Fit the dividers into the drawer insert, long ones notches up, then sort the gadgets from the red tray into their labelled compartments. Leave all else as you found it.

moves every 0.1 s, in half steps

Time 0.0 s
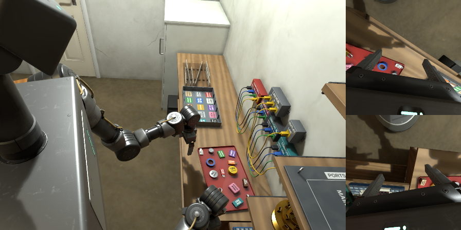C544 R543726328500600500466500594110e495682268 L528725424500600500466500594110e461679385

hold
L500498500
L507492501503506498500
L518484503508514498500
L528472505514522497500
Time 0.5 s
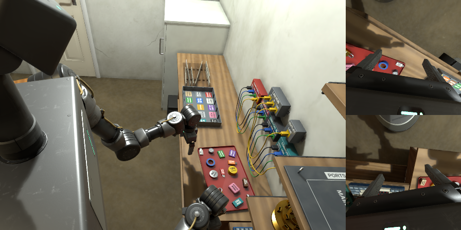C544 R543726328500600500466500594110e495682268 L530724424501600503470498595110e461679386

L540460505519532496500
L550450504525540495500
L557440500529550495500
L562432492536558495500e516484528
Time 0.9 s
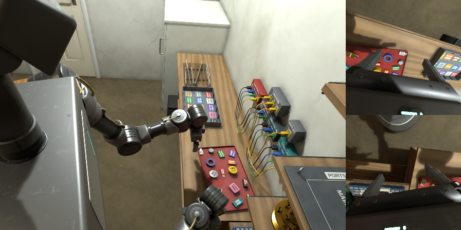C544 R543726328500600500466500594110e495682268 L539714424507598518497482598110e463677390

L567426485541566495500
L566424474545572498500
L562426463548580503500
L555430450551586505500e517474541
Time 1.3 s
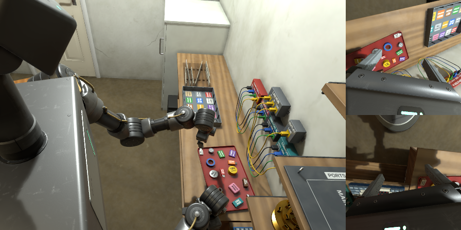C544 R543726328500600500466500594110e495682268 L552699419524588540542453578110e466672398

L544438440556590509500e518470543
L529452433561592514500e515468547
L511466431564594519500e513466550
L494482437564594523500e508464551
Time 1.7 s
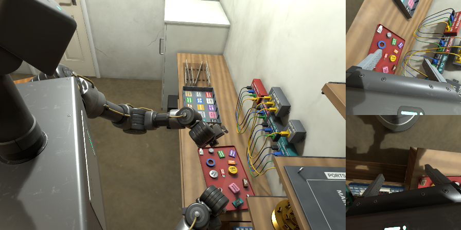C544 R543726327500600500466500594110e495682268 L558689406548571552578439512110e470666408

L481496442561592525500e508456555
L477506451545580523500e512446562
L480512461520562519500e518430568
L480516472494542517500e518416572
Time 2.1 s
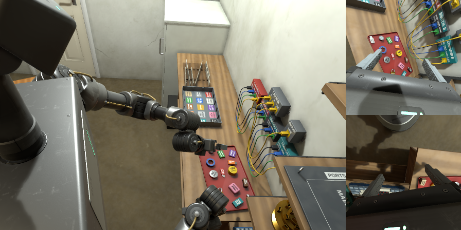C544 R543726328500600500466500594110e495682268 L554689396565563542574456450110e473655421

L470522483480528521500e515404574
L453528499473516525500e507398569
L434532514471506530500e500398569
L418532526473500534500e490402563
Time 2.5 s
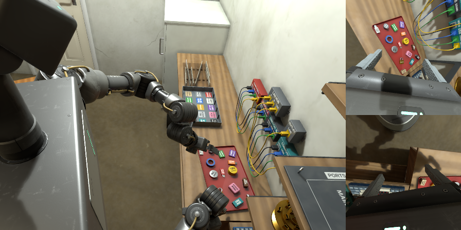C544 R543726327500600500466500594110e495682268 L545694396558578522574461445110e474635435

L407528535475494537500e483406556
L397524541476488539500e476412551
L392518541478482538500e474420543
L393512538480478537500e472428536
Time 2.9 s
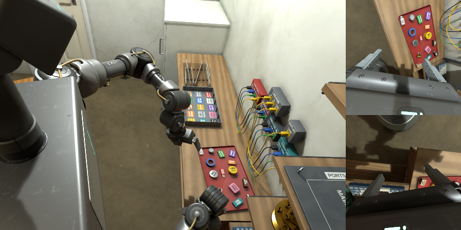C544 R543726328500600500466500594110e495682268 L525700404535593513586474456110e470618445

L398506535480478534500e468436529
L404502529484478532500e469444527
L413498522485478527500e471452521
L426496515486480524500e475460517
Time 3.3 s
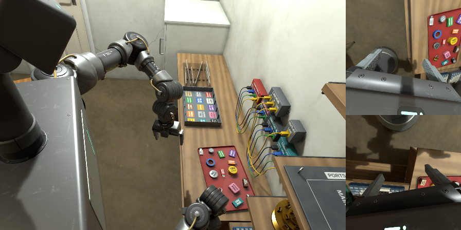C544 R543726328500600500466500594110e495681268 L505701411512599506595490472110e463606451

L440496511489484520500e479470512
L456496507493488516500e486480508
L470496503494490510500e490484506
L484498500
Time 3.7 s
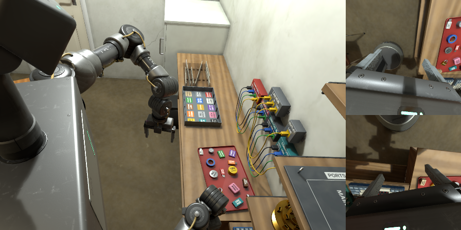C544 R543726328500600500466500594110e495682268 L495700413501600500598499481110e460602453

hold
hold
hold
hold
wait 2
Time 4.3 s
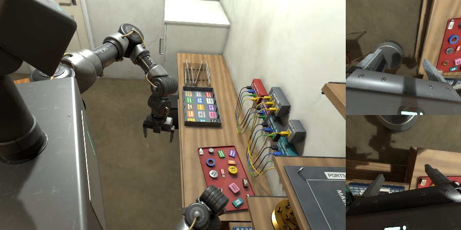C544 R543726328500600500466500594110e495682268 L494700413500600500598500482110e460601453

Re510496497
hold
Re517494497
hold
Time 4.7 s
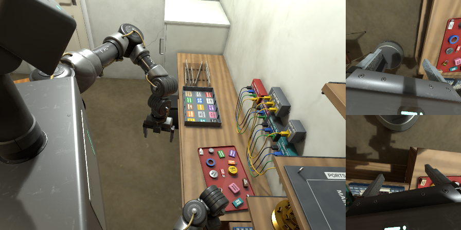C544 R543726328500600500466500594110e497681267 L494700413500600500598500482110e460601453

Re519494501
hold
hold
hold
hold
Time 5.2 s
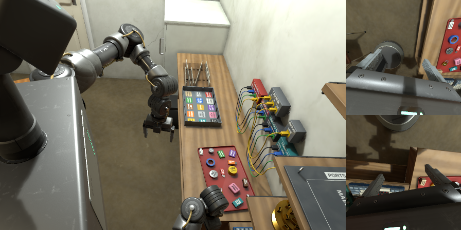C544 R543726328500600500466500594110e499680267 L494700413500600500598500482110e460601453

B500500503
B500500509
B500500519
B500500528
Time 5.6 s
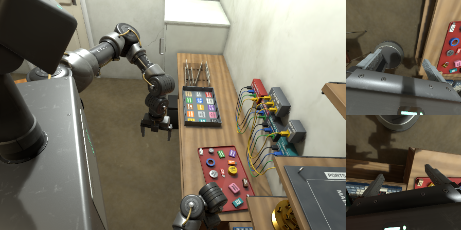C544 R542726332500600500462500593110e500680269 L490700415500600500599500486110e456601454

L497500502 B500500536
B500500543
R498500501 B500500550
R498500501 B500500557
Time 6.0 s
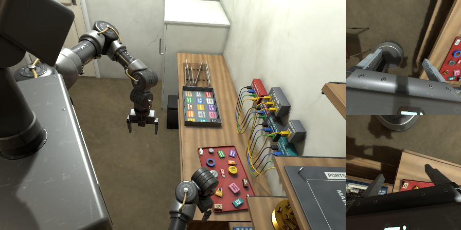C544 R536726347500600500450500586110e503680278 L472700422500600500600500500110e435601456

L498500501 B500500563
R498498501 B500500567
B500500572
L499498498 B500500576
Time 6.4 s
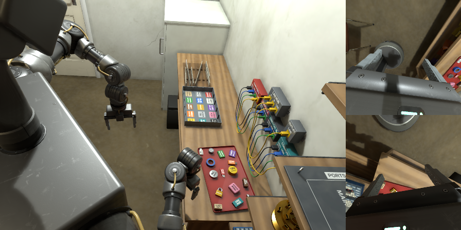C544 R523726368500600500432500574110e505680293 L445700428500600500598500521110e402601453

L499498498 B500500578
B500500580
R500500500 B500500581
B500500581
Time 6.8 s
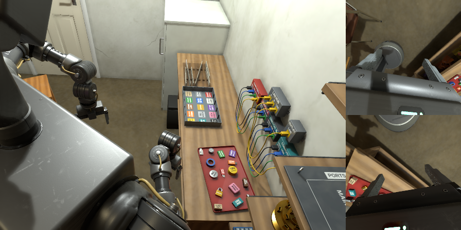C544 R503726388500600500416500555110e504680311 L412700427500600500589500545110e365601441

B500500579
B500500578
B500500576
B500500571
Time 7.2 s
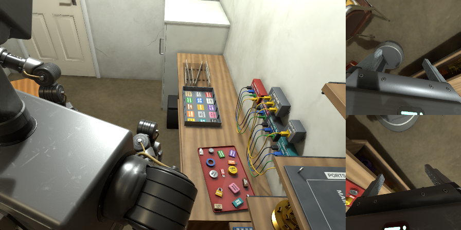C544 R479726402500600500406500534110e499680328 L383700418500600500576500564110e333601421

B500500567
B500500561
R502500499 B500500555
B500500547
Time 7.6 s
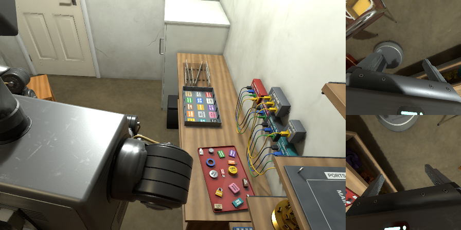C544 R460726409500600500401500516110e492680340 L361700407500600500564500577110e311601399

L503500501 B500500541
B500500534
R502500499 B500500525
B500500516
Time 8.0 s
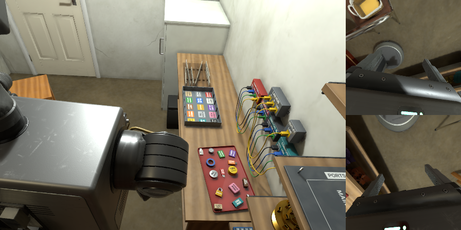C544 R449726411500600500400500507110e487680346 L352700400500600500556500583110e301601386

R504500500 L504498502 B500500507
B502500502
L503500501 B506500499
B511500499
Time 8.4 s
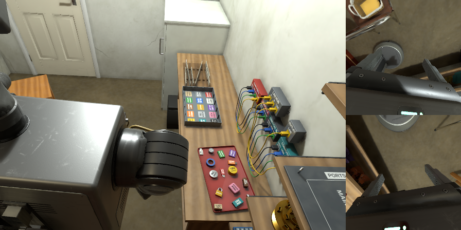C544 R449726412500600500400500506110e487680348 L352700401500600501555499583110e300601386

B517500499
B522500500
B527500500
L501500502 B533500499
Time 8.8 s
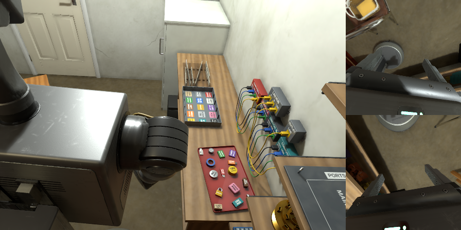C544 R450726423500600500400500506110e488680357 L352700412500600500556499583110e301601395

B538500499
B542500499
B546500499
B550500499
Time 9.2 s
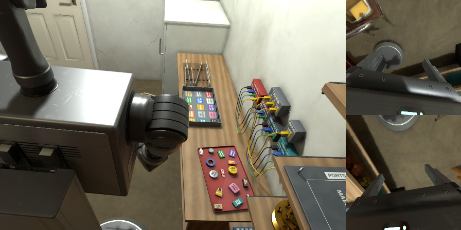C544 R451726442500600500400500506110e489680375 L354700431500600500556500583110e302601414

B555500500
B558500500
B561500499
B564500499
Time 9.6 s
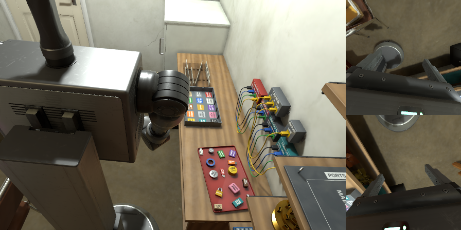C544 R453726468500600500400500507110e491680400 L355700458500600500556500583110e304601439

B566500499
B570500499
B571500499
B571500499
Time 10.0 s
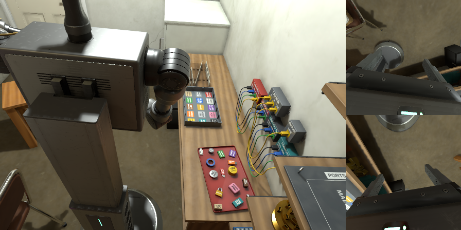C544 R455726498500600500400500507110e493680430 L358700488500600500556500583110e306601469

B573500498
B574500498
B573500499
B574500499
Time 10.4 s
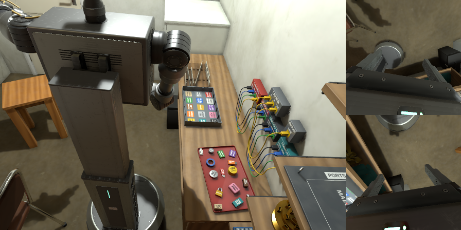C544 R458726531500600500400500507110e495680463 L360700521500600500556500583110e309601503

B571500499
B570500499
B569500499
B568500499
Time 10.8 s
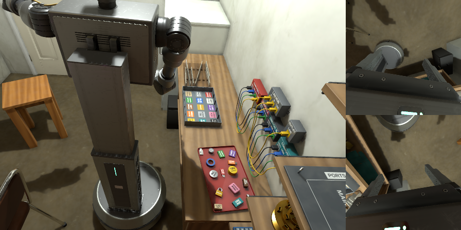C544 R461726562500600500400500508110e497680494 L363700552500600500557500582110e311601534

B566500499
B563500499
B561500499
B557500499
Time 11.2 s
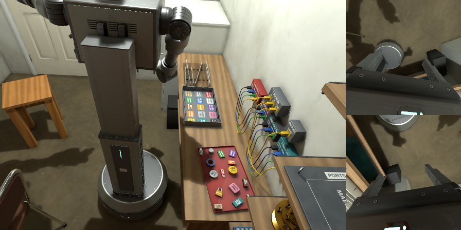C544 R463726589500600500400500508110e500680521 L365700580500600500557500582110e314601562

B554500499
B549500499
B545500499
B541500499
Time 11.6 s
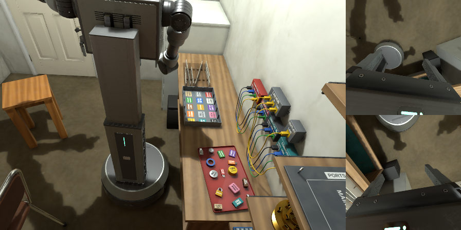C544 R465726611500600500400500508110e502680543 L367700602500600500557500582110e316601585

B537500500
B531500500
B526500500
B521500500
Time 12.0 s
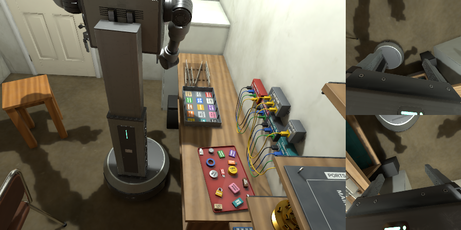C544 R466726624500600500400500508110e503680557 L368700615500600500557500582110e317601599

B516500500
B510500500
B505500500
B501500498
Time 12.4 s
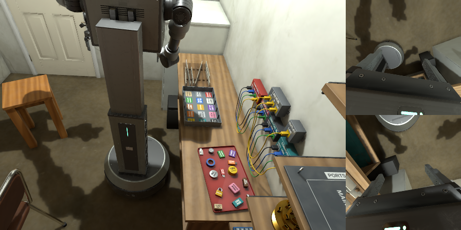C544 R467726628500600500400500508110e503680562 L369700619500600500557500582110e318601604

B500500494
B500500488
B500500481
B500500475
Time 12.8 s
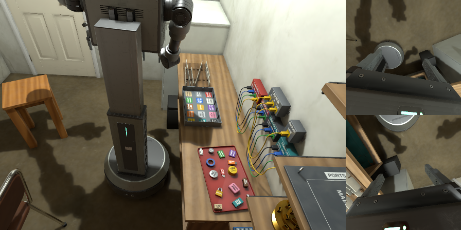C544 R471726626500600500401500513110e505680560 L373700622500600500561500579110e321601609

R503500501 L504500502 B500500470
B500500465
B500500459
R502500499 B500500454
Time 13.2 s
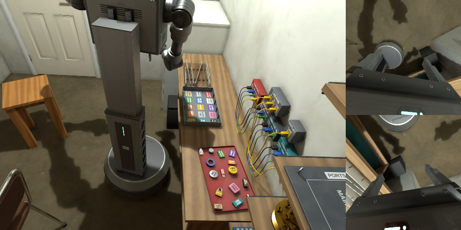C544 R484726623500600500403500524110e509680554 L386700630500600500569500572110e332601622

B500500449
B500500445
B500500441
L502498499 B500500436
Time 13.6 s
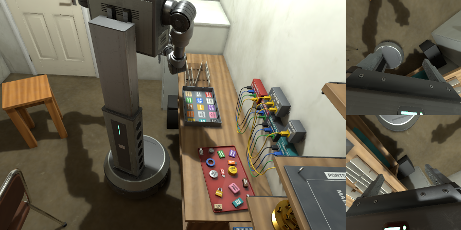C544 R502726615500600500408500540110e515680543 L407700639500600500581500559110e351601639

R501500497 L502498499 B500500432
B500500429
R502500499 B500500426
B500500424
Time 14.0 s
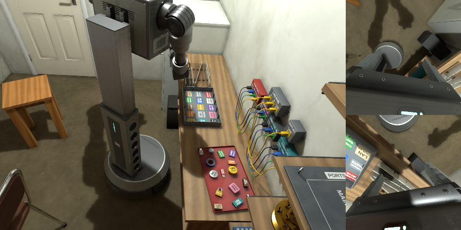C544 R523726600500600500420500559110e520681528 L436700644500600500592500540110e380601657

B500500421
B500500419
B500500417
L502500499 B500500415
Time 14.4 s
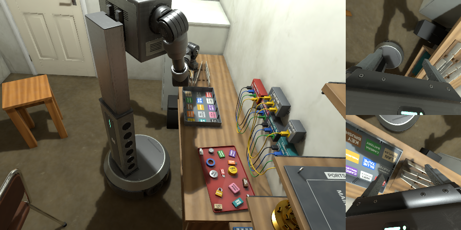C544 R542726579500600500437500577110e521680510 L468700643500600500599500516110e418601670

B500500416
B500500414
B500500416
B500500416
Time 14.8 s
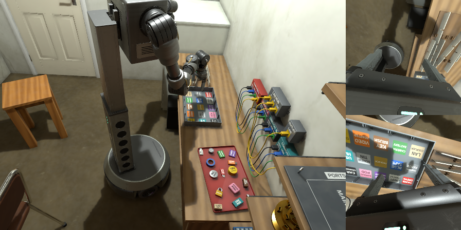C544 R556726552500600500459500591110e517680491 L501700634500600500599500490110e459601672

B500500416
B500500418
B500500420
B500500423
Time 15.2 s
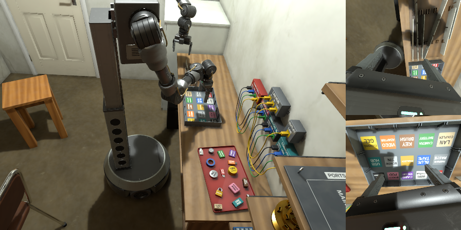C544 R562726524500600500483500599110e509680474 L529700617500600500594500465110e498601664

B500500425
B500500428
B500500431
B500500434
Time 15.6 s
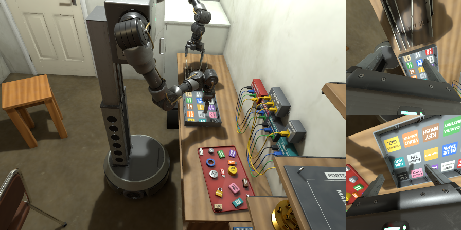C544 R561726499500600500505500600110e499680462 L549700596500600500584500446110e530601649

B500500439
L498498501 B500500443
B500500447
L498500501 B500500452
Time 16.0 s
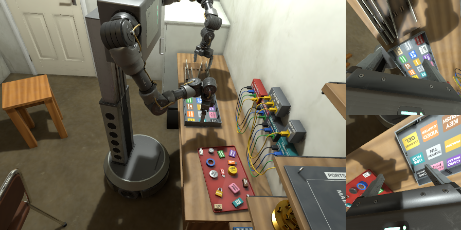C544 R557726480500600500522500598110e488680453 L562700578500600500573500432110e552601633

L498500501 B500500457
B500500462
B500500468
B500500473
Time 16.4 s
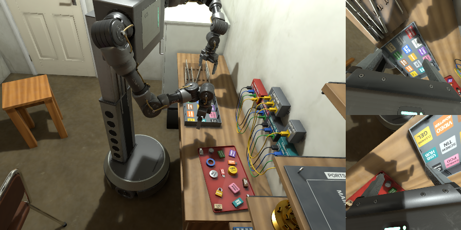C544 R552726468500600500532500595110e481680449 L568700565500600500565500424110e566601619

R499500503 B500500479
B500500485
L499500503 B501500491
R501498502
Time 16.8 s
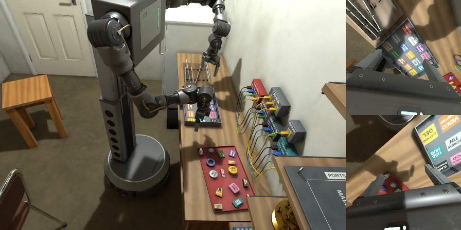C544 R550726464500600500536500593110e478680447 L570700560500600500562500422110e571601613

hold
hold
hold
hold
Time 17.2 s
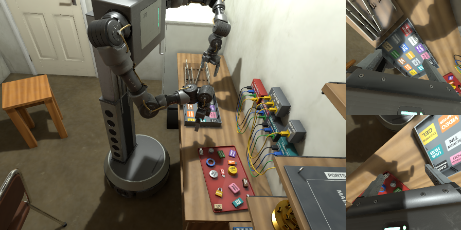C544 R550726464500600500536500593110e478680447 L570700560500600500562500422110e571601614

hold
hold
hold
R509496495498498497500
R527486482491490489500
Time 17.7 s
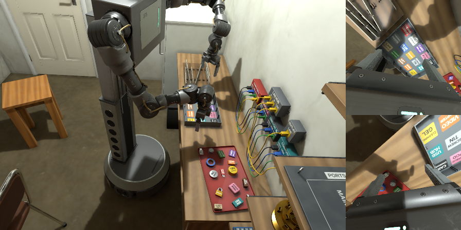C544 R552725464502600499535501594110e478680447 L570700560500600500562500422110e571601614

R554472465480480477500
R580452450471470466500
R604432445464458456500
R620410448456446447500
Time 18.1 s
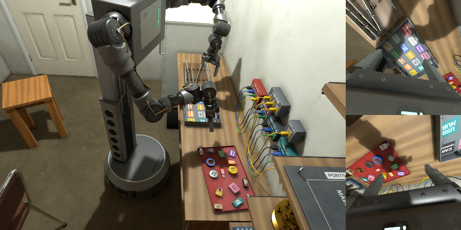C544 R569714454529594481513516598110e483677437 L570700560500600500562500422110e571601614

R622392460451434443500e538456393
R611384480449422444500e536444378
R589392502448410449500e536428369
R554414518449402460500e531412365
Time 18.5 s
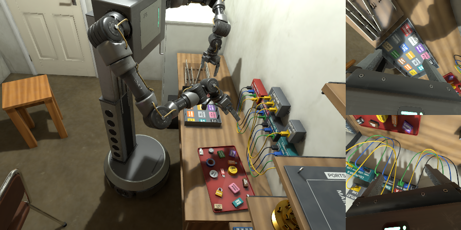C544 R590692450572566480474553581110e492666413 L570700560500600500562500422110e571601614

R511444519451402475500e523398367
R469482506453404495500e512388371
R428516479456412511500e499382381
R392544444459422528500e486376386
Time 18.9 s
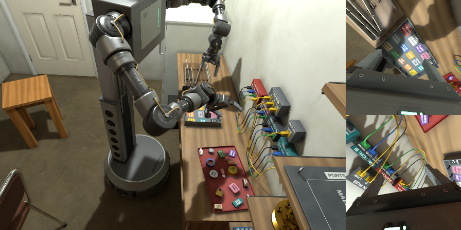C544 R582690450577563509437572530110e494644388 L570700560500600500562500422110e571601614

R360560407462434542500e473374396
R337560376464448555500e462380409
R324550356468464562500e455386422
R316534351474476563500e450398436
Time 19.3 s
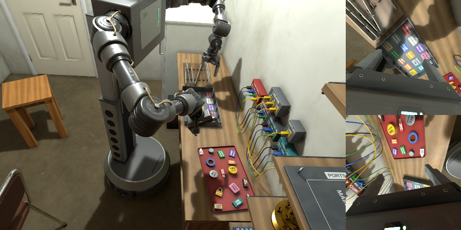C544 R549701425544589512412546490110e487620369 L570700560500600500562500422110e571601614

R319518359477486561500e447412447
R334502378481494555500e449430460
R355492399484500548500e458442471
R383490424490502538500e467460482
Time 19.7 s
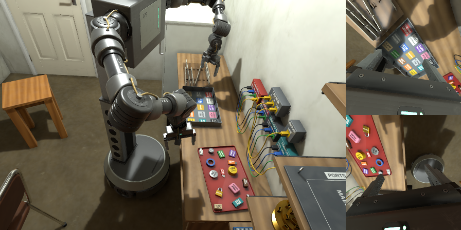C544 R517701402510599503402511483110e475605360 L570700560500600500562500422110e571601614

R416490449493504527500e478472490
R452494472496502516500e487486494
R482496489
R496500498499500503500
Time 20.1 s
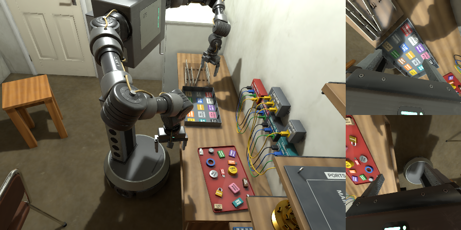C544 R508700397501600500401501484110e471601358 L570700560500600500562500422110e571601614

hold
hold
L499500505500498500500
L494500526500492500500
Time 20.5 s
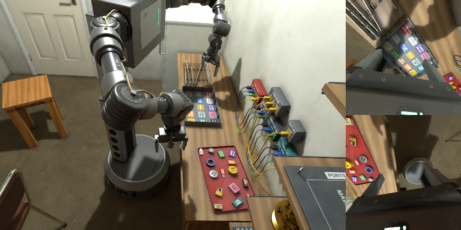C544 R508700397500600500401500485110e471601358 L570700561500600500563500423110e571601614

L487500554500484500500
R499498503 L481502587500474500500
L477504612500466500500
L472504624500462500500
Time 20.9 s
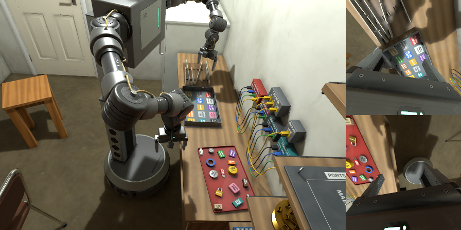C544 R508700397500600500401500485110e472601358 L566700580500600500577500436110e560601629

L470502625500462500500
L473502626500462500500
L473502626500462500500
L473502626500462500500
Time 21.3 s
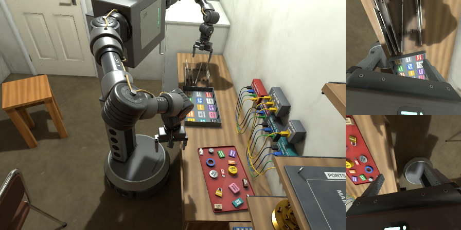C544 R508700397500600500401500485110e472601358 L561701605500600499591500459110e538599649

L472504624502462499500
L472504624500462500500
L472502624501462502500e404490534
L477502617500464500500e415496525
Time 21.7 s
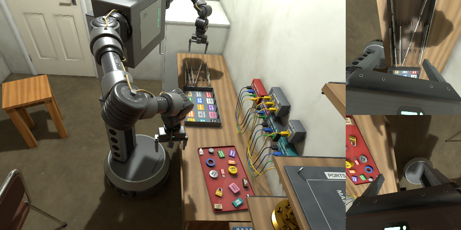C544 R508700397500600500401500485110e472601358 L556702631500600500599500485110e517596659

L479502604502468499500
L481502580502476499500
L489502553500484500500
L496500532500490500500
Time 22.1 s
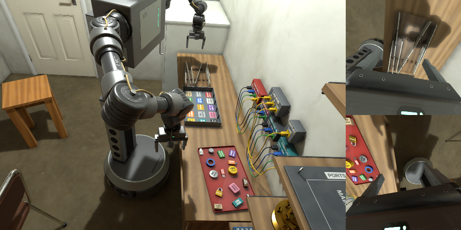C544 R508700397500600500401500485110e472601358 L552702646500600499600500501110e507595662

L497500518501494502500
L498500508
hold
hold
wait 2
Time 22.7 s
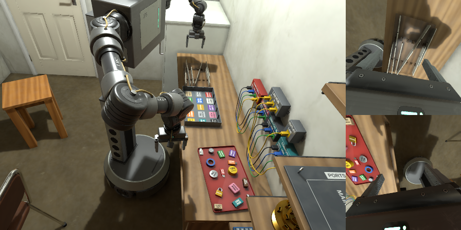C544 R508700397500600500401500485110e472601358 L552702648500600500600500503110e506595662

L508520491500504500460
L518542478500510500460
L533568465502516499460
L541584456502520499460
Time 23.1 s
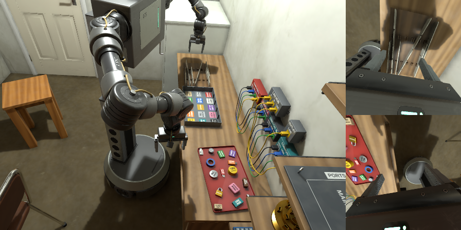C544 R508700397500600500401500485110e472601358 L557712643500600501600500495082e515597659

L545594449500524500460
L544596447499524498460e605546447
L536586454499522498460e584554450
L525574463500518500470e560552456
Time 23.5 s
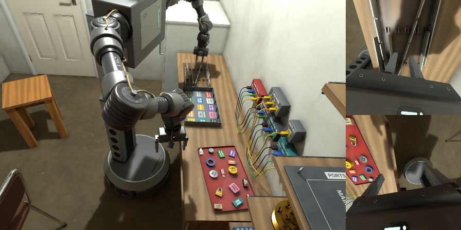C544 R508700397500600500401500485110e472601358 L565731633500600500598500479024e537605649

L518552478
L509536488500504500500
L504522495
L502512499
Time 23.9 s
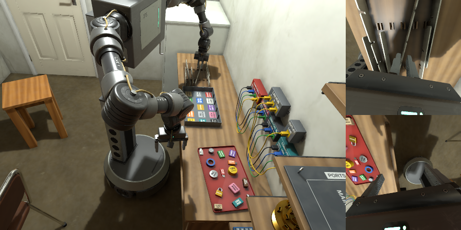C544 R508700397500600500401500485110e472601358 L567738630500600500597501476016e543612644

L500506500
hold
hold
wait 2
L500520500499500498500
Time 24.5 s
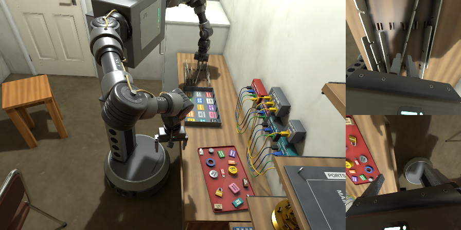C544 R508700397500600500401500485110e472601358 L567738630500600500597500476016e543612643

L500538500
L500544500
L502536499
L501524497
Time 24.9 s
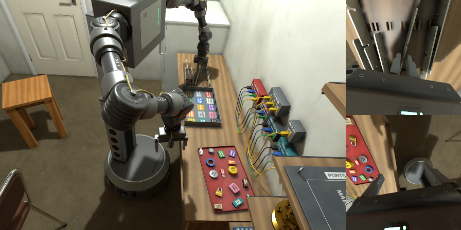C544 R508700397500600500401500485110e472601358 L567746630500600500597500476016e545618640

L500514500
L500506500
hold
hold
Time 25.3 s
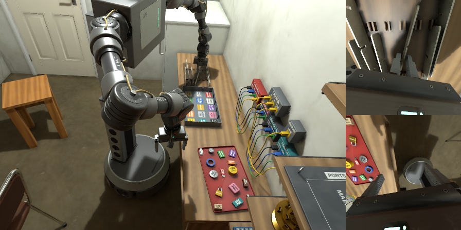C544 R508700397500600500401500485110e472601358 L567748630500600500597499476016e546620639

L500502500500500500484
hold
hold
hold
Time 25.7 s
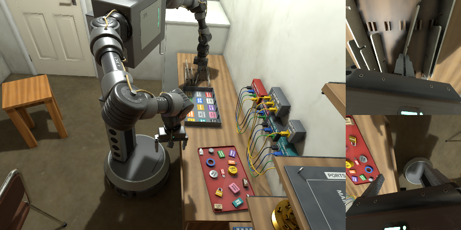C544 R508700397500600500401500485110e472601358 L567748630500600500597500476002e546620639

hold
hold
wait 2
L500472500
L499444498
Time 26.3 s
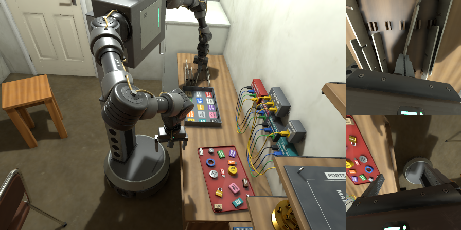C544 R508700397500600500401500485110e472601358 L567745630501600500597499476002e546618640

L500424496
L499422482
L502446443500496500500
L505478400501492502500
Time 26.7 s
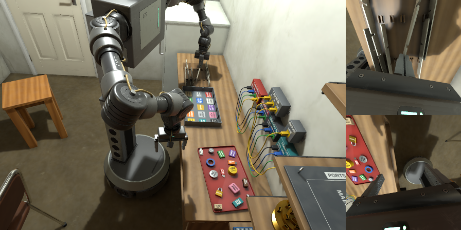C544 R507700397500600500401500485110e472601358 L567732623501600500597499478002e541609645

L507496372501490502500e555518455
L510500368503490501500
L510500368503490501500
L504500366503490501500
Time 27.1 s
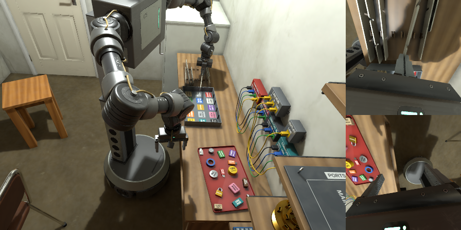C544 R508700397500600500401500485110e472601358 L568732596500600502599500485002e553614635

L504498366502490499500
L505498368502490499500e564530406
L507500367500490500500e562528398
L509500366501488502500
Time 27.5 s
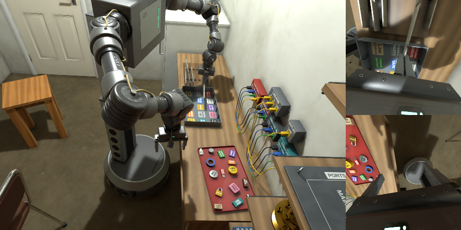C544 R508700397500600500401500485110e472601358 L569732569501600503600500492002e565620616

L507500367503488501500
L506498370503490501500
L504498378502490499500
L504500390502492499500e524516392
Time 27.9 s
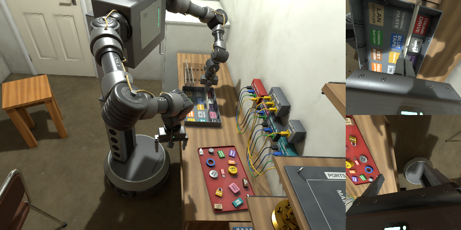C544 R508700397500600500401500485110e472601358 L570732543500600504600500500002e573626592

L504506422502494499500
L504510450
L501512474
L500510488
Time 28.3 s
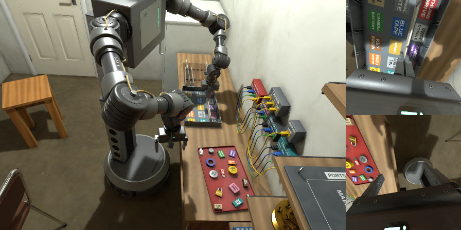C544 R508700397500600500401500485110e472601358 L571734533500600505600500501002e575629580

L500506496
hold
hold
hold
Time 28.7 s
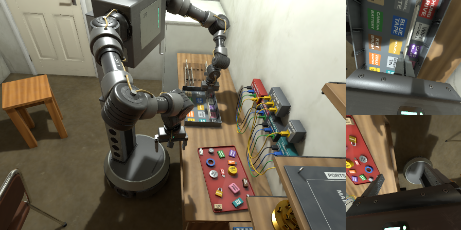C544 R508700397500600500401500485110e472601358 L571734533500600505600499501002e575629579

hold
hold
L500504500
L500512500
L500520500
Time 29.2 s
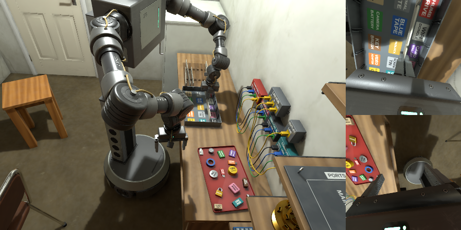C544 R508700397500600500401500485110e472601358 L571735533500600505600500501002e574630579

L500522500
L501516495
L500508491
L500504491498500501500
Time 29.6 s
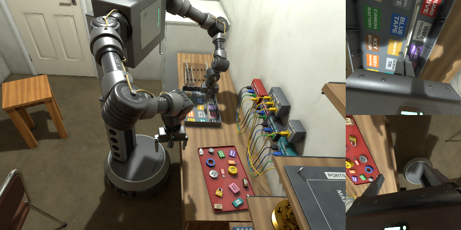C544 R508700397500600500401500485110e472601358 L571739532500600505600500501002e574632577

L498506497
L499510498496500500500
L500514500493500499500
L500518500493500499500
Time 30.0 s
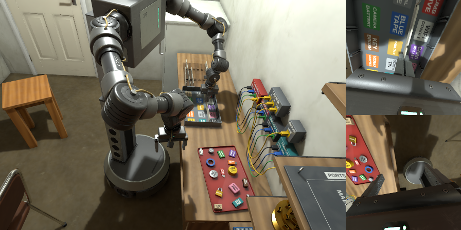C544 R508700397500600500401500485110e472601358 L571741532500600502600500501002e573634579

L501522502
L501528502497500499500
L501532502
L498530501
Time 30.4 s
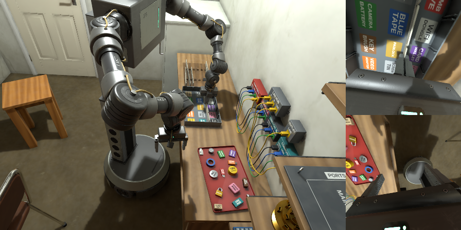C544 R508700397500600500401500485110e472601358 L571746532500600500600500501002e571637579

L498524501
L500514500
hold
hold
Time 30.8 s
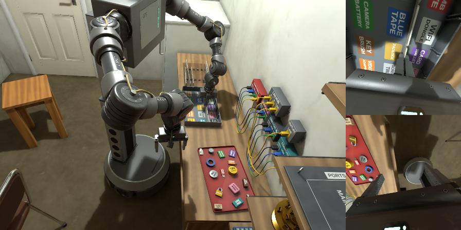C544 R508700397500600500401500485110e472601358 L571749532500600500600500501002e570639579

hold
hold
L500504500500500500512
hold
hold
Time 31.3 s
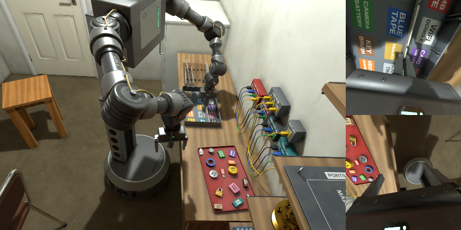C544 R508700397500600500401500485110e472601358 L571750532501600500600499501013e570639579

hold
hold
hold
L498482501e508484502
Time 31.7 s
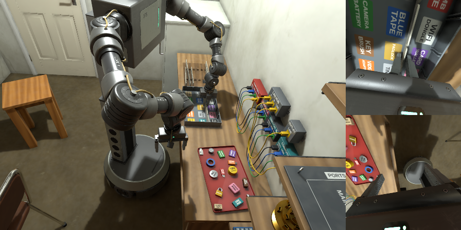C544 R508700397500600500401500485110e472601358 L571750532500600500600500501014e570639578

L498454501
L495434519
L482428554499498503500
L470446593501498502503
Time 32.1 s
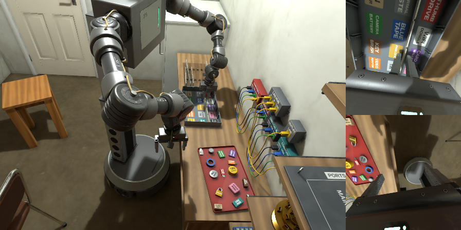C544 R508700397500600500401500485110e472601358 L569737539500600500600500502014e573632586

L460472620500498500500
L455492631500498500500e464476622
L453500635e454474621
L453500632e446470619
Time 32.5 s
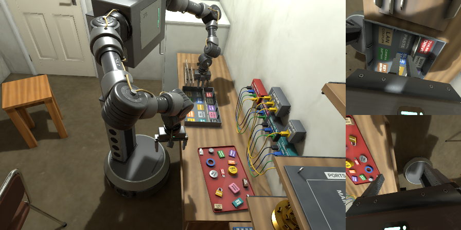C544 R508700397500600500401500485110e472601358 L560735565500600500600500503017e566626610

L455500631500498500500
L455500631
L454498634500498500500
L455498631500498500500
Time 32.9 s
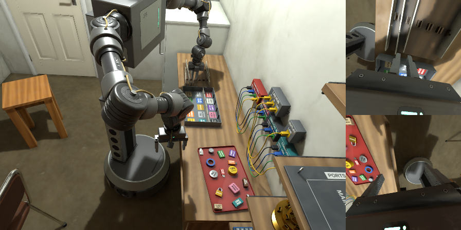C544 R508700397500600500401500485110e472601358 L551735593500600500600500504017e552620633

L457500623
L467504599500498500500
L476512567
L489518534
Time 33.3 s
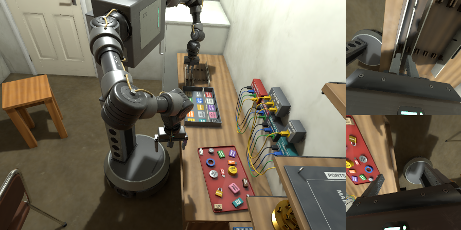C544 R508700397500600500401500485110e472601358 L545736611500600500600500506017e540614645

L496518514
L499512503
hold
hold
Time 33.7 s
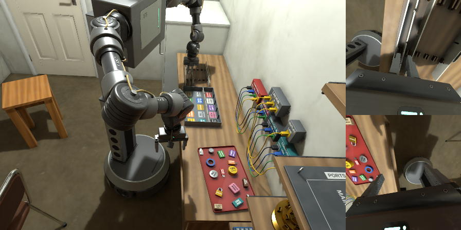C544 R508700397500600500401500485110e472601358 L545739612500600500600500505017e540615645

L500500500
hold
hold
L502520499
L502538499e519524480
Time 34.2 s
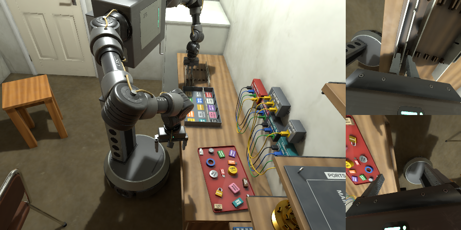C544 R508700397500600500401500485110e472601358 L545740612500600500600500506017e540616644

L500542500
L502534499
L500524500
L498516501
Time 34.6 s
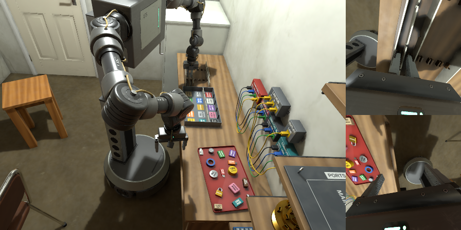C544 R508700397500600500401500485110e472601358 L545747611500600500600500506017e543621640

hold
L500502500
hold
L500500500500500500483
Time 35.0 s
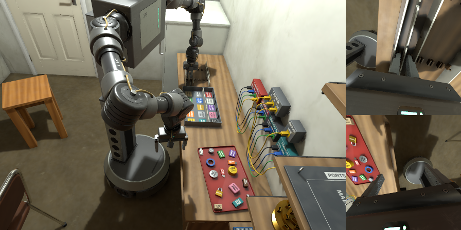C544 R508700397500600500401500485110e472601358 L545748612500600500600500506017e543622640

hold
L499502498
hold
hold
hold
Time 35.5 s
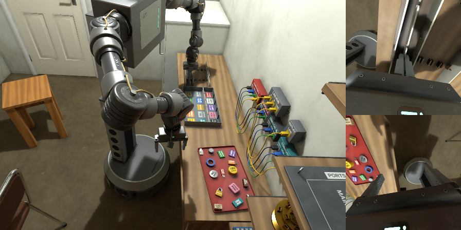C544 R508700397500600500401500485110e472601358 L545748611500600500600500505002e544622640

L500474500
L500448500
L501426495
L502426478
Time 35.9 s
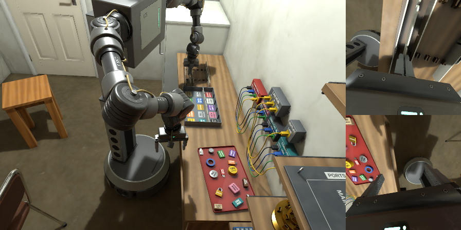C544 R508700397500600500401500485110e472601358 L545739611500600500600500506002e541616644

L504450438
L510480396503502501500e555522455
L513498373e580544422
L514500368503502501500e584546406
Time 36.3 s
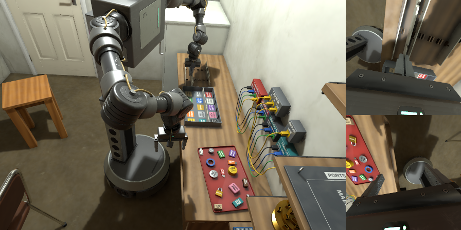C544 R508700397500600500401500485110e472601358 L547733593500600501600500505002e549618637

L512500367503502501500
L510498368
L509498371503502501500
L511498370e563534365
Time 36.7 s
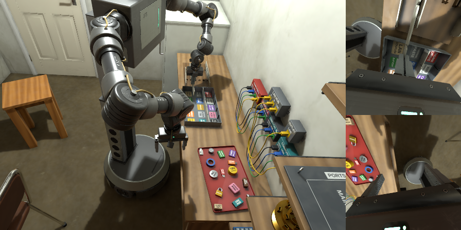C544 R508700397500600500401500485110e472601358 L549733567500600502600500504002e564627614

L513500369503502501500e556528360
L512500367e543524358
L510500368503502501500e531520360
L509498371e519516365
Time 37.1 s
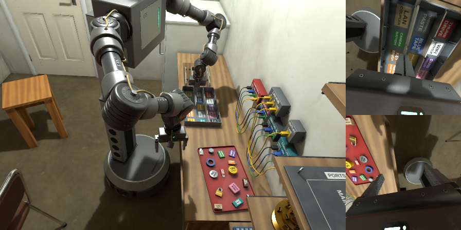C544 R508700397500600500401500485110e472601358 L551733540499600504600501502002e573632585

L510498379502502499500e510512377
L509500394e502508391
L507506423
L505510451
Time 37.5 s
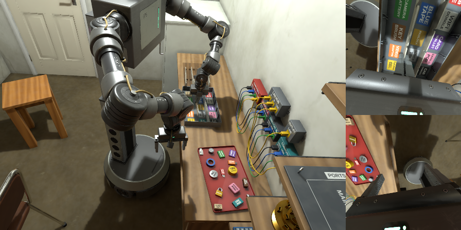C544 R508700397500600500401500485110e472601358 L552733518500600505600500502002e573634563

L501512474500500500500
L500510488
hold
hold
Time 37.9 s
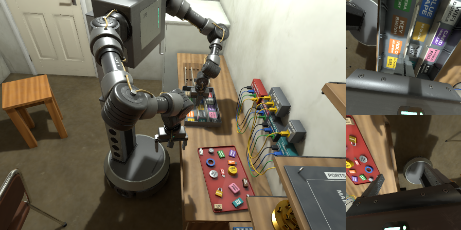C544 R508700397500600500401500485110e472601358 L552735514500600505600500502002e572635560

L500500500
hold
hold
L500506500
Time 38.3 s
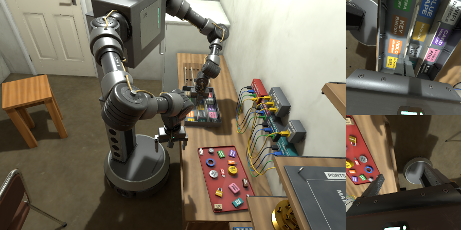C544 R508700397500600500401500485110e472601358 L552735514500600505600500502002e572635560

L500512500502500499500
L500518500
L500522500
L500516496
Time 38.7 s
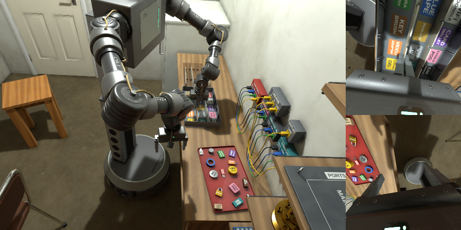C544 R508700397500600500401500485110e472601358 L552739514500600506600500501002e571637559

L501510493
L501504493
L500504496497500499500
L500506496496500500500
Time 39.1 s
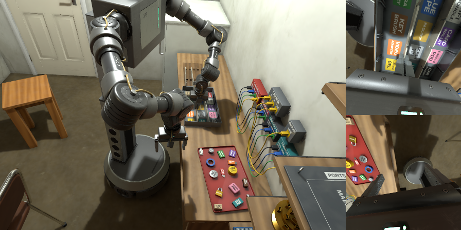C544 R508700397500600500401500485110e472601358 L552740514500600505600499501002e570639558

L500510496493500499500
L501516497493500499500
L500520500493500499500
L500526500
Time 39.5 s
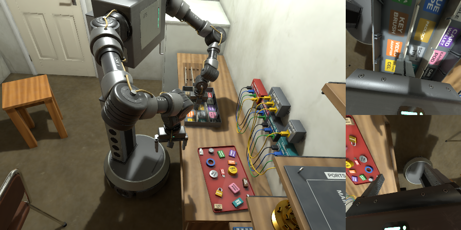C544 R508700397500600500401500485110e472601358 L552744513500600500600500501002e570640562

L500530500
L500530500
L500524500
L500514500
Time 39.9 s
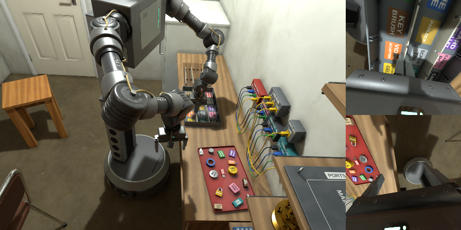C544 R508700397500600500401500485110e472601358 L552749513500600500600500501002e568644562

hold
hold
hold
hold
L500506500500500500512
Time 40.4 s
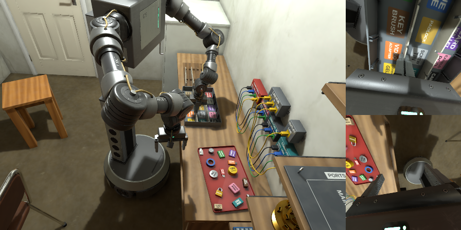C544 R508700397500600500401500485110e472601358 L552749513501600500600499501002e567644562

hold
hold
hold
hold
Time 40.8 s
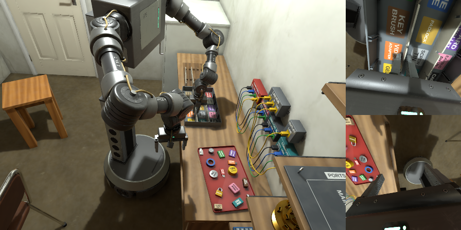C544 R508700397500600500401500485110e472601358 L552750513501600500600499501014e567644561

hold
L499482503
L499454503e517470506
L498434520e526458525
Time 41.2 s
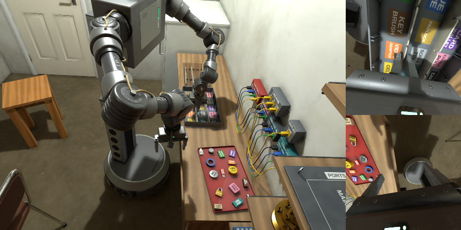C544 R508700397500600500401500485110e472601358 L552746514501600500600499501014e569642562

L493428552e527454556
L488446592501500502503e518464591
L483472620e504474615
L481494635500502500500e490482628
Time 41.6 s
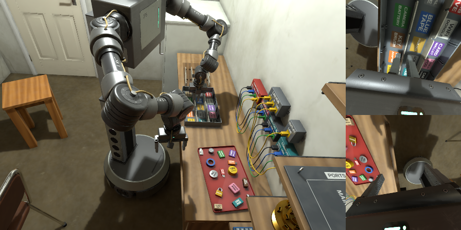C544 R508700397500600500401500485110e472601358 L550735529500600500600500501017e572635578

L481500640500502500500
L480500638
L481498635
L479498636e446466635
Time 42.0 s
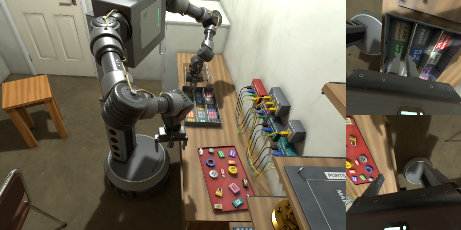C544 R508700397500600500401500485110e472601358 L547735558500600500600500501017e566631606

L480498638500502500500e438458630
L481500635e430456620
L480500638e420452617
L482498634e418450602
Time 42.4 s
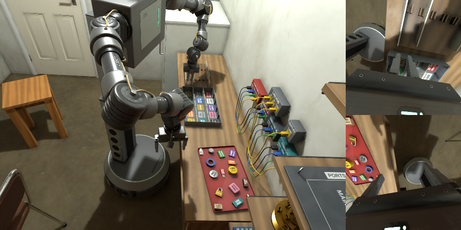C544 R508700397500600500401500485110e472601358 L543735586500600500600500500017e553622631

L482498637500502500500e419448588
L481500633e426448572
L483500627
L486504600
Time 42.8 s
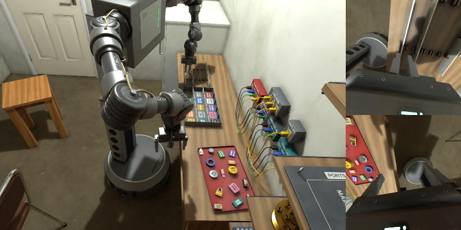C544 R508700397500600500401500485110e472601358 L540735613500600500600500499017e538612647

L492512567500502500500
L496518534
L498516513
L499512503
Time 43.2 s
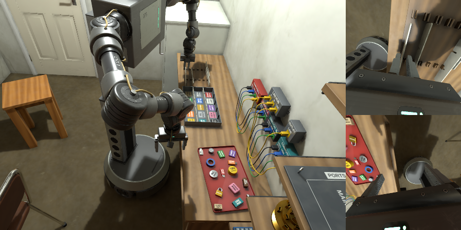C544 R508700397500600500401500485110e472601358 L539738622500600500600500498017e535611649

hold
hold
hold
hold
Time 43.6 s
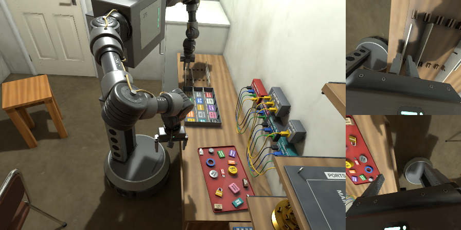C544 R508700397500600500401500485110e472601358 L539738623500600500600500498017e535611649

hold
L500512484
L500526468e514530485
L501532465
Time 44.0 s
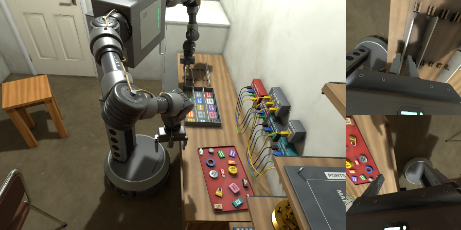C544 R508700397500600500401500485110e472601358 L539742619500600500600500498017e537614647

L500532472
L502528478
L501524486
L500516491
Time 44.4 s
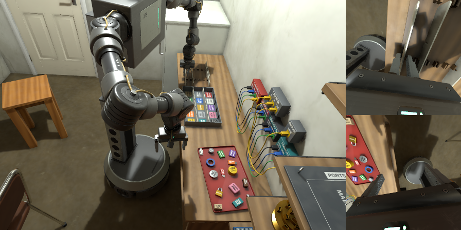C544 R508700397500600500401500485110e472601358 L539747615500600500600500498017e539620644

L498510497
L499504498
hold
hold
L502500499500500500483
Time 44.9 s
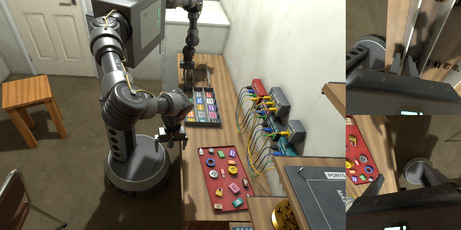C544 R508700397500600500401500485110e472601358 L539748614500600500600500498017e540621643

L502502499
L500502500
hold
hold
hold
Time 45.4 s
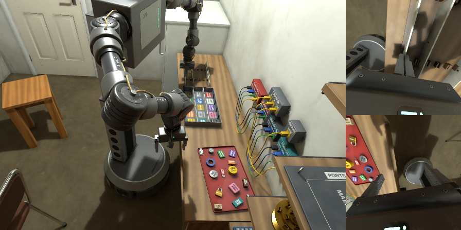C544 R508700397500600500401500485110e472601358 L539748614500600500600500498002e540622643

L500474500
L500446500
L501424495
L503424482500506500500
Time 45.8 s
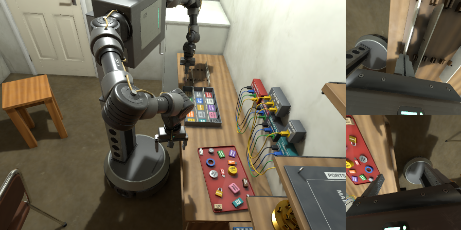C544 R508700397500600500401500485110e472601358 L539739614500600500600500498002e537615647

L512446445500524500500
L521478403502540499500e551518464
L530496375502552499500
L533500368503554498500
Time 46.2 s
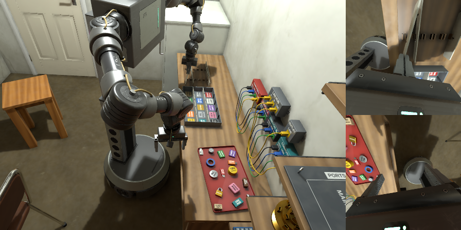C544 R508700397500600500401500485110e472601358 L542732597501600501597499474002e544616641

L532500367503554498500
L529498369501554497500e585544387
L527498370501554497500
L528500371503554498500
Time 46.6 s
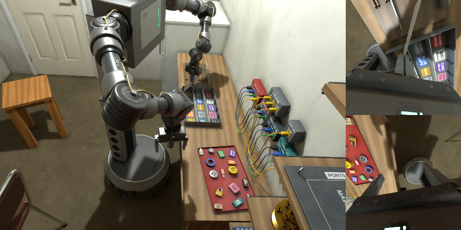C544 R508700397500600500401500485110e472601358 L548732571503600501580498440002e561625619

L530500370503554498500
L530500370503552498500
L530498368501552497500e545508361
L529498369501554497500
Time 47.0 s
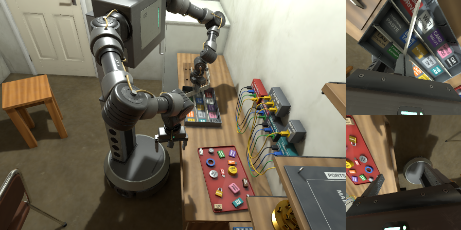C544 R508700397500600500401500485110e472601358 L554732544505600502552499414002e572630591

L530498370501554497500
L527500374502552499500
L527500381502548499500
L524500392501544497500
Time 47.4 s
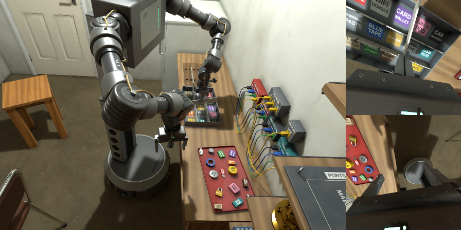C544 R508700397500600500401500485110e472601358 L559732518506600501517500401002e575630565

L517504421501530497500
L509510451499516498500
L505512476499506498500
L503510489
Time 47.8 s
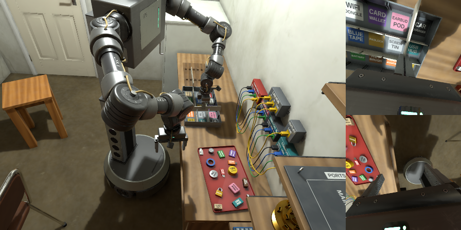C544 R508700397500600500401500485110e472601358 L562734505508600500502500400002e573631554

L502506496500500500500
L501502497
hold
hold
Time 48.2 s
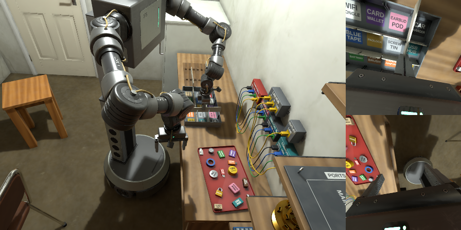C544 R508700397500600500401500485110e472601358 L562735505508600500502500400002e573631553

hold
hold
L500504500
L500510500
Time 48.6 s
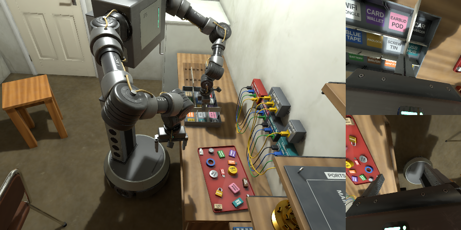C544 R508700397500600500401500485110e472601358 L562735505508600500502500400002e573631553

L500518500e496506493
L498522501
L494516501
L491510500
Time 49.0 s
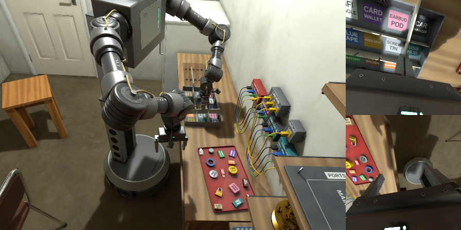C544 R508700397500600500401500485110e472601358 L562739505508600500502500400002e572633552

L493506499
L496506500499502503500
L496508500499502507500
L497512499499500510500
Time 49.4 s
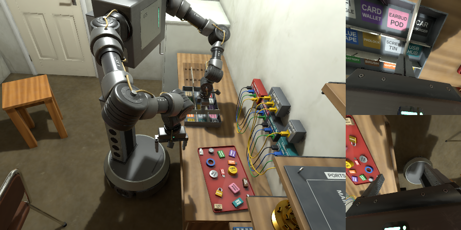C544 R508700397500600500401500485110e472601358 L561740505505600500502500400002e572634552

L498518501499500510500
L500524500500500509500
L500530500
L500532500
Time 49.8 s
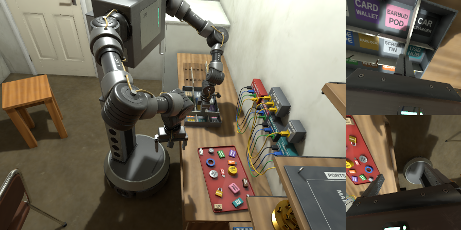C544 R508700397500600500401500485110e472601358 L562745505500600500502500400002e570636552

L500530500
L500524500
L501514502
hold
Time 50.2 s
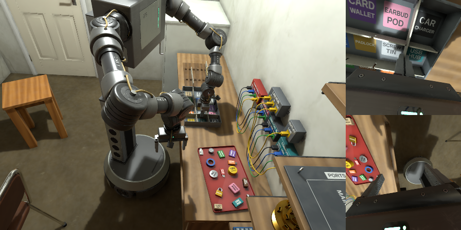C544 R508700397500600500401500485110e472601358 L562749505500600500501500400002e568639551

hold
hold
hold
L500504500500500500512
hold
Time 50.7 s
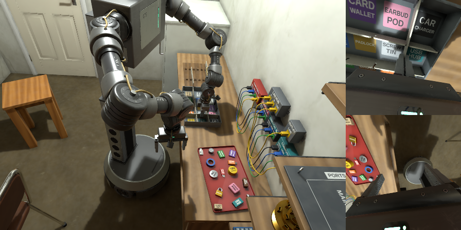C544 R508700397500600500401500485110e472601358 L562749505500600500501500400002e568639551

hold
hold
hold
hold
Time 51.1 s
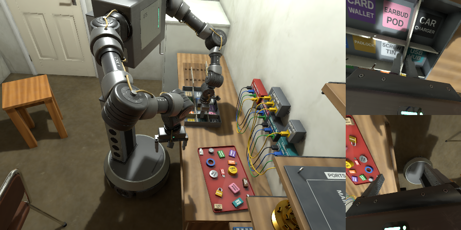C544 R508700397500600500401500485110e472601358 L562750505500600500501500400014e568640551

L501482502
L501456502
L499436519500492500500
L494430554500480500500
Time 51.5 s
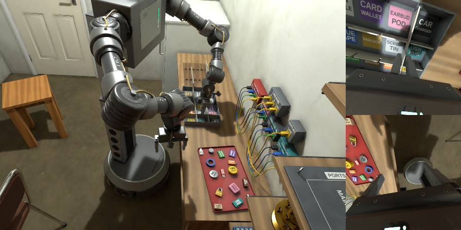C544 R508700397500600500401500485110e472601358 L561740507501600500505500400014e571635554

L491446590500468500503e525464596
L489474619501458502500e512480618
L487494634499450503500e497492633
L487500639501448502500
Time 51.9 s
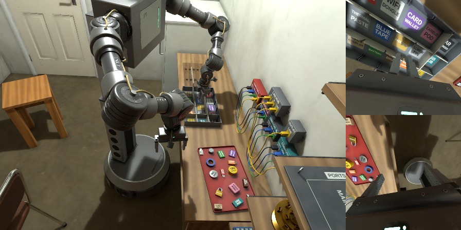C544 R508700397500600500401500485110e472601358 L560735531500600500535500406017e574631577

L487500634500450500500
L487500634500450500500
L485500635500450500500
L488498636500450500500e451474627
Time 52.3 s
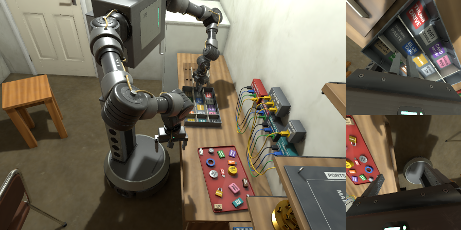C544 R508700397500600500401500485110e472601358 L557735558501600500566499424017e568629605

L488500636501450502500e444468620
L488500636501448502500e436464615
L486500637500448500500e430462607
L488500636500450500500
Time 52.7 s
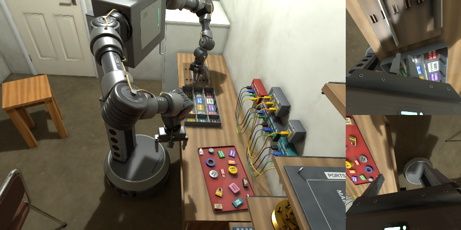C544 R508700397500600500401500485110e472601358 L555735586500600500588500453017e556622628

L488500636500450500500
L488498633500450500500
L487498631500452500500
L489500622500454500500
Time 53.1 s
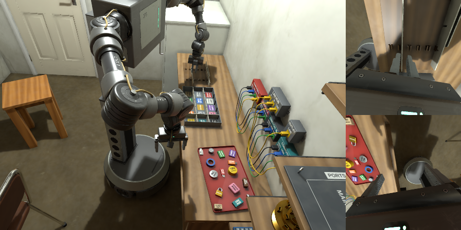C544 R508700397500600500401500485110e472601358 L553735613500600500599500486017e541614644

L492504599500462500500
L494512563500476500500
L496518532500488500500
L498518513
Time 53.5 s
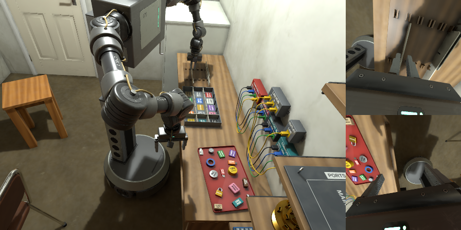C544 R508700397500600500401500485110e472601358 L552738625500600499600500502017e536611648

L501512502
hold
hold
hold
hold
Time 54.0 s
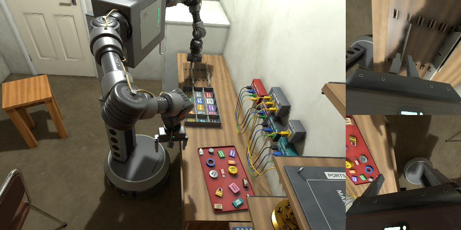C544 R508700397500600500401500485110e472601358 L552739625500600500600500501017e537612648

hold
L500512484
L499524470
L501532465502500499500
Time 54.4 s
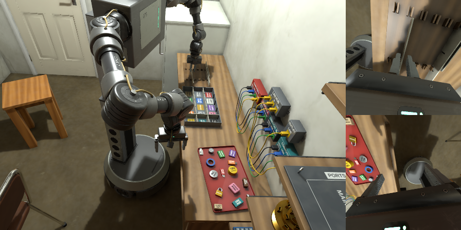C544 R508700397500600500401500485110e472601358 L552742622500600500600500501017e538615646

L502530471
L500526479e520522479
L498522485
L500516491
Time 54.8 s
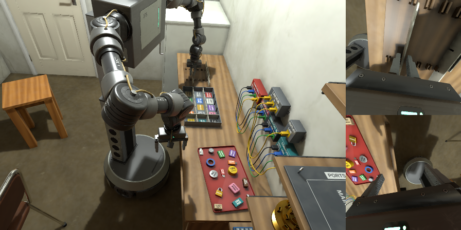C544 R508700397500600500401500485110e472601358 L552747618500600500600500502017e542620642

L500512496
hold
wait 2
L499500498500500500483
hold
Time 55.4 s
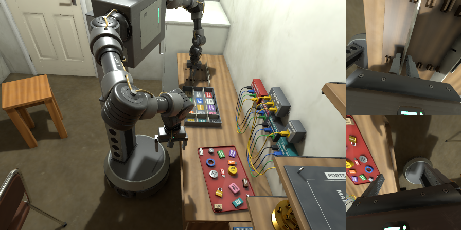C544 R508700397500600500401500485110e472601358 L552748617500600500600500502017e542621641

L500502500
hold
hold
hold
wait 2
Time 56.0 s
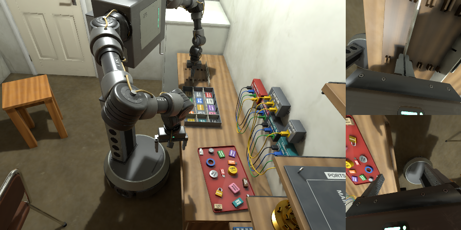C544 R508700397500600500401500485110e472601358 L552748617500600500600500502002e542621641

L500474500
L500446500
L501426497
L500422484500506500500
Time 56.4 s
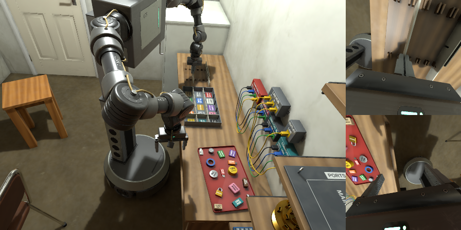C544 R508700397500600500401500485110e472601358 L552739617500600500600500502002e540615645

L504446447500526500500
L511474406502546499500
L518496379503560498500
L519500372503564498500e576540427
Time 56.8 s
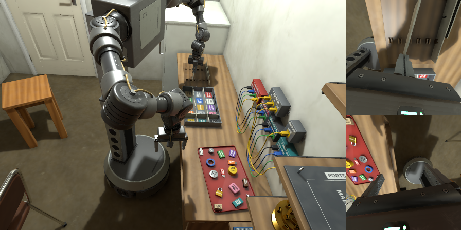C544 R508700397500600500401500485110e472601358 L554732601502600501597499474002e545615641

L517500368502564499500e580538415
L513500369502564499500e579538404
L513500369502564496500e575538393
L515500369502562496500
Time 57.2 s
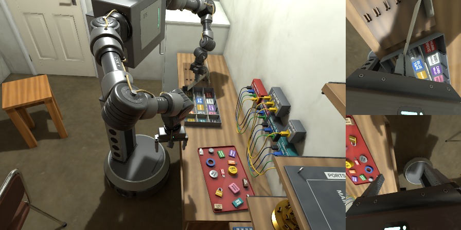C544 R508700397500600500401500485110e472601358 L556732574504600502575498434002e560623622

L515500369503562498500
L515500369503564498500
L515500369503564498500
L514498372501562497500e538508365
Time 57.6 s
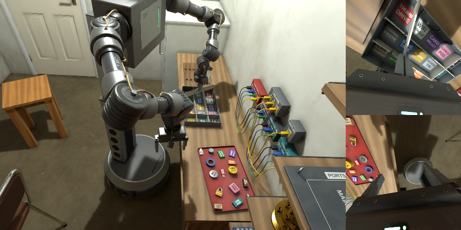C544 R508700397500600500401500485110e472601358 L559732548506600502539499408002e571629596

L512498380501558497500e528502376
L512500392501550497500
L508506422502534499500
L507512452500518500500
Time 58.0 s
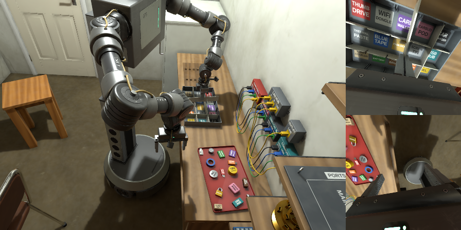C544 R508700397500600500401500485110e472601358 L561733526508600501505500400002e575629574

L503512477
L500508488499502498500
L500504496
L499502498
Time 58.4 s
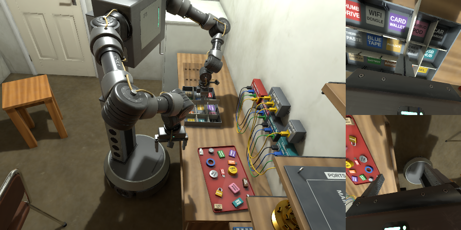C544 R508700397500600500401500485110e472601358 L562735522508600500501500400002e575631570

hold
hold
hold
hold
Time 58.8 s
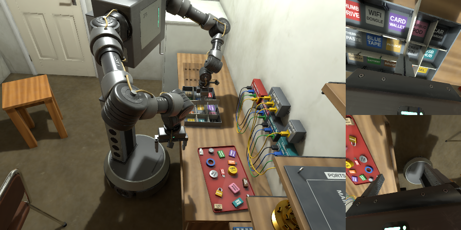C544 R508700397500600500401500485110e472601358 L562735522508600500502500400002e575631570

L499504503
L499510503499500503500
L499518503
L500522500
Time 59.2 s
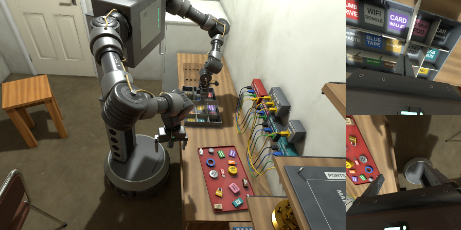C544 R508700397500600500401500485110e472601358 L562737523507600500502500400002e574632571

L496518500
L491510500
L491504500
L495504499501500502500
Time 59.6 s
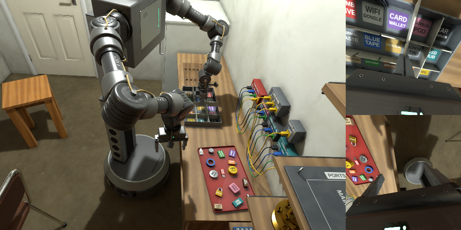C544 R508700397500600500401500485110e472601358 L561739523508600500502500400002e573634570

L496510500499500507500
L497514499499500510500
L498520501499500510500
L498524501500500509500
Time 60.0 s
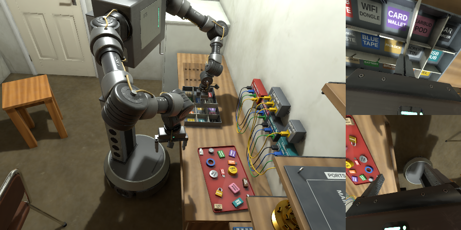C544 R508700397500600500401500485110e472601358 L561743523502600500502500400002e573635571

L498528501
L498532501
L498530501
L498526501
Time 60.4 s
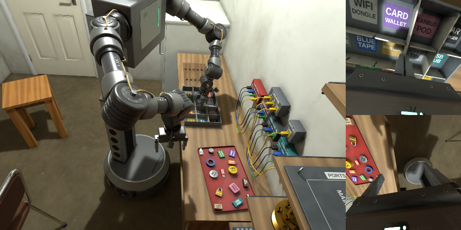C544 R508700397500600500401500485110e472601358 L561748523500600500502500400002e571639569

L498516501
hold
hold
hold
hold
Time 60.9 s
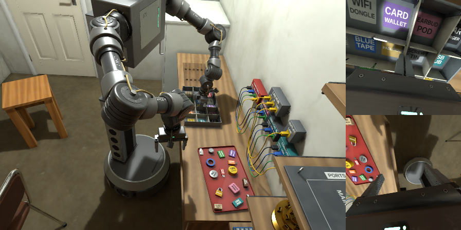C544 R508700397500600500401500485110e472601358 L561749523500600500502500400002e570639569

L498504501501500502512
hold
hold
L498504501498500501500
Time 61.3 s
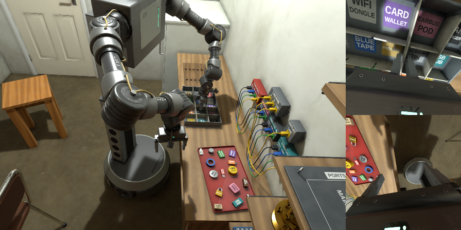C544 R508700397500600500401500485110e472601358 L561750523500600500501500400014e570640569

hold
hold
L500482500
L500454500
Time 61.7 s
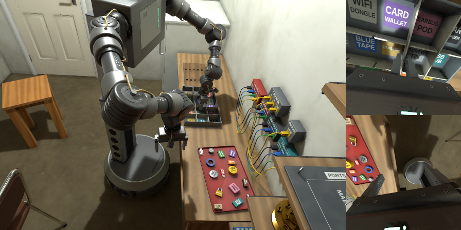C544 R508700397500600500401500485110e472601358 L561748523500600500502500400014e570639569

L506434519500490500500e523454528
L512430553501474502500
L520446592501458502503
L526474619500446500500
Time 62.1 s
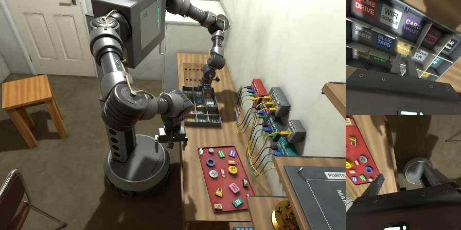C544 R508700397500600500401500485110e472601358 L564735535500600500522500402017e574630581

L530494637500436500500
L529500640500434500500
L531500639500434500500e461474617
L532500636500436500500
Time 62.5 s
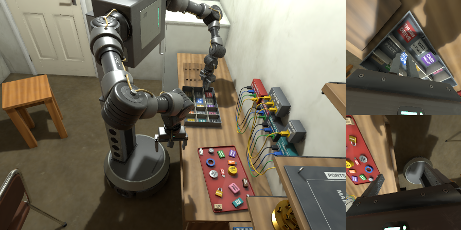C544 R508700397500600500401500485110e472601358 L571735563500600500564500423017e568626607

L531500634501436502500
L529498635501436502500
L529498640500436500500
L531500639502436499500
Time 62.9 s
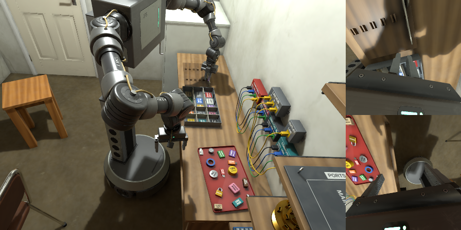C544 R508700397500600500401500485110e471601358 L578735591499600499591500459017e558621626

L528500634502436499500e461478552
L527500625500440500500e471482537
L524504603500450500500
L515512567500468500500
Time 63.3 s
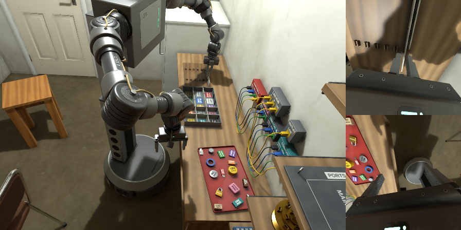C544 R508700397500600500401500485110e472601358 L583736615499600499600501497017e551617635

L507516533502484499500
L502516512502494499500
L501512502
L500506500
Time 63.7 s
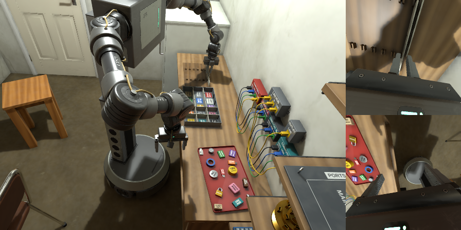C544 R508700397500600500401500485110e472601358 L584738617500600500600500502017e551619635

hold
hold
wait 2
L501508477
L503518452
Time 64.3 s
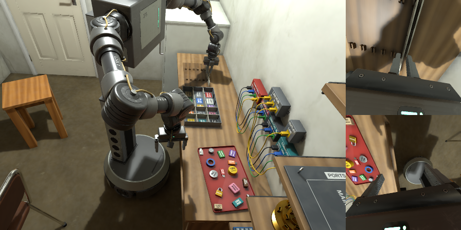C544 R508700397500600500401500485110e472601358 L584739616500600500600500502017e551620634

L502526439
L503528445
L501528458
L501528474
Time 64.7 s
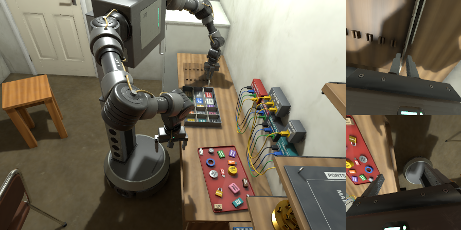C544 R508700397500600500401500485110e472601358 L584745605500600500600500501017e555625628

L498522485
L501514493
L500506496
hold
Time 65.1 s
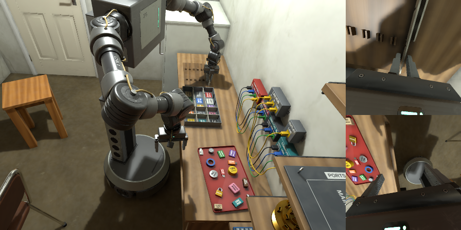C544 R508700397500600500401500485110e472601358 L584748603500600500600500501017e555628625

L500500500
L501500502500500500483
hold
L500502500
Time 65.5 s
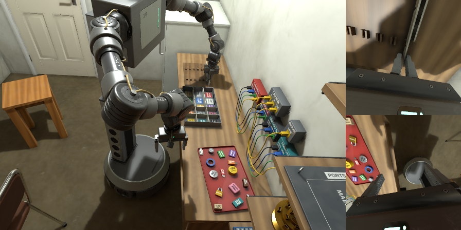C544 R508700397500600500401500485110e472601358 L584748603500600500600500501005e555628625

hold
hold
hold
L500472500
L500444500
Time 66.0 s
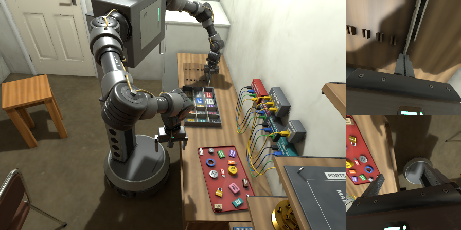C544 R508700397500600500401500485110e472601358 L584747603500600500600500501002e555627626

L496426493500506500500
L486428480500514500500
L468452452499536498500e505470509
L451480422501556497500
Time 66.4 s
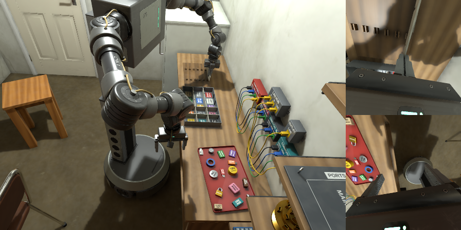C544 R508700397500600500401500485110e472601358 L581733599501600500599499490002e554618631

L441498405503568498500
L439500401503572498500
L439500401503572498500
L438500404503570498500
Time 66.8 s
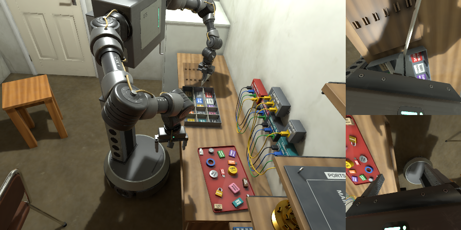C544 R508700397500600500401500485110e472601358 L569733579503600501583498444002e559622624

L437500402503572498500e538528433
L441500405501570497500e537526424
L442500402501572497500
L442500402503570498500
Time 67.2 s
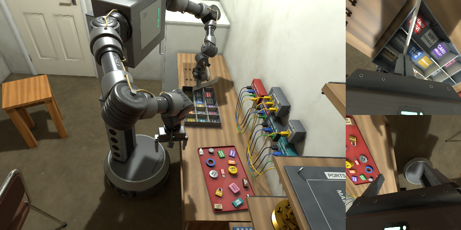C544 R508700397500600500401500485110e472601358 L557733560506600501545498411002e566627609

L442500406503568498500
L449502419503558498500
L461506439502540499500
L474512459499522498500
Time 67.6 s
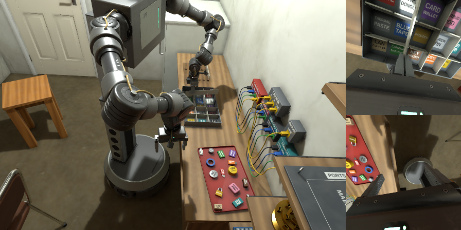C544 R508700397500600500401500485110e472601358 L546734543507600500506500400002e570634590

L485512478
L492510491500502500500
hold
L499502498
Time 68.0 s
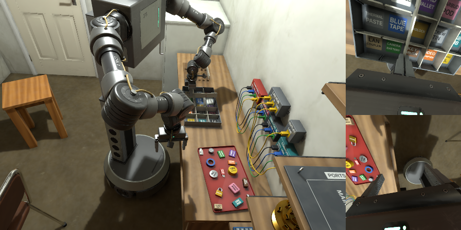C544 R508700397500600500401500485110e472601358 L544736540507600500502500400002e570637586

hold
hold
hold
L501506502
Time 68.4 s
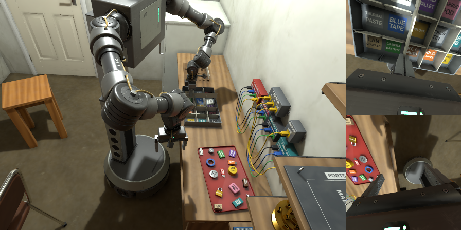C544 R508700397500600500401500485110e472601358 L544736540507600500502500400002e570637586

L501514502499500498500e498504501
L499522503
L498522501
L496516500
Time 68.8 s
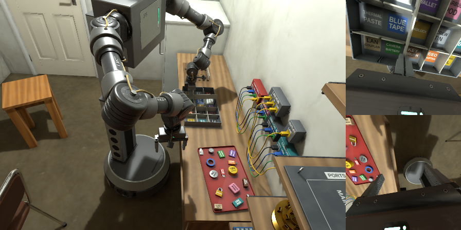C544 R508700397500600500401500485110e472601358 L544739540508600500502500400002e569639586

L491508500
L492504498
L492504498500500504500
L493506499500500509500
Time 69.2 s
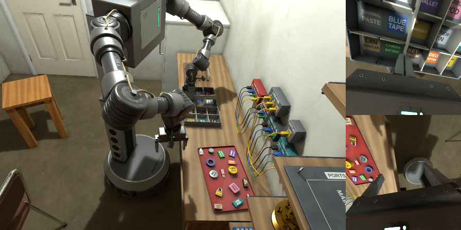C544 R508700397500600500401500485110e472601358 L544741540508600500502500400002e569640586

L496508500500500512500
L497514499498500513500
L498518501499500510500
L498526501
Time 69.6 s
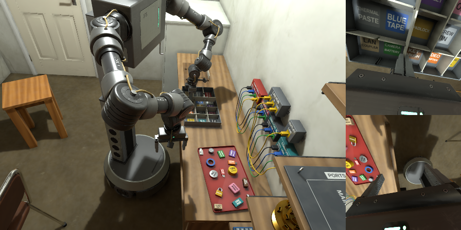C544 R508700397500600500401500485110e472601358 L544744540501600499502499400002e568640587

L498530501
L500530500
L500524500
L500516500
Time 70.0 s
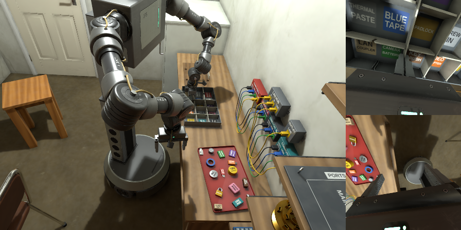C544 R508700397500600500401500485110e472601358 L544749540500600500502500400002e566643587

hold
hold
hold
hold
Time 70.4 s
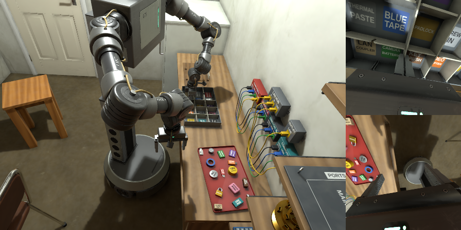C544 R508700397500600500401500485110e472601358 L544749540500600500502500400002e566643587

hold
L498506501500500500512
hold
hold
hold
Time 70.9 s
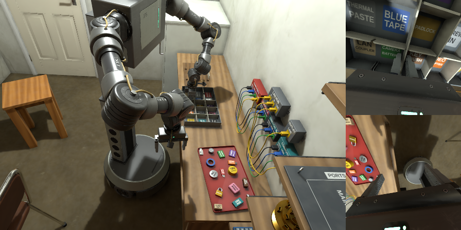C544 R508700397500600500401500485110e472601358 L543750540500600500502500400014e566643586

L500496500
L500470500
L503444505500498500500
L513430532500488500500e518450540
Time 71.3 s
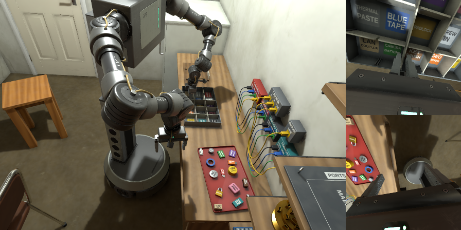C544 R508700397500600500401500485110e472601358 L544743541500600499503499400014e568640588

L525432564500474500503e509440573
L534458596500462500500e489446605
L541484617500454500500e470454621
L544498629500450500500
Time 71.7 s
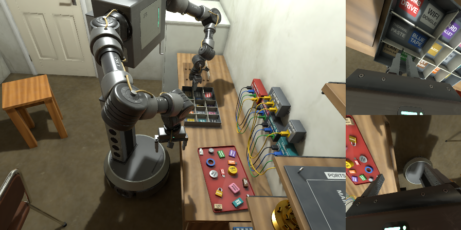C544 R508700397500600500401500485110e472601358 L551735561500600500530500405017e566630607

L547500630500448500500
L547500627500450500500
L547498627500450500500
L546498626500450500500
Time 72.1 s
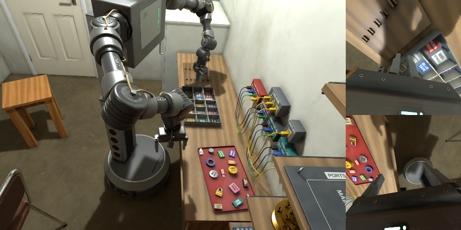C544 R508700397500600500401500485110e472601358 L561735587500600500562500421017e556622628

L546500628500448500500e456462560
L546500626500450500500
L547500627500450500500
L546500628500450500500
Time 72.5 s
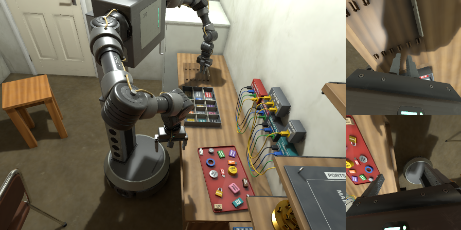C544 R508700397500600500401500485110e472601358 L571735613500600499586500448017e548615639

L546498626500450500500
L545498627500450500500
L546500626502450499500
L543500620502452499500
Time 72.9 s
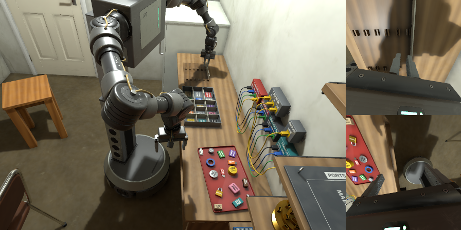C544 R508700397500600500401500485110e472601358 L581735638500600499598500481017e544614642

L539502604500456500500
L527508576500470500500
L516516544502482499500
L508518518502492499500
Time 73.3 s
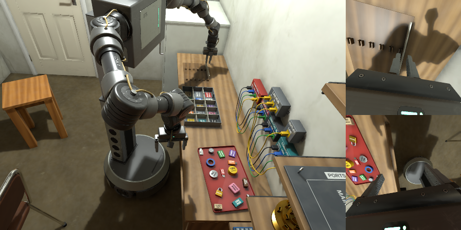C544 R508700397500600500401500485110e472601358 L586737652500600499600500501017e546619639

L503514505
L501508502
hold
hold
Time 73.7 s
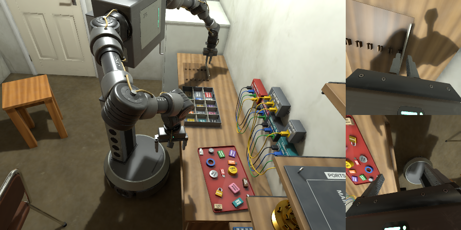C544 R508700397500600500401500485110e472601358 L586739652500600499600500501017e546622638

hold
hold
L500512484
L500524468e513510486
L500530463501500502500
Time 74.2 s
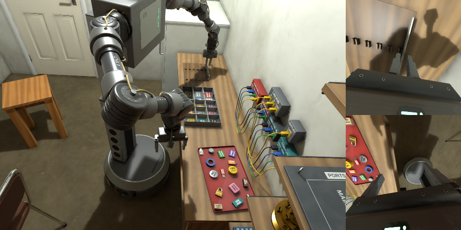C544 R508700397500600500401500485110e472601358 L586742648500600499600500501017e547623636

L500528472
L500528479
L499524487
L500516491
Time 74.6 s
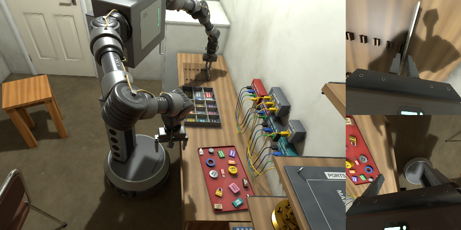C544 R508700397500600500401500485110e472601358 L586747644500600500600500501017e549627633

L500510496
hold
hold
hold
L500500500500500500483
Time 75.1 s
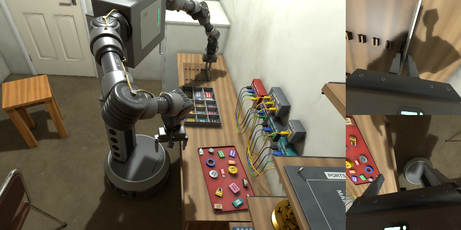C544 R508700397500600500401500485110e472601358 L586748644500600500600500501017e549628632

hold
L500502500
hold
hold
hold
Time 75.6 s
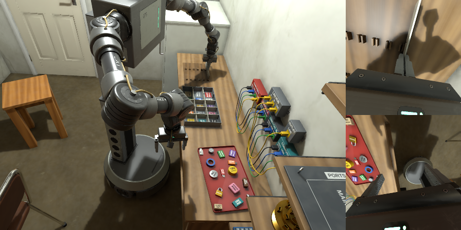C544 R508700397500600500401500485110e472601358 L586748644500600500600500501002e549628632

hold
hold
L500472500
L499444498
L499422494500504500500
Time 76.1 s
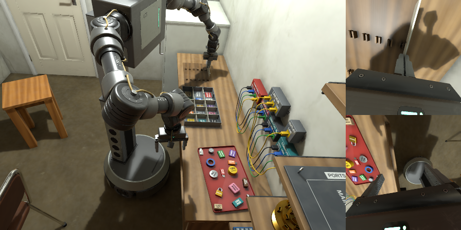C544 R508700397500600500401500485110e472601358 L586741644500600500600500501002e548623635

L493422479500512500500
L481448439502532499500
L471478397502554499500
L466496372502568499500
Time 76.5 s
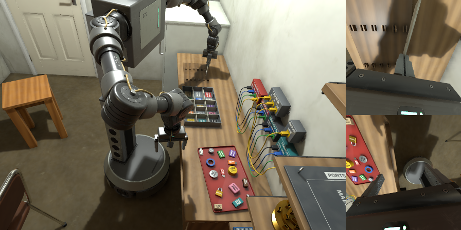C544 R508700397500600500401500485110e472601358 L582732629501600501597499474002e546613641

L463500367501572497500
L462502365501572497500e529508474
L462500365502572496500
L463500367503572498500
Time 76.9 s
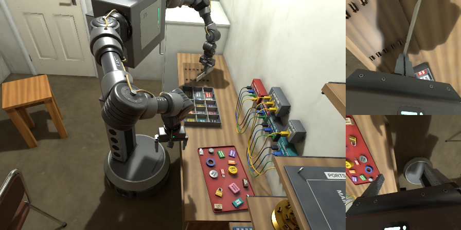C544 R508700397500600500401500485110e472601358 L574732602504600502571498430002e550614637

L460500366502572499500
L462500365502572499500
L464500368502570496500e556530420
L464500373502568496500e557528410
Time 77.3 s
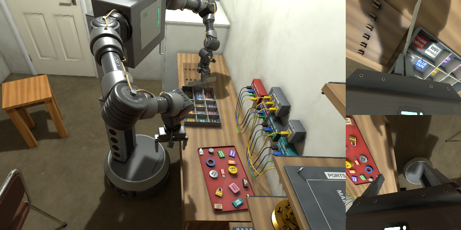C544 R508700397500600500401500485110e472601358 L566732575507600501528499404002e560620624

L467500385502560499500
L476506413500542500500
L484512444500524500500
L491512473
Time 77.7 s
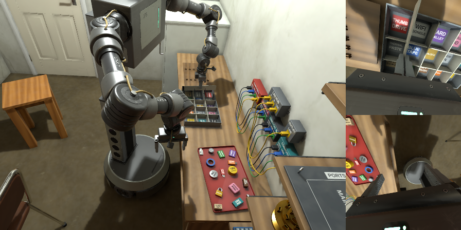C544 R508700397500600500401500485110e472601358 L561734559507600500502500400002e567626609

L495510487
hold
L499502498
hold
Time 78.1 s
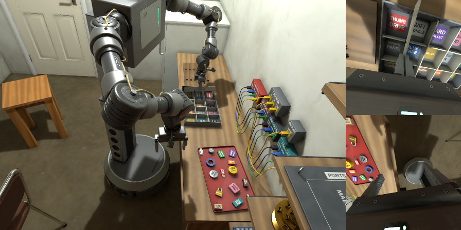C544 R508700397500600500401500485110e472601358 L561735558508600500502500400002e567627607

hold
hold
hold
L498504501
L498510501
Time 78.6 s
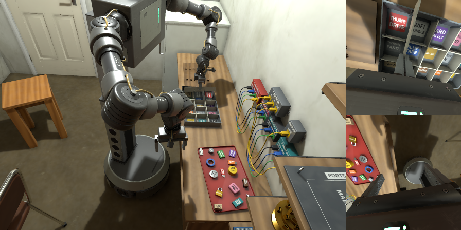C544 R508700397500600500401500485110e472601358 L561736558507600500502500400002e567627607

L498518501
L498520501
L496516500
L490508499
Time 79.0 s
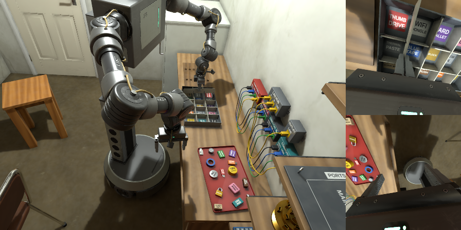C544 R508700397500600500401500485110e472601358 L560739558507600500502500400002e567630606

L491504500
L496506500501500502500
L496510500501500506500
L497514499499500510500
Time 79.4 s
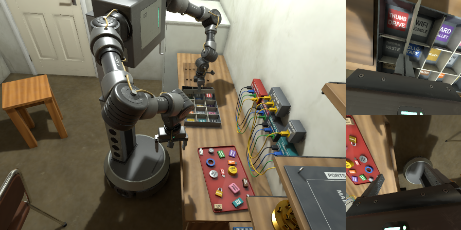C544 R508700397500600500401500485110e472601358 L560740558505600500502500400002e567630605

L498518501499500510500
L500524500500500509500
L500530500
L500532500
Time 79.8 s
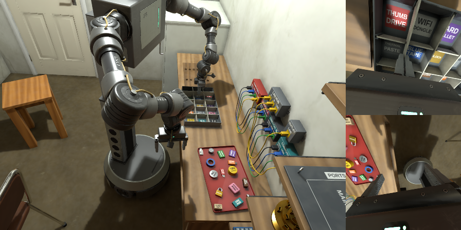C544 R508700397500600500401500485110e472601358 L560746558500600501502501400002e566633604

L500530500
L500524500
L500514500
hold
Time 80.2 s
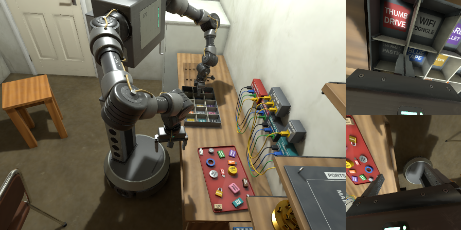C544 R508700397500600500401500485110e472601358 L560749558500600500502500400002e565635602

hold
hold
hold
L500504500500500500512
hold
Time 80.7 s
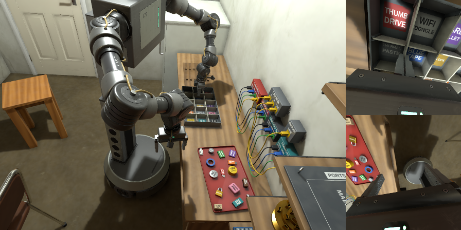C544 R508700397500600500401500485110e472601358 L560749558500600501502501400002e565636602

hold
hold
L500500500
hold
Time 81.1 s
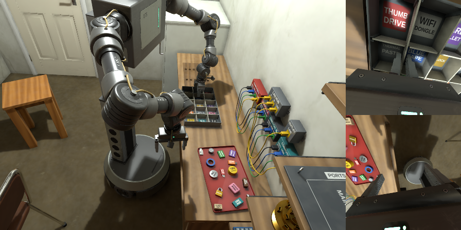C544 R508700397500600500401500485110e472601358 L560750558500600501502501400014e565636602

L498484501
L500458500e511470512
L505424501e516448521
L513394502e519430529
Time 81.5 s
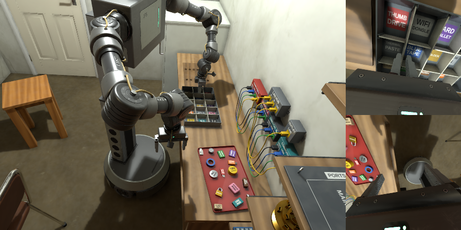C544 R508700397500600500401500485110e472601358 L561739558501600500502500400014e567631604

L521378504500500500540e518418531
L529372506500500500540
L534374508501500502540
L534384508501500502540
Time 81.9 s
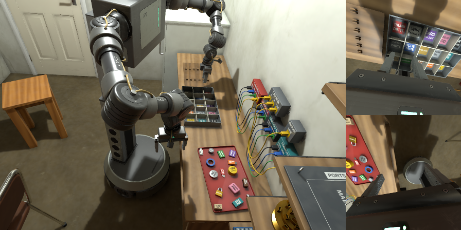C544 R508700397500600500401500485110e472601358 L567714559501600500502500400053e570614611

L529404506501500502540
L519430505501500502540
L513458502500500500538
L508476502
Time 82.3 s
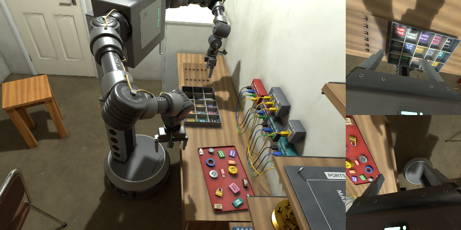C544 R508700397500600500401500485110e472601358 L570701560501600500502500400108e570604614

L504488502
hold
hold
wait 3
B500500502
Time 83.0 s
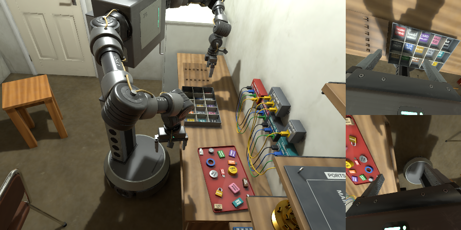C544 R508700397500600500401500485110e472601358 L571700560501600500502500400110e570603614

B500500509
B500500520
B500500531
R502500503 L500500504 B500500540
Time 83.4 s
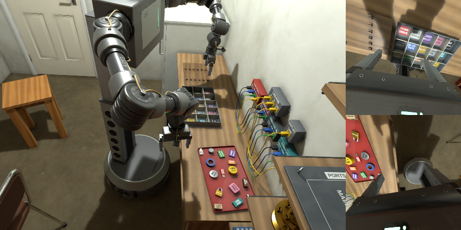C544 R514700400500600500402500479110e480601360 L568700567501600500507500400110e565603621

B500500549
R502498503 B500500556
B500500563
B500500569
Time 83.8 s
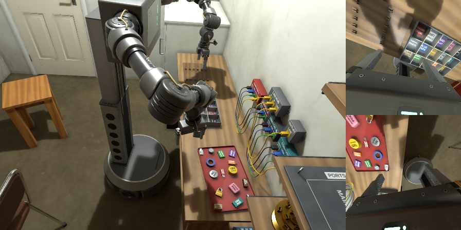C544 R532700413500600500407500463110e506601367 L558700586501600500524500403110e545603639

L498500501 B500500574
B500500576
B500500579
R500500500 B500500579
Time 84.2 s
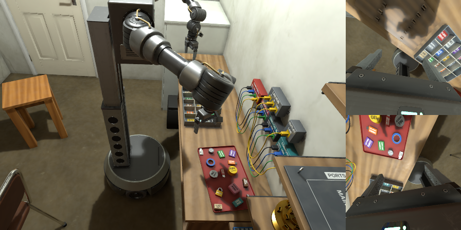C544 R554700436500600500418500443110e538601385 L538700610500600500546500411110e513603658

B500500577
B500500576
B500500574
B500500568
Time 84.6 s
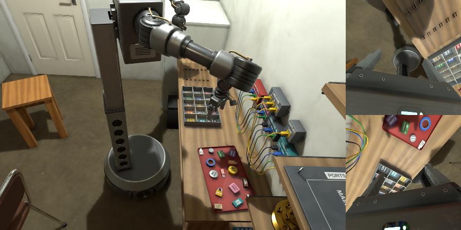C544 R569700462500600500434500425110e566601409 L513700628501600500565500424110e478603670

B500500562
B500500554
B500500547
B500500537
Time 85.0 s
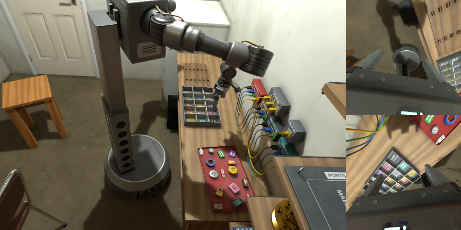C544 R576700484500600500447500415110e582601431 L493700638501600500577500436110e451603672

R500500496 B500500527
L503498498 B500500517
R500500496
hold
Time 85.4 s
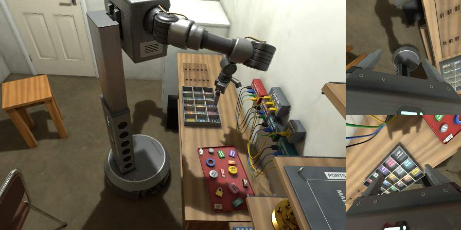C544 R577700491500600500452500412110e587601439 L486700640501600500581500441110e442603672

hold
hold
hold
hold
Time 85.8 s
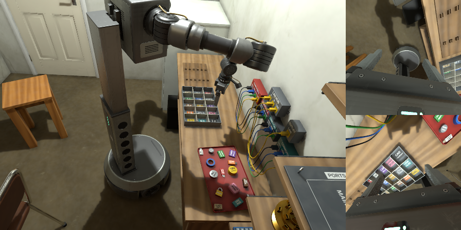C544 R577700491500600500452500412110e586601438 L486700640500600500581500441110e443603672

R500504500 L500504500
R500516500e500516500 L500516500e500516500
R500534500e500534500 L500532500e500534500
R500548500e500548500 L500548500e500548500
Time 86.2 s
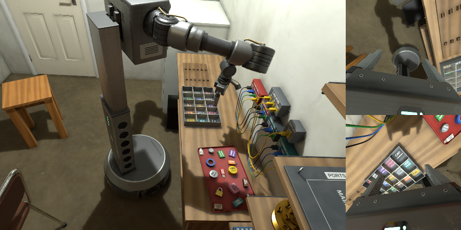C544 R577703491500600500452500412110e586604438 L486703640500600500581500441110e443607672

R500552500e500550500 L500552500e500550500
R500550500e500550500 L500552500e500550500
R500542500e500544500 L500542500e498546501
R500526500e499530498 L500526500e498530501
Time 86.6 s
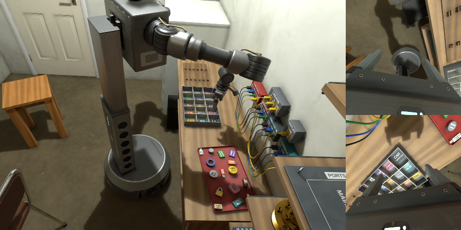C544 R578714491500600500452500412110e586614438 L486713640500600500580500441110e443617672

hold
hold
hold
hold
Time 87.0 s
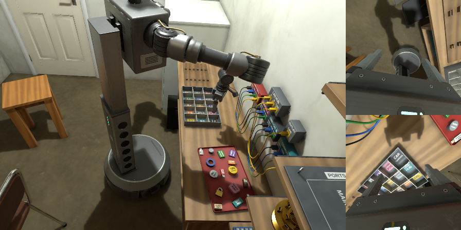C544 R577715491500600500452500412110e586616438 L486715640500600500581500441110e443618672

hold
R495510475500502500460
R491518448500504500460
R485528414500506500460
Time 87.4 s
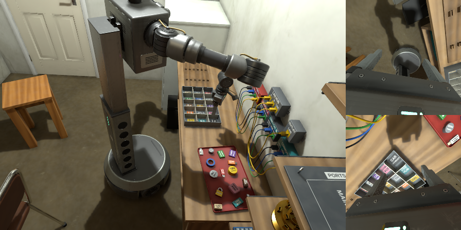C544 R576717484500600500451500413085e585617434 L486715640500600500580500441110e443618672

R483532394500508500460
R480538380500508500460
R482538379500508500460
R482538379500508500471
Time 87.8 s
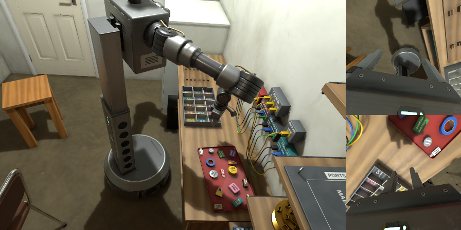C544 R572725460500600500446500416027e573619413 L486715640500600500580500441110e443618672

R481538382500508500500
R481538382500508500500
R483536381500510500500
R481538377500510500500
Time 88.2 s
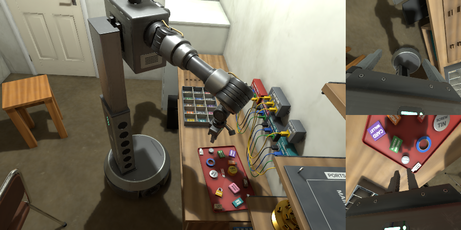C544 R568733436499600500441500420020e559617397 L486715640500600500581500441110e443618672

R481538382499508498500
R483542394499506498500
R487544413500506500500
R492538442
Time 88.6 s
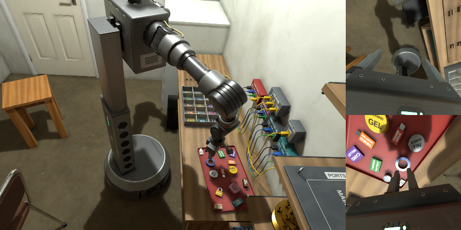C544 R565741416500600500437500422020e551616391 L486715640500600500581500441110e443618672

R495530466
R498520485
R498514492
R498506497
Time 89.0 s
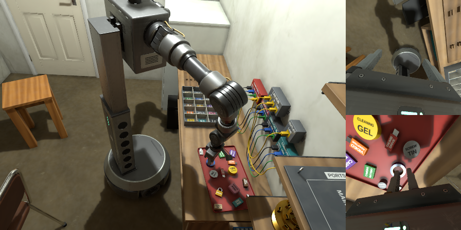C544 R564745412500600500437500422020e552617392 L486715640500600500581500441110e443618672

hold
hold
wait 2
R498518504
R496534505501500497500
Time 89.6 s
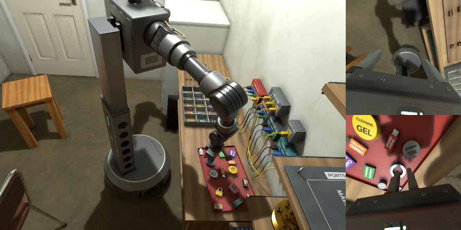C544 R564746412500600500437500422020e553618392 L486715640500600500580500441110e443618672

R496540505e513530515
R497534499e509528511
R499524498e504522507
R500514500
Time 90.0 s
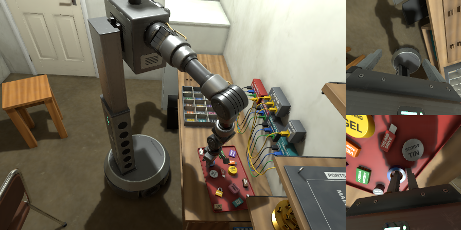C544 R563753413501600500437501422020e555624395 L486715640500600500580500441110e443619672

hold
hold
hold
R500500500500502500487
hold
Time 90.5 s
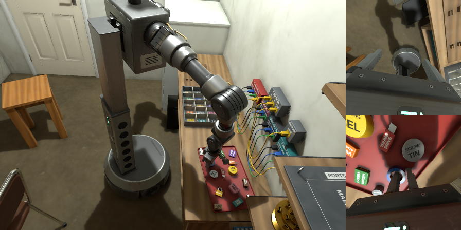C544 R563754413501600500437501423020e555624395 L486715640500600500581500441110e443618672

hold
hold
hold
hold
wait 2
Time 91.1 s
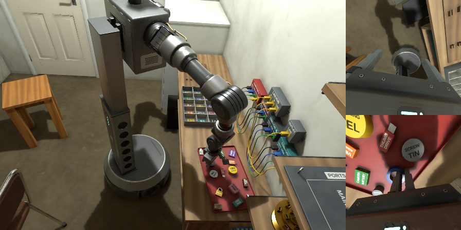C544 R563754413501600500436501423009e555624395 L486715640500600500580500441110e443618672

R500472500
R501444506
R498426533
R496430569500502500500
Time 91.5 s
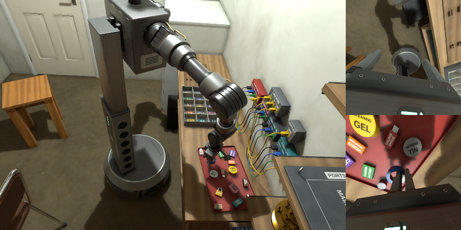C544 R563745415501600500436501423009e552618391 L486715640500600500580500441110e443618672

R492454603498504501500
R494482623498504501500
R494498635501504502500
R496500638501506502500
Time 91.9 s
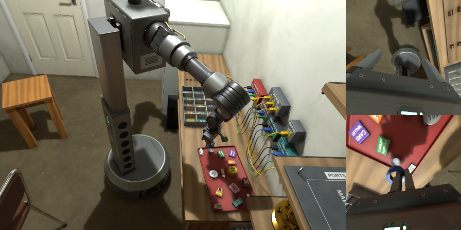C544 R562739438501600500434500425009e558622397 L486715640500600500581500441110e443618672

R493500637500506500500e574552594
R492500636500506500500
R492500636500506500500
R492500636
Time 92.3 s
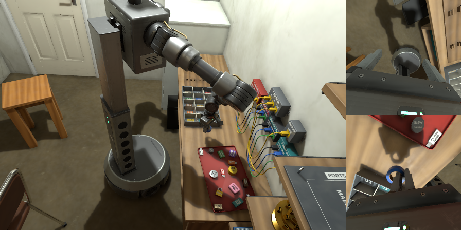C544 R561739466500600500431500428009e573632417 L486715640500600500580500441110e443618672

R492498636500504500500
R492498636500506500500e549532642
R492500636500506500500
R492500636500506500500
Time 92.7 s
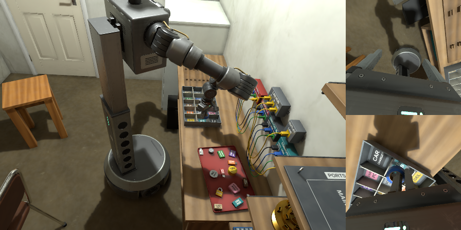C544 R561739494500600500429500430009e583640445 L486715640500600501580500441110e443619672

R491500634500506500500
R493498633500506500500
R493498633500506500500
R493498633500506500500e487504631
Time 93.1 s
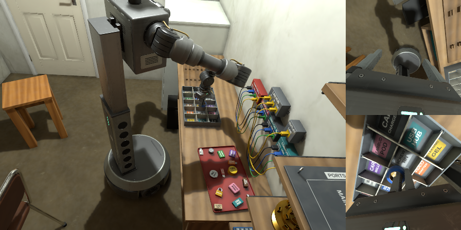C544 R560739521500600500426500433009e584644472 L486715640500600500580500441110e443618672

R492500624500504500500
R493502612502504499500
R495506581
R498512549
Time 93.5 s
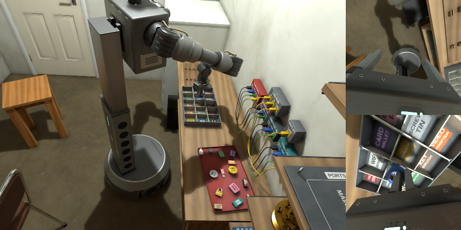C544 R558740544500600500424500435009e580645493 L486715640500600500580500441110e443618672

R500514525
R501512513500500500500
R499506505
hold
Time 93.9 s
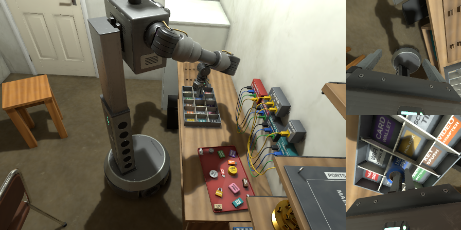C544 R559742548500600500424500435009e578646497 L486715640500600500580500441110e443618672

hold
hold
hold
R499524498
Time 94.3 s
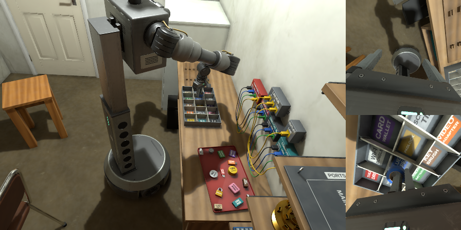C544 R558742548500600500424500435009e579646497 L486715640500600500581500441110e443618672

R499548498500502500500
R499556498
R500544500
R500530500
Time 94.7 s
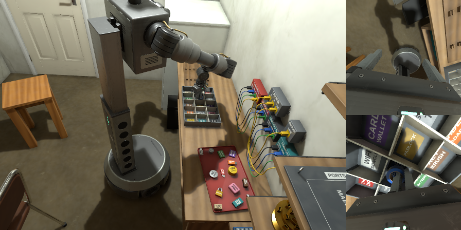C544 R558752547500600500423500436009e575652497 L486715640500600500581500441110e443618672

R499518498500500500506
hold
R500502500
hold
hold
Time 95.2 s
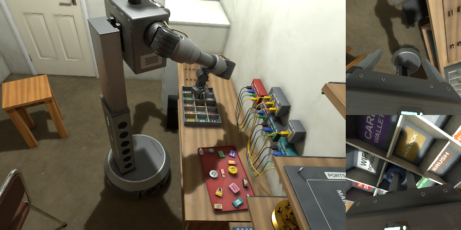C544 R558754547500600499423500436015e575653498 L486715640500600500581500441110e443618672

hold
R500468500
R501436495e526458492
R504418470
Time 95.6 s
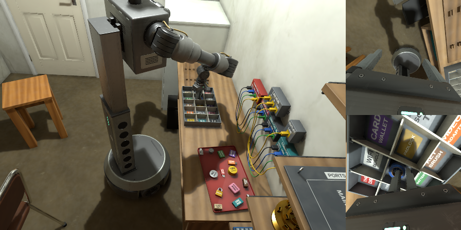C544 R558746547500600500423500436015e577650497 L486715640500600500581500441110e443618672

R506424437500500500528
R511450397500502500500
R515480369
R516500355499504503500
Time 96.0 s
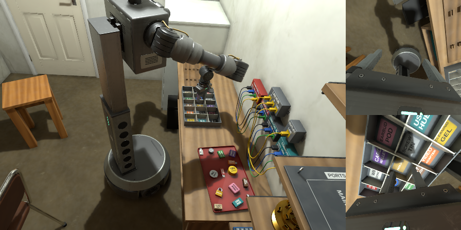C544 R560737525501600500422501437043e584643479 L486715640500600500580500441110e443618672

R515504356e512484360
R514504359500502500500
R513502361500502500500
R514502359500504500500
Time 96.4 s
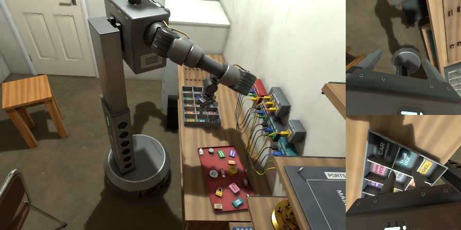C544 R563738496500600500421500438043e584640450 L486715640500600500581500441110e443618672

R516502355
R515502356500502500500
R516502359500504500500
R515500360
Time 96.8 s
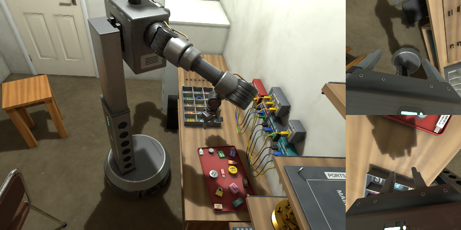C544 R566738467500600500420500440043e575633420 L486715640500600500580500441110e443618672

R515502360
R514506368500502500500
R513510377500504500500
R510518409
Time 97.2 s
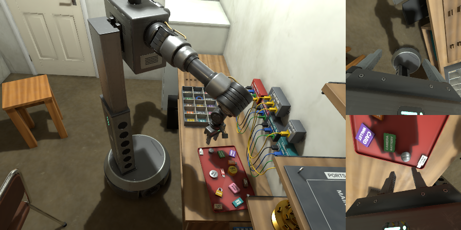C544 R568740441500600500419500442043e561625401 L486715640500600500581500441110e443618672

R507522443
R503520473
R502514487
R500508496
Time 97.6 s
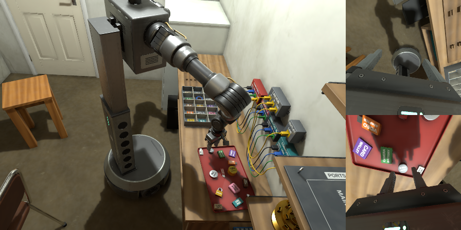C544 R569744435500600500419500442043e559624398 L486715640500600500581500441110e443618672

hold
hold
hold
hold
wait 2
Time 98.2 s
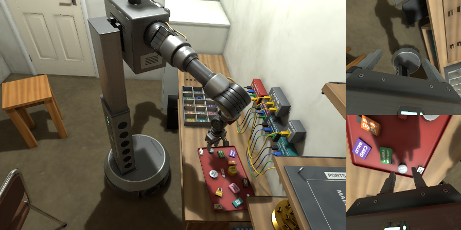C544 R569744435500600500418500442043e559624398 L486715640500600500580500441110e443618672

R501498502
hold
hold
hold
R501520502e513510515
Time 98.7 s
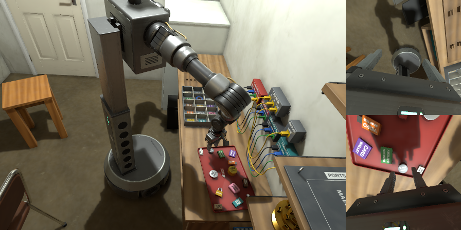C544 R569744435500600500418500442043e559624398 L486715640500600500580500441110e443618672

R504538502498498501500
R504542502
R500536500
R499526498
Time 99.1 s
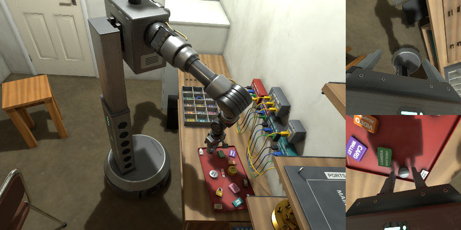C544 R569751436500600499419499441043e562629403 L486715640500600500580500441110e443618672

R500516500
hold
R500502500
hold
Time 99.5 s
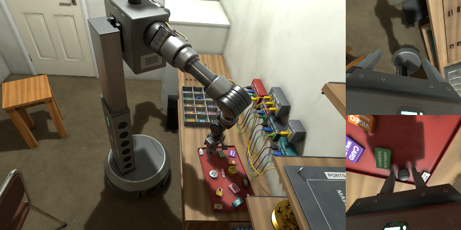C544 R569753436500600500419499441043e563630404 L486715640500600500581500441110e443618672

R500500500499500498480
R500500500
hold
hold
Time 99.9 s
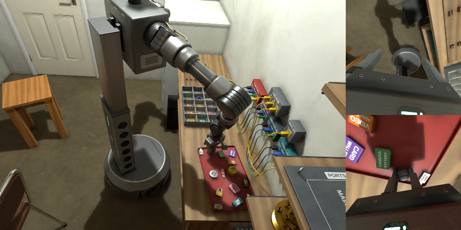C544 R569753436500600499419500441029e563630404 L486715640500600500581500441110e443618672

hold
R500500500
R500500500500500500494
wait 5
R499502498
hold
hold
R499474498
R500446504
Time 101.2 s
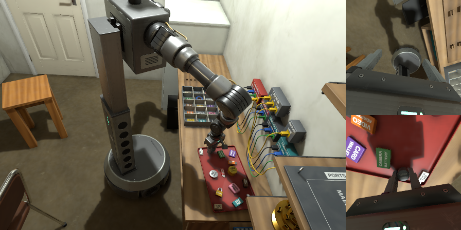C544 R569750436501600499419500441028e562629403 L486715640500600500581500441110e443619672

R498426533
R493428564
R490454600
R490482623501498502500
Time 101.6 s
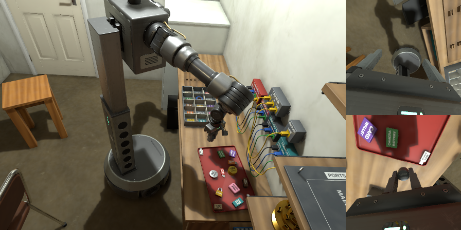C544 R568739450501600499419500441028e564625403 L486714640501600500581500441110e443618672

R488498633e565542599
R490500632500498500500
R488500633
R486500632500498500500
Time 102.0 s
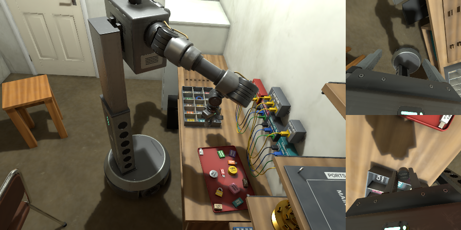C544 R566739477500600500420500440028e577634424 L486715640500600500580500441110e443618672

R487500631
R487500631500498500500e534528637
R487500631500498500500e526520639
R487500631500498500500
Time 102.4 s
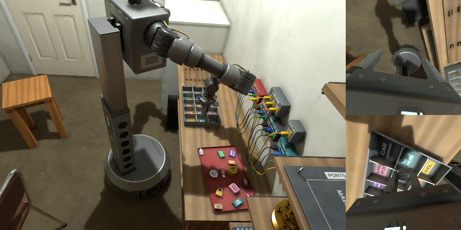C544 R564739504500600500421500439028e584640451 L486715640500600500580500441110e443618672

R487500631500498500500
R488498633500498500500
R487498631500498500500
R487498631
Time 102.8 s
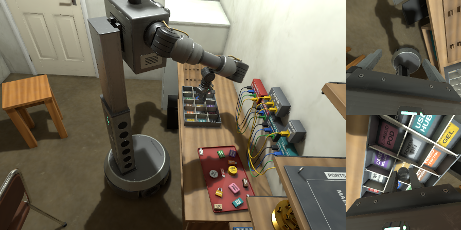C544 R562739531500600499421499438028e584644478 L486715640500600500580500441110e443618672

R487500631502498499500
R487500631e464498622
R489500622500498500500
R491500609
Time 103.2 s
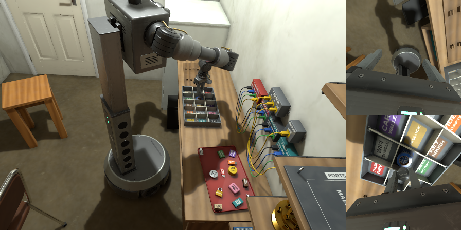C544 R560739557500600499422499437028e577644503 L486715640500600500580500441110e443618672

R492508578502498499500
R495514549
R497514523
R500510512
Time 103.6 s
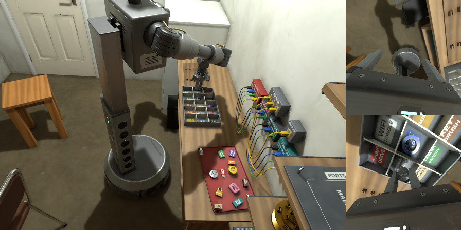C544 R559741567500600500423500437028e571645514 L486715640500600500580500441110e443618672

hold
hold
hold
hold
hold
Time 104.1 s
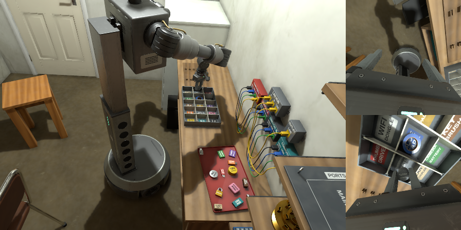C544 R559742567500600500423500437028e571645514 L486715640500600500580500441110e443618672

R502524499
R502546499
R500552500
R500542500
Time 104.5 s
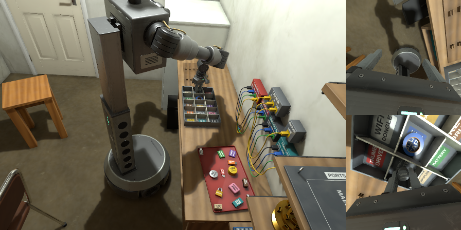C544 R560749567500600500423500437028e568649515 L486715640500600500581500441110e443618672

R500528500
R500518500500500500510
R500508500500500500505
hold
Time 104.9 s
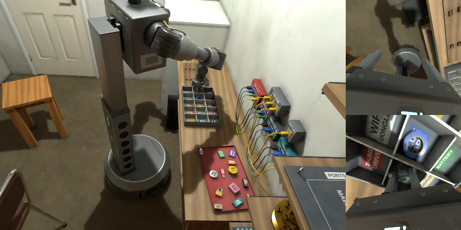C544 R560753567500600500423500437032e566652516 L486715640500600500581500441110e443618672

hold
hold
hold
R500470500
R501438495
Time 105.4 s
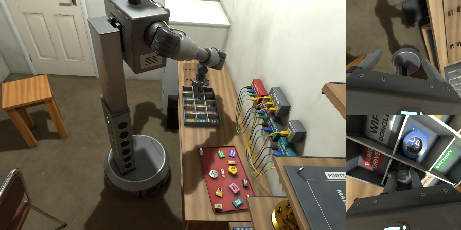C544 R559752567500600500423500437033e566651516 L486715640500600500581500441110e443618672

R508420470500504500500e551452464
R513426435498508501511
R519452397498510501500
R524482373500512500500
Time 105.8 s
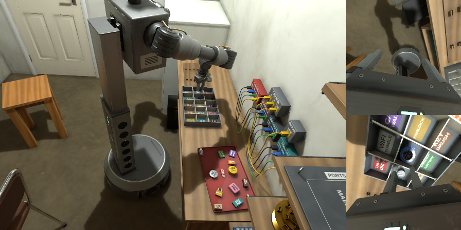C544 R562737556500600500420500440037e577643504 L486715640500600500581500441110e443619672

R525500359500514500500
R526502361498514501500
R525502362498514501500e526490368
R526500363500512500500e518484366
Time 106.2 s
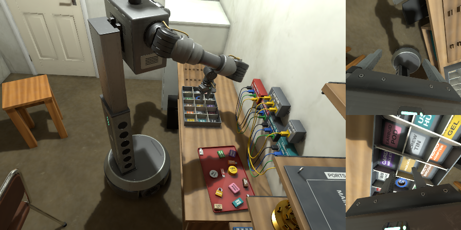C544 R567737528501600500415500448044e585643476 L486715640500600500580500441110e443618672

R525500362500512500500e509482362
R525502362499514503500
R526502361499514503500
R526502363500514500500
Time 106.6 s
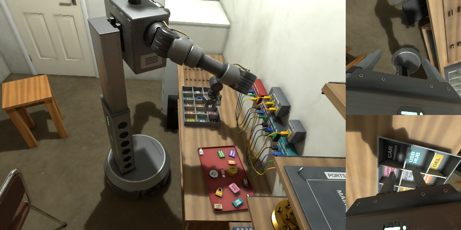C544 R572738500500600500410499456044e584639448 L486715640500600500581500441110e443618672

R526500363500514500500
R524500364500514500500
R527500365500512500500e456458382
R525502362500512500500e450458393
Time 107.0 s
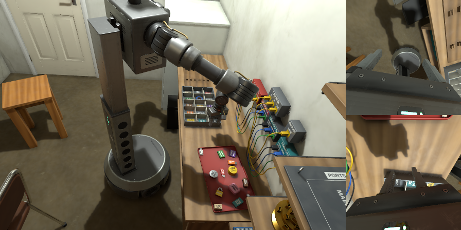C544 R576738472500600500406500465044e576633422 L486715640500600500581500441110e443618672

R527500365500514500500e447458403
R525502366500514500500e447460415
R526510372500512500500
R521520384499510498500
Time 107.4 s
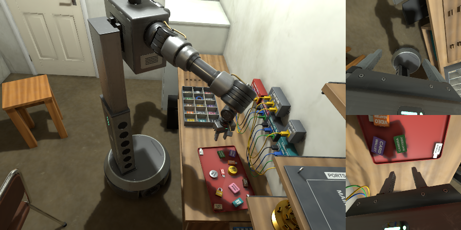C544 R581739444499600500404499474044e565625404 L486715640500600500580500441110e443618672

R516528419499506498500
R508530454
R504524479
R501516490
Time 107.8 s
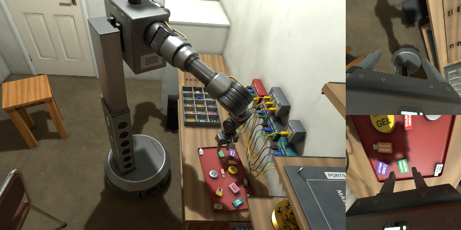C544 R583744432500600500403500476044e562625401 L486715640500600500581500441110e443618672

hold
hold
R500500500
hold
hold
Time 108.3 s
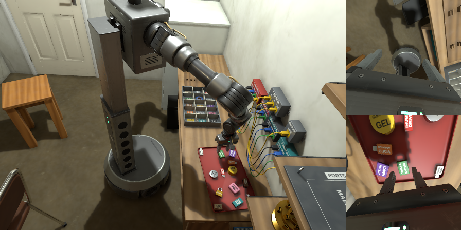C544 R583745432500600499403500476044e562625402 L486715640500600500581500441110e443618672

R500518500500502500500
R499536498
R499540498501502502500
R501532497
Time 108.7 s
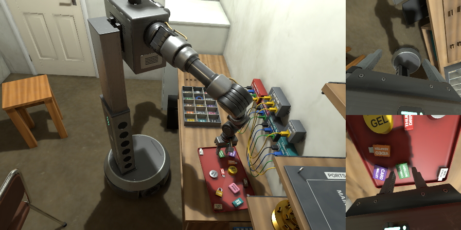C544 R583751431500600500403500477044e564629404 L486715640500600500580500441110e443618672

R501522502
R498512501
R500506500
hold
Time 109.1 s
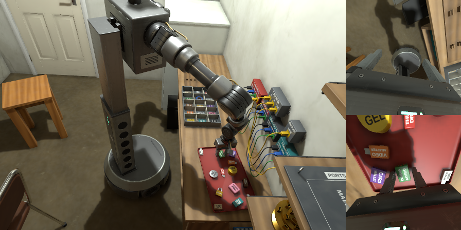C544 R583754432499600500403499478044e564631405 L486715640500600500580500441110e443618672

R500500500
R500498500500500500480
R500500500
hold
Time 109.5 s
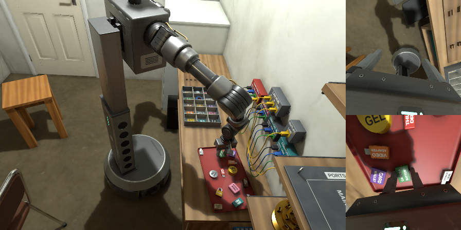C544 R583754431499600500403499478032e564631405 L486715640500600500581500441110e443618672

hold
hold
hold
R500472500
R499442505
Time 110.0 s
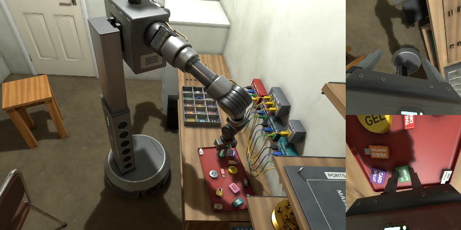C544 R583752432499600500403499477031e564630405 L486715640500600500581500441110e443618672

R488426535500496500500
R472430569500492500500
R462454602500488500500
R457482619500486500500e540524553
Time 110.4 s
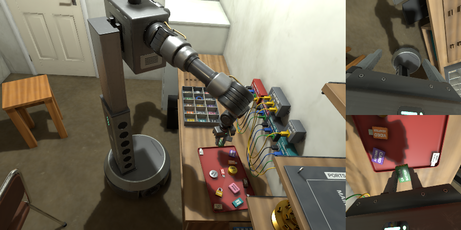C544 R579739444500600500404500473031e564625403 L486714640500600500581500441110e443618672

R453500628500486500500e552536574
R453502631500486500500e555540588
R450500630500486500500
R452498629501486502500
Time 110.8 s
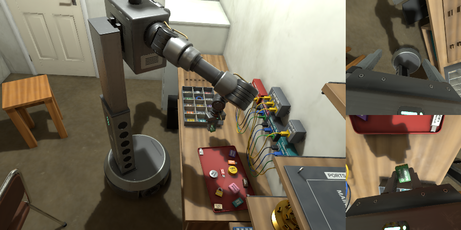C544 R570739470500600500407500464031e575633420 L486715640500600500581500441110e443618672

R452498629499486503500
R452500629498484501500
R451500632500484500500e529538647
R452498629500486500500e520530648
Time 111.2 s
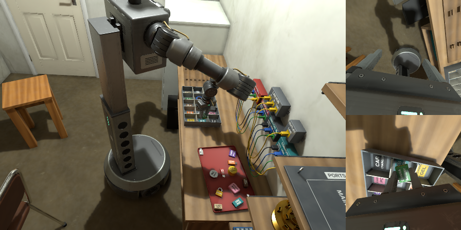C544 R560739497500600500411500454031e583642447 L486715640500600500580500441110e443618672

R452498629500486500500e507526650
R451500627500486500500e495524648
R450498630500486500500e488510652
R452498629500486500500e481496652
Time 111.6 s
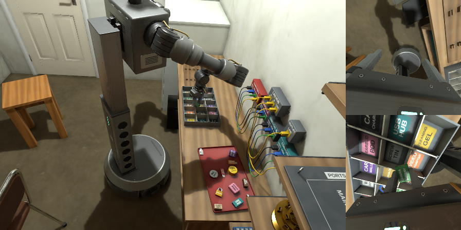C544 R551739523500600500416499445031e583646477 L486715640500600500580500441110e443618672

R455500623502486499500e470494641
R459500611502488499500
R468506581500492500500
R479512551
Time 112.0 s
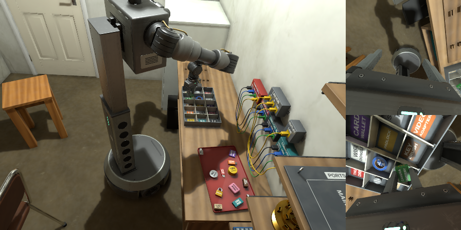C544 R543739545500600499421500439031e577646502 L486715640500600500580500441110e443618672

R491514524500498500500
R497512511
R499506505
hold
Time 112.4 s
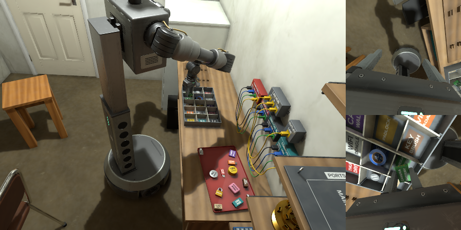C544 R542742549500600499422500438031e574648505 L486715640500600500580500441110e443618672

hold
hold
hold
R498524497503500501500
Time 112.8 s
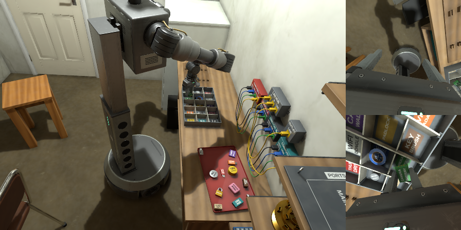C544 R541742549500600500422500438031e574648505 L486715640500600500581500441110e443618672

R497548495
R497554495
R499544498
R498530501
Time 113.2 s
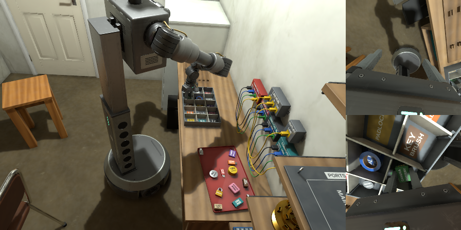C544 R541752548500600500422500438031e572654503 L486715640500600500581500441110e443618672

R500520500500498500510
R500508500500498500505
hold
hold
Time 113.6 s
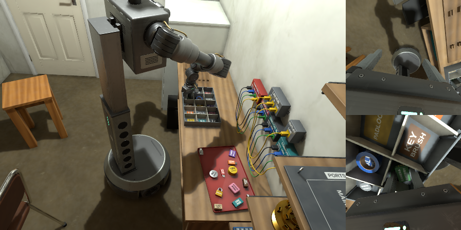C544 R541754549500600500422500437036e571655503 L486715640500600500581500441110e443618672

hold
R500500500
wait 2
R500470500
R501438495e523460501
R512418472500502500500
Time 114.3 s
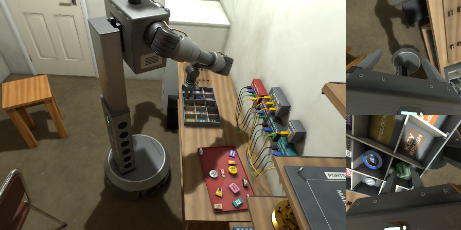C544 R541746548500600501422500437036e573652503 L486715640500600500580500441110e443618672

R522420441500504500523
R536448406500506500500
R547480381500508500500
R551500367498510501500e537484366
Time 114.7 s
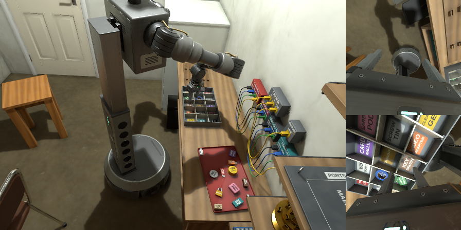C544 R549737528500600501419500441057e582645487 L486715640500600500580500441110e443618672

R552502365500510500500e527478358
R551502367500508500500e516476350
R551500367500508500500
R551500367498508501500
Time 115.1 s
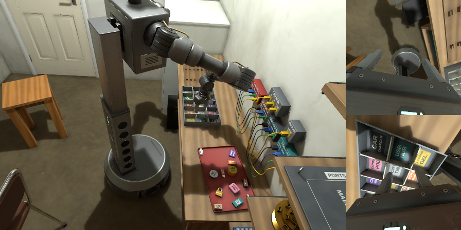C544 R559737501500600501416500446059e585640457 L486715640500600500581500441110e443618672

R551500367500508500500
R549502368500508500500
R549500368500508500500
R552500369500508500500e454454379
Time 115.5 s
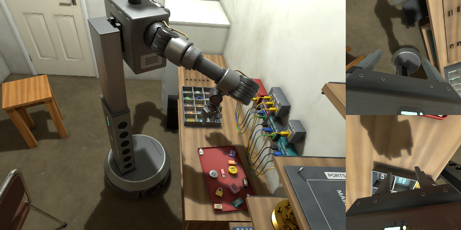C544 R569737474500600501413500451059e578633427 L486715640500600500580500441110e443618672

R549500368500508500500
R550500370500508500500
R551500367499510498500
R551500367499510498500
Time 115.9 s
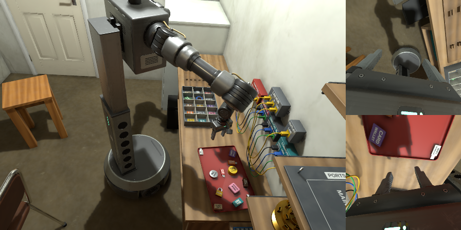C544 R578738447500600500410500457059e567625407 L486715640500600500581500441110e443619672

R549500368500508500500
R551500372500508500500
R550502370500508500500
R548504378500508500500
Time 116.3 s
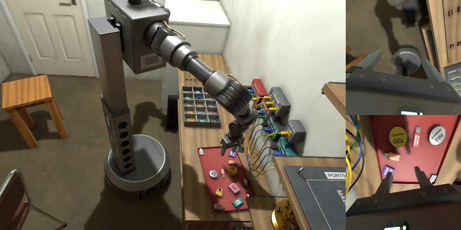C544 R588738420500600501408500462059e559620397 L486715640500600500581500441110e443619672

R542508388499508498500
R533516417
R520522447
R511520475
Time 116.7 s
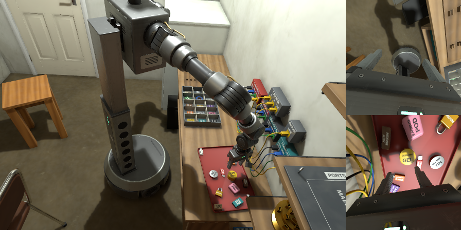C544 R594741405500600501407500464059e558621396 L486715640500600500581500441110e443619672

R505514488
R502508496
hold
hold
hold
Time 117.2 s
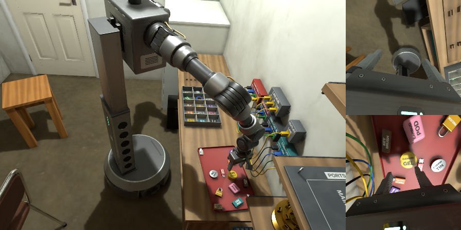C544 R594743404500600500407501464059e558622397 L486715640500600500580500441110e443619672

hold
R496498484498502501500
R489496469498504501500
R489496465
R491496473500504500500
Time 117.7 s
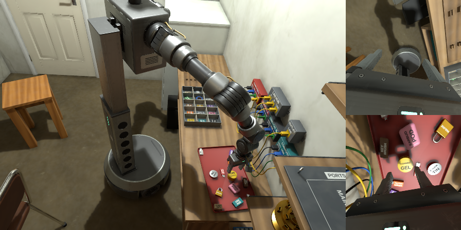C544 R593742399500600500406500466059e557621396 L486715640500600500580500441110e443619672

R495498482
R498498488
hold
hold
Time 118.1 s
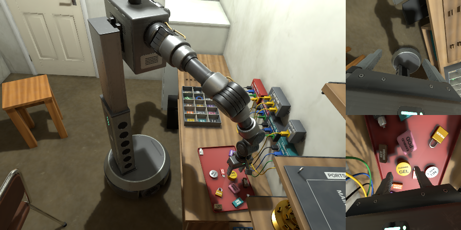C544 R592742397500600500406500467059e556621395 L486715640500600500580500441110e443619672

hold
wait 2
R499518503e511508512
R498534504e518518520
R498538504
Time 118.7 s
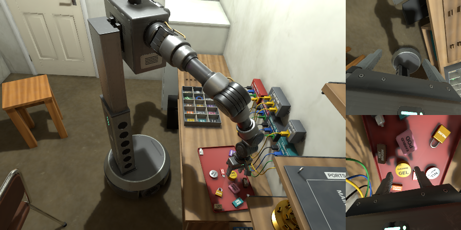C544 R592745397500600500406500467059e558623397 L486715640500600500581500441110e443618672

R498530501
R500522500
R500512500
R500506500
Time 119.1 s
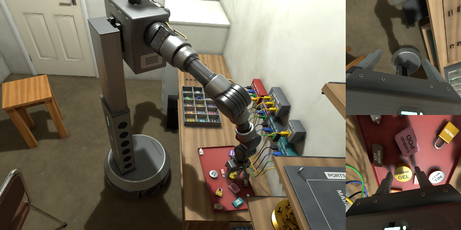C544 R592750397500600500406500467059e560626400 L486715640500600500580500441110e443618672

hold
R500500500
R500500500500502500480
hold
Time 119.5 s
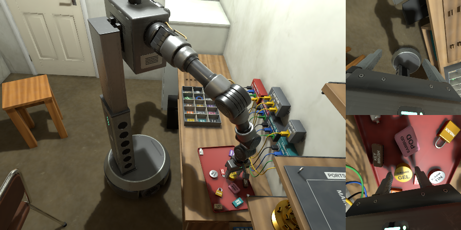C544 R592751397500600500405500468052e560626400 L486715640500600500580500441110e443618672

R500500500500500500500
hold
hold
R500500500500500500494
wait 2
R500472500
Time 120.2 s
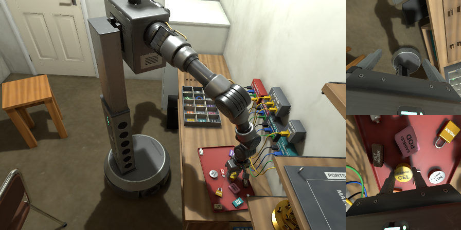C544 R592751397500600500405500467044e560626400 L486715640500600500580500441110e443618672

R496442505
R483424530500496500500
R465428564500492500500
R449454596501488502500
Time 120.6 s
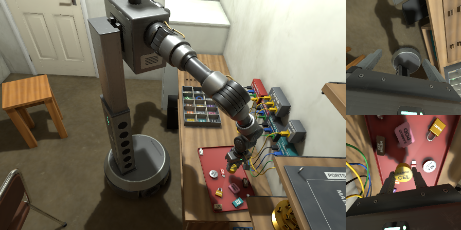C544 R589738403500600499406500465044e554617393 L486715640500600500580500441110e443618672

R441482614501486502500
R437498623501486502500
R436500622500486500500
R436500622500484500500
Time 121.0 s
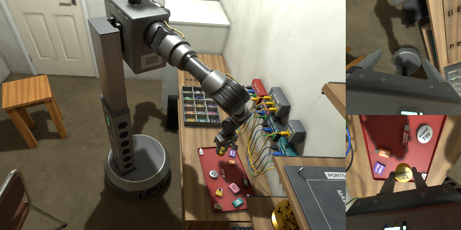C544 R577735427500600499410500456044e556618394 L486715640500600500581500441110e443618672

R436500622501484502500e545526543
R436500622501486502500
R439498622500486500500
R436500622500486500500
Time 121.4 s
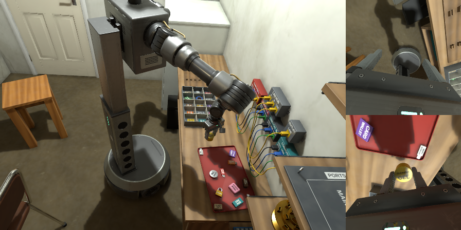C544 R564735452500600499415500447044e566625405 L486715640500600500581500441110e443618672

R434500623501484502500e565552606
R435500620501484502500e564552625
R438498621500486500500e559554644
R439500615500488500500e549552654
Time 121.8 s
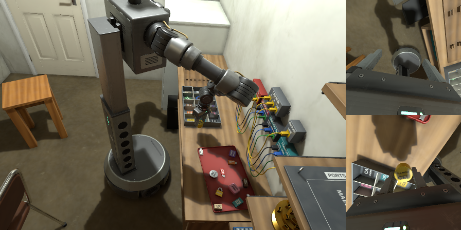C544 R552735477500600500421500438044e579636429 L486715640500600501580500441110e443618672

R445500605500488500500
R461508577500490500500
R474512547
R484514525
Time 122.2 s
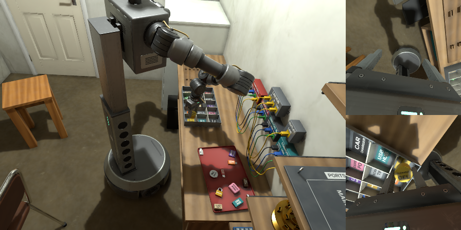C544 R543737494500600500426500433044e584643453 L486715640500600500580500441110e443618672

R493512511
hold
hold
hold
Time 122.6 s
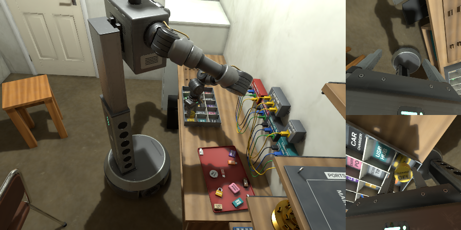C544 R542738495500600500425500433044e583645455 L486715640500600500580500441110e443618672

hold
hold
R499524498
R496548498
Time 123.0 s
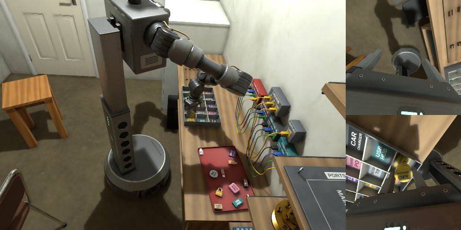C544 R542740495500600500426500433044e583646455 L486715640500600500581500441110e443618672

R496556498
R499546498
R500530500
R500518500500498500510
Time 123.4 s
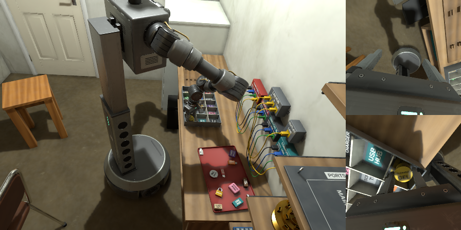C544 R542749495500600500426500433044e580652453 L486715640500600500581500441110e443618672

R500508500500498500506
hold
hold
hold
hold
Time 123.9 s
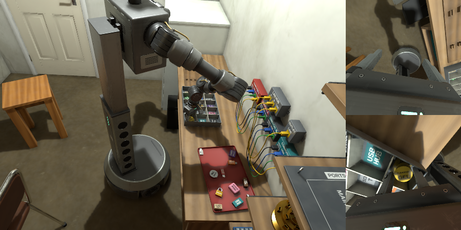C544 R542750495500600500426500433050e579652453 L486715640500600500581500441110e443618672

R500468500
R503440494500502500500e521460504
R518434460500510500500
R535446420500516500480
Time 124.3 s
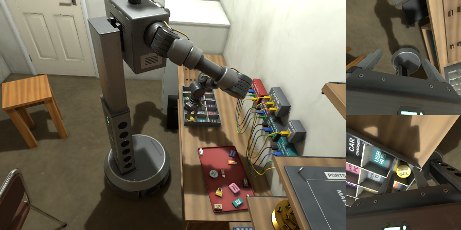C544 R544740490500600500423500436050e582646450 L486715640500600500580500441110e443619672

R548470387500522500500
R555490374500526500500
R556502369500528500500
R556502369500528500500
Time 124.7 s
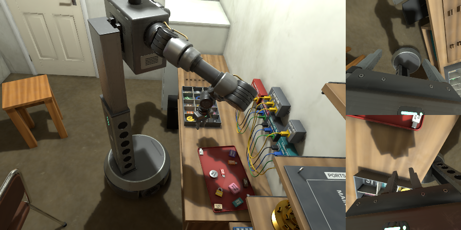C544 R555738464500600500413500451030e574634419 L486714640500600500580500441110e443619672

R556502372500526500500e436434387
R556500372499526498500
R558502372499526498500
R559502370500528500500
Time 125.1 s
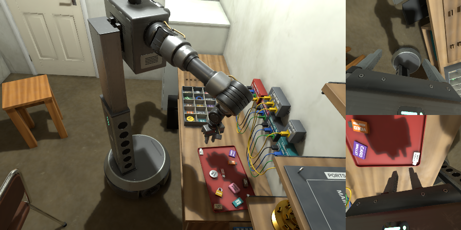C544 R566738438500600500405500468030e560622399 L486715640500600500581500441110e443618672

R559502370500528500500
R556504372500526500500
R553512380500524500500
R549522392499522498500
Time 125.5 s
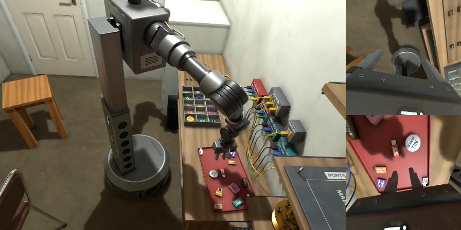C544 R577740412499600500401499486030e553617392 L486715640500600500580500441110e443618672

R536532422499514498500
R520534454
R509526479
R502516492
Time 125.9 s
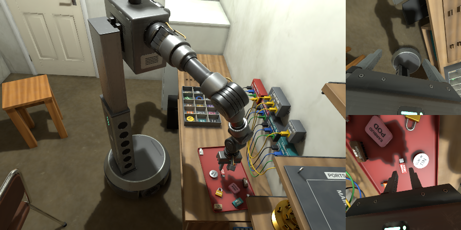C544 R581746403500600500401500490030e554620393 L486715640500600500581500441110e443618672

R501508497
hold
hold
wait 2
R499516503500502500500
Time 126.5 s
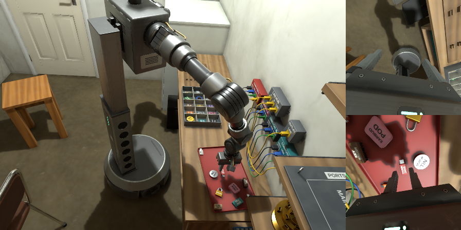C544 R581747403500600500401500490030e555621394 L486715640500600500580500441110e443618672

R499530503
R498534501500502500500
R499526498
R502518499
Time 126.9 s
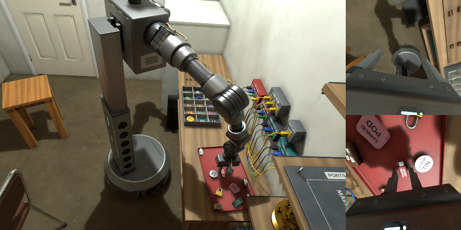C544 R581752403500600500400500491030e557625397 L486715640500600500580500441110e443618672

R500512500
hold
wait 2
R500500500500500500482
R500502500
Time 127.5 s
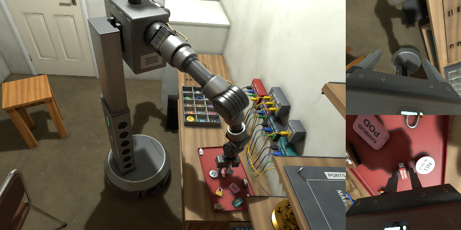C544 R581754403500600500400500491030e558626397 L486715640500600500581500441110e443618672

hold
hold
hold
hold
R500500500500500500493
R500500500500500500504
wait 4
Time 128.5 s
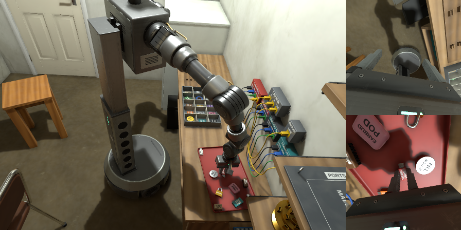C544 R581754403500600500400500491018e558626398 L486715640500600500580500441110e443618672

R498470501
R499440505
R499424535
R498432573
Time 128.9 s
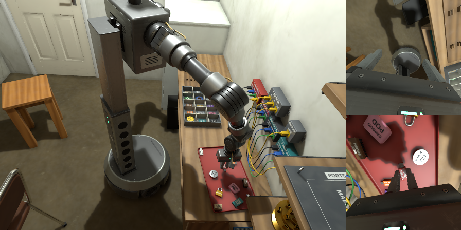C544 R581743408500600500400500491018e554620393 L486714640500600500580500441110e443618672

R497456608
R499482627
R499498639e551526549
R499502639e560526560
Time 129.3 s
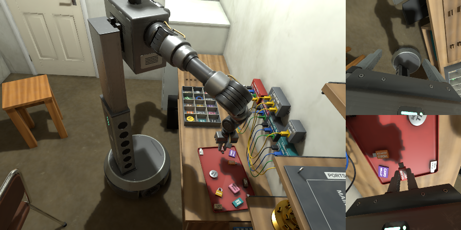C544 R581739433500600500400500491018e559621398 L486715640500600500581500441110e443618672

R499500639
R495500636
R495498636
R497500635
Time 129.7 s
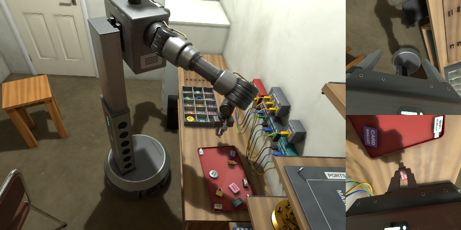C544 R581739461500600500400500491018e571628413 L486715640500600500580500441110e443618672

R496500638
R497500640500498500500e551530618
R497500635e543526620
R497498635e535522623
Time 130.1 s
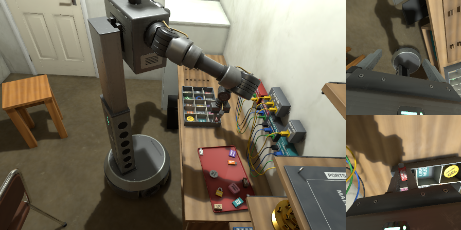C544 R580739489500600500400500490018e582634436 L486715640500600500580500441110e443618672

R495500636e527520625
R498498637
R498500637
R497500635
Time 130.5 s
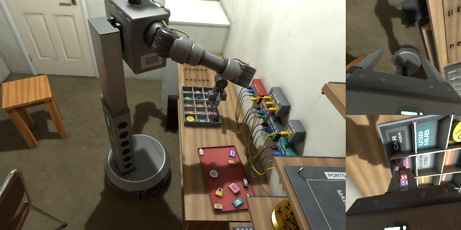C544 R580739517500600500400500490018e586638462 L486715640500600500580500441110e443618672

R497498635
R497498635
R498498637e474502632
R497498635e465498633
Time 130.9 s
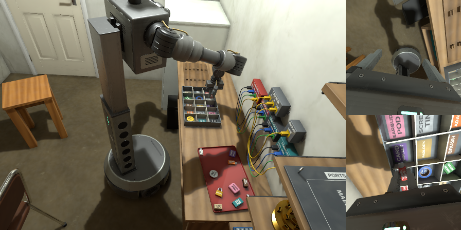C544 R580739545500600500400500490018e583641489 L486715640500600500580500441110e443618672

R496498631
R495502616
R497508587
R500514553
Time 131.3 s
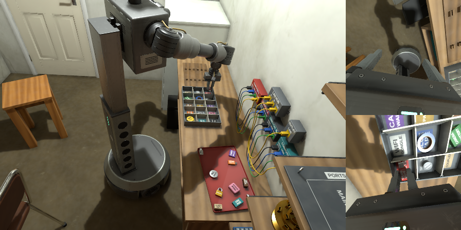C544 R580740566500600499400500490018e574641512 L486715640500600500581500441110e443619672

R501514527
R502510512
R502506503
hold
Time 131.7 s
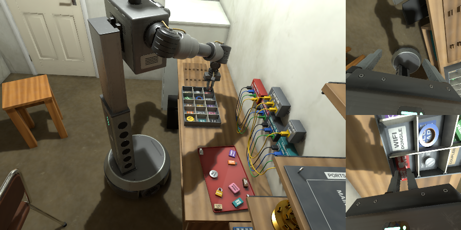C544 R580742569500600500400500490018e570642517 L486715640500600500580500441110e443619672

hold
hold
hold
R495522499500498500500
R492546498
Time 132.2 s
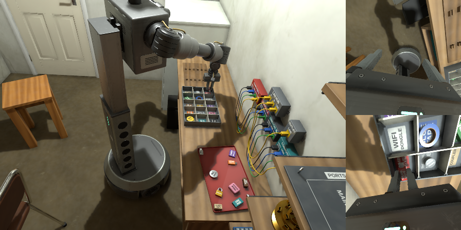C544 R579745569500600500401500490018e570643518 L486715640500600500581500441110e443619672

R492556498
R497548499
R500534500
R500520500502498499510
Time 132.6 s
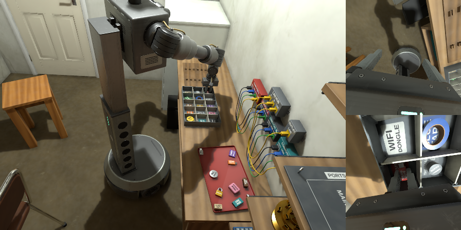C544 R579753569500600500401500489018e564650520 L486715640500600500581500441110e443619672

R502508499502500499505
R499502498500500500500
hold
R500500500
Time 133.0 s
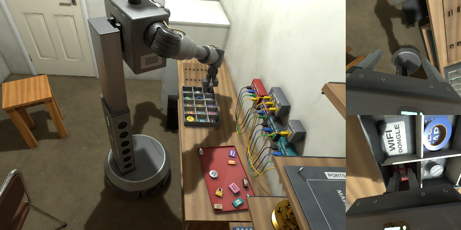C544 R579754569500600500401500489023e564650520 L486715640500600500581500441110e443619672

hold
hold
hold
R500470500
R500438496500502500500
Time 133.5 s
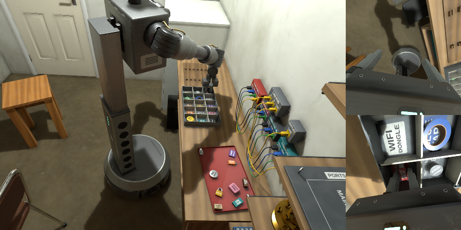C544 R578752569500600500401500489023e565649520 L486715640500600500580500441110e443619672

R506418471500510500500e565448444
R508420438500520500515e573452417
R512448401500532500500e570474389
R516480375501542502500e556498369
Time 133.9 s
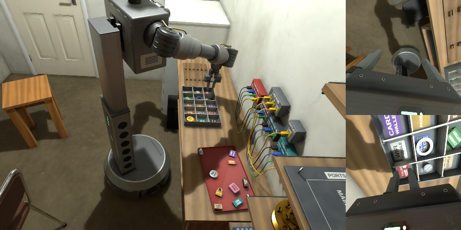C544 R580737558501600500400501502028e578641504 L486715640500600500581500441110e443618672

R518500358499546503500e544508360
R519502360500548500500e533506359
R518504358500548500500e522504361
R517502361498548501500
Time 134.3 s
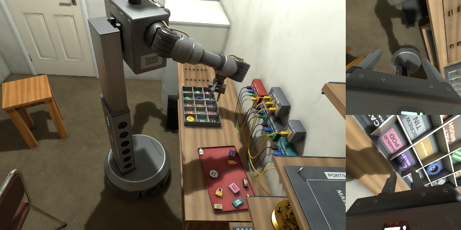C544 R583738530501600500406501534038e585642475 L486715640500600500580500441110e443619672

R517500361499546503500
R517502361501546502500
R517502361500546500500
R516502359500548500500e477480375
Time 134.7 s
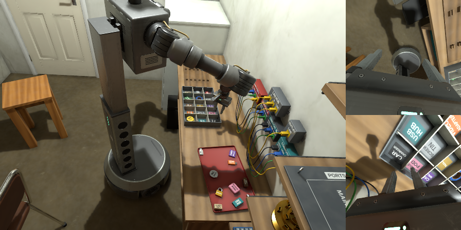C544 R587738501500600500422500563038e583641447 L486715640500600500581500441110e443618672

R517502361500548500500e471474381
R517502361500546500500e464472385
R518502363500546500500e460470394
R517502361500546500500
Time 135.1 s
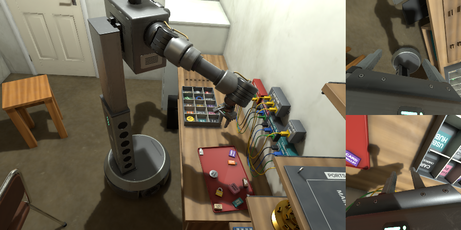C544 R590738473500600500448500585038e576635424 L486715640500600500581500441110e443618672

R517502361500546500500
R518500363500546500500
R518500363500548500500
R518502363500548500500
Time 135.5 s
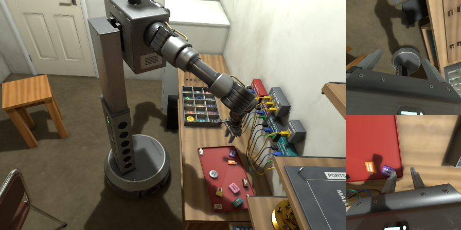C544 R593739444500600500479500598038e566628407 L486715640500600500580500441110e443618672

R517510373500542500500
R515520385500536500500
R511528418500524500500
R507530452
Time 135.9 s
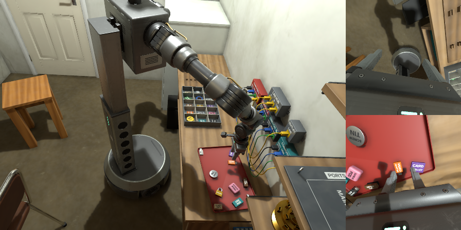C544 R596742421500600500504500600038e561626400 L486715640500600500581500441110e443618672

R502524480
R500516491
hold
R500502500
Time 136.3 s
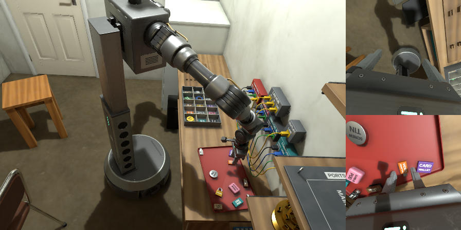C544 R596746418500600500505500600038e561628401 L486715640500600500581500441110e443618672

hold
hold
R500500500
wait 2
R498518501
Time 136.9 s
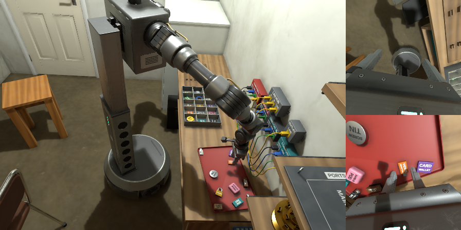C544 R596746418500600500505500600038e561628401 L486715640500600500580500441110e443618672

R498534501
R498536501498502501500
R502528499
R500520500499500498500e510510513
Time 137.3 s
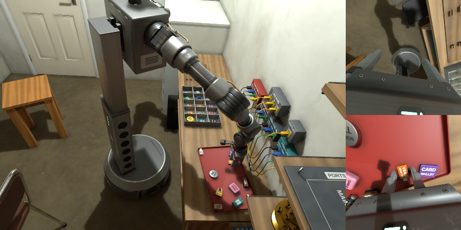C544 R596753418500600500506501600038e562633404 L486715640500600500580500441110e443618672

R500512500e507504508
hold
hold
hold
R499500498500500500480
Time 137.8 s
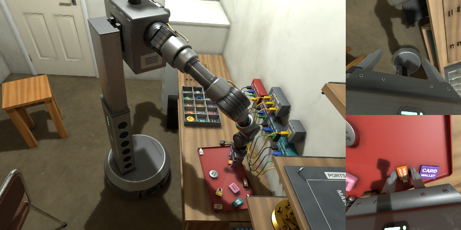C544 R596754418500600500505500600038e563633405 L486715640500600500580500441110e443618672

hold
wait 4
R500502500500500500493
R500502500500500500504
hold
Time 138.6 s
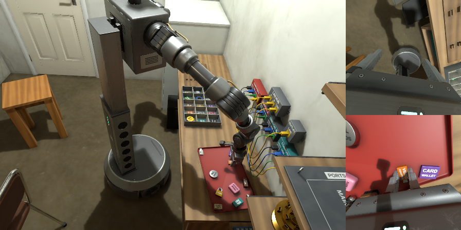C544 R596754418500600500505500600024e563633405 L486715640500600500581500441110e443618672

hold
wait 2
R498472501
R497444506500498500500
R483424530500488500500
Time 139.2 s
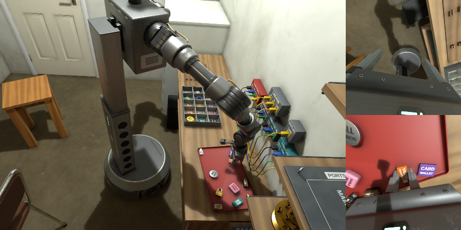C544 R596749419501600499505501600024e562629402 L486715640500600500580500441110e443618672

R463428560501474502500
R446454591501462502500
R434484607498456501500
R431500618500452500500
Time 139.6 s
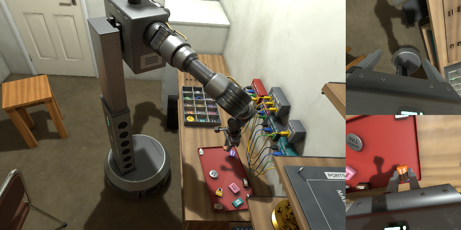C544 R586739435501600499482501598024e561625400 L486715640500600500581500441110e443618672

R431502618501450502500
R430500616501450502500e537532553
R430500616500450500500
R429500619500450500500
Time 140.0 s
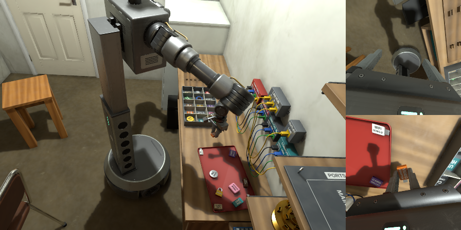C544 R573739459501600500448501586024e568632410 L486714640500600500580500441110e443618672

R428500617499452503500
R428500617499452503500
R430500616500452500500
R430500616500450500500e536550636
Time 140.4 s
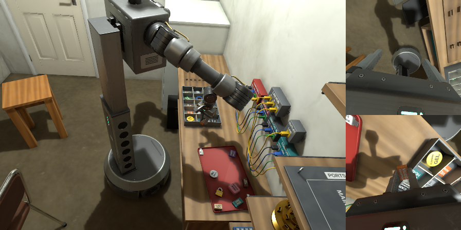C544 R558739483500600500422500563024e576644431 L486715640500600500580500441110e443618672

R430500616500452500500e531542651
R433500609500454500500e525524656
R439502599500458500500e516508654
R457508570498472501500e508498620
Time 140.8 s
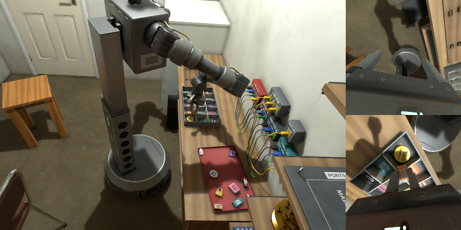C544 R545739506501600500406501534024e582649462 L486715640500600500580500441110e443618672

R472512544498486501500e501504571
R485514522e496508532
R492512509
R498506504
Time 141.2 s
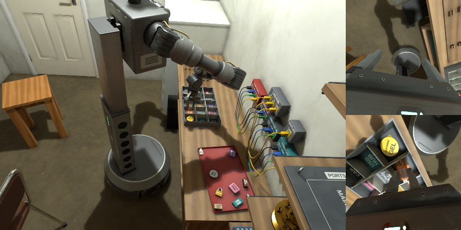C544 R541742512500600499404500528024e581650472 L486715640500600500580500441110e443618672

hold
hold
hold
hold
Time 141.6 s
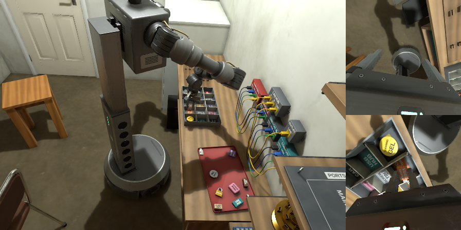C544 R541742513500600499404500529024e581651472 L486715640500600500580500441110e443618672

hold
R502524499502498499500
R502548499
R501554497
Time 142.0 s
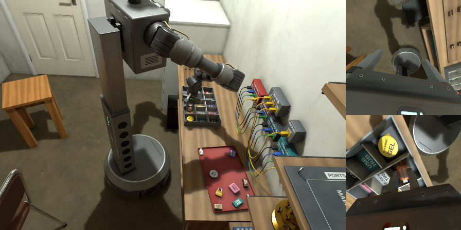C544 R542747512500600500404501528024e580653471 L486715640500600500580500441110e443618672

R502544499
R500530500
R500518500501500502510
R500508500501500502505
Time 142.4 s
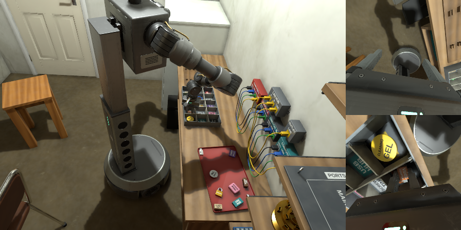C544 R542754512500600500404500528024e578657469 L486715640500600500581500441110e443618672

R500502500
hold
hold
hold
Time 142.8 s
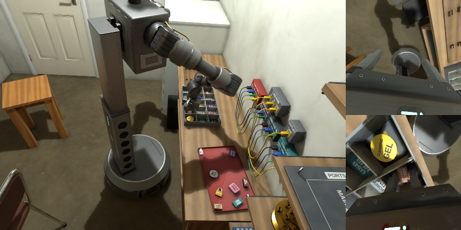C544 R542754512500600500404500528029e578657469 L486715640500600500581500441110e443618672

R500472500
R500442496e520466507
R507420475e529448490
R512420449499502498516
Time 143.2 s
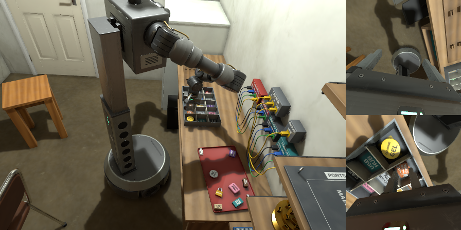C544 R542742509500600500404500528029e581652469 L486715640500600500580500441110e443618672

R521446412
R526480384500504500500
R529500366
R531502365500504500500
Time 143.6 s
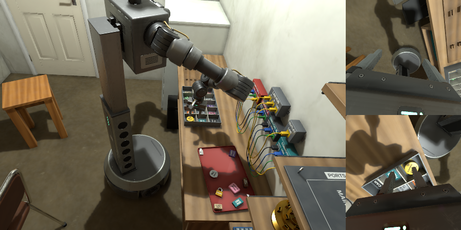C544 R547738486500600500405500530045e581644444 L486715640500600500580500441110e443618672

R529502369e456450338
R530502370500504500500e444442350
R531502372
R530500370500502500500
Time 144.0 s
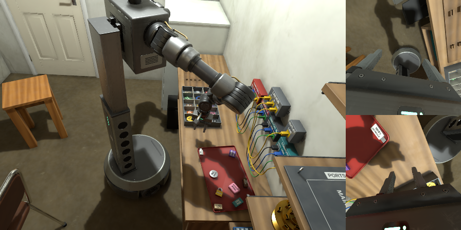C544 R553738460500600500405500532045e570633413 L486715640500600500581500441110e443618672

R530500370500502500500
R530502368500504500500
R531502369
R531500372500502500500
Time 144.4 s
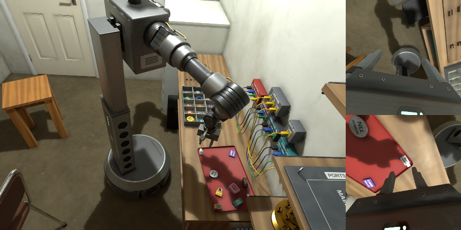C544 R559738433500600500406500534045e556621395 L486715640500600500581500441110e443618672

R530500370500504500500
R531502369
R531502369500504500500
R531502369
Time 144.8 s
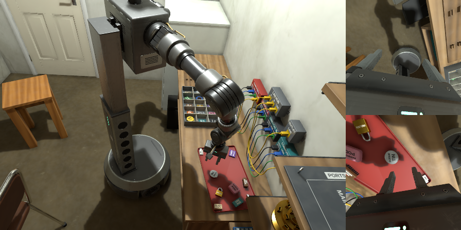C544 R565739406500600500407500537045e547613388 L486715640500600500581500441110e443618672

R530502368500504500500
R529502373
R526512384499504498500
R524522397
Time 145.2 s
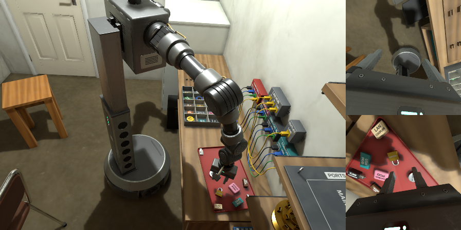C544 R570740381500600501408500539045e546612387 L486715640500600500580500441110e443618672

R518530427
R509530460
R503524482
R501514490
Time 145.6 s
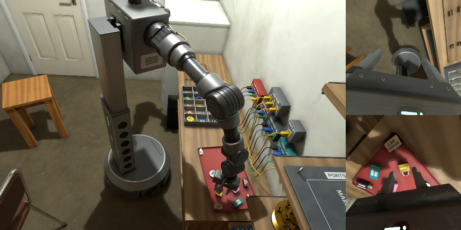C544 R572746373500600500408500539045e549618389 L486715640500600500581500441110e443618672

hold
hold
R500500500
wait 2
R499516503
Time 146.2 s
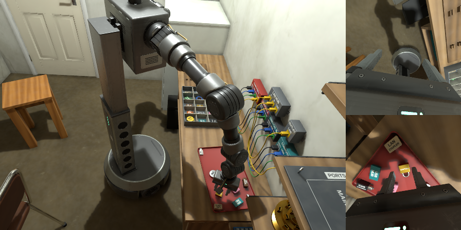C544 R572746372500600500408500539045e549619390 L486715640500600500580500441110e443618672

R496530505500502500500
R496536505
R498528501
R500520500
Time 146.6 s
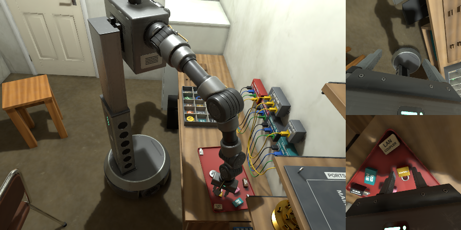C544 R572752373500600500408500540045e551625392 L486715640500600500580500441110e443618672

R499510498
hold
R500502500
R500502500500500500480
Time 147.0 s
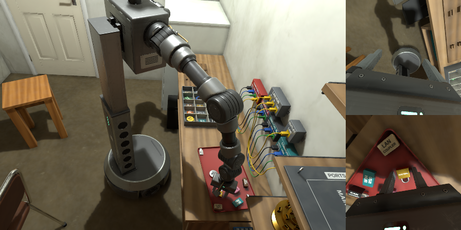C544 R572754373500600500408500540045e552626393 L486715640500600500580500441110e443618672

hold
hold
hold
hold
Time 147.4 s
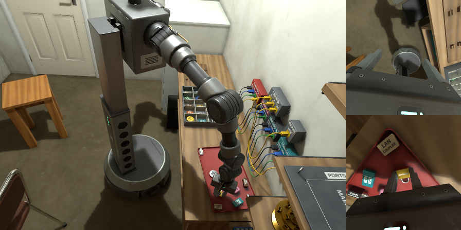C544 R572754373500600500408500540031e552627393 L486715640500600500580500441110e443618672

hold
R500500500500500500493
R500500500500500500504
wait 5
R500468500
R499438507
R497424539500502500500
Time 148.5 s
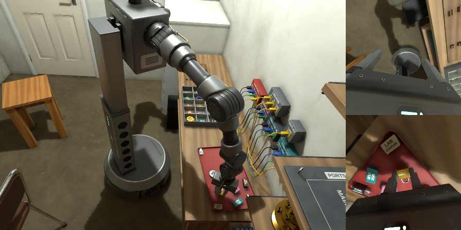C544 R572748373500600500408500540031e550621390 L486715640500600500580500441110e443618672

R492432578
R489456614501504502500
R489482630501504502500
R491498641500504500500
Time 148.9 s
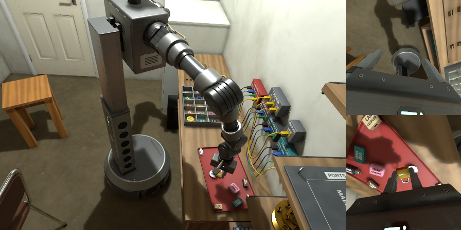C544 R570739394500600500409500542031e546612387 L486715640500600500581500441110e443618672

R491500641500504500500
R487500643501506502500
R486500641501506502500
R486500641500504500500e550542543
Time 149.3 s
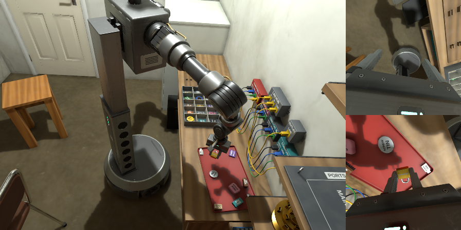C544 R568739422500600500411500545031e552617392 L486715640500600500580500441110e443618672

R488500640500504500500
R491498638500504500500
R488500640501504502500 L500500500
R488500640500506500500
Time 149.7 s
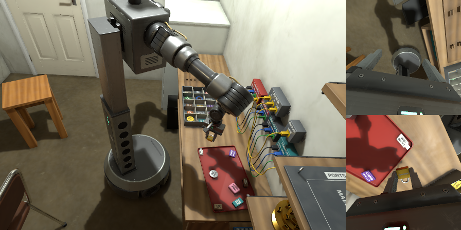C544 R566739451500600500412500548031e564628404 L486715640500600500580500441110e443618672

R487500643500506500500
R486500641
R488498640500504500500e556544631
R486498641500506500500e551536641
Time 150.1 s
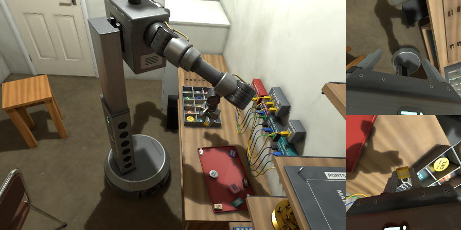C544 R564739480500600500414500551031e577639428 L486715640500600500581500441110e443619672

R488500640500506500500
R488500640500504500500
R487498639500504500500
R487498634500506500500
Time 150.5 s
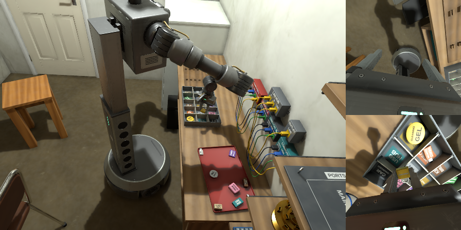C544 R562739509500600500416500554031e583645457 L486715640500600500580500441110e443618672

R490500623e498510626
R491508593
R494512559
R498514529502502499500
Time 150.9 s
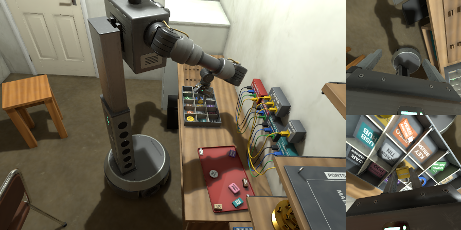C544 R561740529500600499417500555031e582648477 L486715640500600500580500441110e443618672

R501510513
hold
R498502501
hold
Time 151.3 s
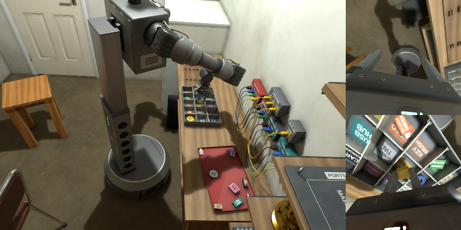C544 R561742530500600500417500556031e582649479 L486715640500600500580500441110e443618672

hold
hold
hold
R499514498
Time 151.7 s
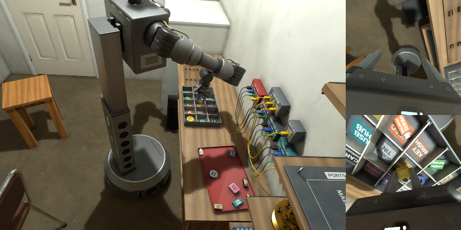C544 R561742530500600500417500556031e582649479 L486715640500600500581500441110e443618672

R497532499498500501500
R497542499
R500542500
R500534500
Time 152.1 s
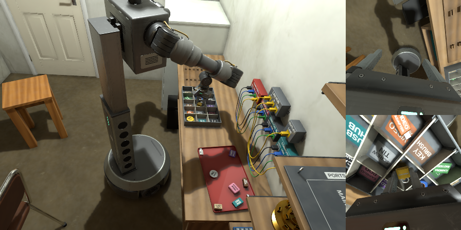C544 R560749530500600499417500556031e579653480 L486715640500600500581500441110e443618672

R500526500
R499518498
R499512498500500500510
R500504500500500500505
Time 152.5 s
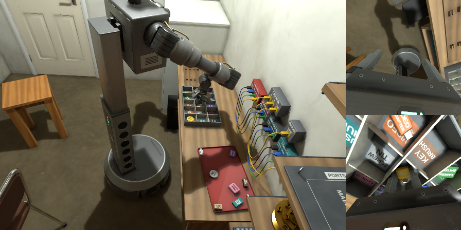C544 R560754530500600499417500556033e578656480 L486715640500600500581500441110e443618672

hold
R500500500
hold
hold
R500468500
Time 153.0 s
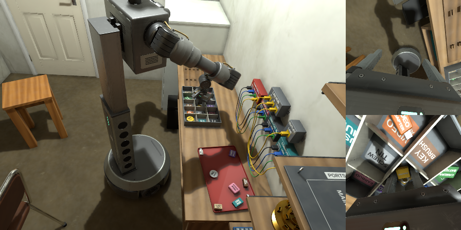C544 R560754530499600499417500556036e578656480 L486715640500600500581500441110e443618672

R501438497500498500500
R507418473502492499500e532448471
R513422437500486500517e534442442
R521450400498478501500
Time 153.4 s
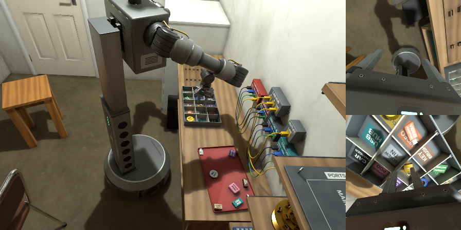C544 R562738523500600500413500550043e583647473 L486715640500600500580500441110e443619672

R527482374498472501500
R531500360500468500500
R529502361501468502500
R529500361500468500500e480462360
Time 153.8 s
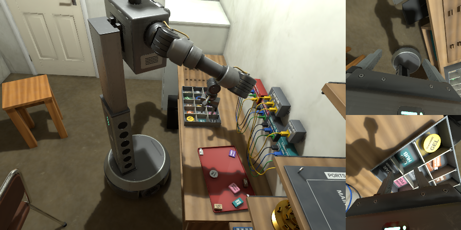C544 R568737495500600500405500530053e583641447 L486715640500600500580500441110e443618672

R529500361500468500500
R530500363500468500500
R529502361498468501500
R529502361500468500500
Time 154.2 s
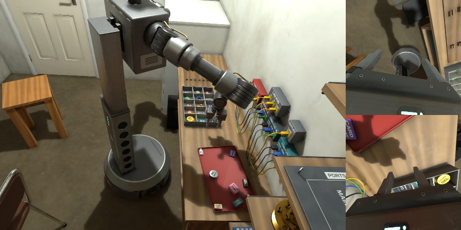C544 R573738467500600499400500508053e575633420 L486715640500600500581500441110e443618672

R530500363500468500500
R530500363500468500500
R530500363500468500500
R529500361500468500500
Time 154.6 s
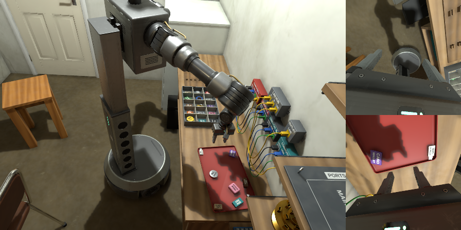C544 R579738439500600500401499486053e563624402 L486715640500600500581500441110e443618672

R530500363500468500500
R530500363500468500500
R532500362500468500500
R532500362500468500500
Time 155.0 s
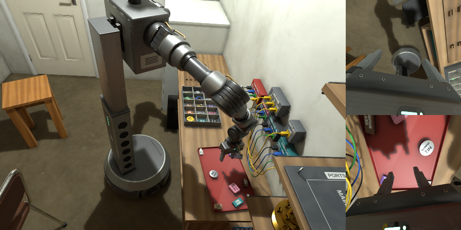C544 R585738410499600500407499464053e555618393 L486715640500600500581500441110e443618672

R530500363499468498500
R528504371499468498500
R525510382500472500500
R519518416500482500500
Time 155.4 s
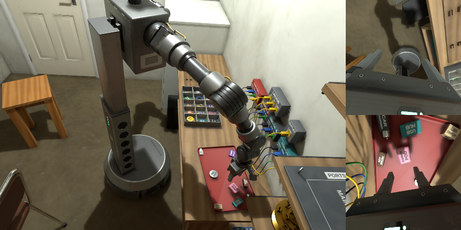C544 R590739385499600500416499446053e553618392 L486715640500600500581500441110e443618672

R513522446
R507520475
R502514487
hold
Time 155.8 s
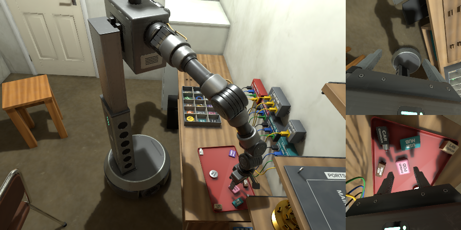C544 R591743380500600500417499445053e555623394 L486715640500600500581500441110e443618672

R499502498
hold
hold
hold
R500516500
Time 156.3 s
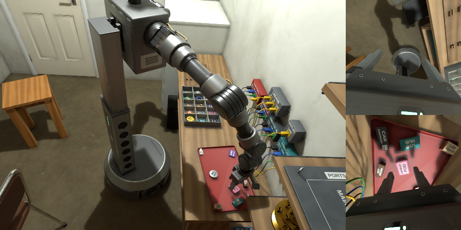C544 R591743379500600500417500445053e555623395 L486715640500600500580500441110e443618672

R502532499
R503536501
R502530499
R500520500
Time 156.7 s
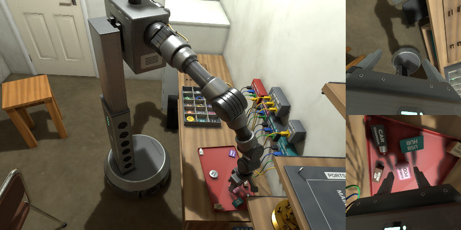C544 R592750379499600500417499445053e557629398 L486715640500600500580500441110e443618672

R499512498
R500504500
hold
R500500500
R500500500500500500480
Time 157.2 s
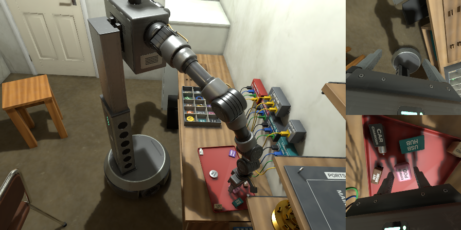C544 R592751379500600500417499445053e557630398 L486715640500600500581500441110e443618672

hold
R500502500
hold
hold
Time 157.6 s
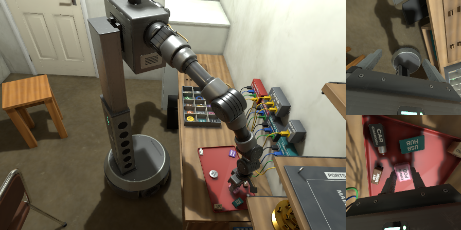C544 R592751379500600500417500445039e557630398 L486715640500600500581500441110e443618672

R500500500499500498493
R500500500499500498504
hold
hold
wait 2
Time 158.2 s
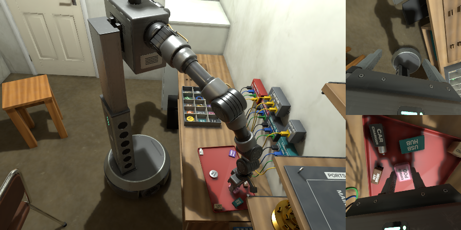C544 R592751379500600499417500445039e557630398 L486715640500600500580500441110e443618672

R500472500
R499444505
R496426532502504499500
R491430569503508501500
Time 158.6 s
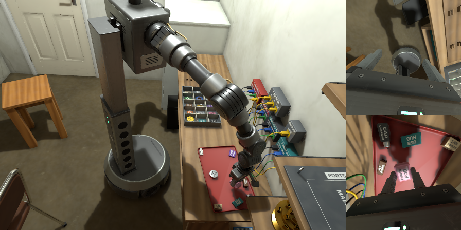C544 R591740384501600500416501446039e554621394 L486715640500600500580500441110e443618672

R489454603501512502500
R488480624501514502500
R487498634500516500500
R487502634500516500500
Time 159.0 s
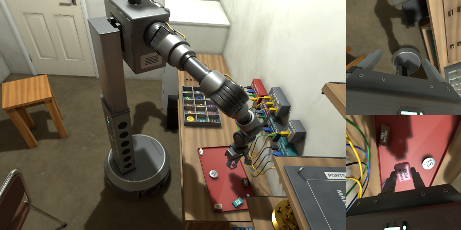C544 R589736409501600499411500455039e553617392 L486715640500600500581500441110e443618672

R485502635501516502500
R485500635501516502500
R486500637500518500500e544526544
R487500634500516500500
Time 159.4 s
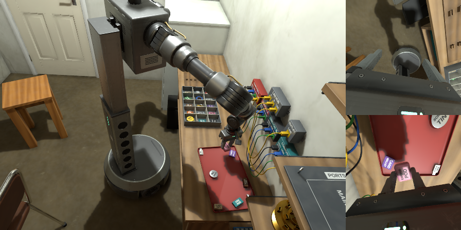C544 R586736436501600500406500466039e560622399 L486715640500600500580500441110e443618672

R488500633500516500500
R485500635501516502500
R484500633500516500500
R486500632500516500500
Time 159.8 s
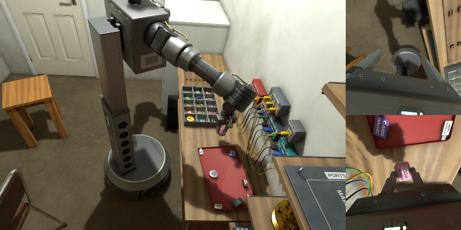C544 R584736463500600500403500477039e571630413 L486715640500600500580500441110e443618672

R485500635500518500500
R487498634500518500500e546534609
R486500632500516500500e541530617
R487500631500516500500
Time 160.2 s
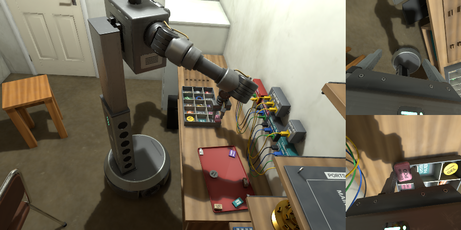C544 R582736491500600500401500489039e580638435 L486715640500600500580500441110e443618672

R486500625500516500500
R488500613500514500500
R490508584500510500500
R494514550
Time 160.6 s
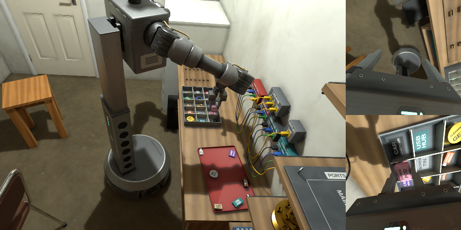C544 R580737512500600499400500497039e584643456 L486715640500600500580500441110e443618672

R496514525502502499500
R498510513
hold
hold
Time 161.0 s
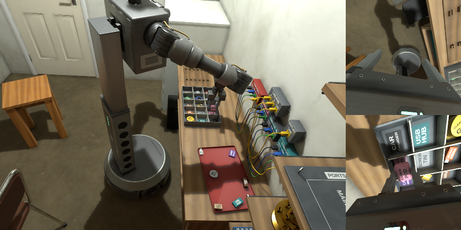C544 R580739514500600500400500498039e584645459 L486715640500600500580500441110e443618672

R500500500
hold
hold
hold
R502520499
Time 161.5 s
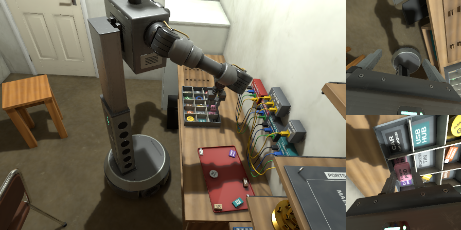C544 R580739514500600500400500498039e584645459 L486715640500600500581500441110e443618672

R503540498
R501550497
R500544500
R500532500
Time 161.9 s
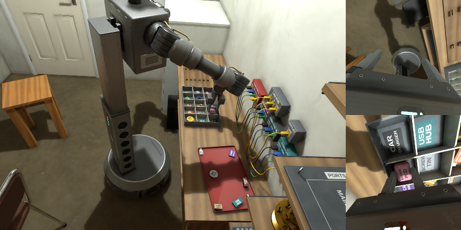C544 R580748514500600500400500498039e582650460 L486715640500600500581500441110e443618672

R500520500500500500510
R500508500500500500505
hold
hold
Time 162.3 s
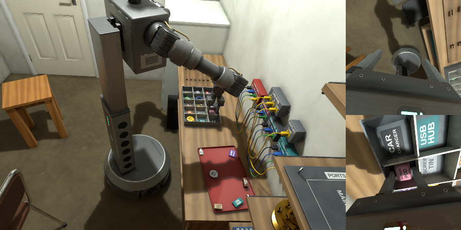C544 R580751514500600500400500498048e581651461 L486715640500600500581500441110e443618672

hold
hold
hold
hold
R500472500e511480499
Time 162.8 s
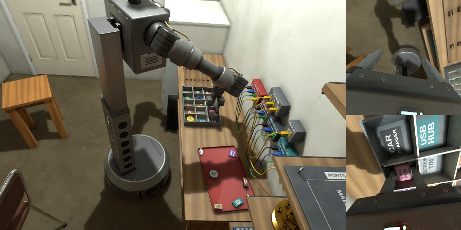C544 R580750514500600500400500498044e581651461 L486715640500600500580500441110e443618672

R501444493e516464488
R508432461499498498500
R514442423497494499491
R521466391496492498500
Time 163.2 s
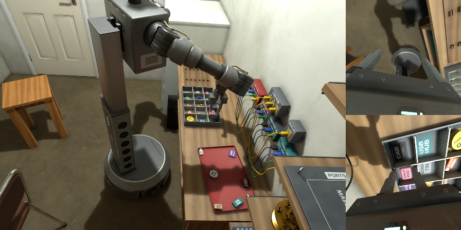C544 R582738504501600499400501495043e583643453 L486715640500600500580500441110e443618672

R524486373496490498500
R525500366495490496500
R525502366497490495500
R526502368497490495500e466462395
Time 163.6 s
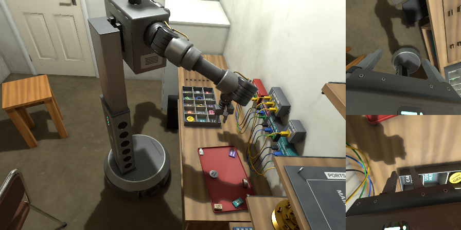C544 R586738477505600496401504488035e579637430 L486715640500600500580500441110e443618672

R526500368497490495500
R526500368495490496500
R526500363495490496500
R525500366497490495500
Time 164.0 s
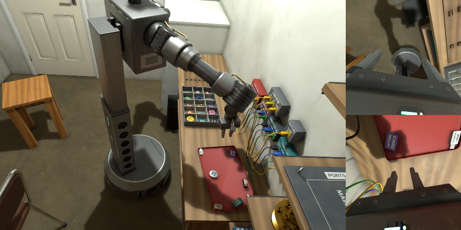C544 R591738449508600494402507481035e570630412 L486715640500600500581500441110e443618672

R526500368497490495500
R525500366497490495500
R526500368497490495500
R527500365497490495500
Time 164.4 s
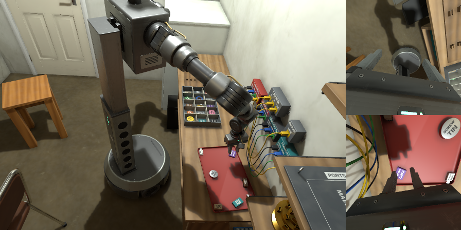C544 R596738422512599493404509474035e560623399 L486715640500600500581500441110e443618672

R525500366495490496500
R525500366494490494500
R526500368496490493500
R526500368497490495500
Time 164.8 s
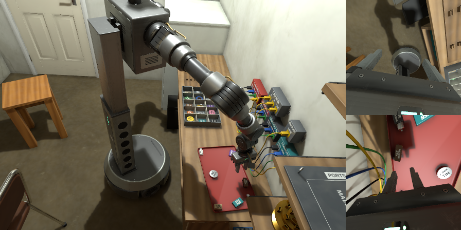C544 R601738395516598491407512467035e554619394 L486715640500600500580500441110e443618672

R526500368495490496500
R525506378495490496500
R524512392497492495500
R518518423498494497500
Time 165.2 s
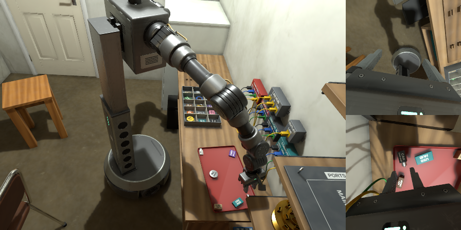C544 R606740370519598490409513460035e554622394 L486715640500600500580500441110e443618672

R513520454
R506518478
R505512488e510516513
hold
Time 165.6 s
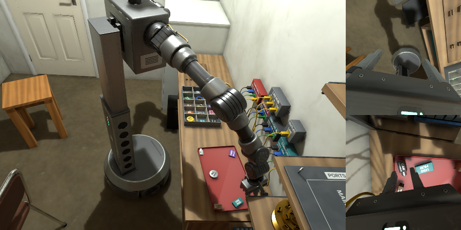C544 R607743366519598490410513459035e556628397 L486715640500600500581500441110e443618672

hold
hold
hold
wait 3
R505520497
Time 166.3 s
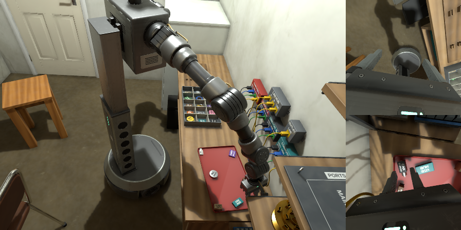C544 R607743366519598490410514460035e556628397 L486715640500600500580500441110e443618672

R509540495
R509546495
R509538495
R505526497499500498500
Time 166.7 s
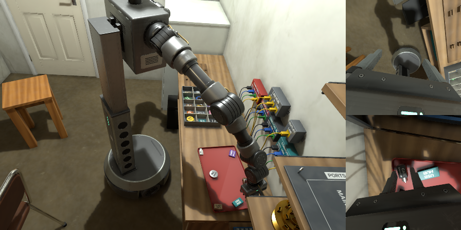C544 R609751365519598490410513460035e558639403 L486715640500600500580500441110e443618672

R502516499
hold
R500502500
hold
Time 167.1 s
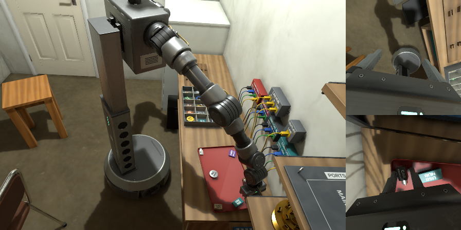C544 R609753364520597489410514459035e558642404 L486715640500600500580500441110e443618672

R500502500500500500482
hold
R500500500
hold
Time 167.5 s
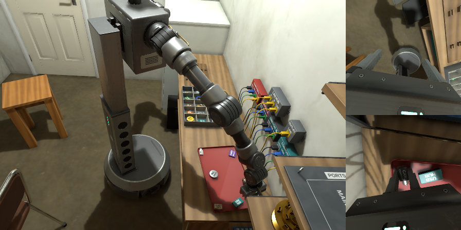C544 R609753364520597489410514459023e558642404 L486715640500600500580500441110e443618672

hold
hold
R500500500500500500493
R500500500500500500504
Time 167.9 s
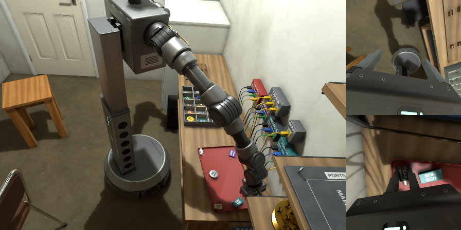C544 R609753364520597489410514459023e558643404 L486715640500600500580500441110e443618672

hold
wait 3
R495474503
R490446510
R479424532
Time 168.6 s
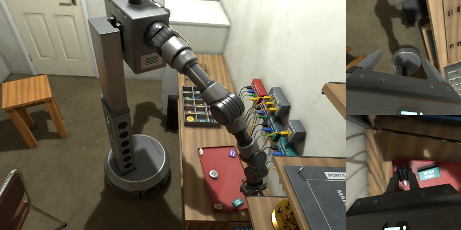C544 R609748365520597489410514460023e558635400 L486715640500600500580500441110e443618672

R471426567501500502500
R469450598500500504500
R470480621
R473500630499500505500
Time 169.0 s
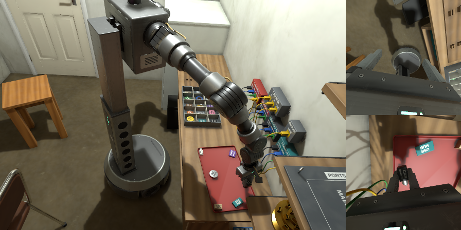C544 R603738383519598489409513460023e553619393 L486715640500600500581500441110e443618672

R476502631499500505500
R476502631499500505500
R472500629
R471500631499500503500e536518535
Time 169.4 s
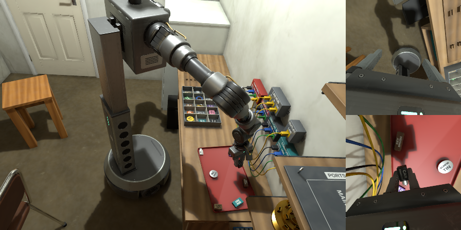C544 R598738410516598487409509460023e557620395 L486715640500600500580500441110e443618672

R470500630499500505500e540524542
R475500629499500505500e546530552
R472502629499500505500e549534562
R474500632498502504500
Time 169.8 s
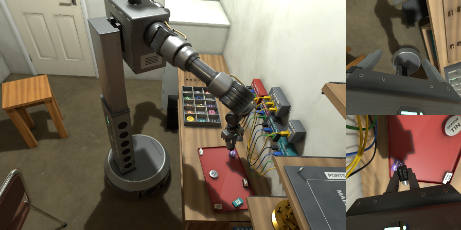C544 R593738436513598487409507459023e566626405 L486715640500600500580500441110e443618672

R472500629498502504500
R473500630498500504500
R474500628499500505500
R473500630
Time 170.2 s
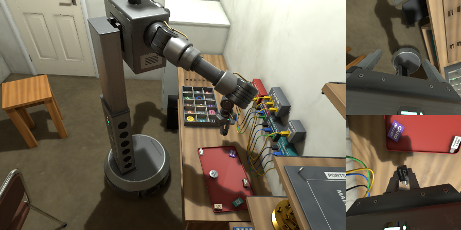C544 R588738463510598485408503460023e576634423 L486715640500600500580500441110e443618672

R474500628498500504500e541530617
R473500619498500504500e535522618
R476502608e530510617
R482508577499500503500e517506587
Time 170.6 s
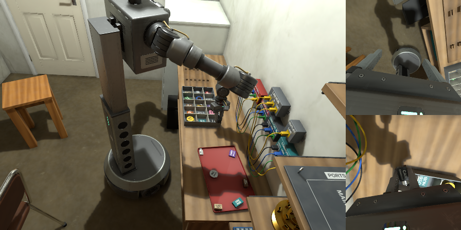C544 R583738487508598484408501460023e584639447 L486715640500600500580500441110e443619672

R490512547e507508556
R495514524
R495512512
hold
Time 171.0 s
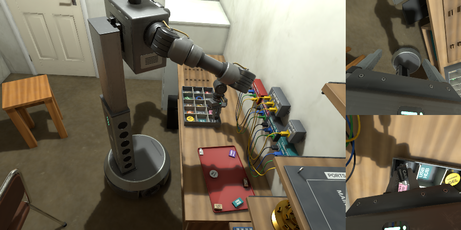C544 R582741494507598484408500460023e585641455 L486715640500600500580500441110e443618672

R499502503
hold
hold
hold
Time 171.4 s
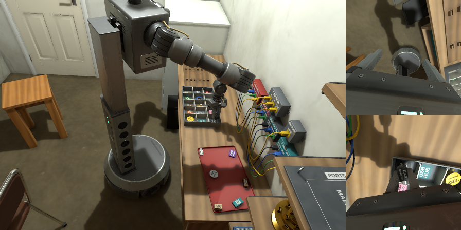C544 R582741495507598484408500460023e585641455 L486715640500600500580500441110e443618672

hold
R496524498
R495546499
R496552498
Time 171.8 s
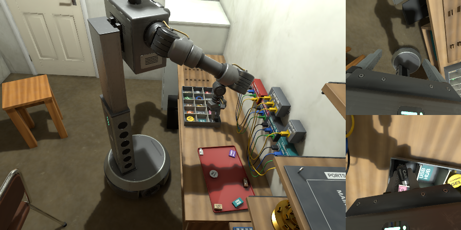C544 R581746495507598484408500460023e584644456 L486715640500600500581500441110e443618672

R500542500
R500530500
R500518500500500500510
R500508500500500500505
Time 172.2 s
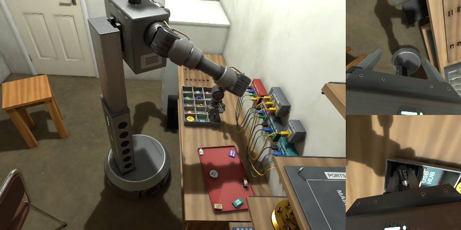C544 R581752494507598484408500460023e582648457 L486715640500600500581500441110e443618672

hold
hold
hold
hold
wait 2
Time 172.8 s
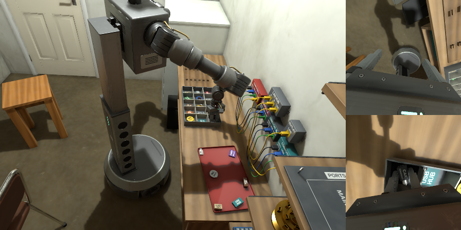C544 R581753495507598484408500460028e582648457 L486715640500600500581500441110e443618672

R500468500
R499438494
R497420467501492502500
R494426432501484502507
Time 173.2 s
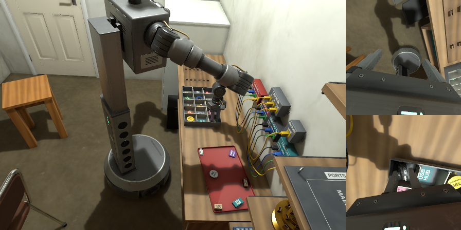C544 R581743492507598484409500458028e584642452 L486715640500600500581500441110e443618672

R491454395502476503500e491448388
R488484371503470505500
R488500357503468505500
R488502357503468505500
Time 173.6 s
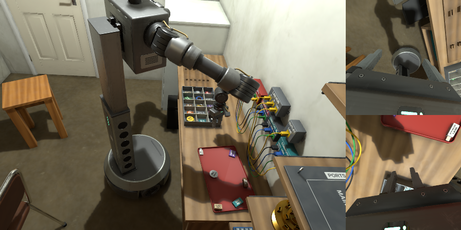C544 R579737469508599487419499442035e578633427 L486715640500600500580500441110e443618672

R486502358503468505500
R488500362503466505500
R488500362503466505500
R488500362503466505500
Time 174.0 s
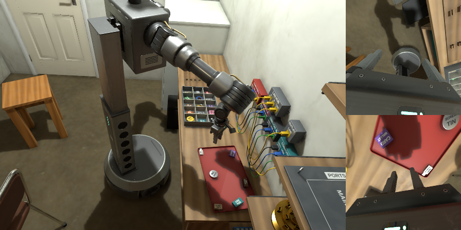C544 R576737440506599491434497425035e563624403 L486715640500600500581500441110e443618672

R488502362503466505500
R489502359503466505500
R489502359504466502500
R488500362504468502500
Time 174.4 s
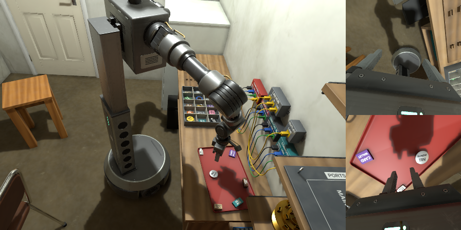C544 R573738412505600494454497411035e550615390 L486715640500600500581500441110e443618672

R487500360503468505500
R488500362503466505500
R488502362502466503500
R488502362502466503500
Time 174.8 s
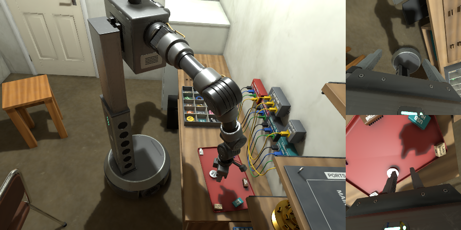C544 R570738383502600498476498403035e544610386 L486715640500600500580500441110e443618672

R489504368502468503500
R489508380502472503500
R492518413502482503500
R496524445
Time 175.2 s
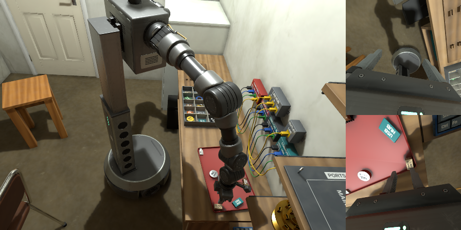C544 R567740359500600500495500400035e546615388 L486715640500600500580500441110e443618672

R499522473
R498514488499500498500
hold
hold
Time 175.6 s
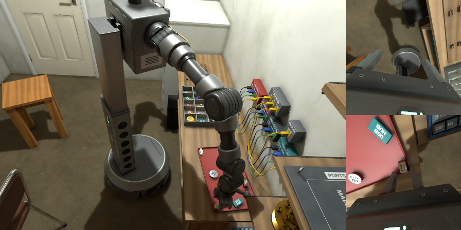C544 R567743355500600500495500400035e548621389 L486715640500600500581500441110e443618672

R500500500
hold
hold
hold
hold
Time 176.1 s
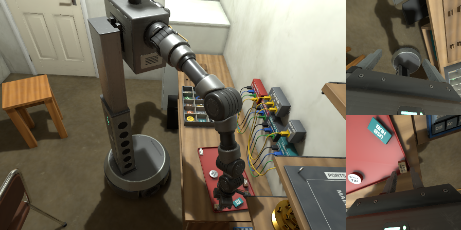C544 R567743355500600500495500400035e548621389 L486715640500600500580500441110e443618672

R503516501500502500500
R505534501500504500500
R505538501
R503530501
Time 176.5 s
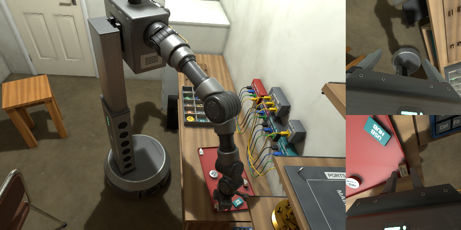C544 R568748356500600500494500400035e549627391 L486715640500600500580500441110e443618672

R500518500
R499510498
R500504500
R500502500
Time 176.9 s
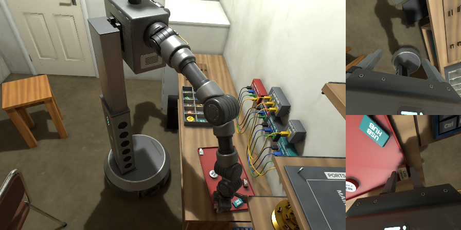C544 R568751355500600500494500400035e549630392 L486715640500600500580500441110e443618672

hold
R500500500500500500480
R500500500
hold
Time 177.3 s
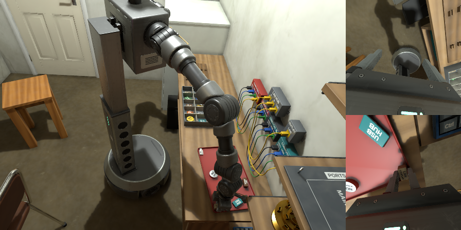C544 R568751355500600500494500400021e549630392 L486715640500600500581500441110e443618672

hold
hold
R500500500500500500493
R500500500500500500504
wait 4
R500470500
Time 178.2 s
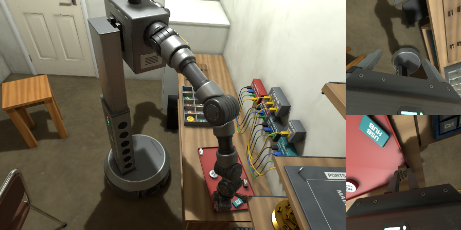C544 R568751356500600500494500400021e549631392 L486715640500600500580500441110e443618672

R499440505
R493424536
R486432577
R482456614
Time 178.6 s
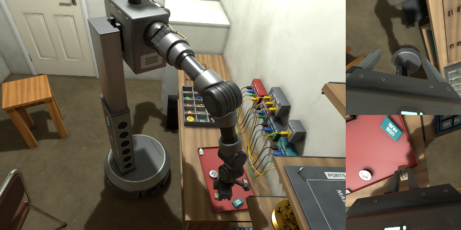C544 R566737365501600499493499400021e545613387 L486715640500600500580500441110e443618672

R481482633
R483498639
R482500637
R481500640
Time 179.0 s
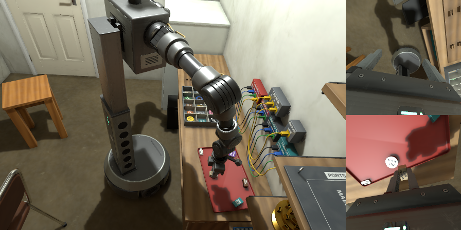C544 R563736393500600499494499400021e543607385 L486715640500600500580500441110e443618672

R480500638
R479500641
R479500641
R481500640
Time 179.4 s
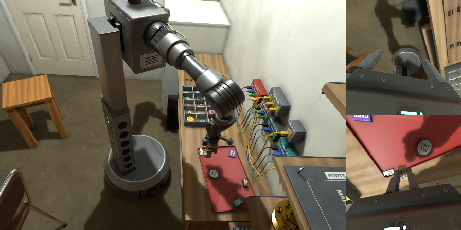C544 R559736422500600499494499400021e548613388 L486715640500600500581500441110e443618672

R482502637
R481500640
R478500639
R480500638e572572590
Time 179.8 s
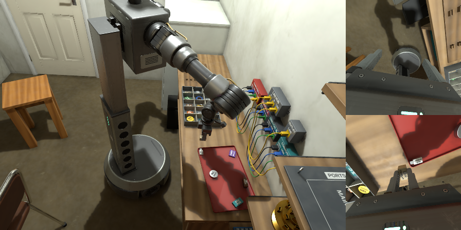C544 R556736450500600500494500400021e559626399 L486715640500600501580500441110e443618672

R480500638e577572610
R483500639e575568628
R480500638e567564641
R481500640e559556655
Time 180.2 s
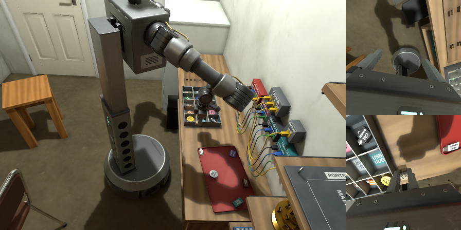C544 R552736479500600500494500400021e574640424 L486715640500600500581500441110e443618672

R480500638e546548662
R478500639e540526671
R476500640e536500680
R480498638e519488675
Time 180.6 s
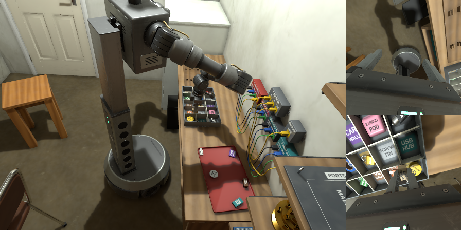C544 R548736507500600500494500400021e583645458 L486715640500600500580500441110e443618672

R482498637e502490660
R479498636e489484654
R480500638e477486645
R480498638e466492630
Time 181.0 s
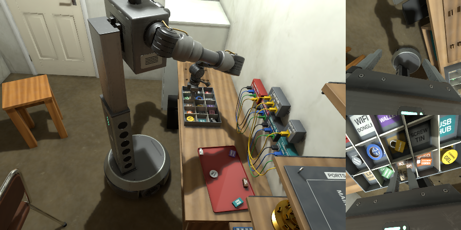C544 R545736535500600499494499400021e582643491 L486715640500600500580500441110e443618672

R480498638e458496616
R481498633e451496608
R482502618e450498593
R486508589e458502568
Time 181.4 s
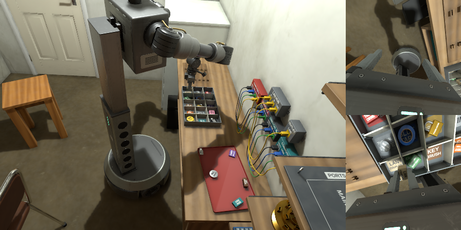C544 R542736561500600499493499400021e573642513 L486715640500600500581500441110e443618672

R491514556
R495514528
R498510513
R500506504
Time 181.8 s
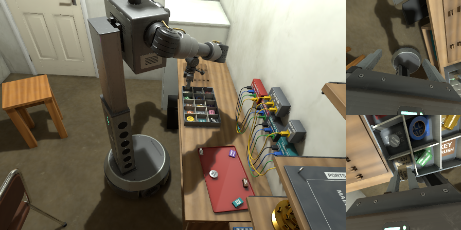C544 R541739567500600500493500400021e568643520 L486715640500600500580500441110e443618672

hold
hold
hold
hold
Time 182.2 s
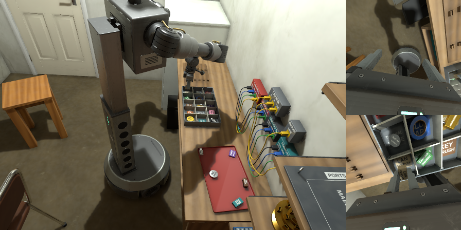C544 R541739567500600500494500400021e568643520 L486715640500600500580500441110e443618672

R502524499
R501548497
R499556498
R500544500502502499500
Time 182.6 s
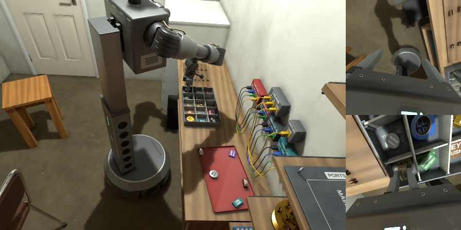C544 R541748567500600500493500400021e565648520 L486715640500600500581500441110e443619672

R502530499
R502518499502500499510
R500508500500500500505
hold
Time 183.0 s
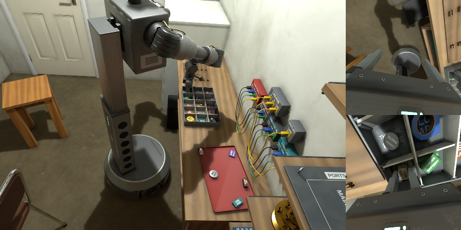C544 R541751567500600500493500400031e564651520 L486715640500600500581500441110e443618672

R500500500
hold
hold
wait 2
R500470500
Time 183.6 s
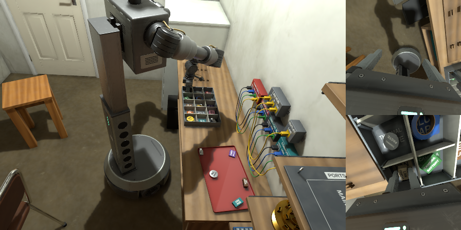C544 R541751567500600500493500400026e564651520 L486715640500600500580500441110e443619672

R501440493500502500500
R510428462500514500500
R521440424500526500511
R532464390500538500500e565484403
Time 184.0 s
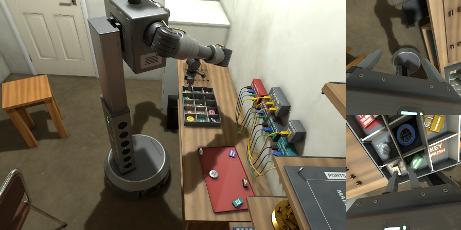C544 R543738557501600500481501402034e572645513 L486715640500600500581500441110e443619672

R535486372500546500500e559496386
R536500362498550501500e551502372
R535502360498550501500e542504363
R536502365498548501500e533500359
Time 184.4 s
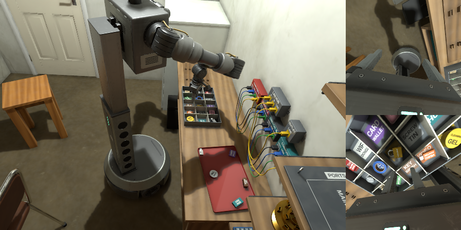C544 R550737530500600500449500414037e582645488 L486715640500600500580500441110e443618672

R534502366500548500500e523494355
R535502363500550500500e513488350
R536502365500550500500e502482347
R538502365498548501500
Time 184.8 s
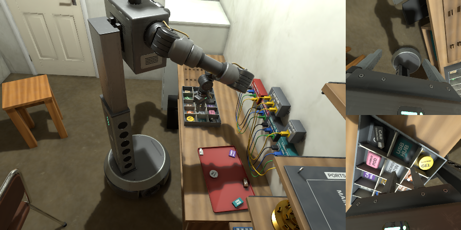C544 R557737502501600500422501437037e584643458 L486715640500600500581500441110e443618672

R537502364498548501500
R536500365500548500500
R536500365500548500500
R536500365500550500500
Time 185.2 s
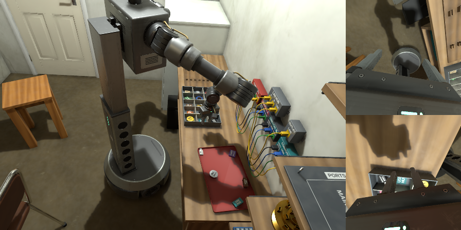C544 R564738474500600500406500467037e577636427 L486715640500600500581500441110e443618672

R536502365500550500500
R537502366500548500500
R536500365500548500500
R537500366500548500500
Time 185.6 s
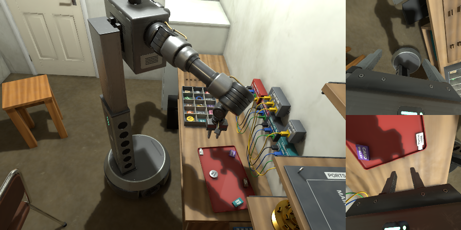C544 R571738447500600500400500501037e564627404 L486715640500600500580500441110e443618672

R535500367500548500500
R536500365500548500500
R536500365500550500500
R537502366500550500500
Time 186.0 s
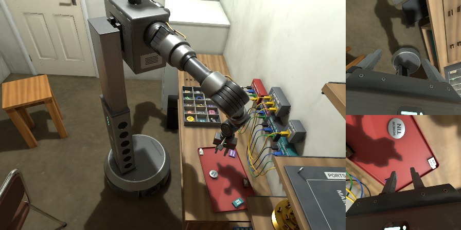C544 R578738419499600500406499535037e554619393 L486715640500600500581500441110e443618672

R537502366499548498500
R537500366499548498500
R536500365500548500500
R537500366500548500500
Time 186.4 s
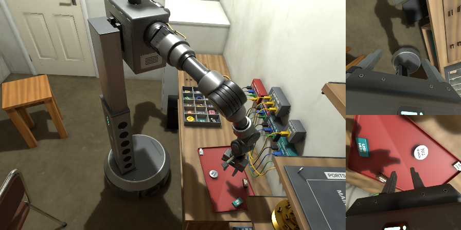C544 R585738391500600500424499565037e551616391 L486715640500600500581500441110e443618672

R536502369499548498500
R533512375499546498500
R529522389499540498500e526552529
R522528421500524500500e526560534
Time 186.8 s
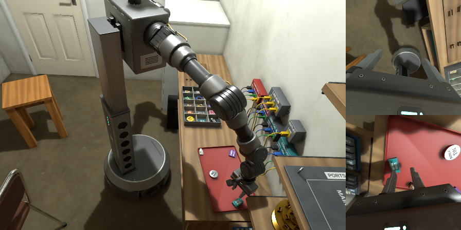C544 R591741367500600501447499585037e554623394 L486715640500600500580500441110e443618672

R518528455e517556530
R506526478e504542519
R501518490497500499500e500526509
hold
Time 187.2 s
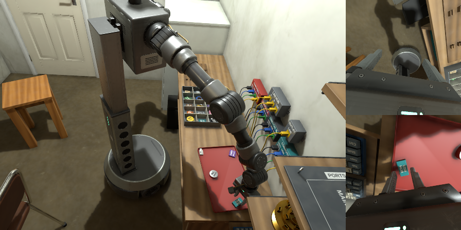C544 R592746363500600500448500585037e556632398 L486715640500600500580500441110e443619672

hold
hold
hold
hold
R500518500
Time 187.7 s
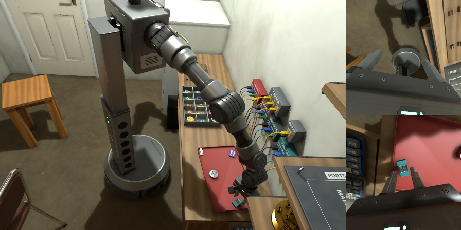C544 R593746362500600500448500585037e556632398 L486715640500600500581500441110e443619672

R501534502
R501538502
R500530500
R500520500
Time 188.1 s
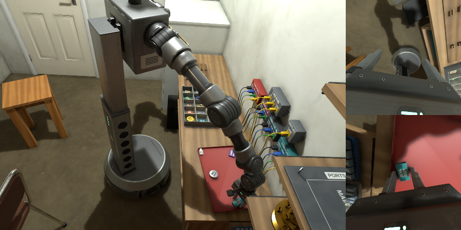C544 R593753363500600500448500585037e556641401 L486715640500600500581500441110e443619672

R498512501
hold
hold
hold
R500502500500498500484
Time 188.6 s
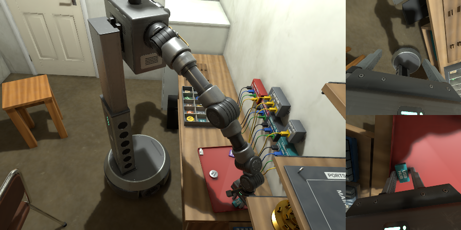C544 R593754363500600500448500585037e555643402 L486715640500600500581500441110e443619672

hold
R500502500500500500500
hold
hold
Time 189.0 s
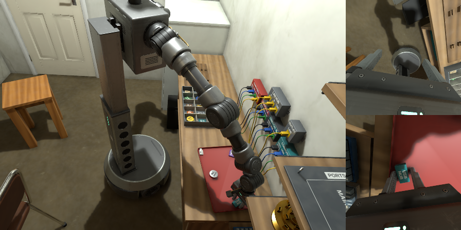C544 R593754363500600500448500585031e555644403 L486715640500600500580500441110e443619672

hold
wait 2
R500498500500500500493
R500498500500500500504
hold
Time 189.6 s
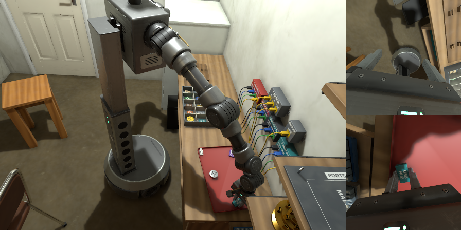C544 R593754363500600500448500585027e555644402 L486715640500600500580500441110e443619672

hold
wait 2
R500472500
R500442504
R493422532500498500500
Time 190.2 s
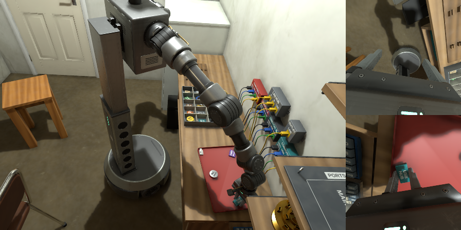C544 R593749363500600500448501585027e556636399 L486715640500600500581500441110e443619672

R480430569500494500500
R469454603501492502500
R466480623501490502500
R468496633501490502500
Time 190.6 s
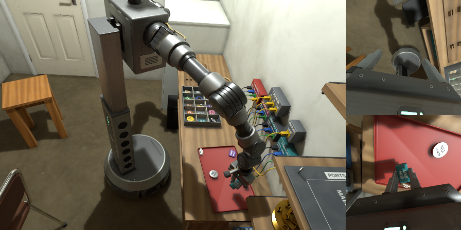C544 R588739381500600499444501583027e552618391 L486715640500600500581500441110e443619672

R469502635501490502500
R468502633501490502500
R466500634502490499500
R467498632502490499500
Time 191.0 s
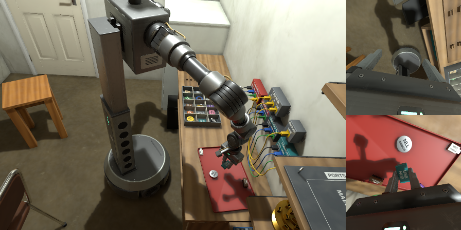C544 R582739408500600499438501578027e552617392 L486715640500600500580500441110e443619672

R465500633501490502500
R467500632501490502500e540526537
R467500632501490502500
R469500631500490500500
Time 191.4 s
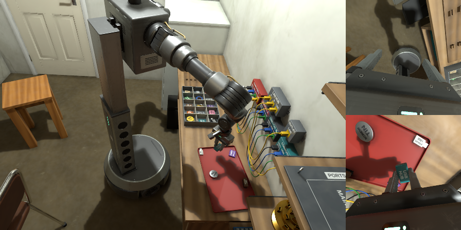C544 R576739436500600500432500574027e560622398 L486715640500600500580500441110e443619672

R466500630500490500500
R465500633500490500500
R467500632501490502500e560542593
R467500632501490502500
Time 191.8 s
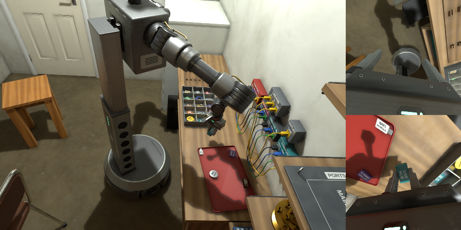C544 R569739463500600500427500569027e571631414 L486715640500600500581500441110e443619672

R468498629500490500500
R467500625500490500500
R472502613500492500500
R478508582500494500500
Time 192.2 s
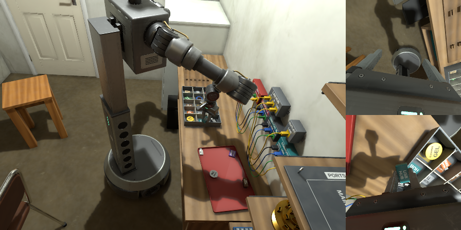C544 R563739488500600500423500564027e580640436 L486715640500600500580500441110e443619672

R486512552
R493514525
R498512513
hold
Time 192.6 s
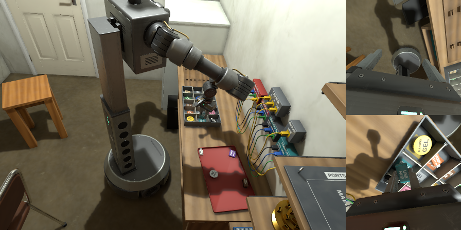C544 R561742495500600500422500563027e582643445 L486715640500600500580500441110e443619672

R498502501
hold
hold
hold
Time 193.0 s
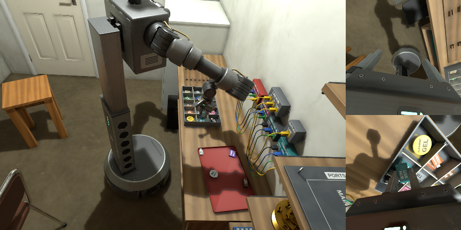C544 R561742495500600500422500563027e581644445 L486715640500600500580500441110e443619672

R499524498
R497548499e493522511
R497554499e491526512
R500544500
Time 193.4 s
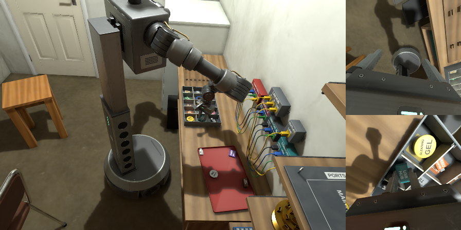C544 R561749495500600500422500563027e580647446 L486715640500600500581500441110e443619672

R500530500500500500500
R500518500500500500510
R500506500500500500505
hold
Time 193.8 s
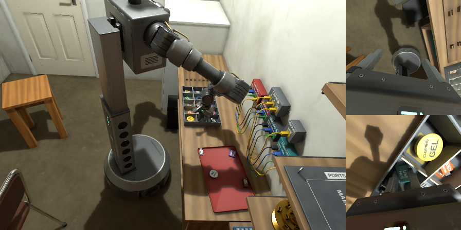C544 R561754495500600500422500563028e579650447 L486715640500600500581500441110e443619672

R500500500
hold
hold
R500472500
R501442497
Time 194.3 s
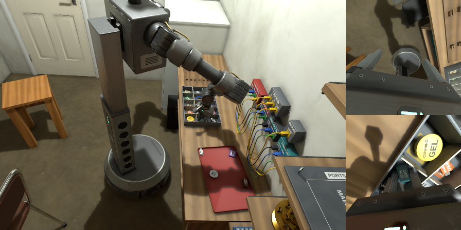C544 R561752495500600500422500563032e579649446 L486715640500600500581500441110e443619672

R509420479499496498500
R519420452499492498500
R534446418499486498500
R546478391498482497500
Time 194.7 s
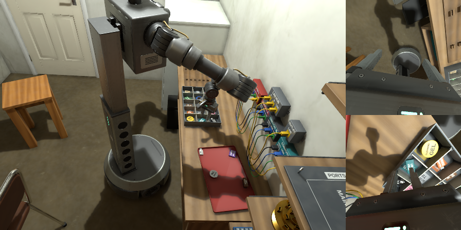C544 R564737487501600500419501559032e580639435 L486715640500600500580500441110e443619672

R553498375497480495500e463452387
R554502373498480497500
R554500377498480497500
R552500378497478495500
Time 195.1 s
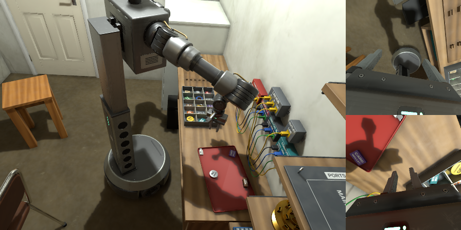C544 R575737461504600498412504547032e571629414 L486715640500600500580500441110e443618672

R552500378499478494500
R551500376499480494500
R553500375500480496500
R554500377498478497500
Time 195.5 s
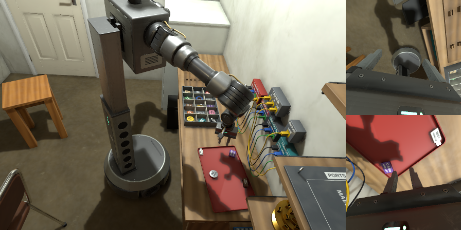C544 R585737436508600498406508533032e561622400 L486715640500600500581500441110e443618672

R553500380497478495500
R552500378497478495500
R552500378499480494500
R551500379499480494500
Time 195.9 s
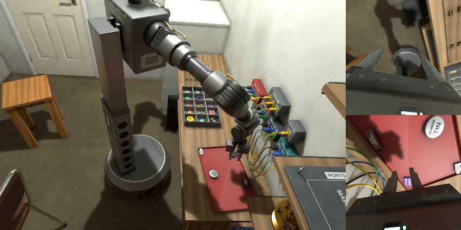C544 R596738411511599498402511519032e555618394 L486715640500600500580500441110e443618672

R550506386497482495500
R545512401498484497500
R534518430499490498500
R520520459499496498500
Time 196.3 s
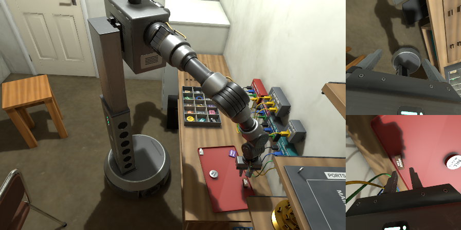C544 R605740391513599499401513507032e556621395 L486715640500600500580500441110e443618672

R510518481e515514514
R507512492
hold
R499502498
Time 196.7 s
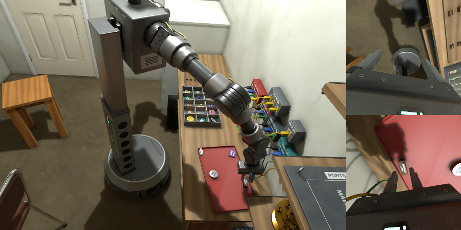C544 R606742388514599499401514507032e558623397 L486715640500600500580500441110e443619672

hold
R500500500
hold
hold
hold
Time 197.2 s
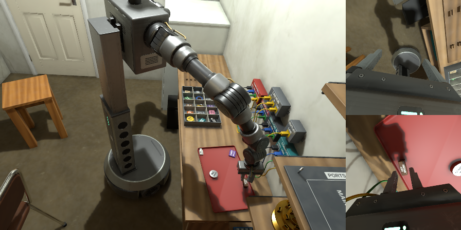C544 R606743388514599499401514507032e558623397 L486715640500600500581500441110e443619672

R503520501
R504538500500498500500
R504542500
R504532500
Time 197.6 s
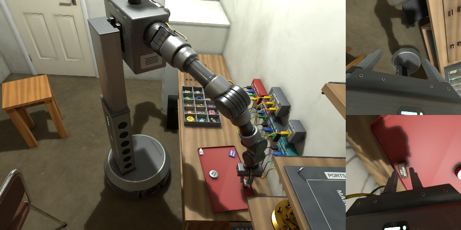C544 R607748388514599499401514506032e560628401 L486715640500600500581500441110e443619672

R503522501
R500514500
hold
R500502500
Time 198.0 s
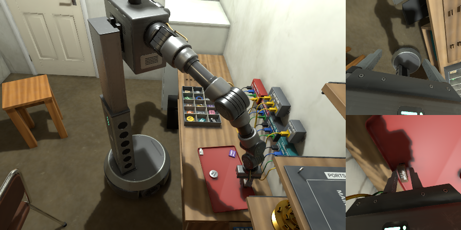C544 R607752388514599499401514506032e561632403 L486715640500600500580500441110e443619672

hold
R500500500500500500481
R500500500
hold
hold
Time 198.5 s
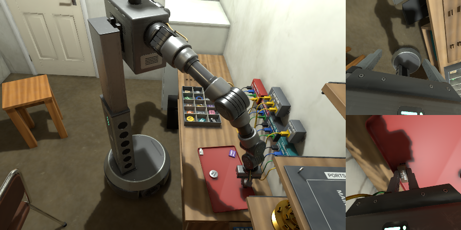C544 R607752388514599499401514506020e561632403 L486715640500600500581500441110e443619672

hold
hold
R500500500500500500492
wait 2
R496470500
R490440506
R473424534501500502500
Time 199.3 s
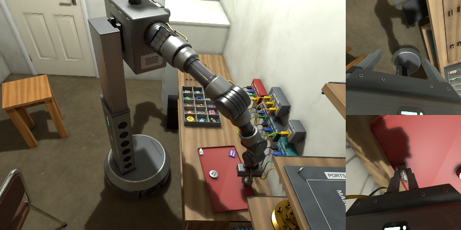C544 R607746388514599498401514507020e559626399 L486715640500600500580500441110e443619672

R456432569
R446456600500500504500
R442482621
R442500628500500504500
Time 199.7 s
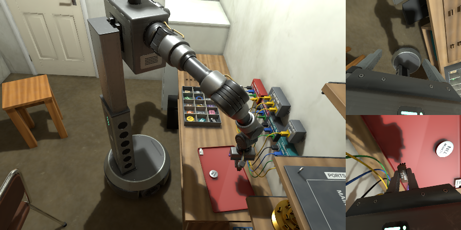C544 R597737406512599498401513507020e554617393 L486715640500600500581500441110e443619672

R441502630500500504500
R440502629501500506500
R439500627e537520536
R440500629502500503500
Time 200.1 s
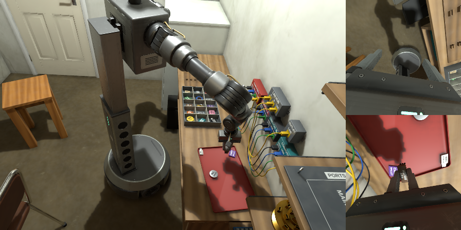C544 R585737432510600499401510507020e559620397 L486715640500600500581500441110e443619672

R441500630502500503500
R441502626500500504500
R441500626500500504500
R440500629500500504500
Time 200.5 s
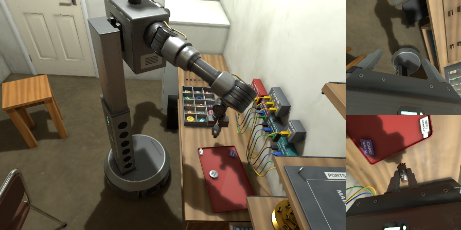C544 R573737459507600499401507507020e569628410 L486715640500600500580500441110e443619672

R440500629500500504500e560546618
R439500627500500504500e556544631
R442500628500500504500e547542643
R441500626500500504500
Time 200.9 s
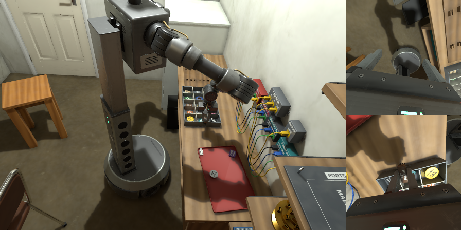C544 R561737485504600500400504507020e581638436 L486715640500600500580500441110e443619672

R441498626500500504500
R439500627500500504500
R441500626e501524663
R443500622499500503500e495502664
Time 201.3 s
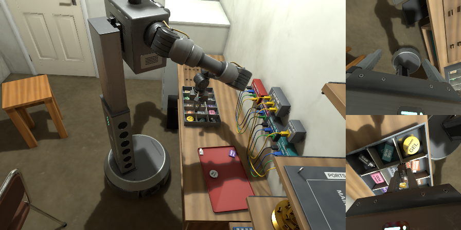C544 R550737511502600500400502506020e584645467 L486715640500600500580500441110e443619672

R447500613499500503500e485498644
R460506583e480504599
R474514552501500502500
R487514526
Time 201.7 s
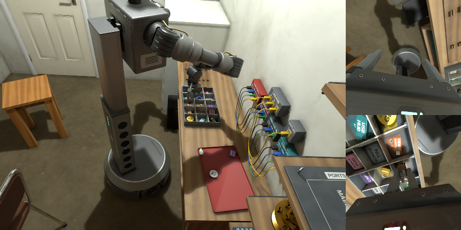C544 R542738529501600499400501506020e581645490 L486715640500600500580500441110e443619672

R495510512
R498506504
hold
hold
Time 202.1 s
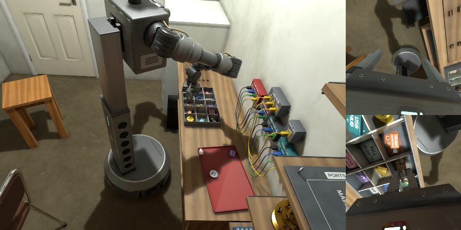C544 R541740531500600500400500506020e580647492 L486715640500600500580500441110e443619672

hold
hold
hold
hold
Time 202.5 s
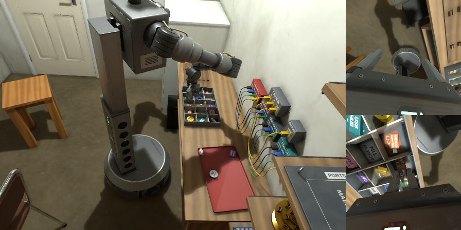C544 R541740531500600500400500506020e580647491 L486715640500600500580500441110e443619672

R502524499
R503548498500502500500
R503554498
R502544499
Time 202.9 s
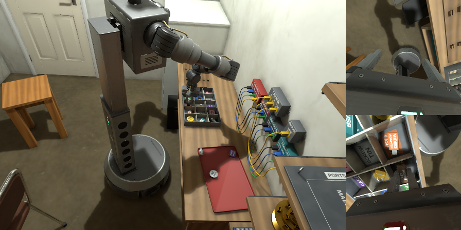C544 R541747531500600499400500507020e578651490 L486715640500600500581500441110e443619672

R500530500
R499518498500500500510
R500506500500500500504
hold
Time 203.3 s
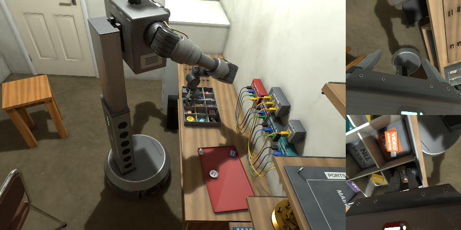C544 R541752531500600499400500507021e577654489 L486715640500600500581500441110e443618672

R500500500
hold
hold
hold
hold
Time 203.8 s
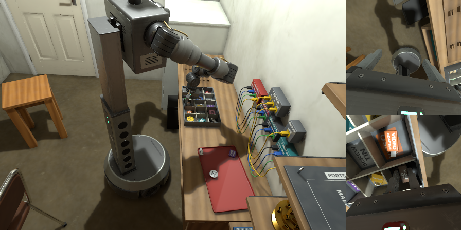C544 R541752531500600500400500507024e577654489 L486715640500600500580500441110e443619672

R500472500
R501442495
R509428467500498500500e531450478
R514436432500498500533e537450447
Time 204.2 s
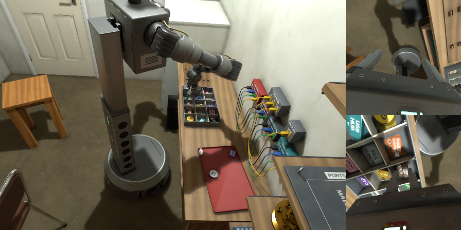C544 R542741527500600500400500506024e580649488 L486715640500600500581500441110e443618672

R520460399500496500500
R526486377
R529500366498494501500
R528502367501494502500
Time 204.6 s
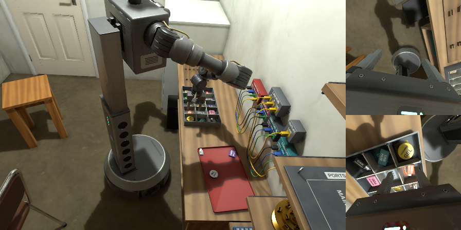C544 R547737502500600500400500503057e585643465 L486715640500600500580500441110e443619672

R527502365500494500500e487474337
R528500367500496500500e475464339
R528502367500496500500e460458341
R528502367500496500500
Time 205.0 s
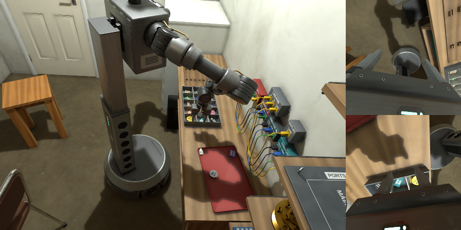C544 R552738475500600500400500500057e579637431 L486715640500600500581500441110e443619672

R529502369500494500500
R529500366500494500500
R529500369500494500500
R527500370500494500500
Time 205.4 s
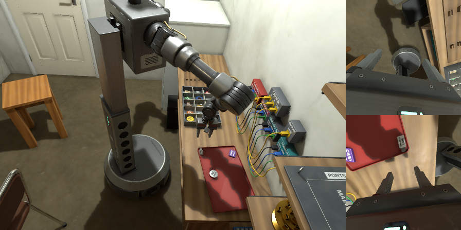C544 R558738448500600500400500496057e565626405 L486715640500600500580500441110e443618672

R529500369500494500500
R529502369
R528502367500496500500
R527502370500494500500
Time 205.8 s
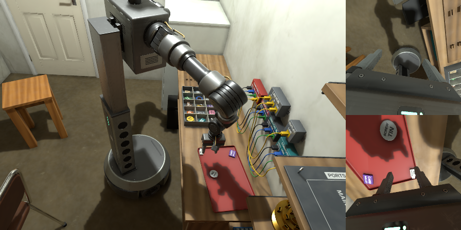C544 R563738421499600500400499493057e552617391 L486715640500600500581500441110e443618672

R526508377499494498500
R524518392499496498500
R516524424
R509526456
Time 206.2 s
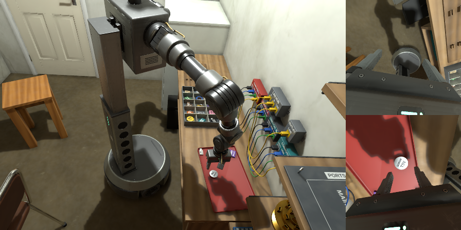C544 R567742401500600500400500490057e548614388 L486715640500600500581500441110e443618672

R505522481
R501516490500500500500
hold
hold
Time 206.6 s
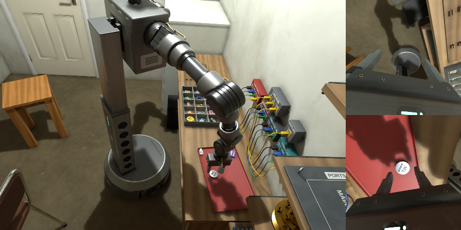C544 R567745399500600500400500490057e549616389 L486715640500600500581500441110e443618672

hold
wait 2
R503516498
R504532495
R502534496
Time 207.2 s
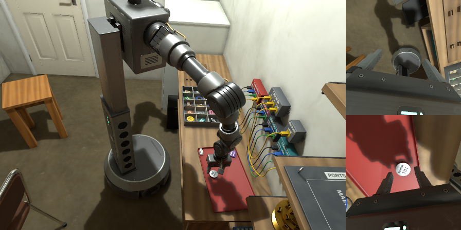C544 R568748399500600500400500490057e551618391 L486715640500600500580500441110e443618672

R502526499
R500518500
R498512501
hold
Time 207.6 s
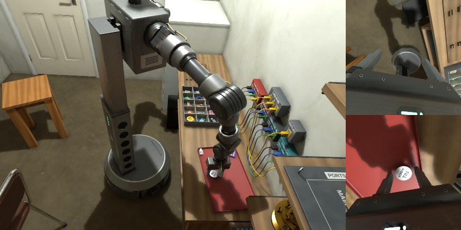C544 R568752399500600500400500490057e553622393 L486715640500600500580500441110e443618672

R500502500
hold
R500500500500500500480
R500500500
hold
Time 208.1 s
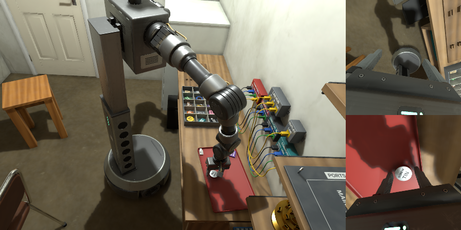C544 R568753399500600500400500490051e553622393 L486715640500600500581500441110e443618672

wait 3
R500500500500500500494
hold
hold
R500470500
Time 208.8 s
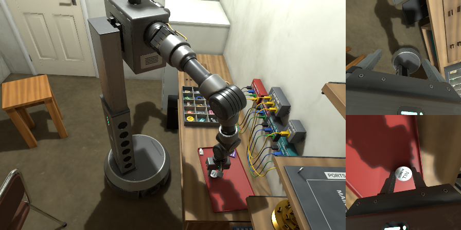C544 R568752399500600500400500490042e553622393 L486715640500600500581500441110e443618672

R499440507500498500500
R497424539500492500500
R492432578500486500500
R491456613500482500500
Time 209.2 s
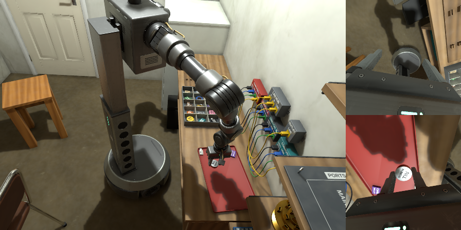C544 R567738409500600500401500484042e548613388 L486714640500600500581500441110e443618672

R490484632500478500500
R491500641500476500500
R490502644500476500500
R490500639501478502500e568546567
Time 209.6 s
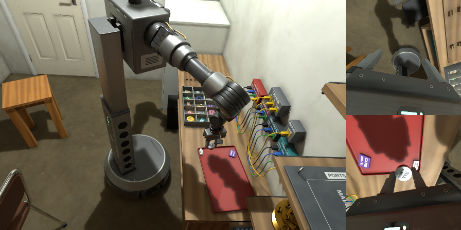C544 R566738437500600500405500468042e556620395 L486715640500600500581500441110e443618672

R489500642501476502500
R491498641500476500500
R488500640500476500500
R489500642500476500500
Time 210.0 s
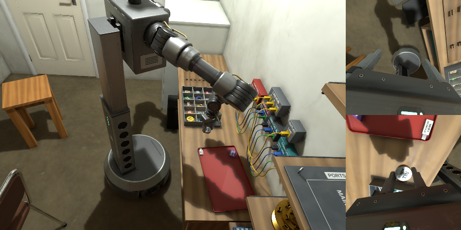C544 R564738466500600500412500452042e571630413 L486715640500600500581500441110e443619672

R488500640500476500500
R488500640500478500500e555534646
R488500640500478500500
R488500633500478500500
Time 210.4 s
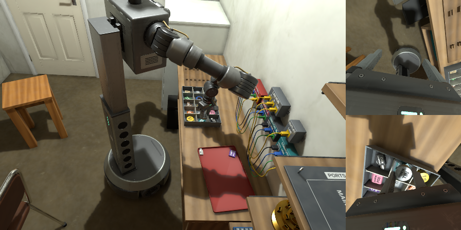C544 R562738495500600500421500439042e583638442 L486715640500600500580500441110e443618672

R490500623500480500500
R493506594500486500500
R494512559500492500500
R496514530
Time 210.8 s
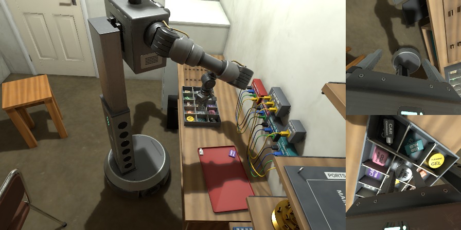C544 R561739512500600499427500432042e585642463 L486715640500600500580500441110e443619672

R499510514
R500506504
hold
R500500500
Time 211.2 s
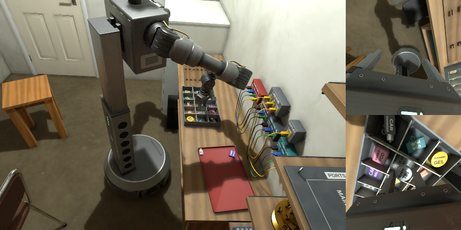C544 R561741513500600500427500432042e585643464 L486715640500600500580500441110e443619672

hold
hold
hold
R500520500500498500500
R500542500
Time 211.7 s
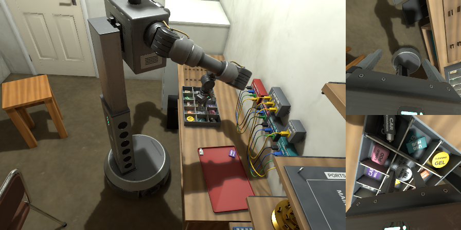C544 R561743513500600500427500431042e584644465 L486715640500600500581500441110e443619672

R500550500
R499544498
R499530498
R500518500500500500510
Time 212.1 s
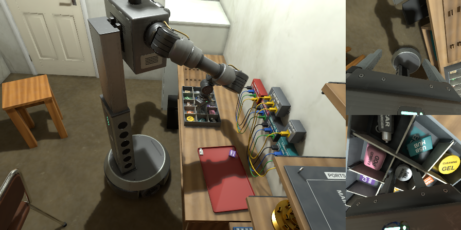C544 R561751513500600500427500431042e582650465 L486715640500600500581500441110e443619672

R500508500500500500505
hold
R500500500
hold
hold
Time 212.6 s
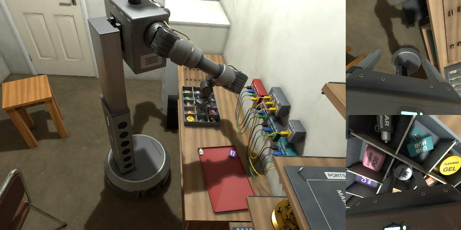C544 R561752513500600500427500431047e582650465 L486715640500600500581500441110e443619672

R500470500e510478501
R499442494500502500500e518460495
R497428467501510497500
R494436430501518495460
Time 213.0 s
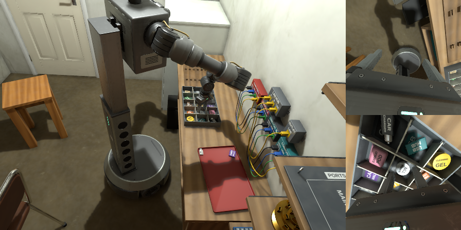C544 R561743511501600500426501433047e584644462 L486715640500600500581500441110e443618672

R493458396503528494500
R491486371504534491500
R490502361504538491500
R491504363504538491500
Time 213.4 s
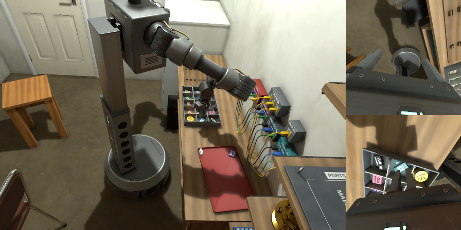C544 R559738487507600502413507451006e580640437 L486715640500600500580500441110e443618672

R492502364506538490500e440466350
R492502364505536488500
R489502364503536489500
R490504365504536491500
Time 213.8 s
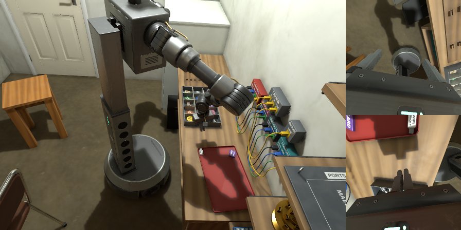C544 R557738460515599501404515476005e566633408 L486715640500600500581500441110e443618672

R494512372504534491500
R499520390504530491500
R502526423503518494500
R502528455
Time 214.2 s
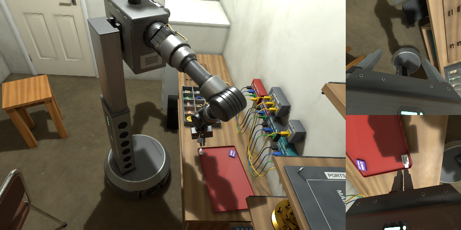C544 R555742437520598500402520496005e554625394 L486714640501600500581500441110e443618672

R502522480
R501516493
R501508497
hold
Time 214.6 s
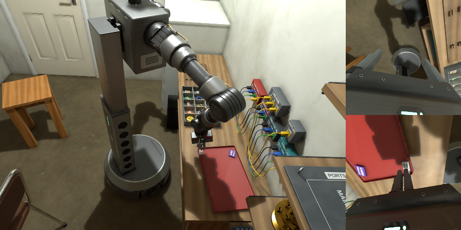C544 R556746434521598500402521496005e554626394 L486715640500600500581500441110e443618672

hold
hold
hold
R503516498500504500500
R507530496
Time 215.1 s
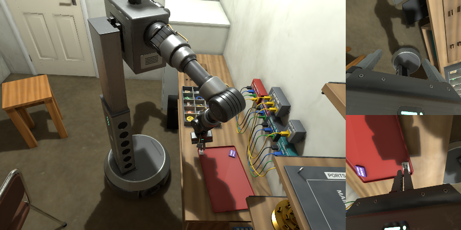C544 R556747434521598500402521497005e554626395 L486715640500600500580500441110e443618672

R507532496500504500500
R505524497
R502514499
R502504499
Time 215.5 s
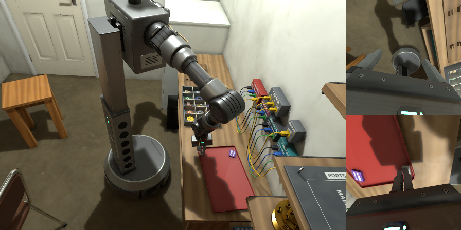C544 R557751433521598500402521499005e555630396 L486715640500600500580500441110e443618672

R514504501
R527504503
R538504506
R538504506
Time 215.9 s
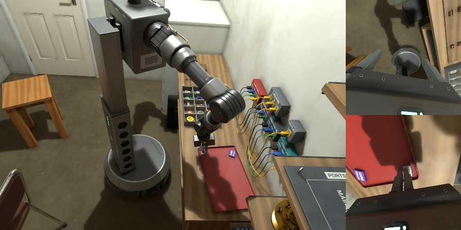C544 R560751434520598500402520499005e556629397 L486715640501600500580500441110e443619672

R501506497500500500500
hold
hold
hold
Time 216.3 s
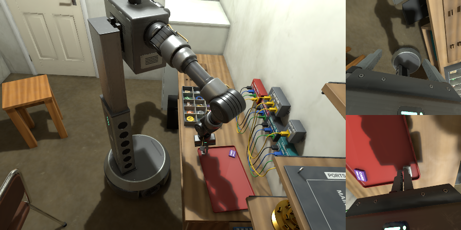C544 R561751434520598500402520499005e556629397 L486715640500600500580500441110e443618672

hold
R498490501500500504500
R497480502500500509525
R493478504499500519500
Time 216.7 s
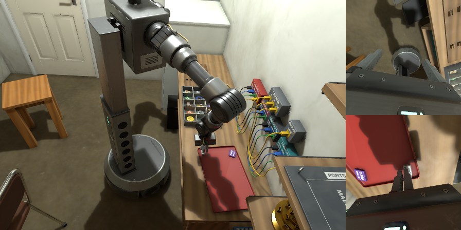C544 R560750434518598500402518499005e555628396 L486715640500600500581500441110e443618672

R490482503498500524500
R492488502498500522500
R494492501500500516500
R496496500500500512500
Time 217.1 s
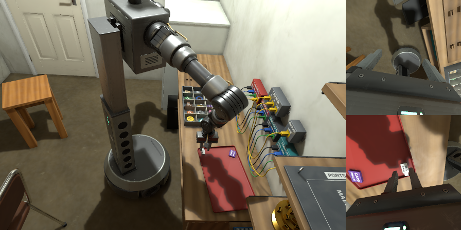C544 R558747435503600500400503499030e557626397 L486715640500600500580500441110e443618672

R498498501499500507500
hold
hold
hold
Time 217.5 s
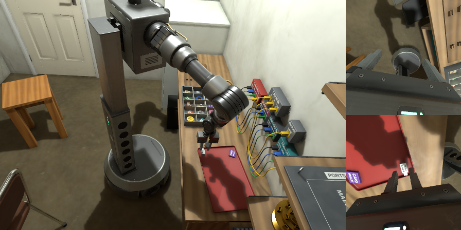C544 R558747435500600500400500499030e557626397 L486715640500600500580500441110e443618672

hold
hold
R497516499
R497530499
R498532501
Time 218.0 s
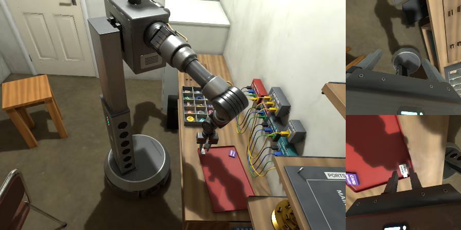C544 R558750434500600500400500499030e558628398 L486715640500600500580500441110e443618672

R501526502
R500518500
R500512500
hold
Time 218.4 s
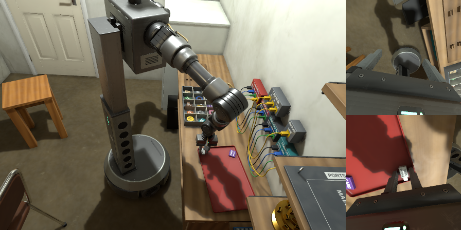C544 R558754435500600500400500499030e559631400 L486715640500600500581500441110e443618672

hold
hold
R500500500500500500483
R500502500
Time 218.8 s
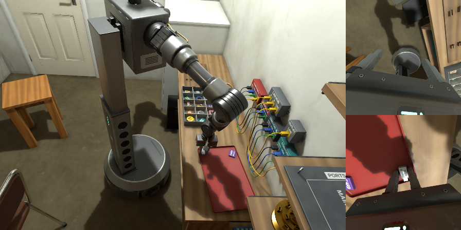C544 R558754435500600500400500499020e559631400 L486715640500600500581500441110e443618672

hold
hold
hold
R500502500500500500493
R500502500500500500504
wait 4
R500474500
R500446504
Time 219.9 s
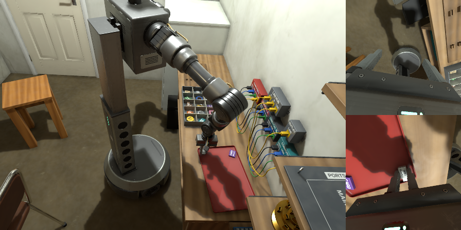C544 R558752435500600500400500499019e558630399 L486715640500600500581500441110e443619672

R505428529
R510428561
R516452597
R521482617e558538570
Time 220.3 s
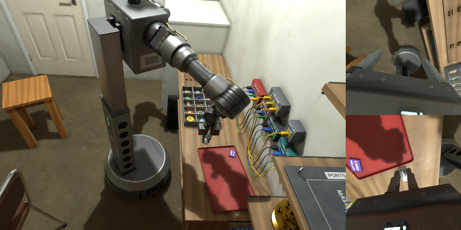C544 R560739445501600500400501499019e560626400 L486714640501600501581500441110e443618672

R523498630e571548596
R524500631
R520500629500498500500
R520500629
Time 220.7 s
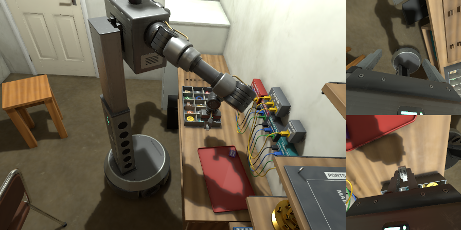C544 R565739472500600500400500498019e574636420 L486715640500600500580500441110e443618672

R520498629
R520498629
R522500628e533518626
R522500628
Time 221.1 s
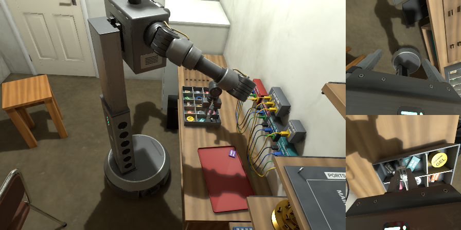C544 R570739498500600500400500498019e582642445 L486715640500600500580500441110e443618672

R522498628
R520498629
R520498629
R519500627
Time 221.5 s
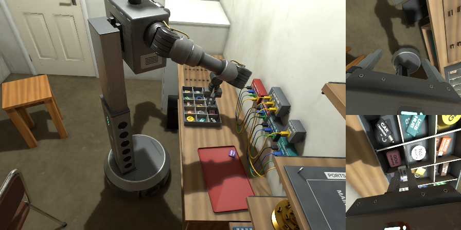C544 R575739524500600500400500498019e584644470 L486715640500600500581500441110e443618672

R521500617
R517502603
R512506574e484496573
R508512546
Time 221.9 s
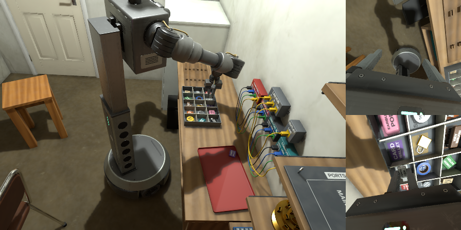C544 R578739545500600500400500498019e581644491 L486715640500600500581500441110e443619672

R506512522
R501510511
R500506504
hold
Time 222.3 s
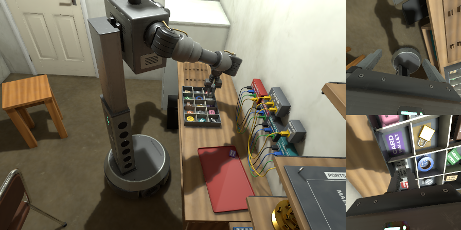C544 R579742549500600500400500498019e580645495 L486715640500600500580500441110e443619672

hold
hold
hold
hold
R502526499
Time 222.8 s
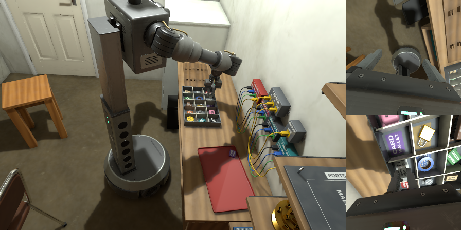C544 R579742549500600500400500498019e580645495 L486715640500600500581500441110e443619672

R502548499
R499556498
R500546500500500500500
R500534500
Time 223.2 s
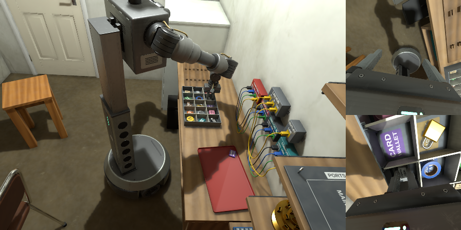C544 R579752548500600500400500498019e577651497 L486715640500600500581500441110e443619672

R500518500500500500510
R500508500500500500505
hold
hold
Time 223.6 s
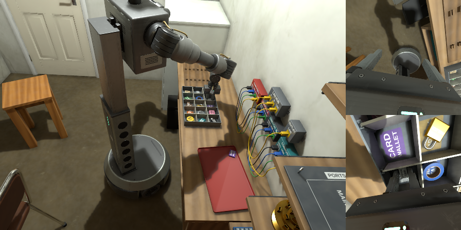C544 R579754548500600499400500498024e575652498 L486715640500600500581500441110e443619672

hold
hold
R500468500
R500438496
R505418472502502499500
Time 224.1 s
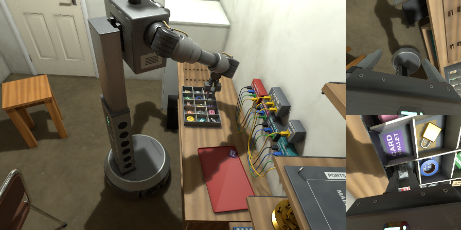C544 R579746548500600500400500498024e578649496 L486715640500600500581500441110e443619672

R509420439503506501523e544452420
R517448401504510500500e540464388
R521482375504512500500
R522500361504512500500
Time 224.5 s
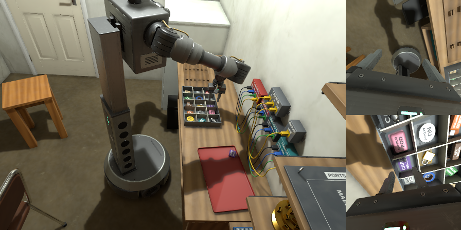C544 R583737527501600503400501505047e585642475 L486715640500600500580500441110e443618672

R522502361507512501500
R520502362507512501500
R522502361506512499500
R522500361504512500500e474470365
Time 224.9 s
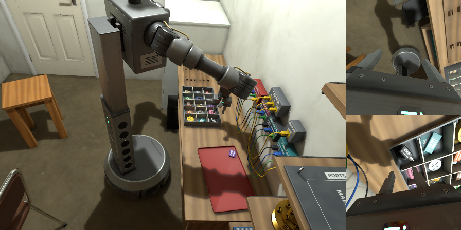C544 R587738499502600507401501514047e583640444 L486715640500600500581500441110e443618672

R521500364504512500500e467466374
R523502363506514499500e457464377
R521502364506512499500
R523500363506512499500
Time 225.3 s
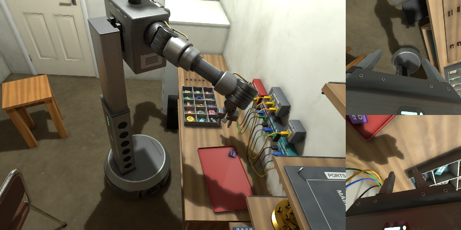C544 R591738471503599511403501522047e574633419 L486715640500600500581500441110e443618672

R524500364506512499500
R523500363506514499500
R521502364506512499500
R522512373504512500500
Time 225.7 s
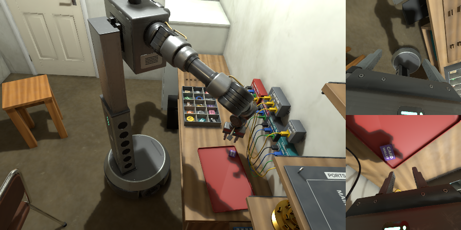C544 R595738443505599515405500531047e563625402 L486715640500600500580500441110e443618672

R520524385504510500500
R514532420
R509534456
R505528481
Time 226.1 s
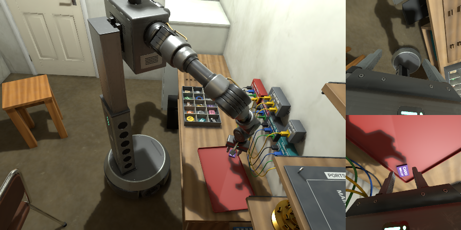C544 R597745428505598516406500534047e560626399 L486715640500600500581500441110e443618672

R503516494
R501506497
R500502500
hold
hold
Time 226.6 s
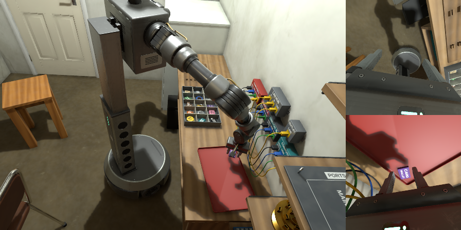C544 R598746428506599516406500534047e560627400 L486715640500600500580500441110e443618672

hold
R500516504500502500500
R502530508
R502534508
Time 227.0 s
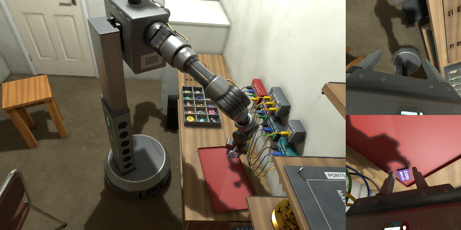C544 R598750429506599516406500535047e561629402 L486715640500600500580500441110e443618672

R503526505e513516518
R499518503
R499510503
R500506500
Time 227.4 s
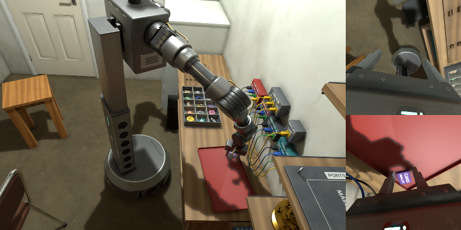C544 R598753430506599516406500535047e563632404 L486715640500600500580500441110e443618672

hold
hold
R498500501500500500482
hold
R500500500
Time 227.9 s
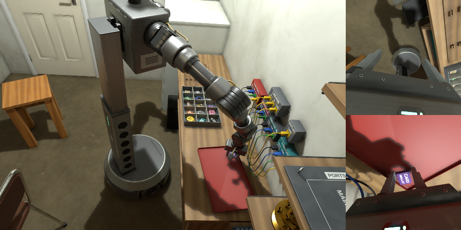C544 R598754430506599516406500535036e563632404 L486715640500600500581500441110e443618672

hold
hold
hold
R500500500500500500493
R500500500500500500504
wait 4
R497474495
R495446496
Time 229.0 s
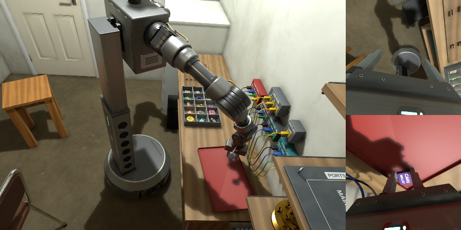C544 R598752429506599516406500535035e562631404 L486715640500600500581500441110e443618672

R489426518499498498500
R483426551497494499500
R479450588495490503500
R478478614495486503500
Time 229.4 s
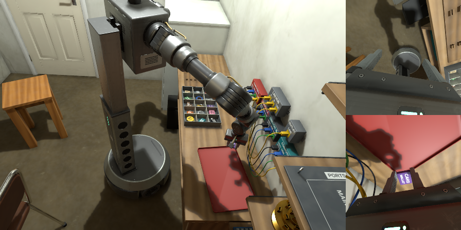C544 R595739438506599514405501532035e561624400 L486714640501600501580500441110e443618672

R478496627494486501500
R478500627494486501500
R476498627494486501500e553534580
R476496627494486501500e554532591
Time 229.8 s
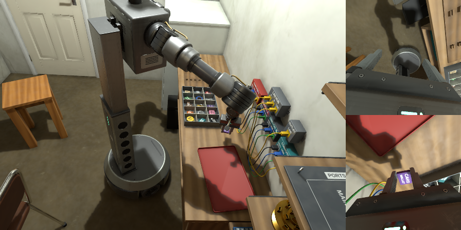C544 R591738464503599511402501522035e570630412 L486715640500600500581500441110e443618672

R476496627494486501500e553530601
R476498627492486502500
R478498627494486501500
R477498626494486501500
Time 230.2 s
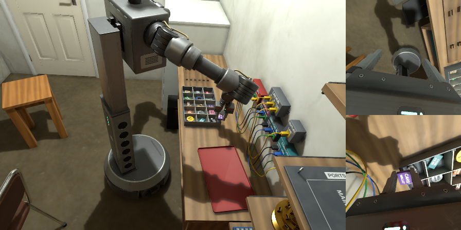C544 R587738490501600506401501512035e580637434 L486715640500600500580500441110e443618672

R476496627494486501500
R476496627494486501500
R479498616494488501500e514510630
R481500603494488501500
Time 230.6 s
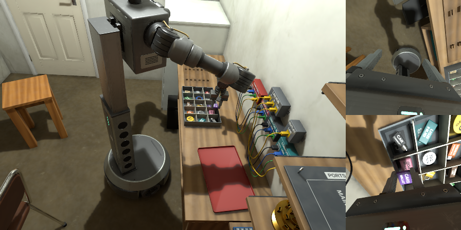C544 R582737516500600502400500502035e585641460 L486715640500600500580500441110e443618672

R485506575
R490512547499496498500
R496514521
R496510509
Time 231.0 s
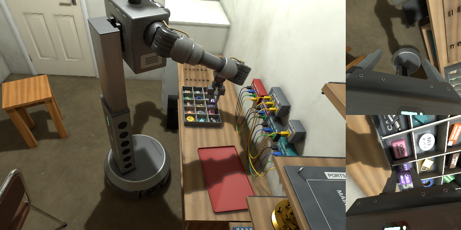C544 R580739527501600500400501499035e585643473 L486715640500600500580500441110e443618672

R498506504
R499502503
hold
hold
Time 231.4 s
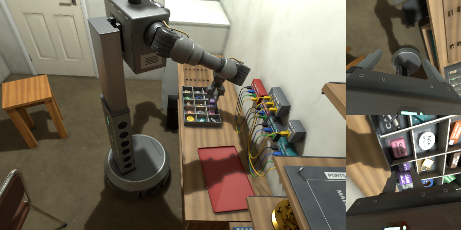C544 R580740528501600500400501499035e584644474 L486715640500600500580500441110e443618672

hold
hold
R499520498499500503500
R497542499
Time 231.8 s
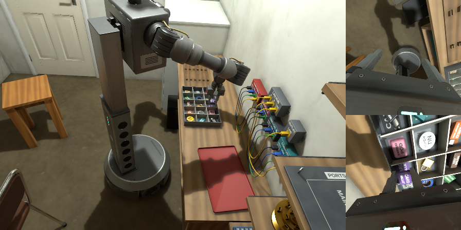C544 R580741528500600500400500499035e584644474 L486715640500600500581500441110e443618672

R497552499
R498544501
R500532500
R499520498500498500510
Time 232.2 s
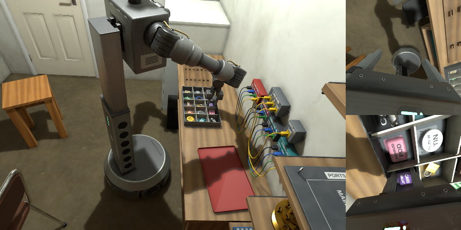C544 R580750528499600499400499499035e582650476 L486715640500600500581500441110e443618672

R500508500500498500505
hold
hold
hold
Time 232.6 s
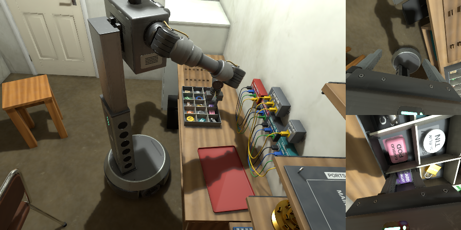C544 R580751528499600499400499498040e581650476 L486715640500600500581500441110e443618672

hold
R500468500
R497434499
R487398498e527442482
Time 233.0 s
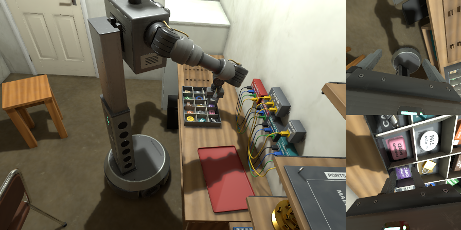C544 R579743528499600500400499498040e583647475 L486715640500600500581500441110e443618672

R471382494500500500540e533414490
R456374484500500500540e537384497
R444378470500500500540e531376498
R438382464498500501540e523376501
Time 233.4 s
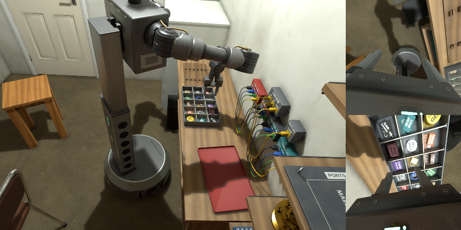C544 R570718524500600501400500498068e590626473 L486715640500600500581500441110e443618672

R441390465498500501540e514380508
R455416473498500501534e507410508
R469446481e504448502
R482470489
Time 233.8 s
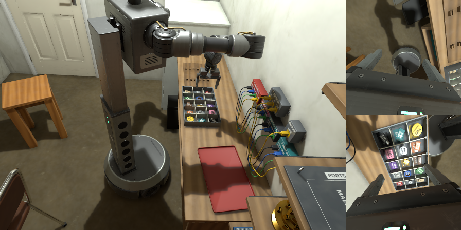C544 R562702519500600500400500498109e591608473 L486714640500600500581500441110e443619672

R493482495
R496492498
hold
hold
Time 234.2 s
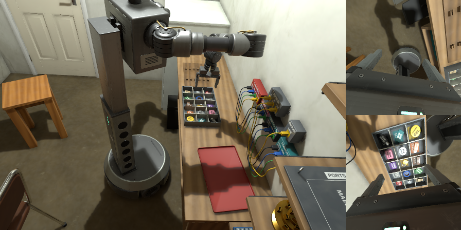C544 R561701519500600500400500498109e591606473 L486715640500600500580500441110e443618672

hold
hold
hold
hold
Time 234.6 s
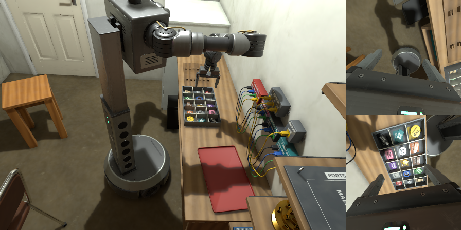C544 R561701519500600500400500498109e591606473 L486715640500600500580500441110e443618672

hold
hold
hold
hold
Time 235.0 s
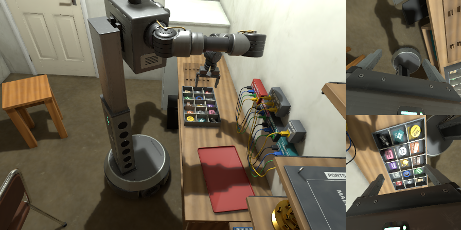C544 R561701519500600500400500498109e591606473 L486715640500600500580500441110e443618672

done
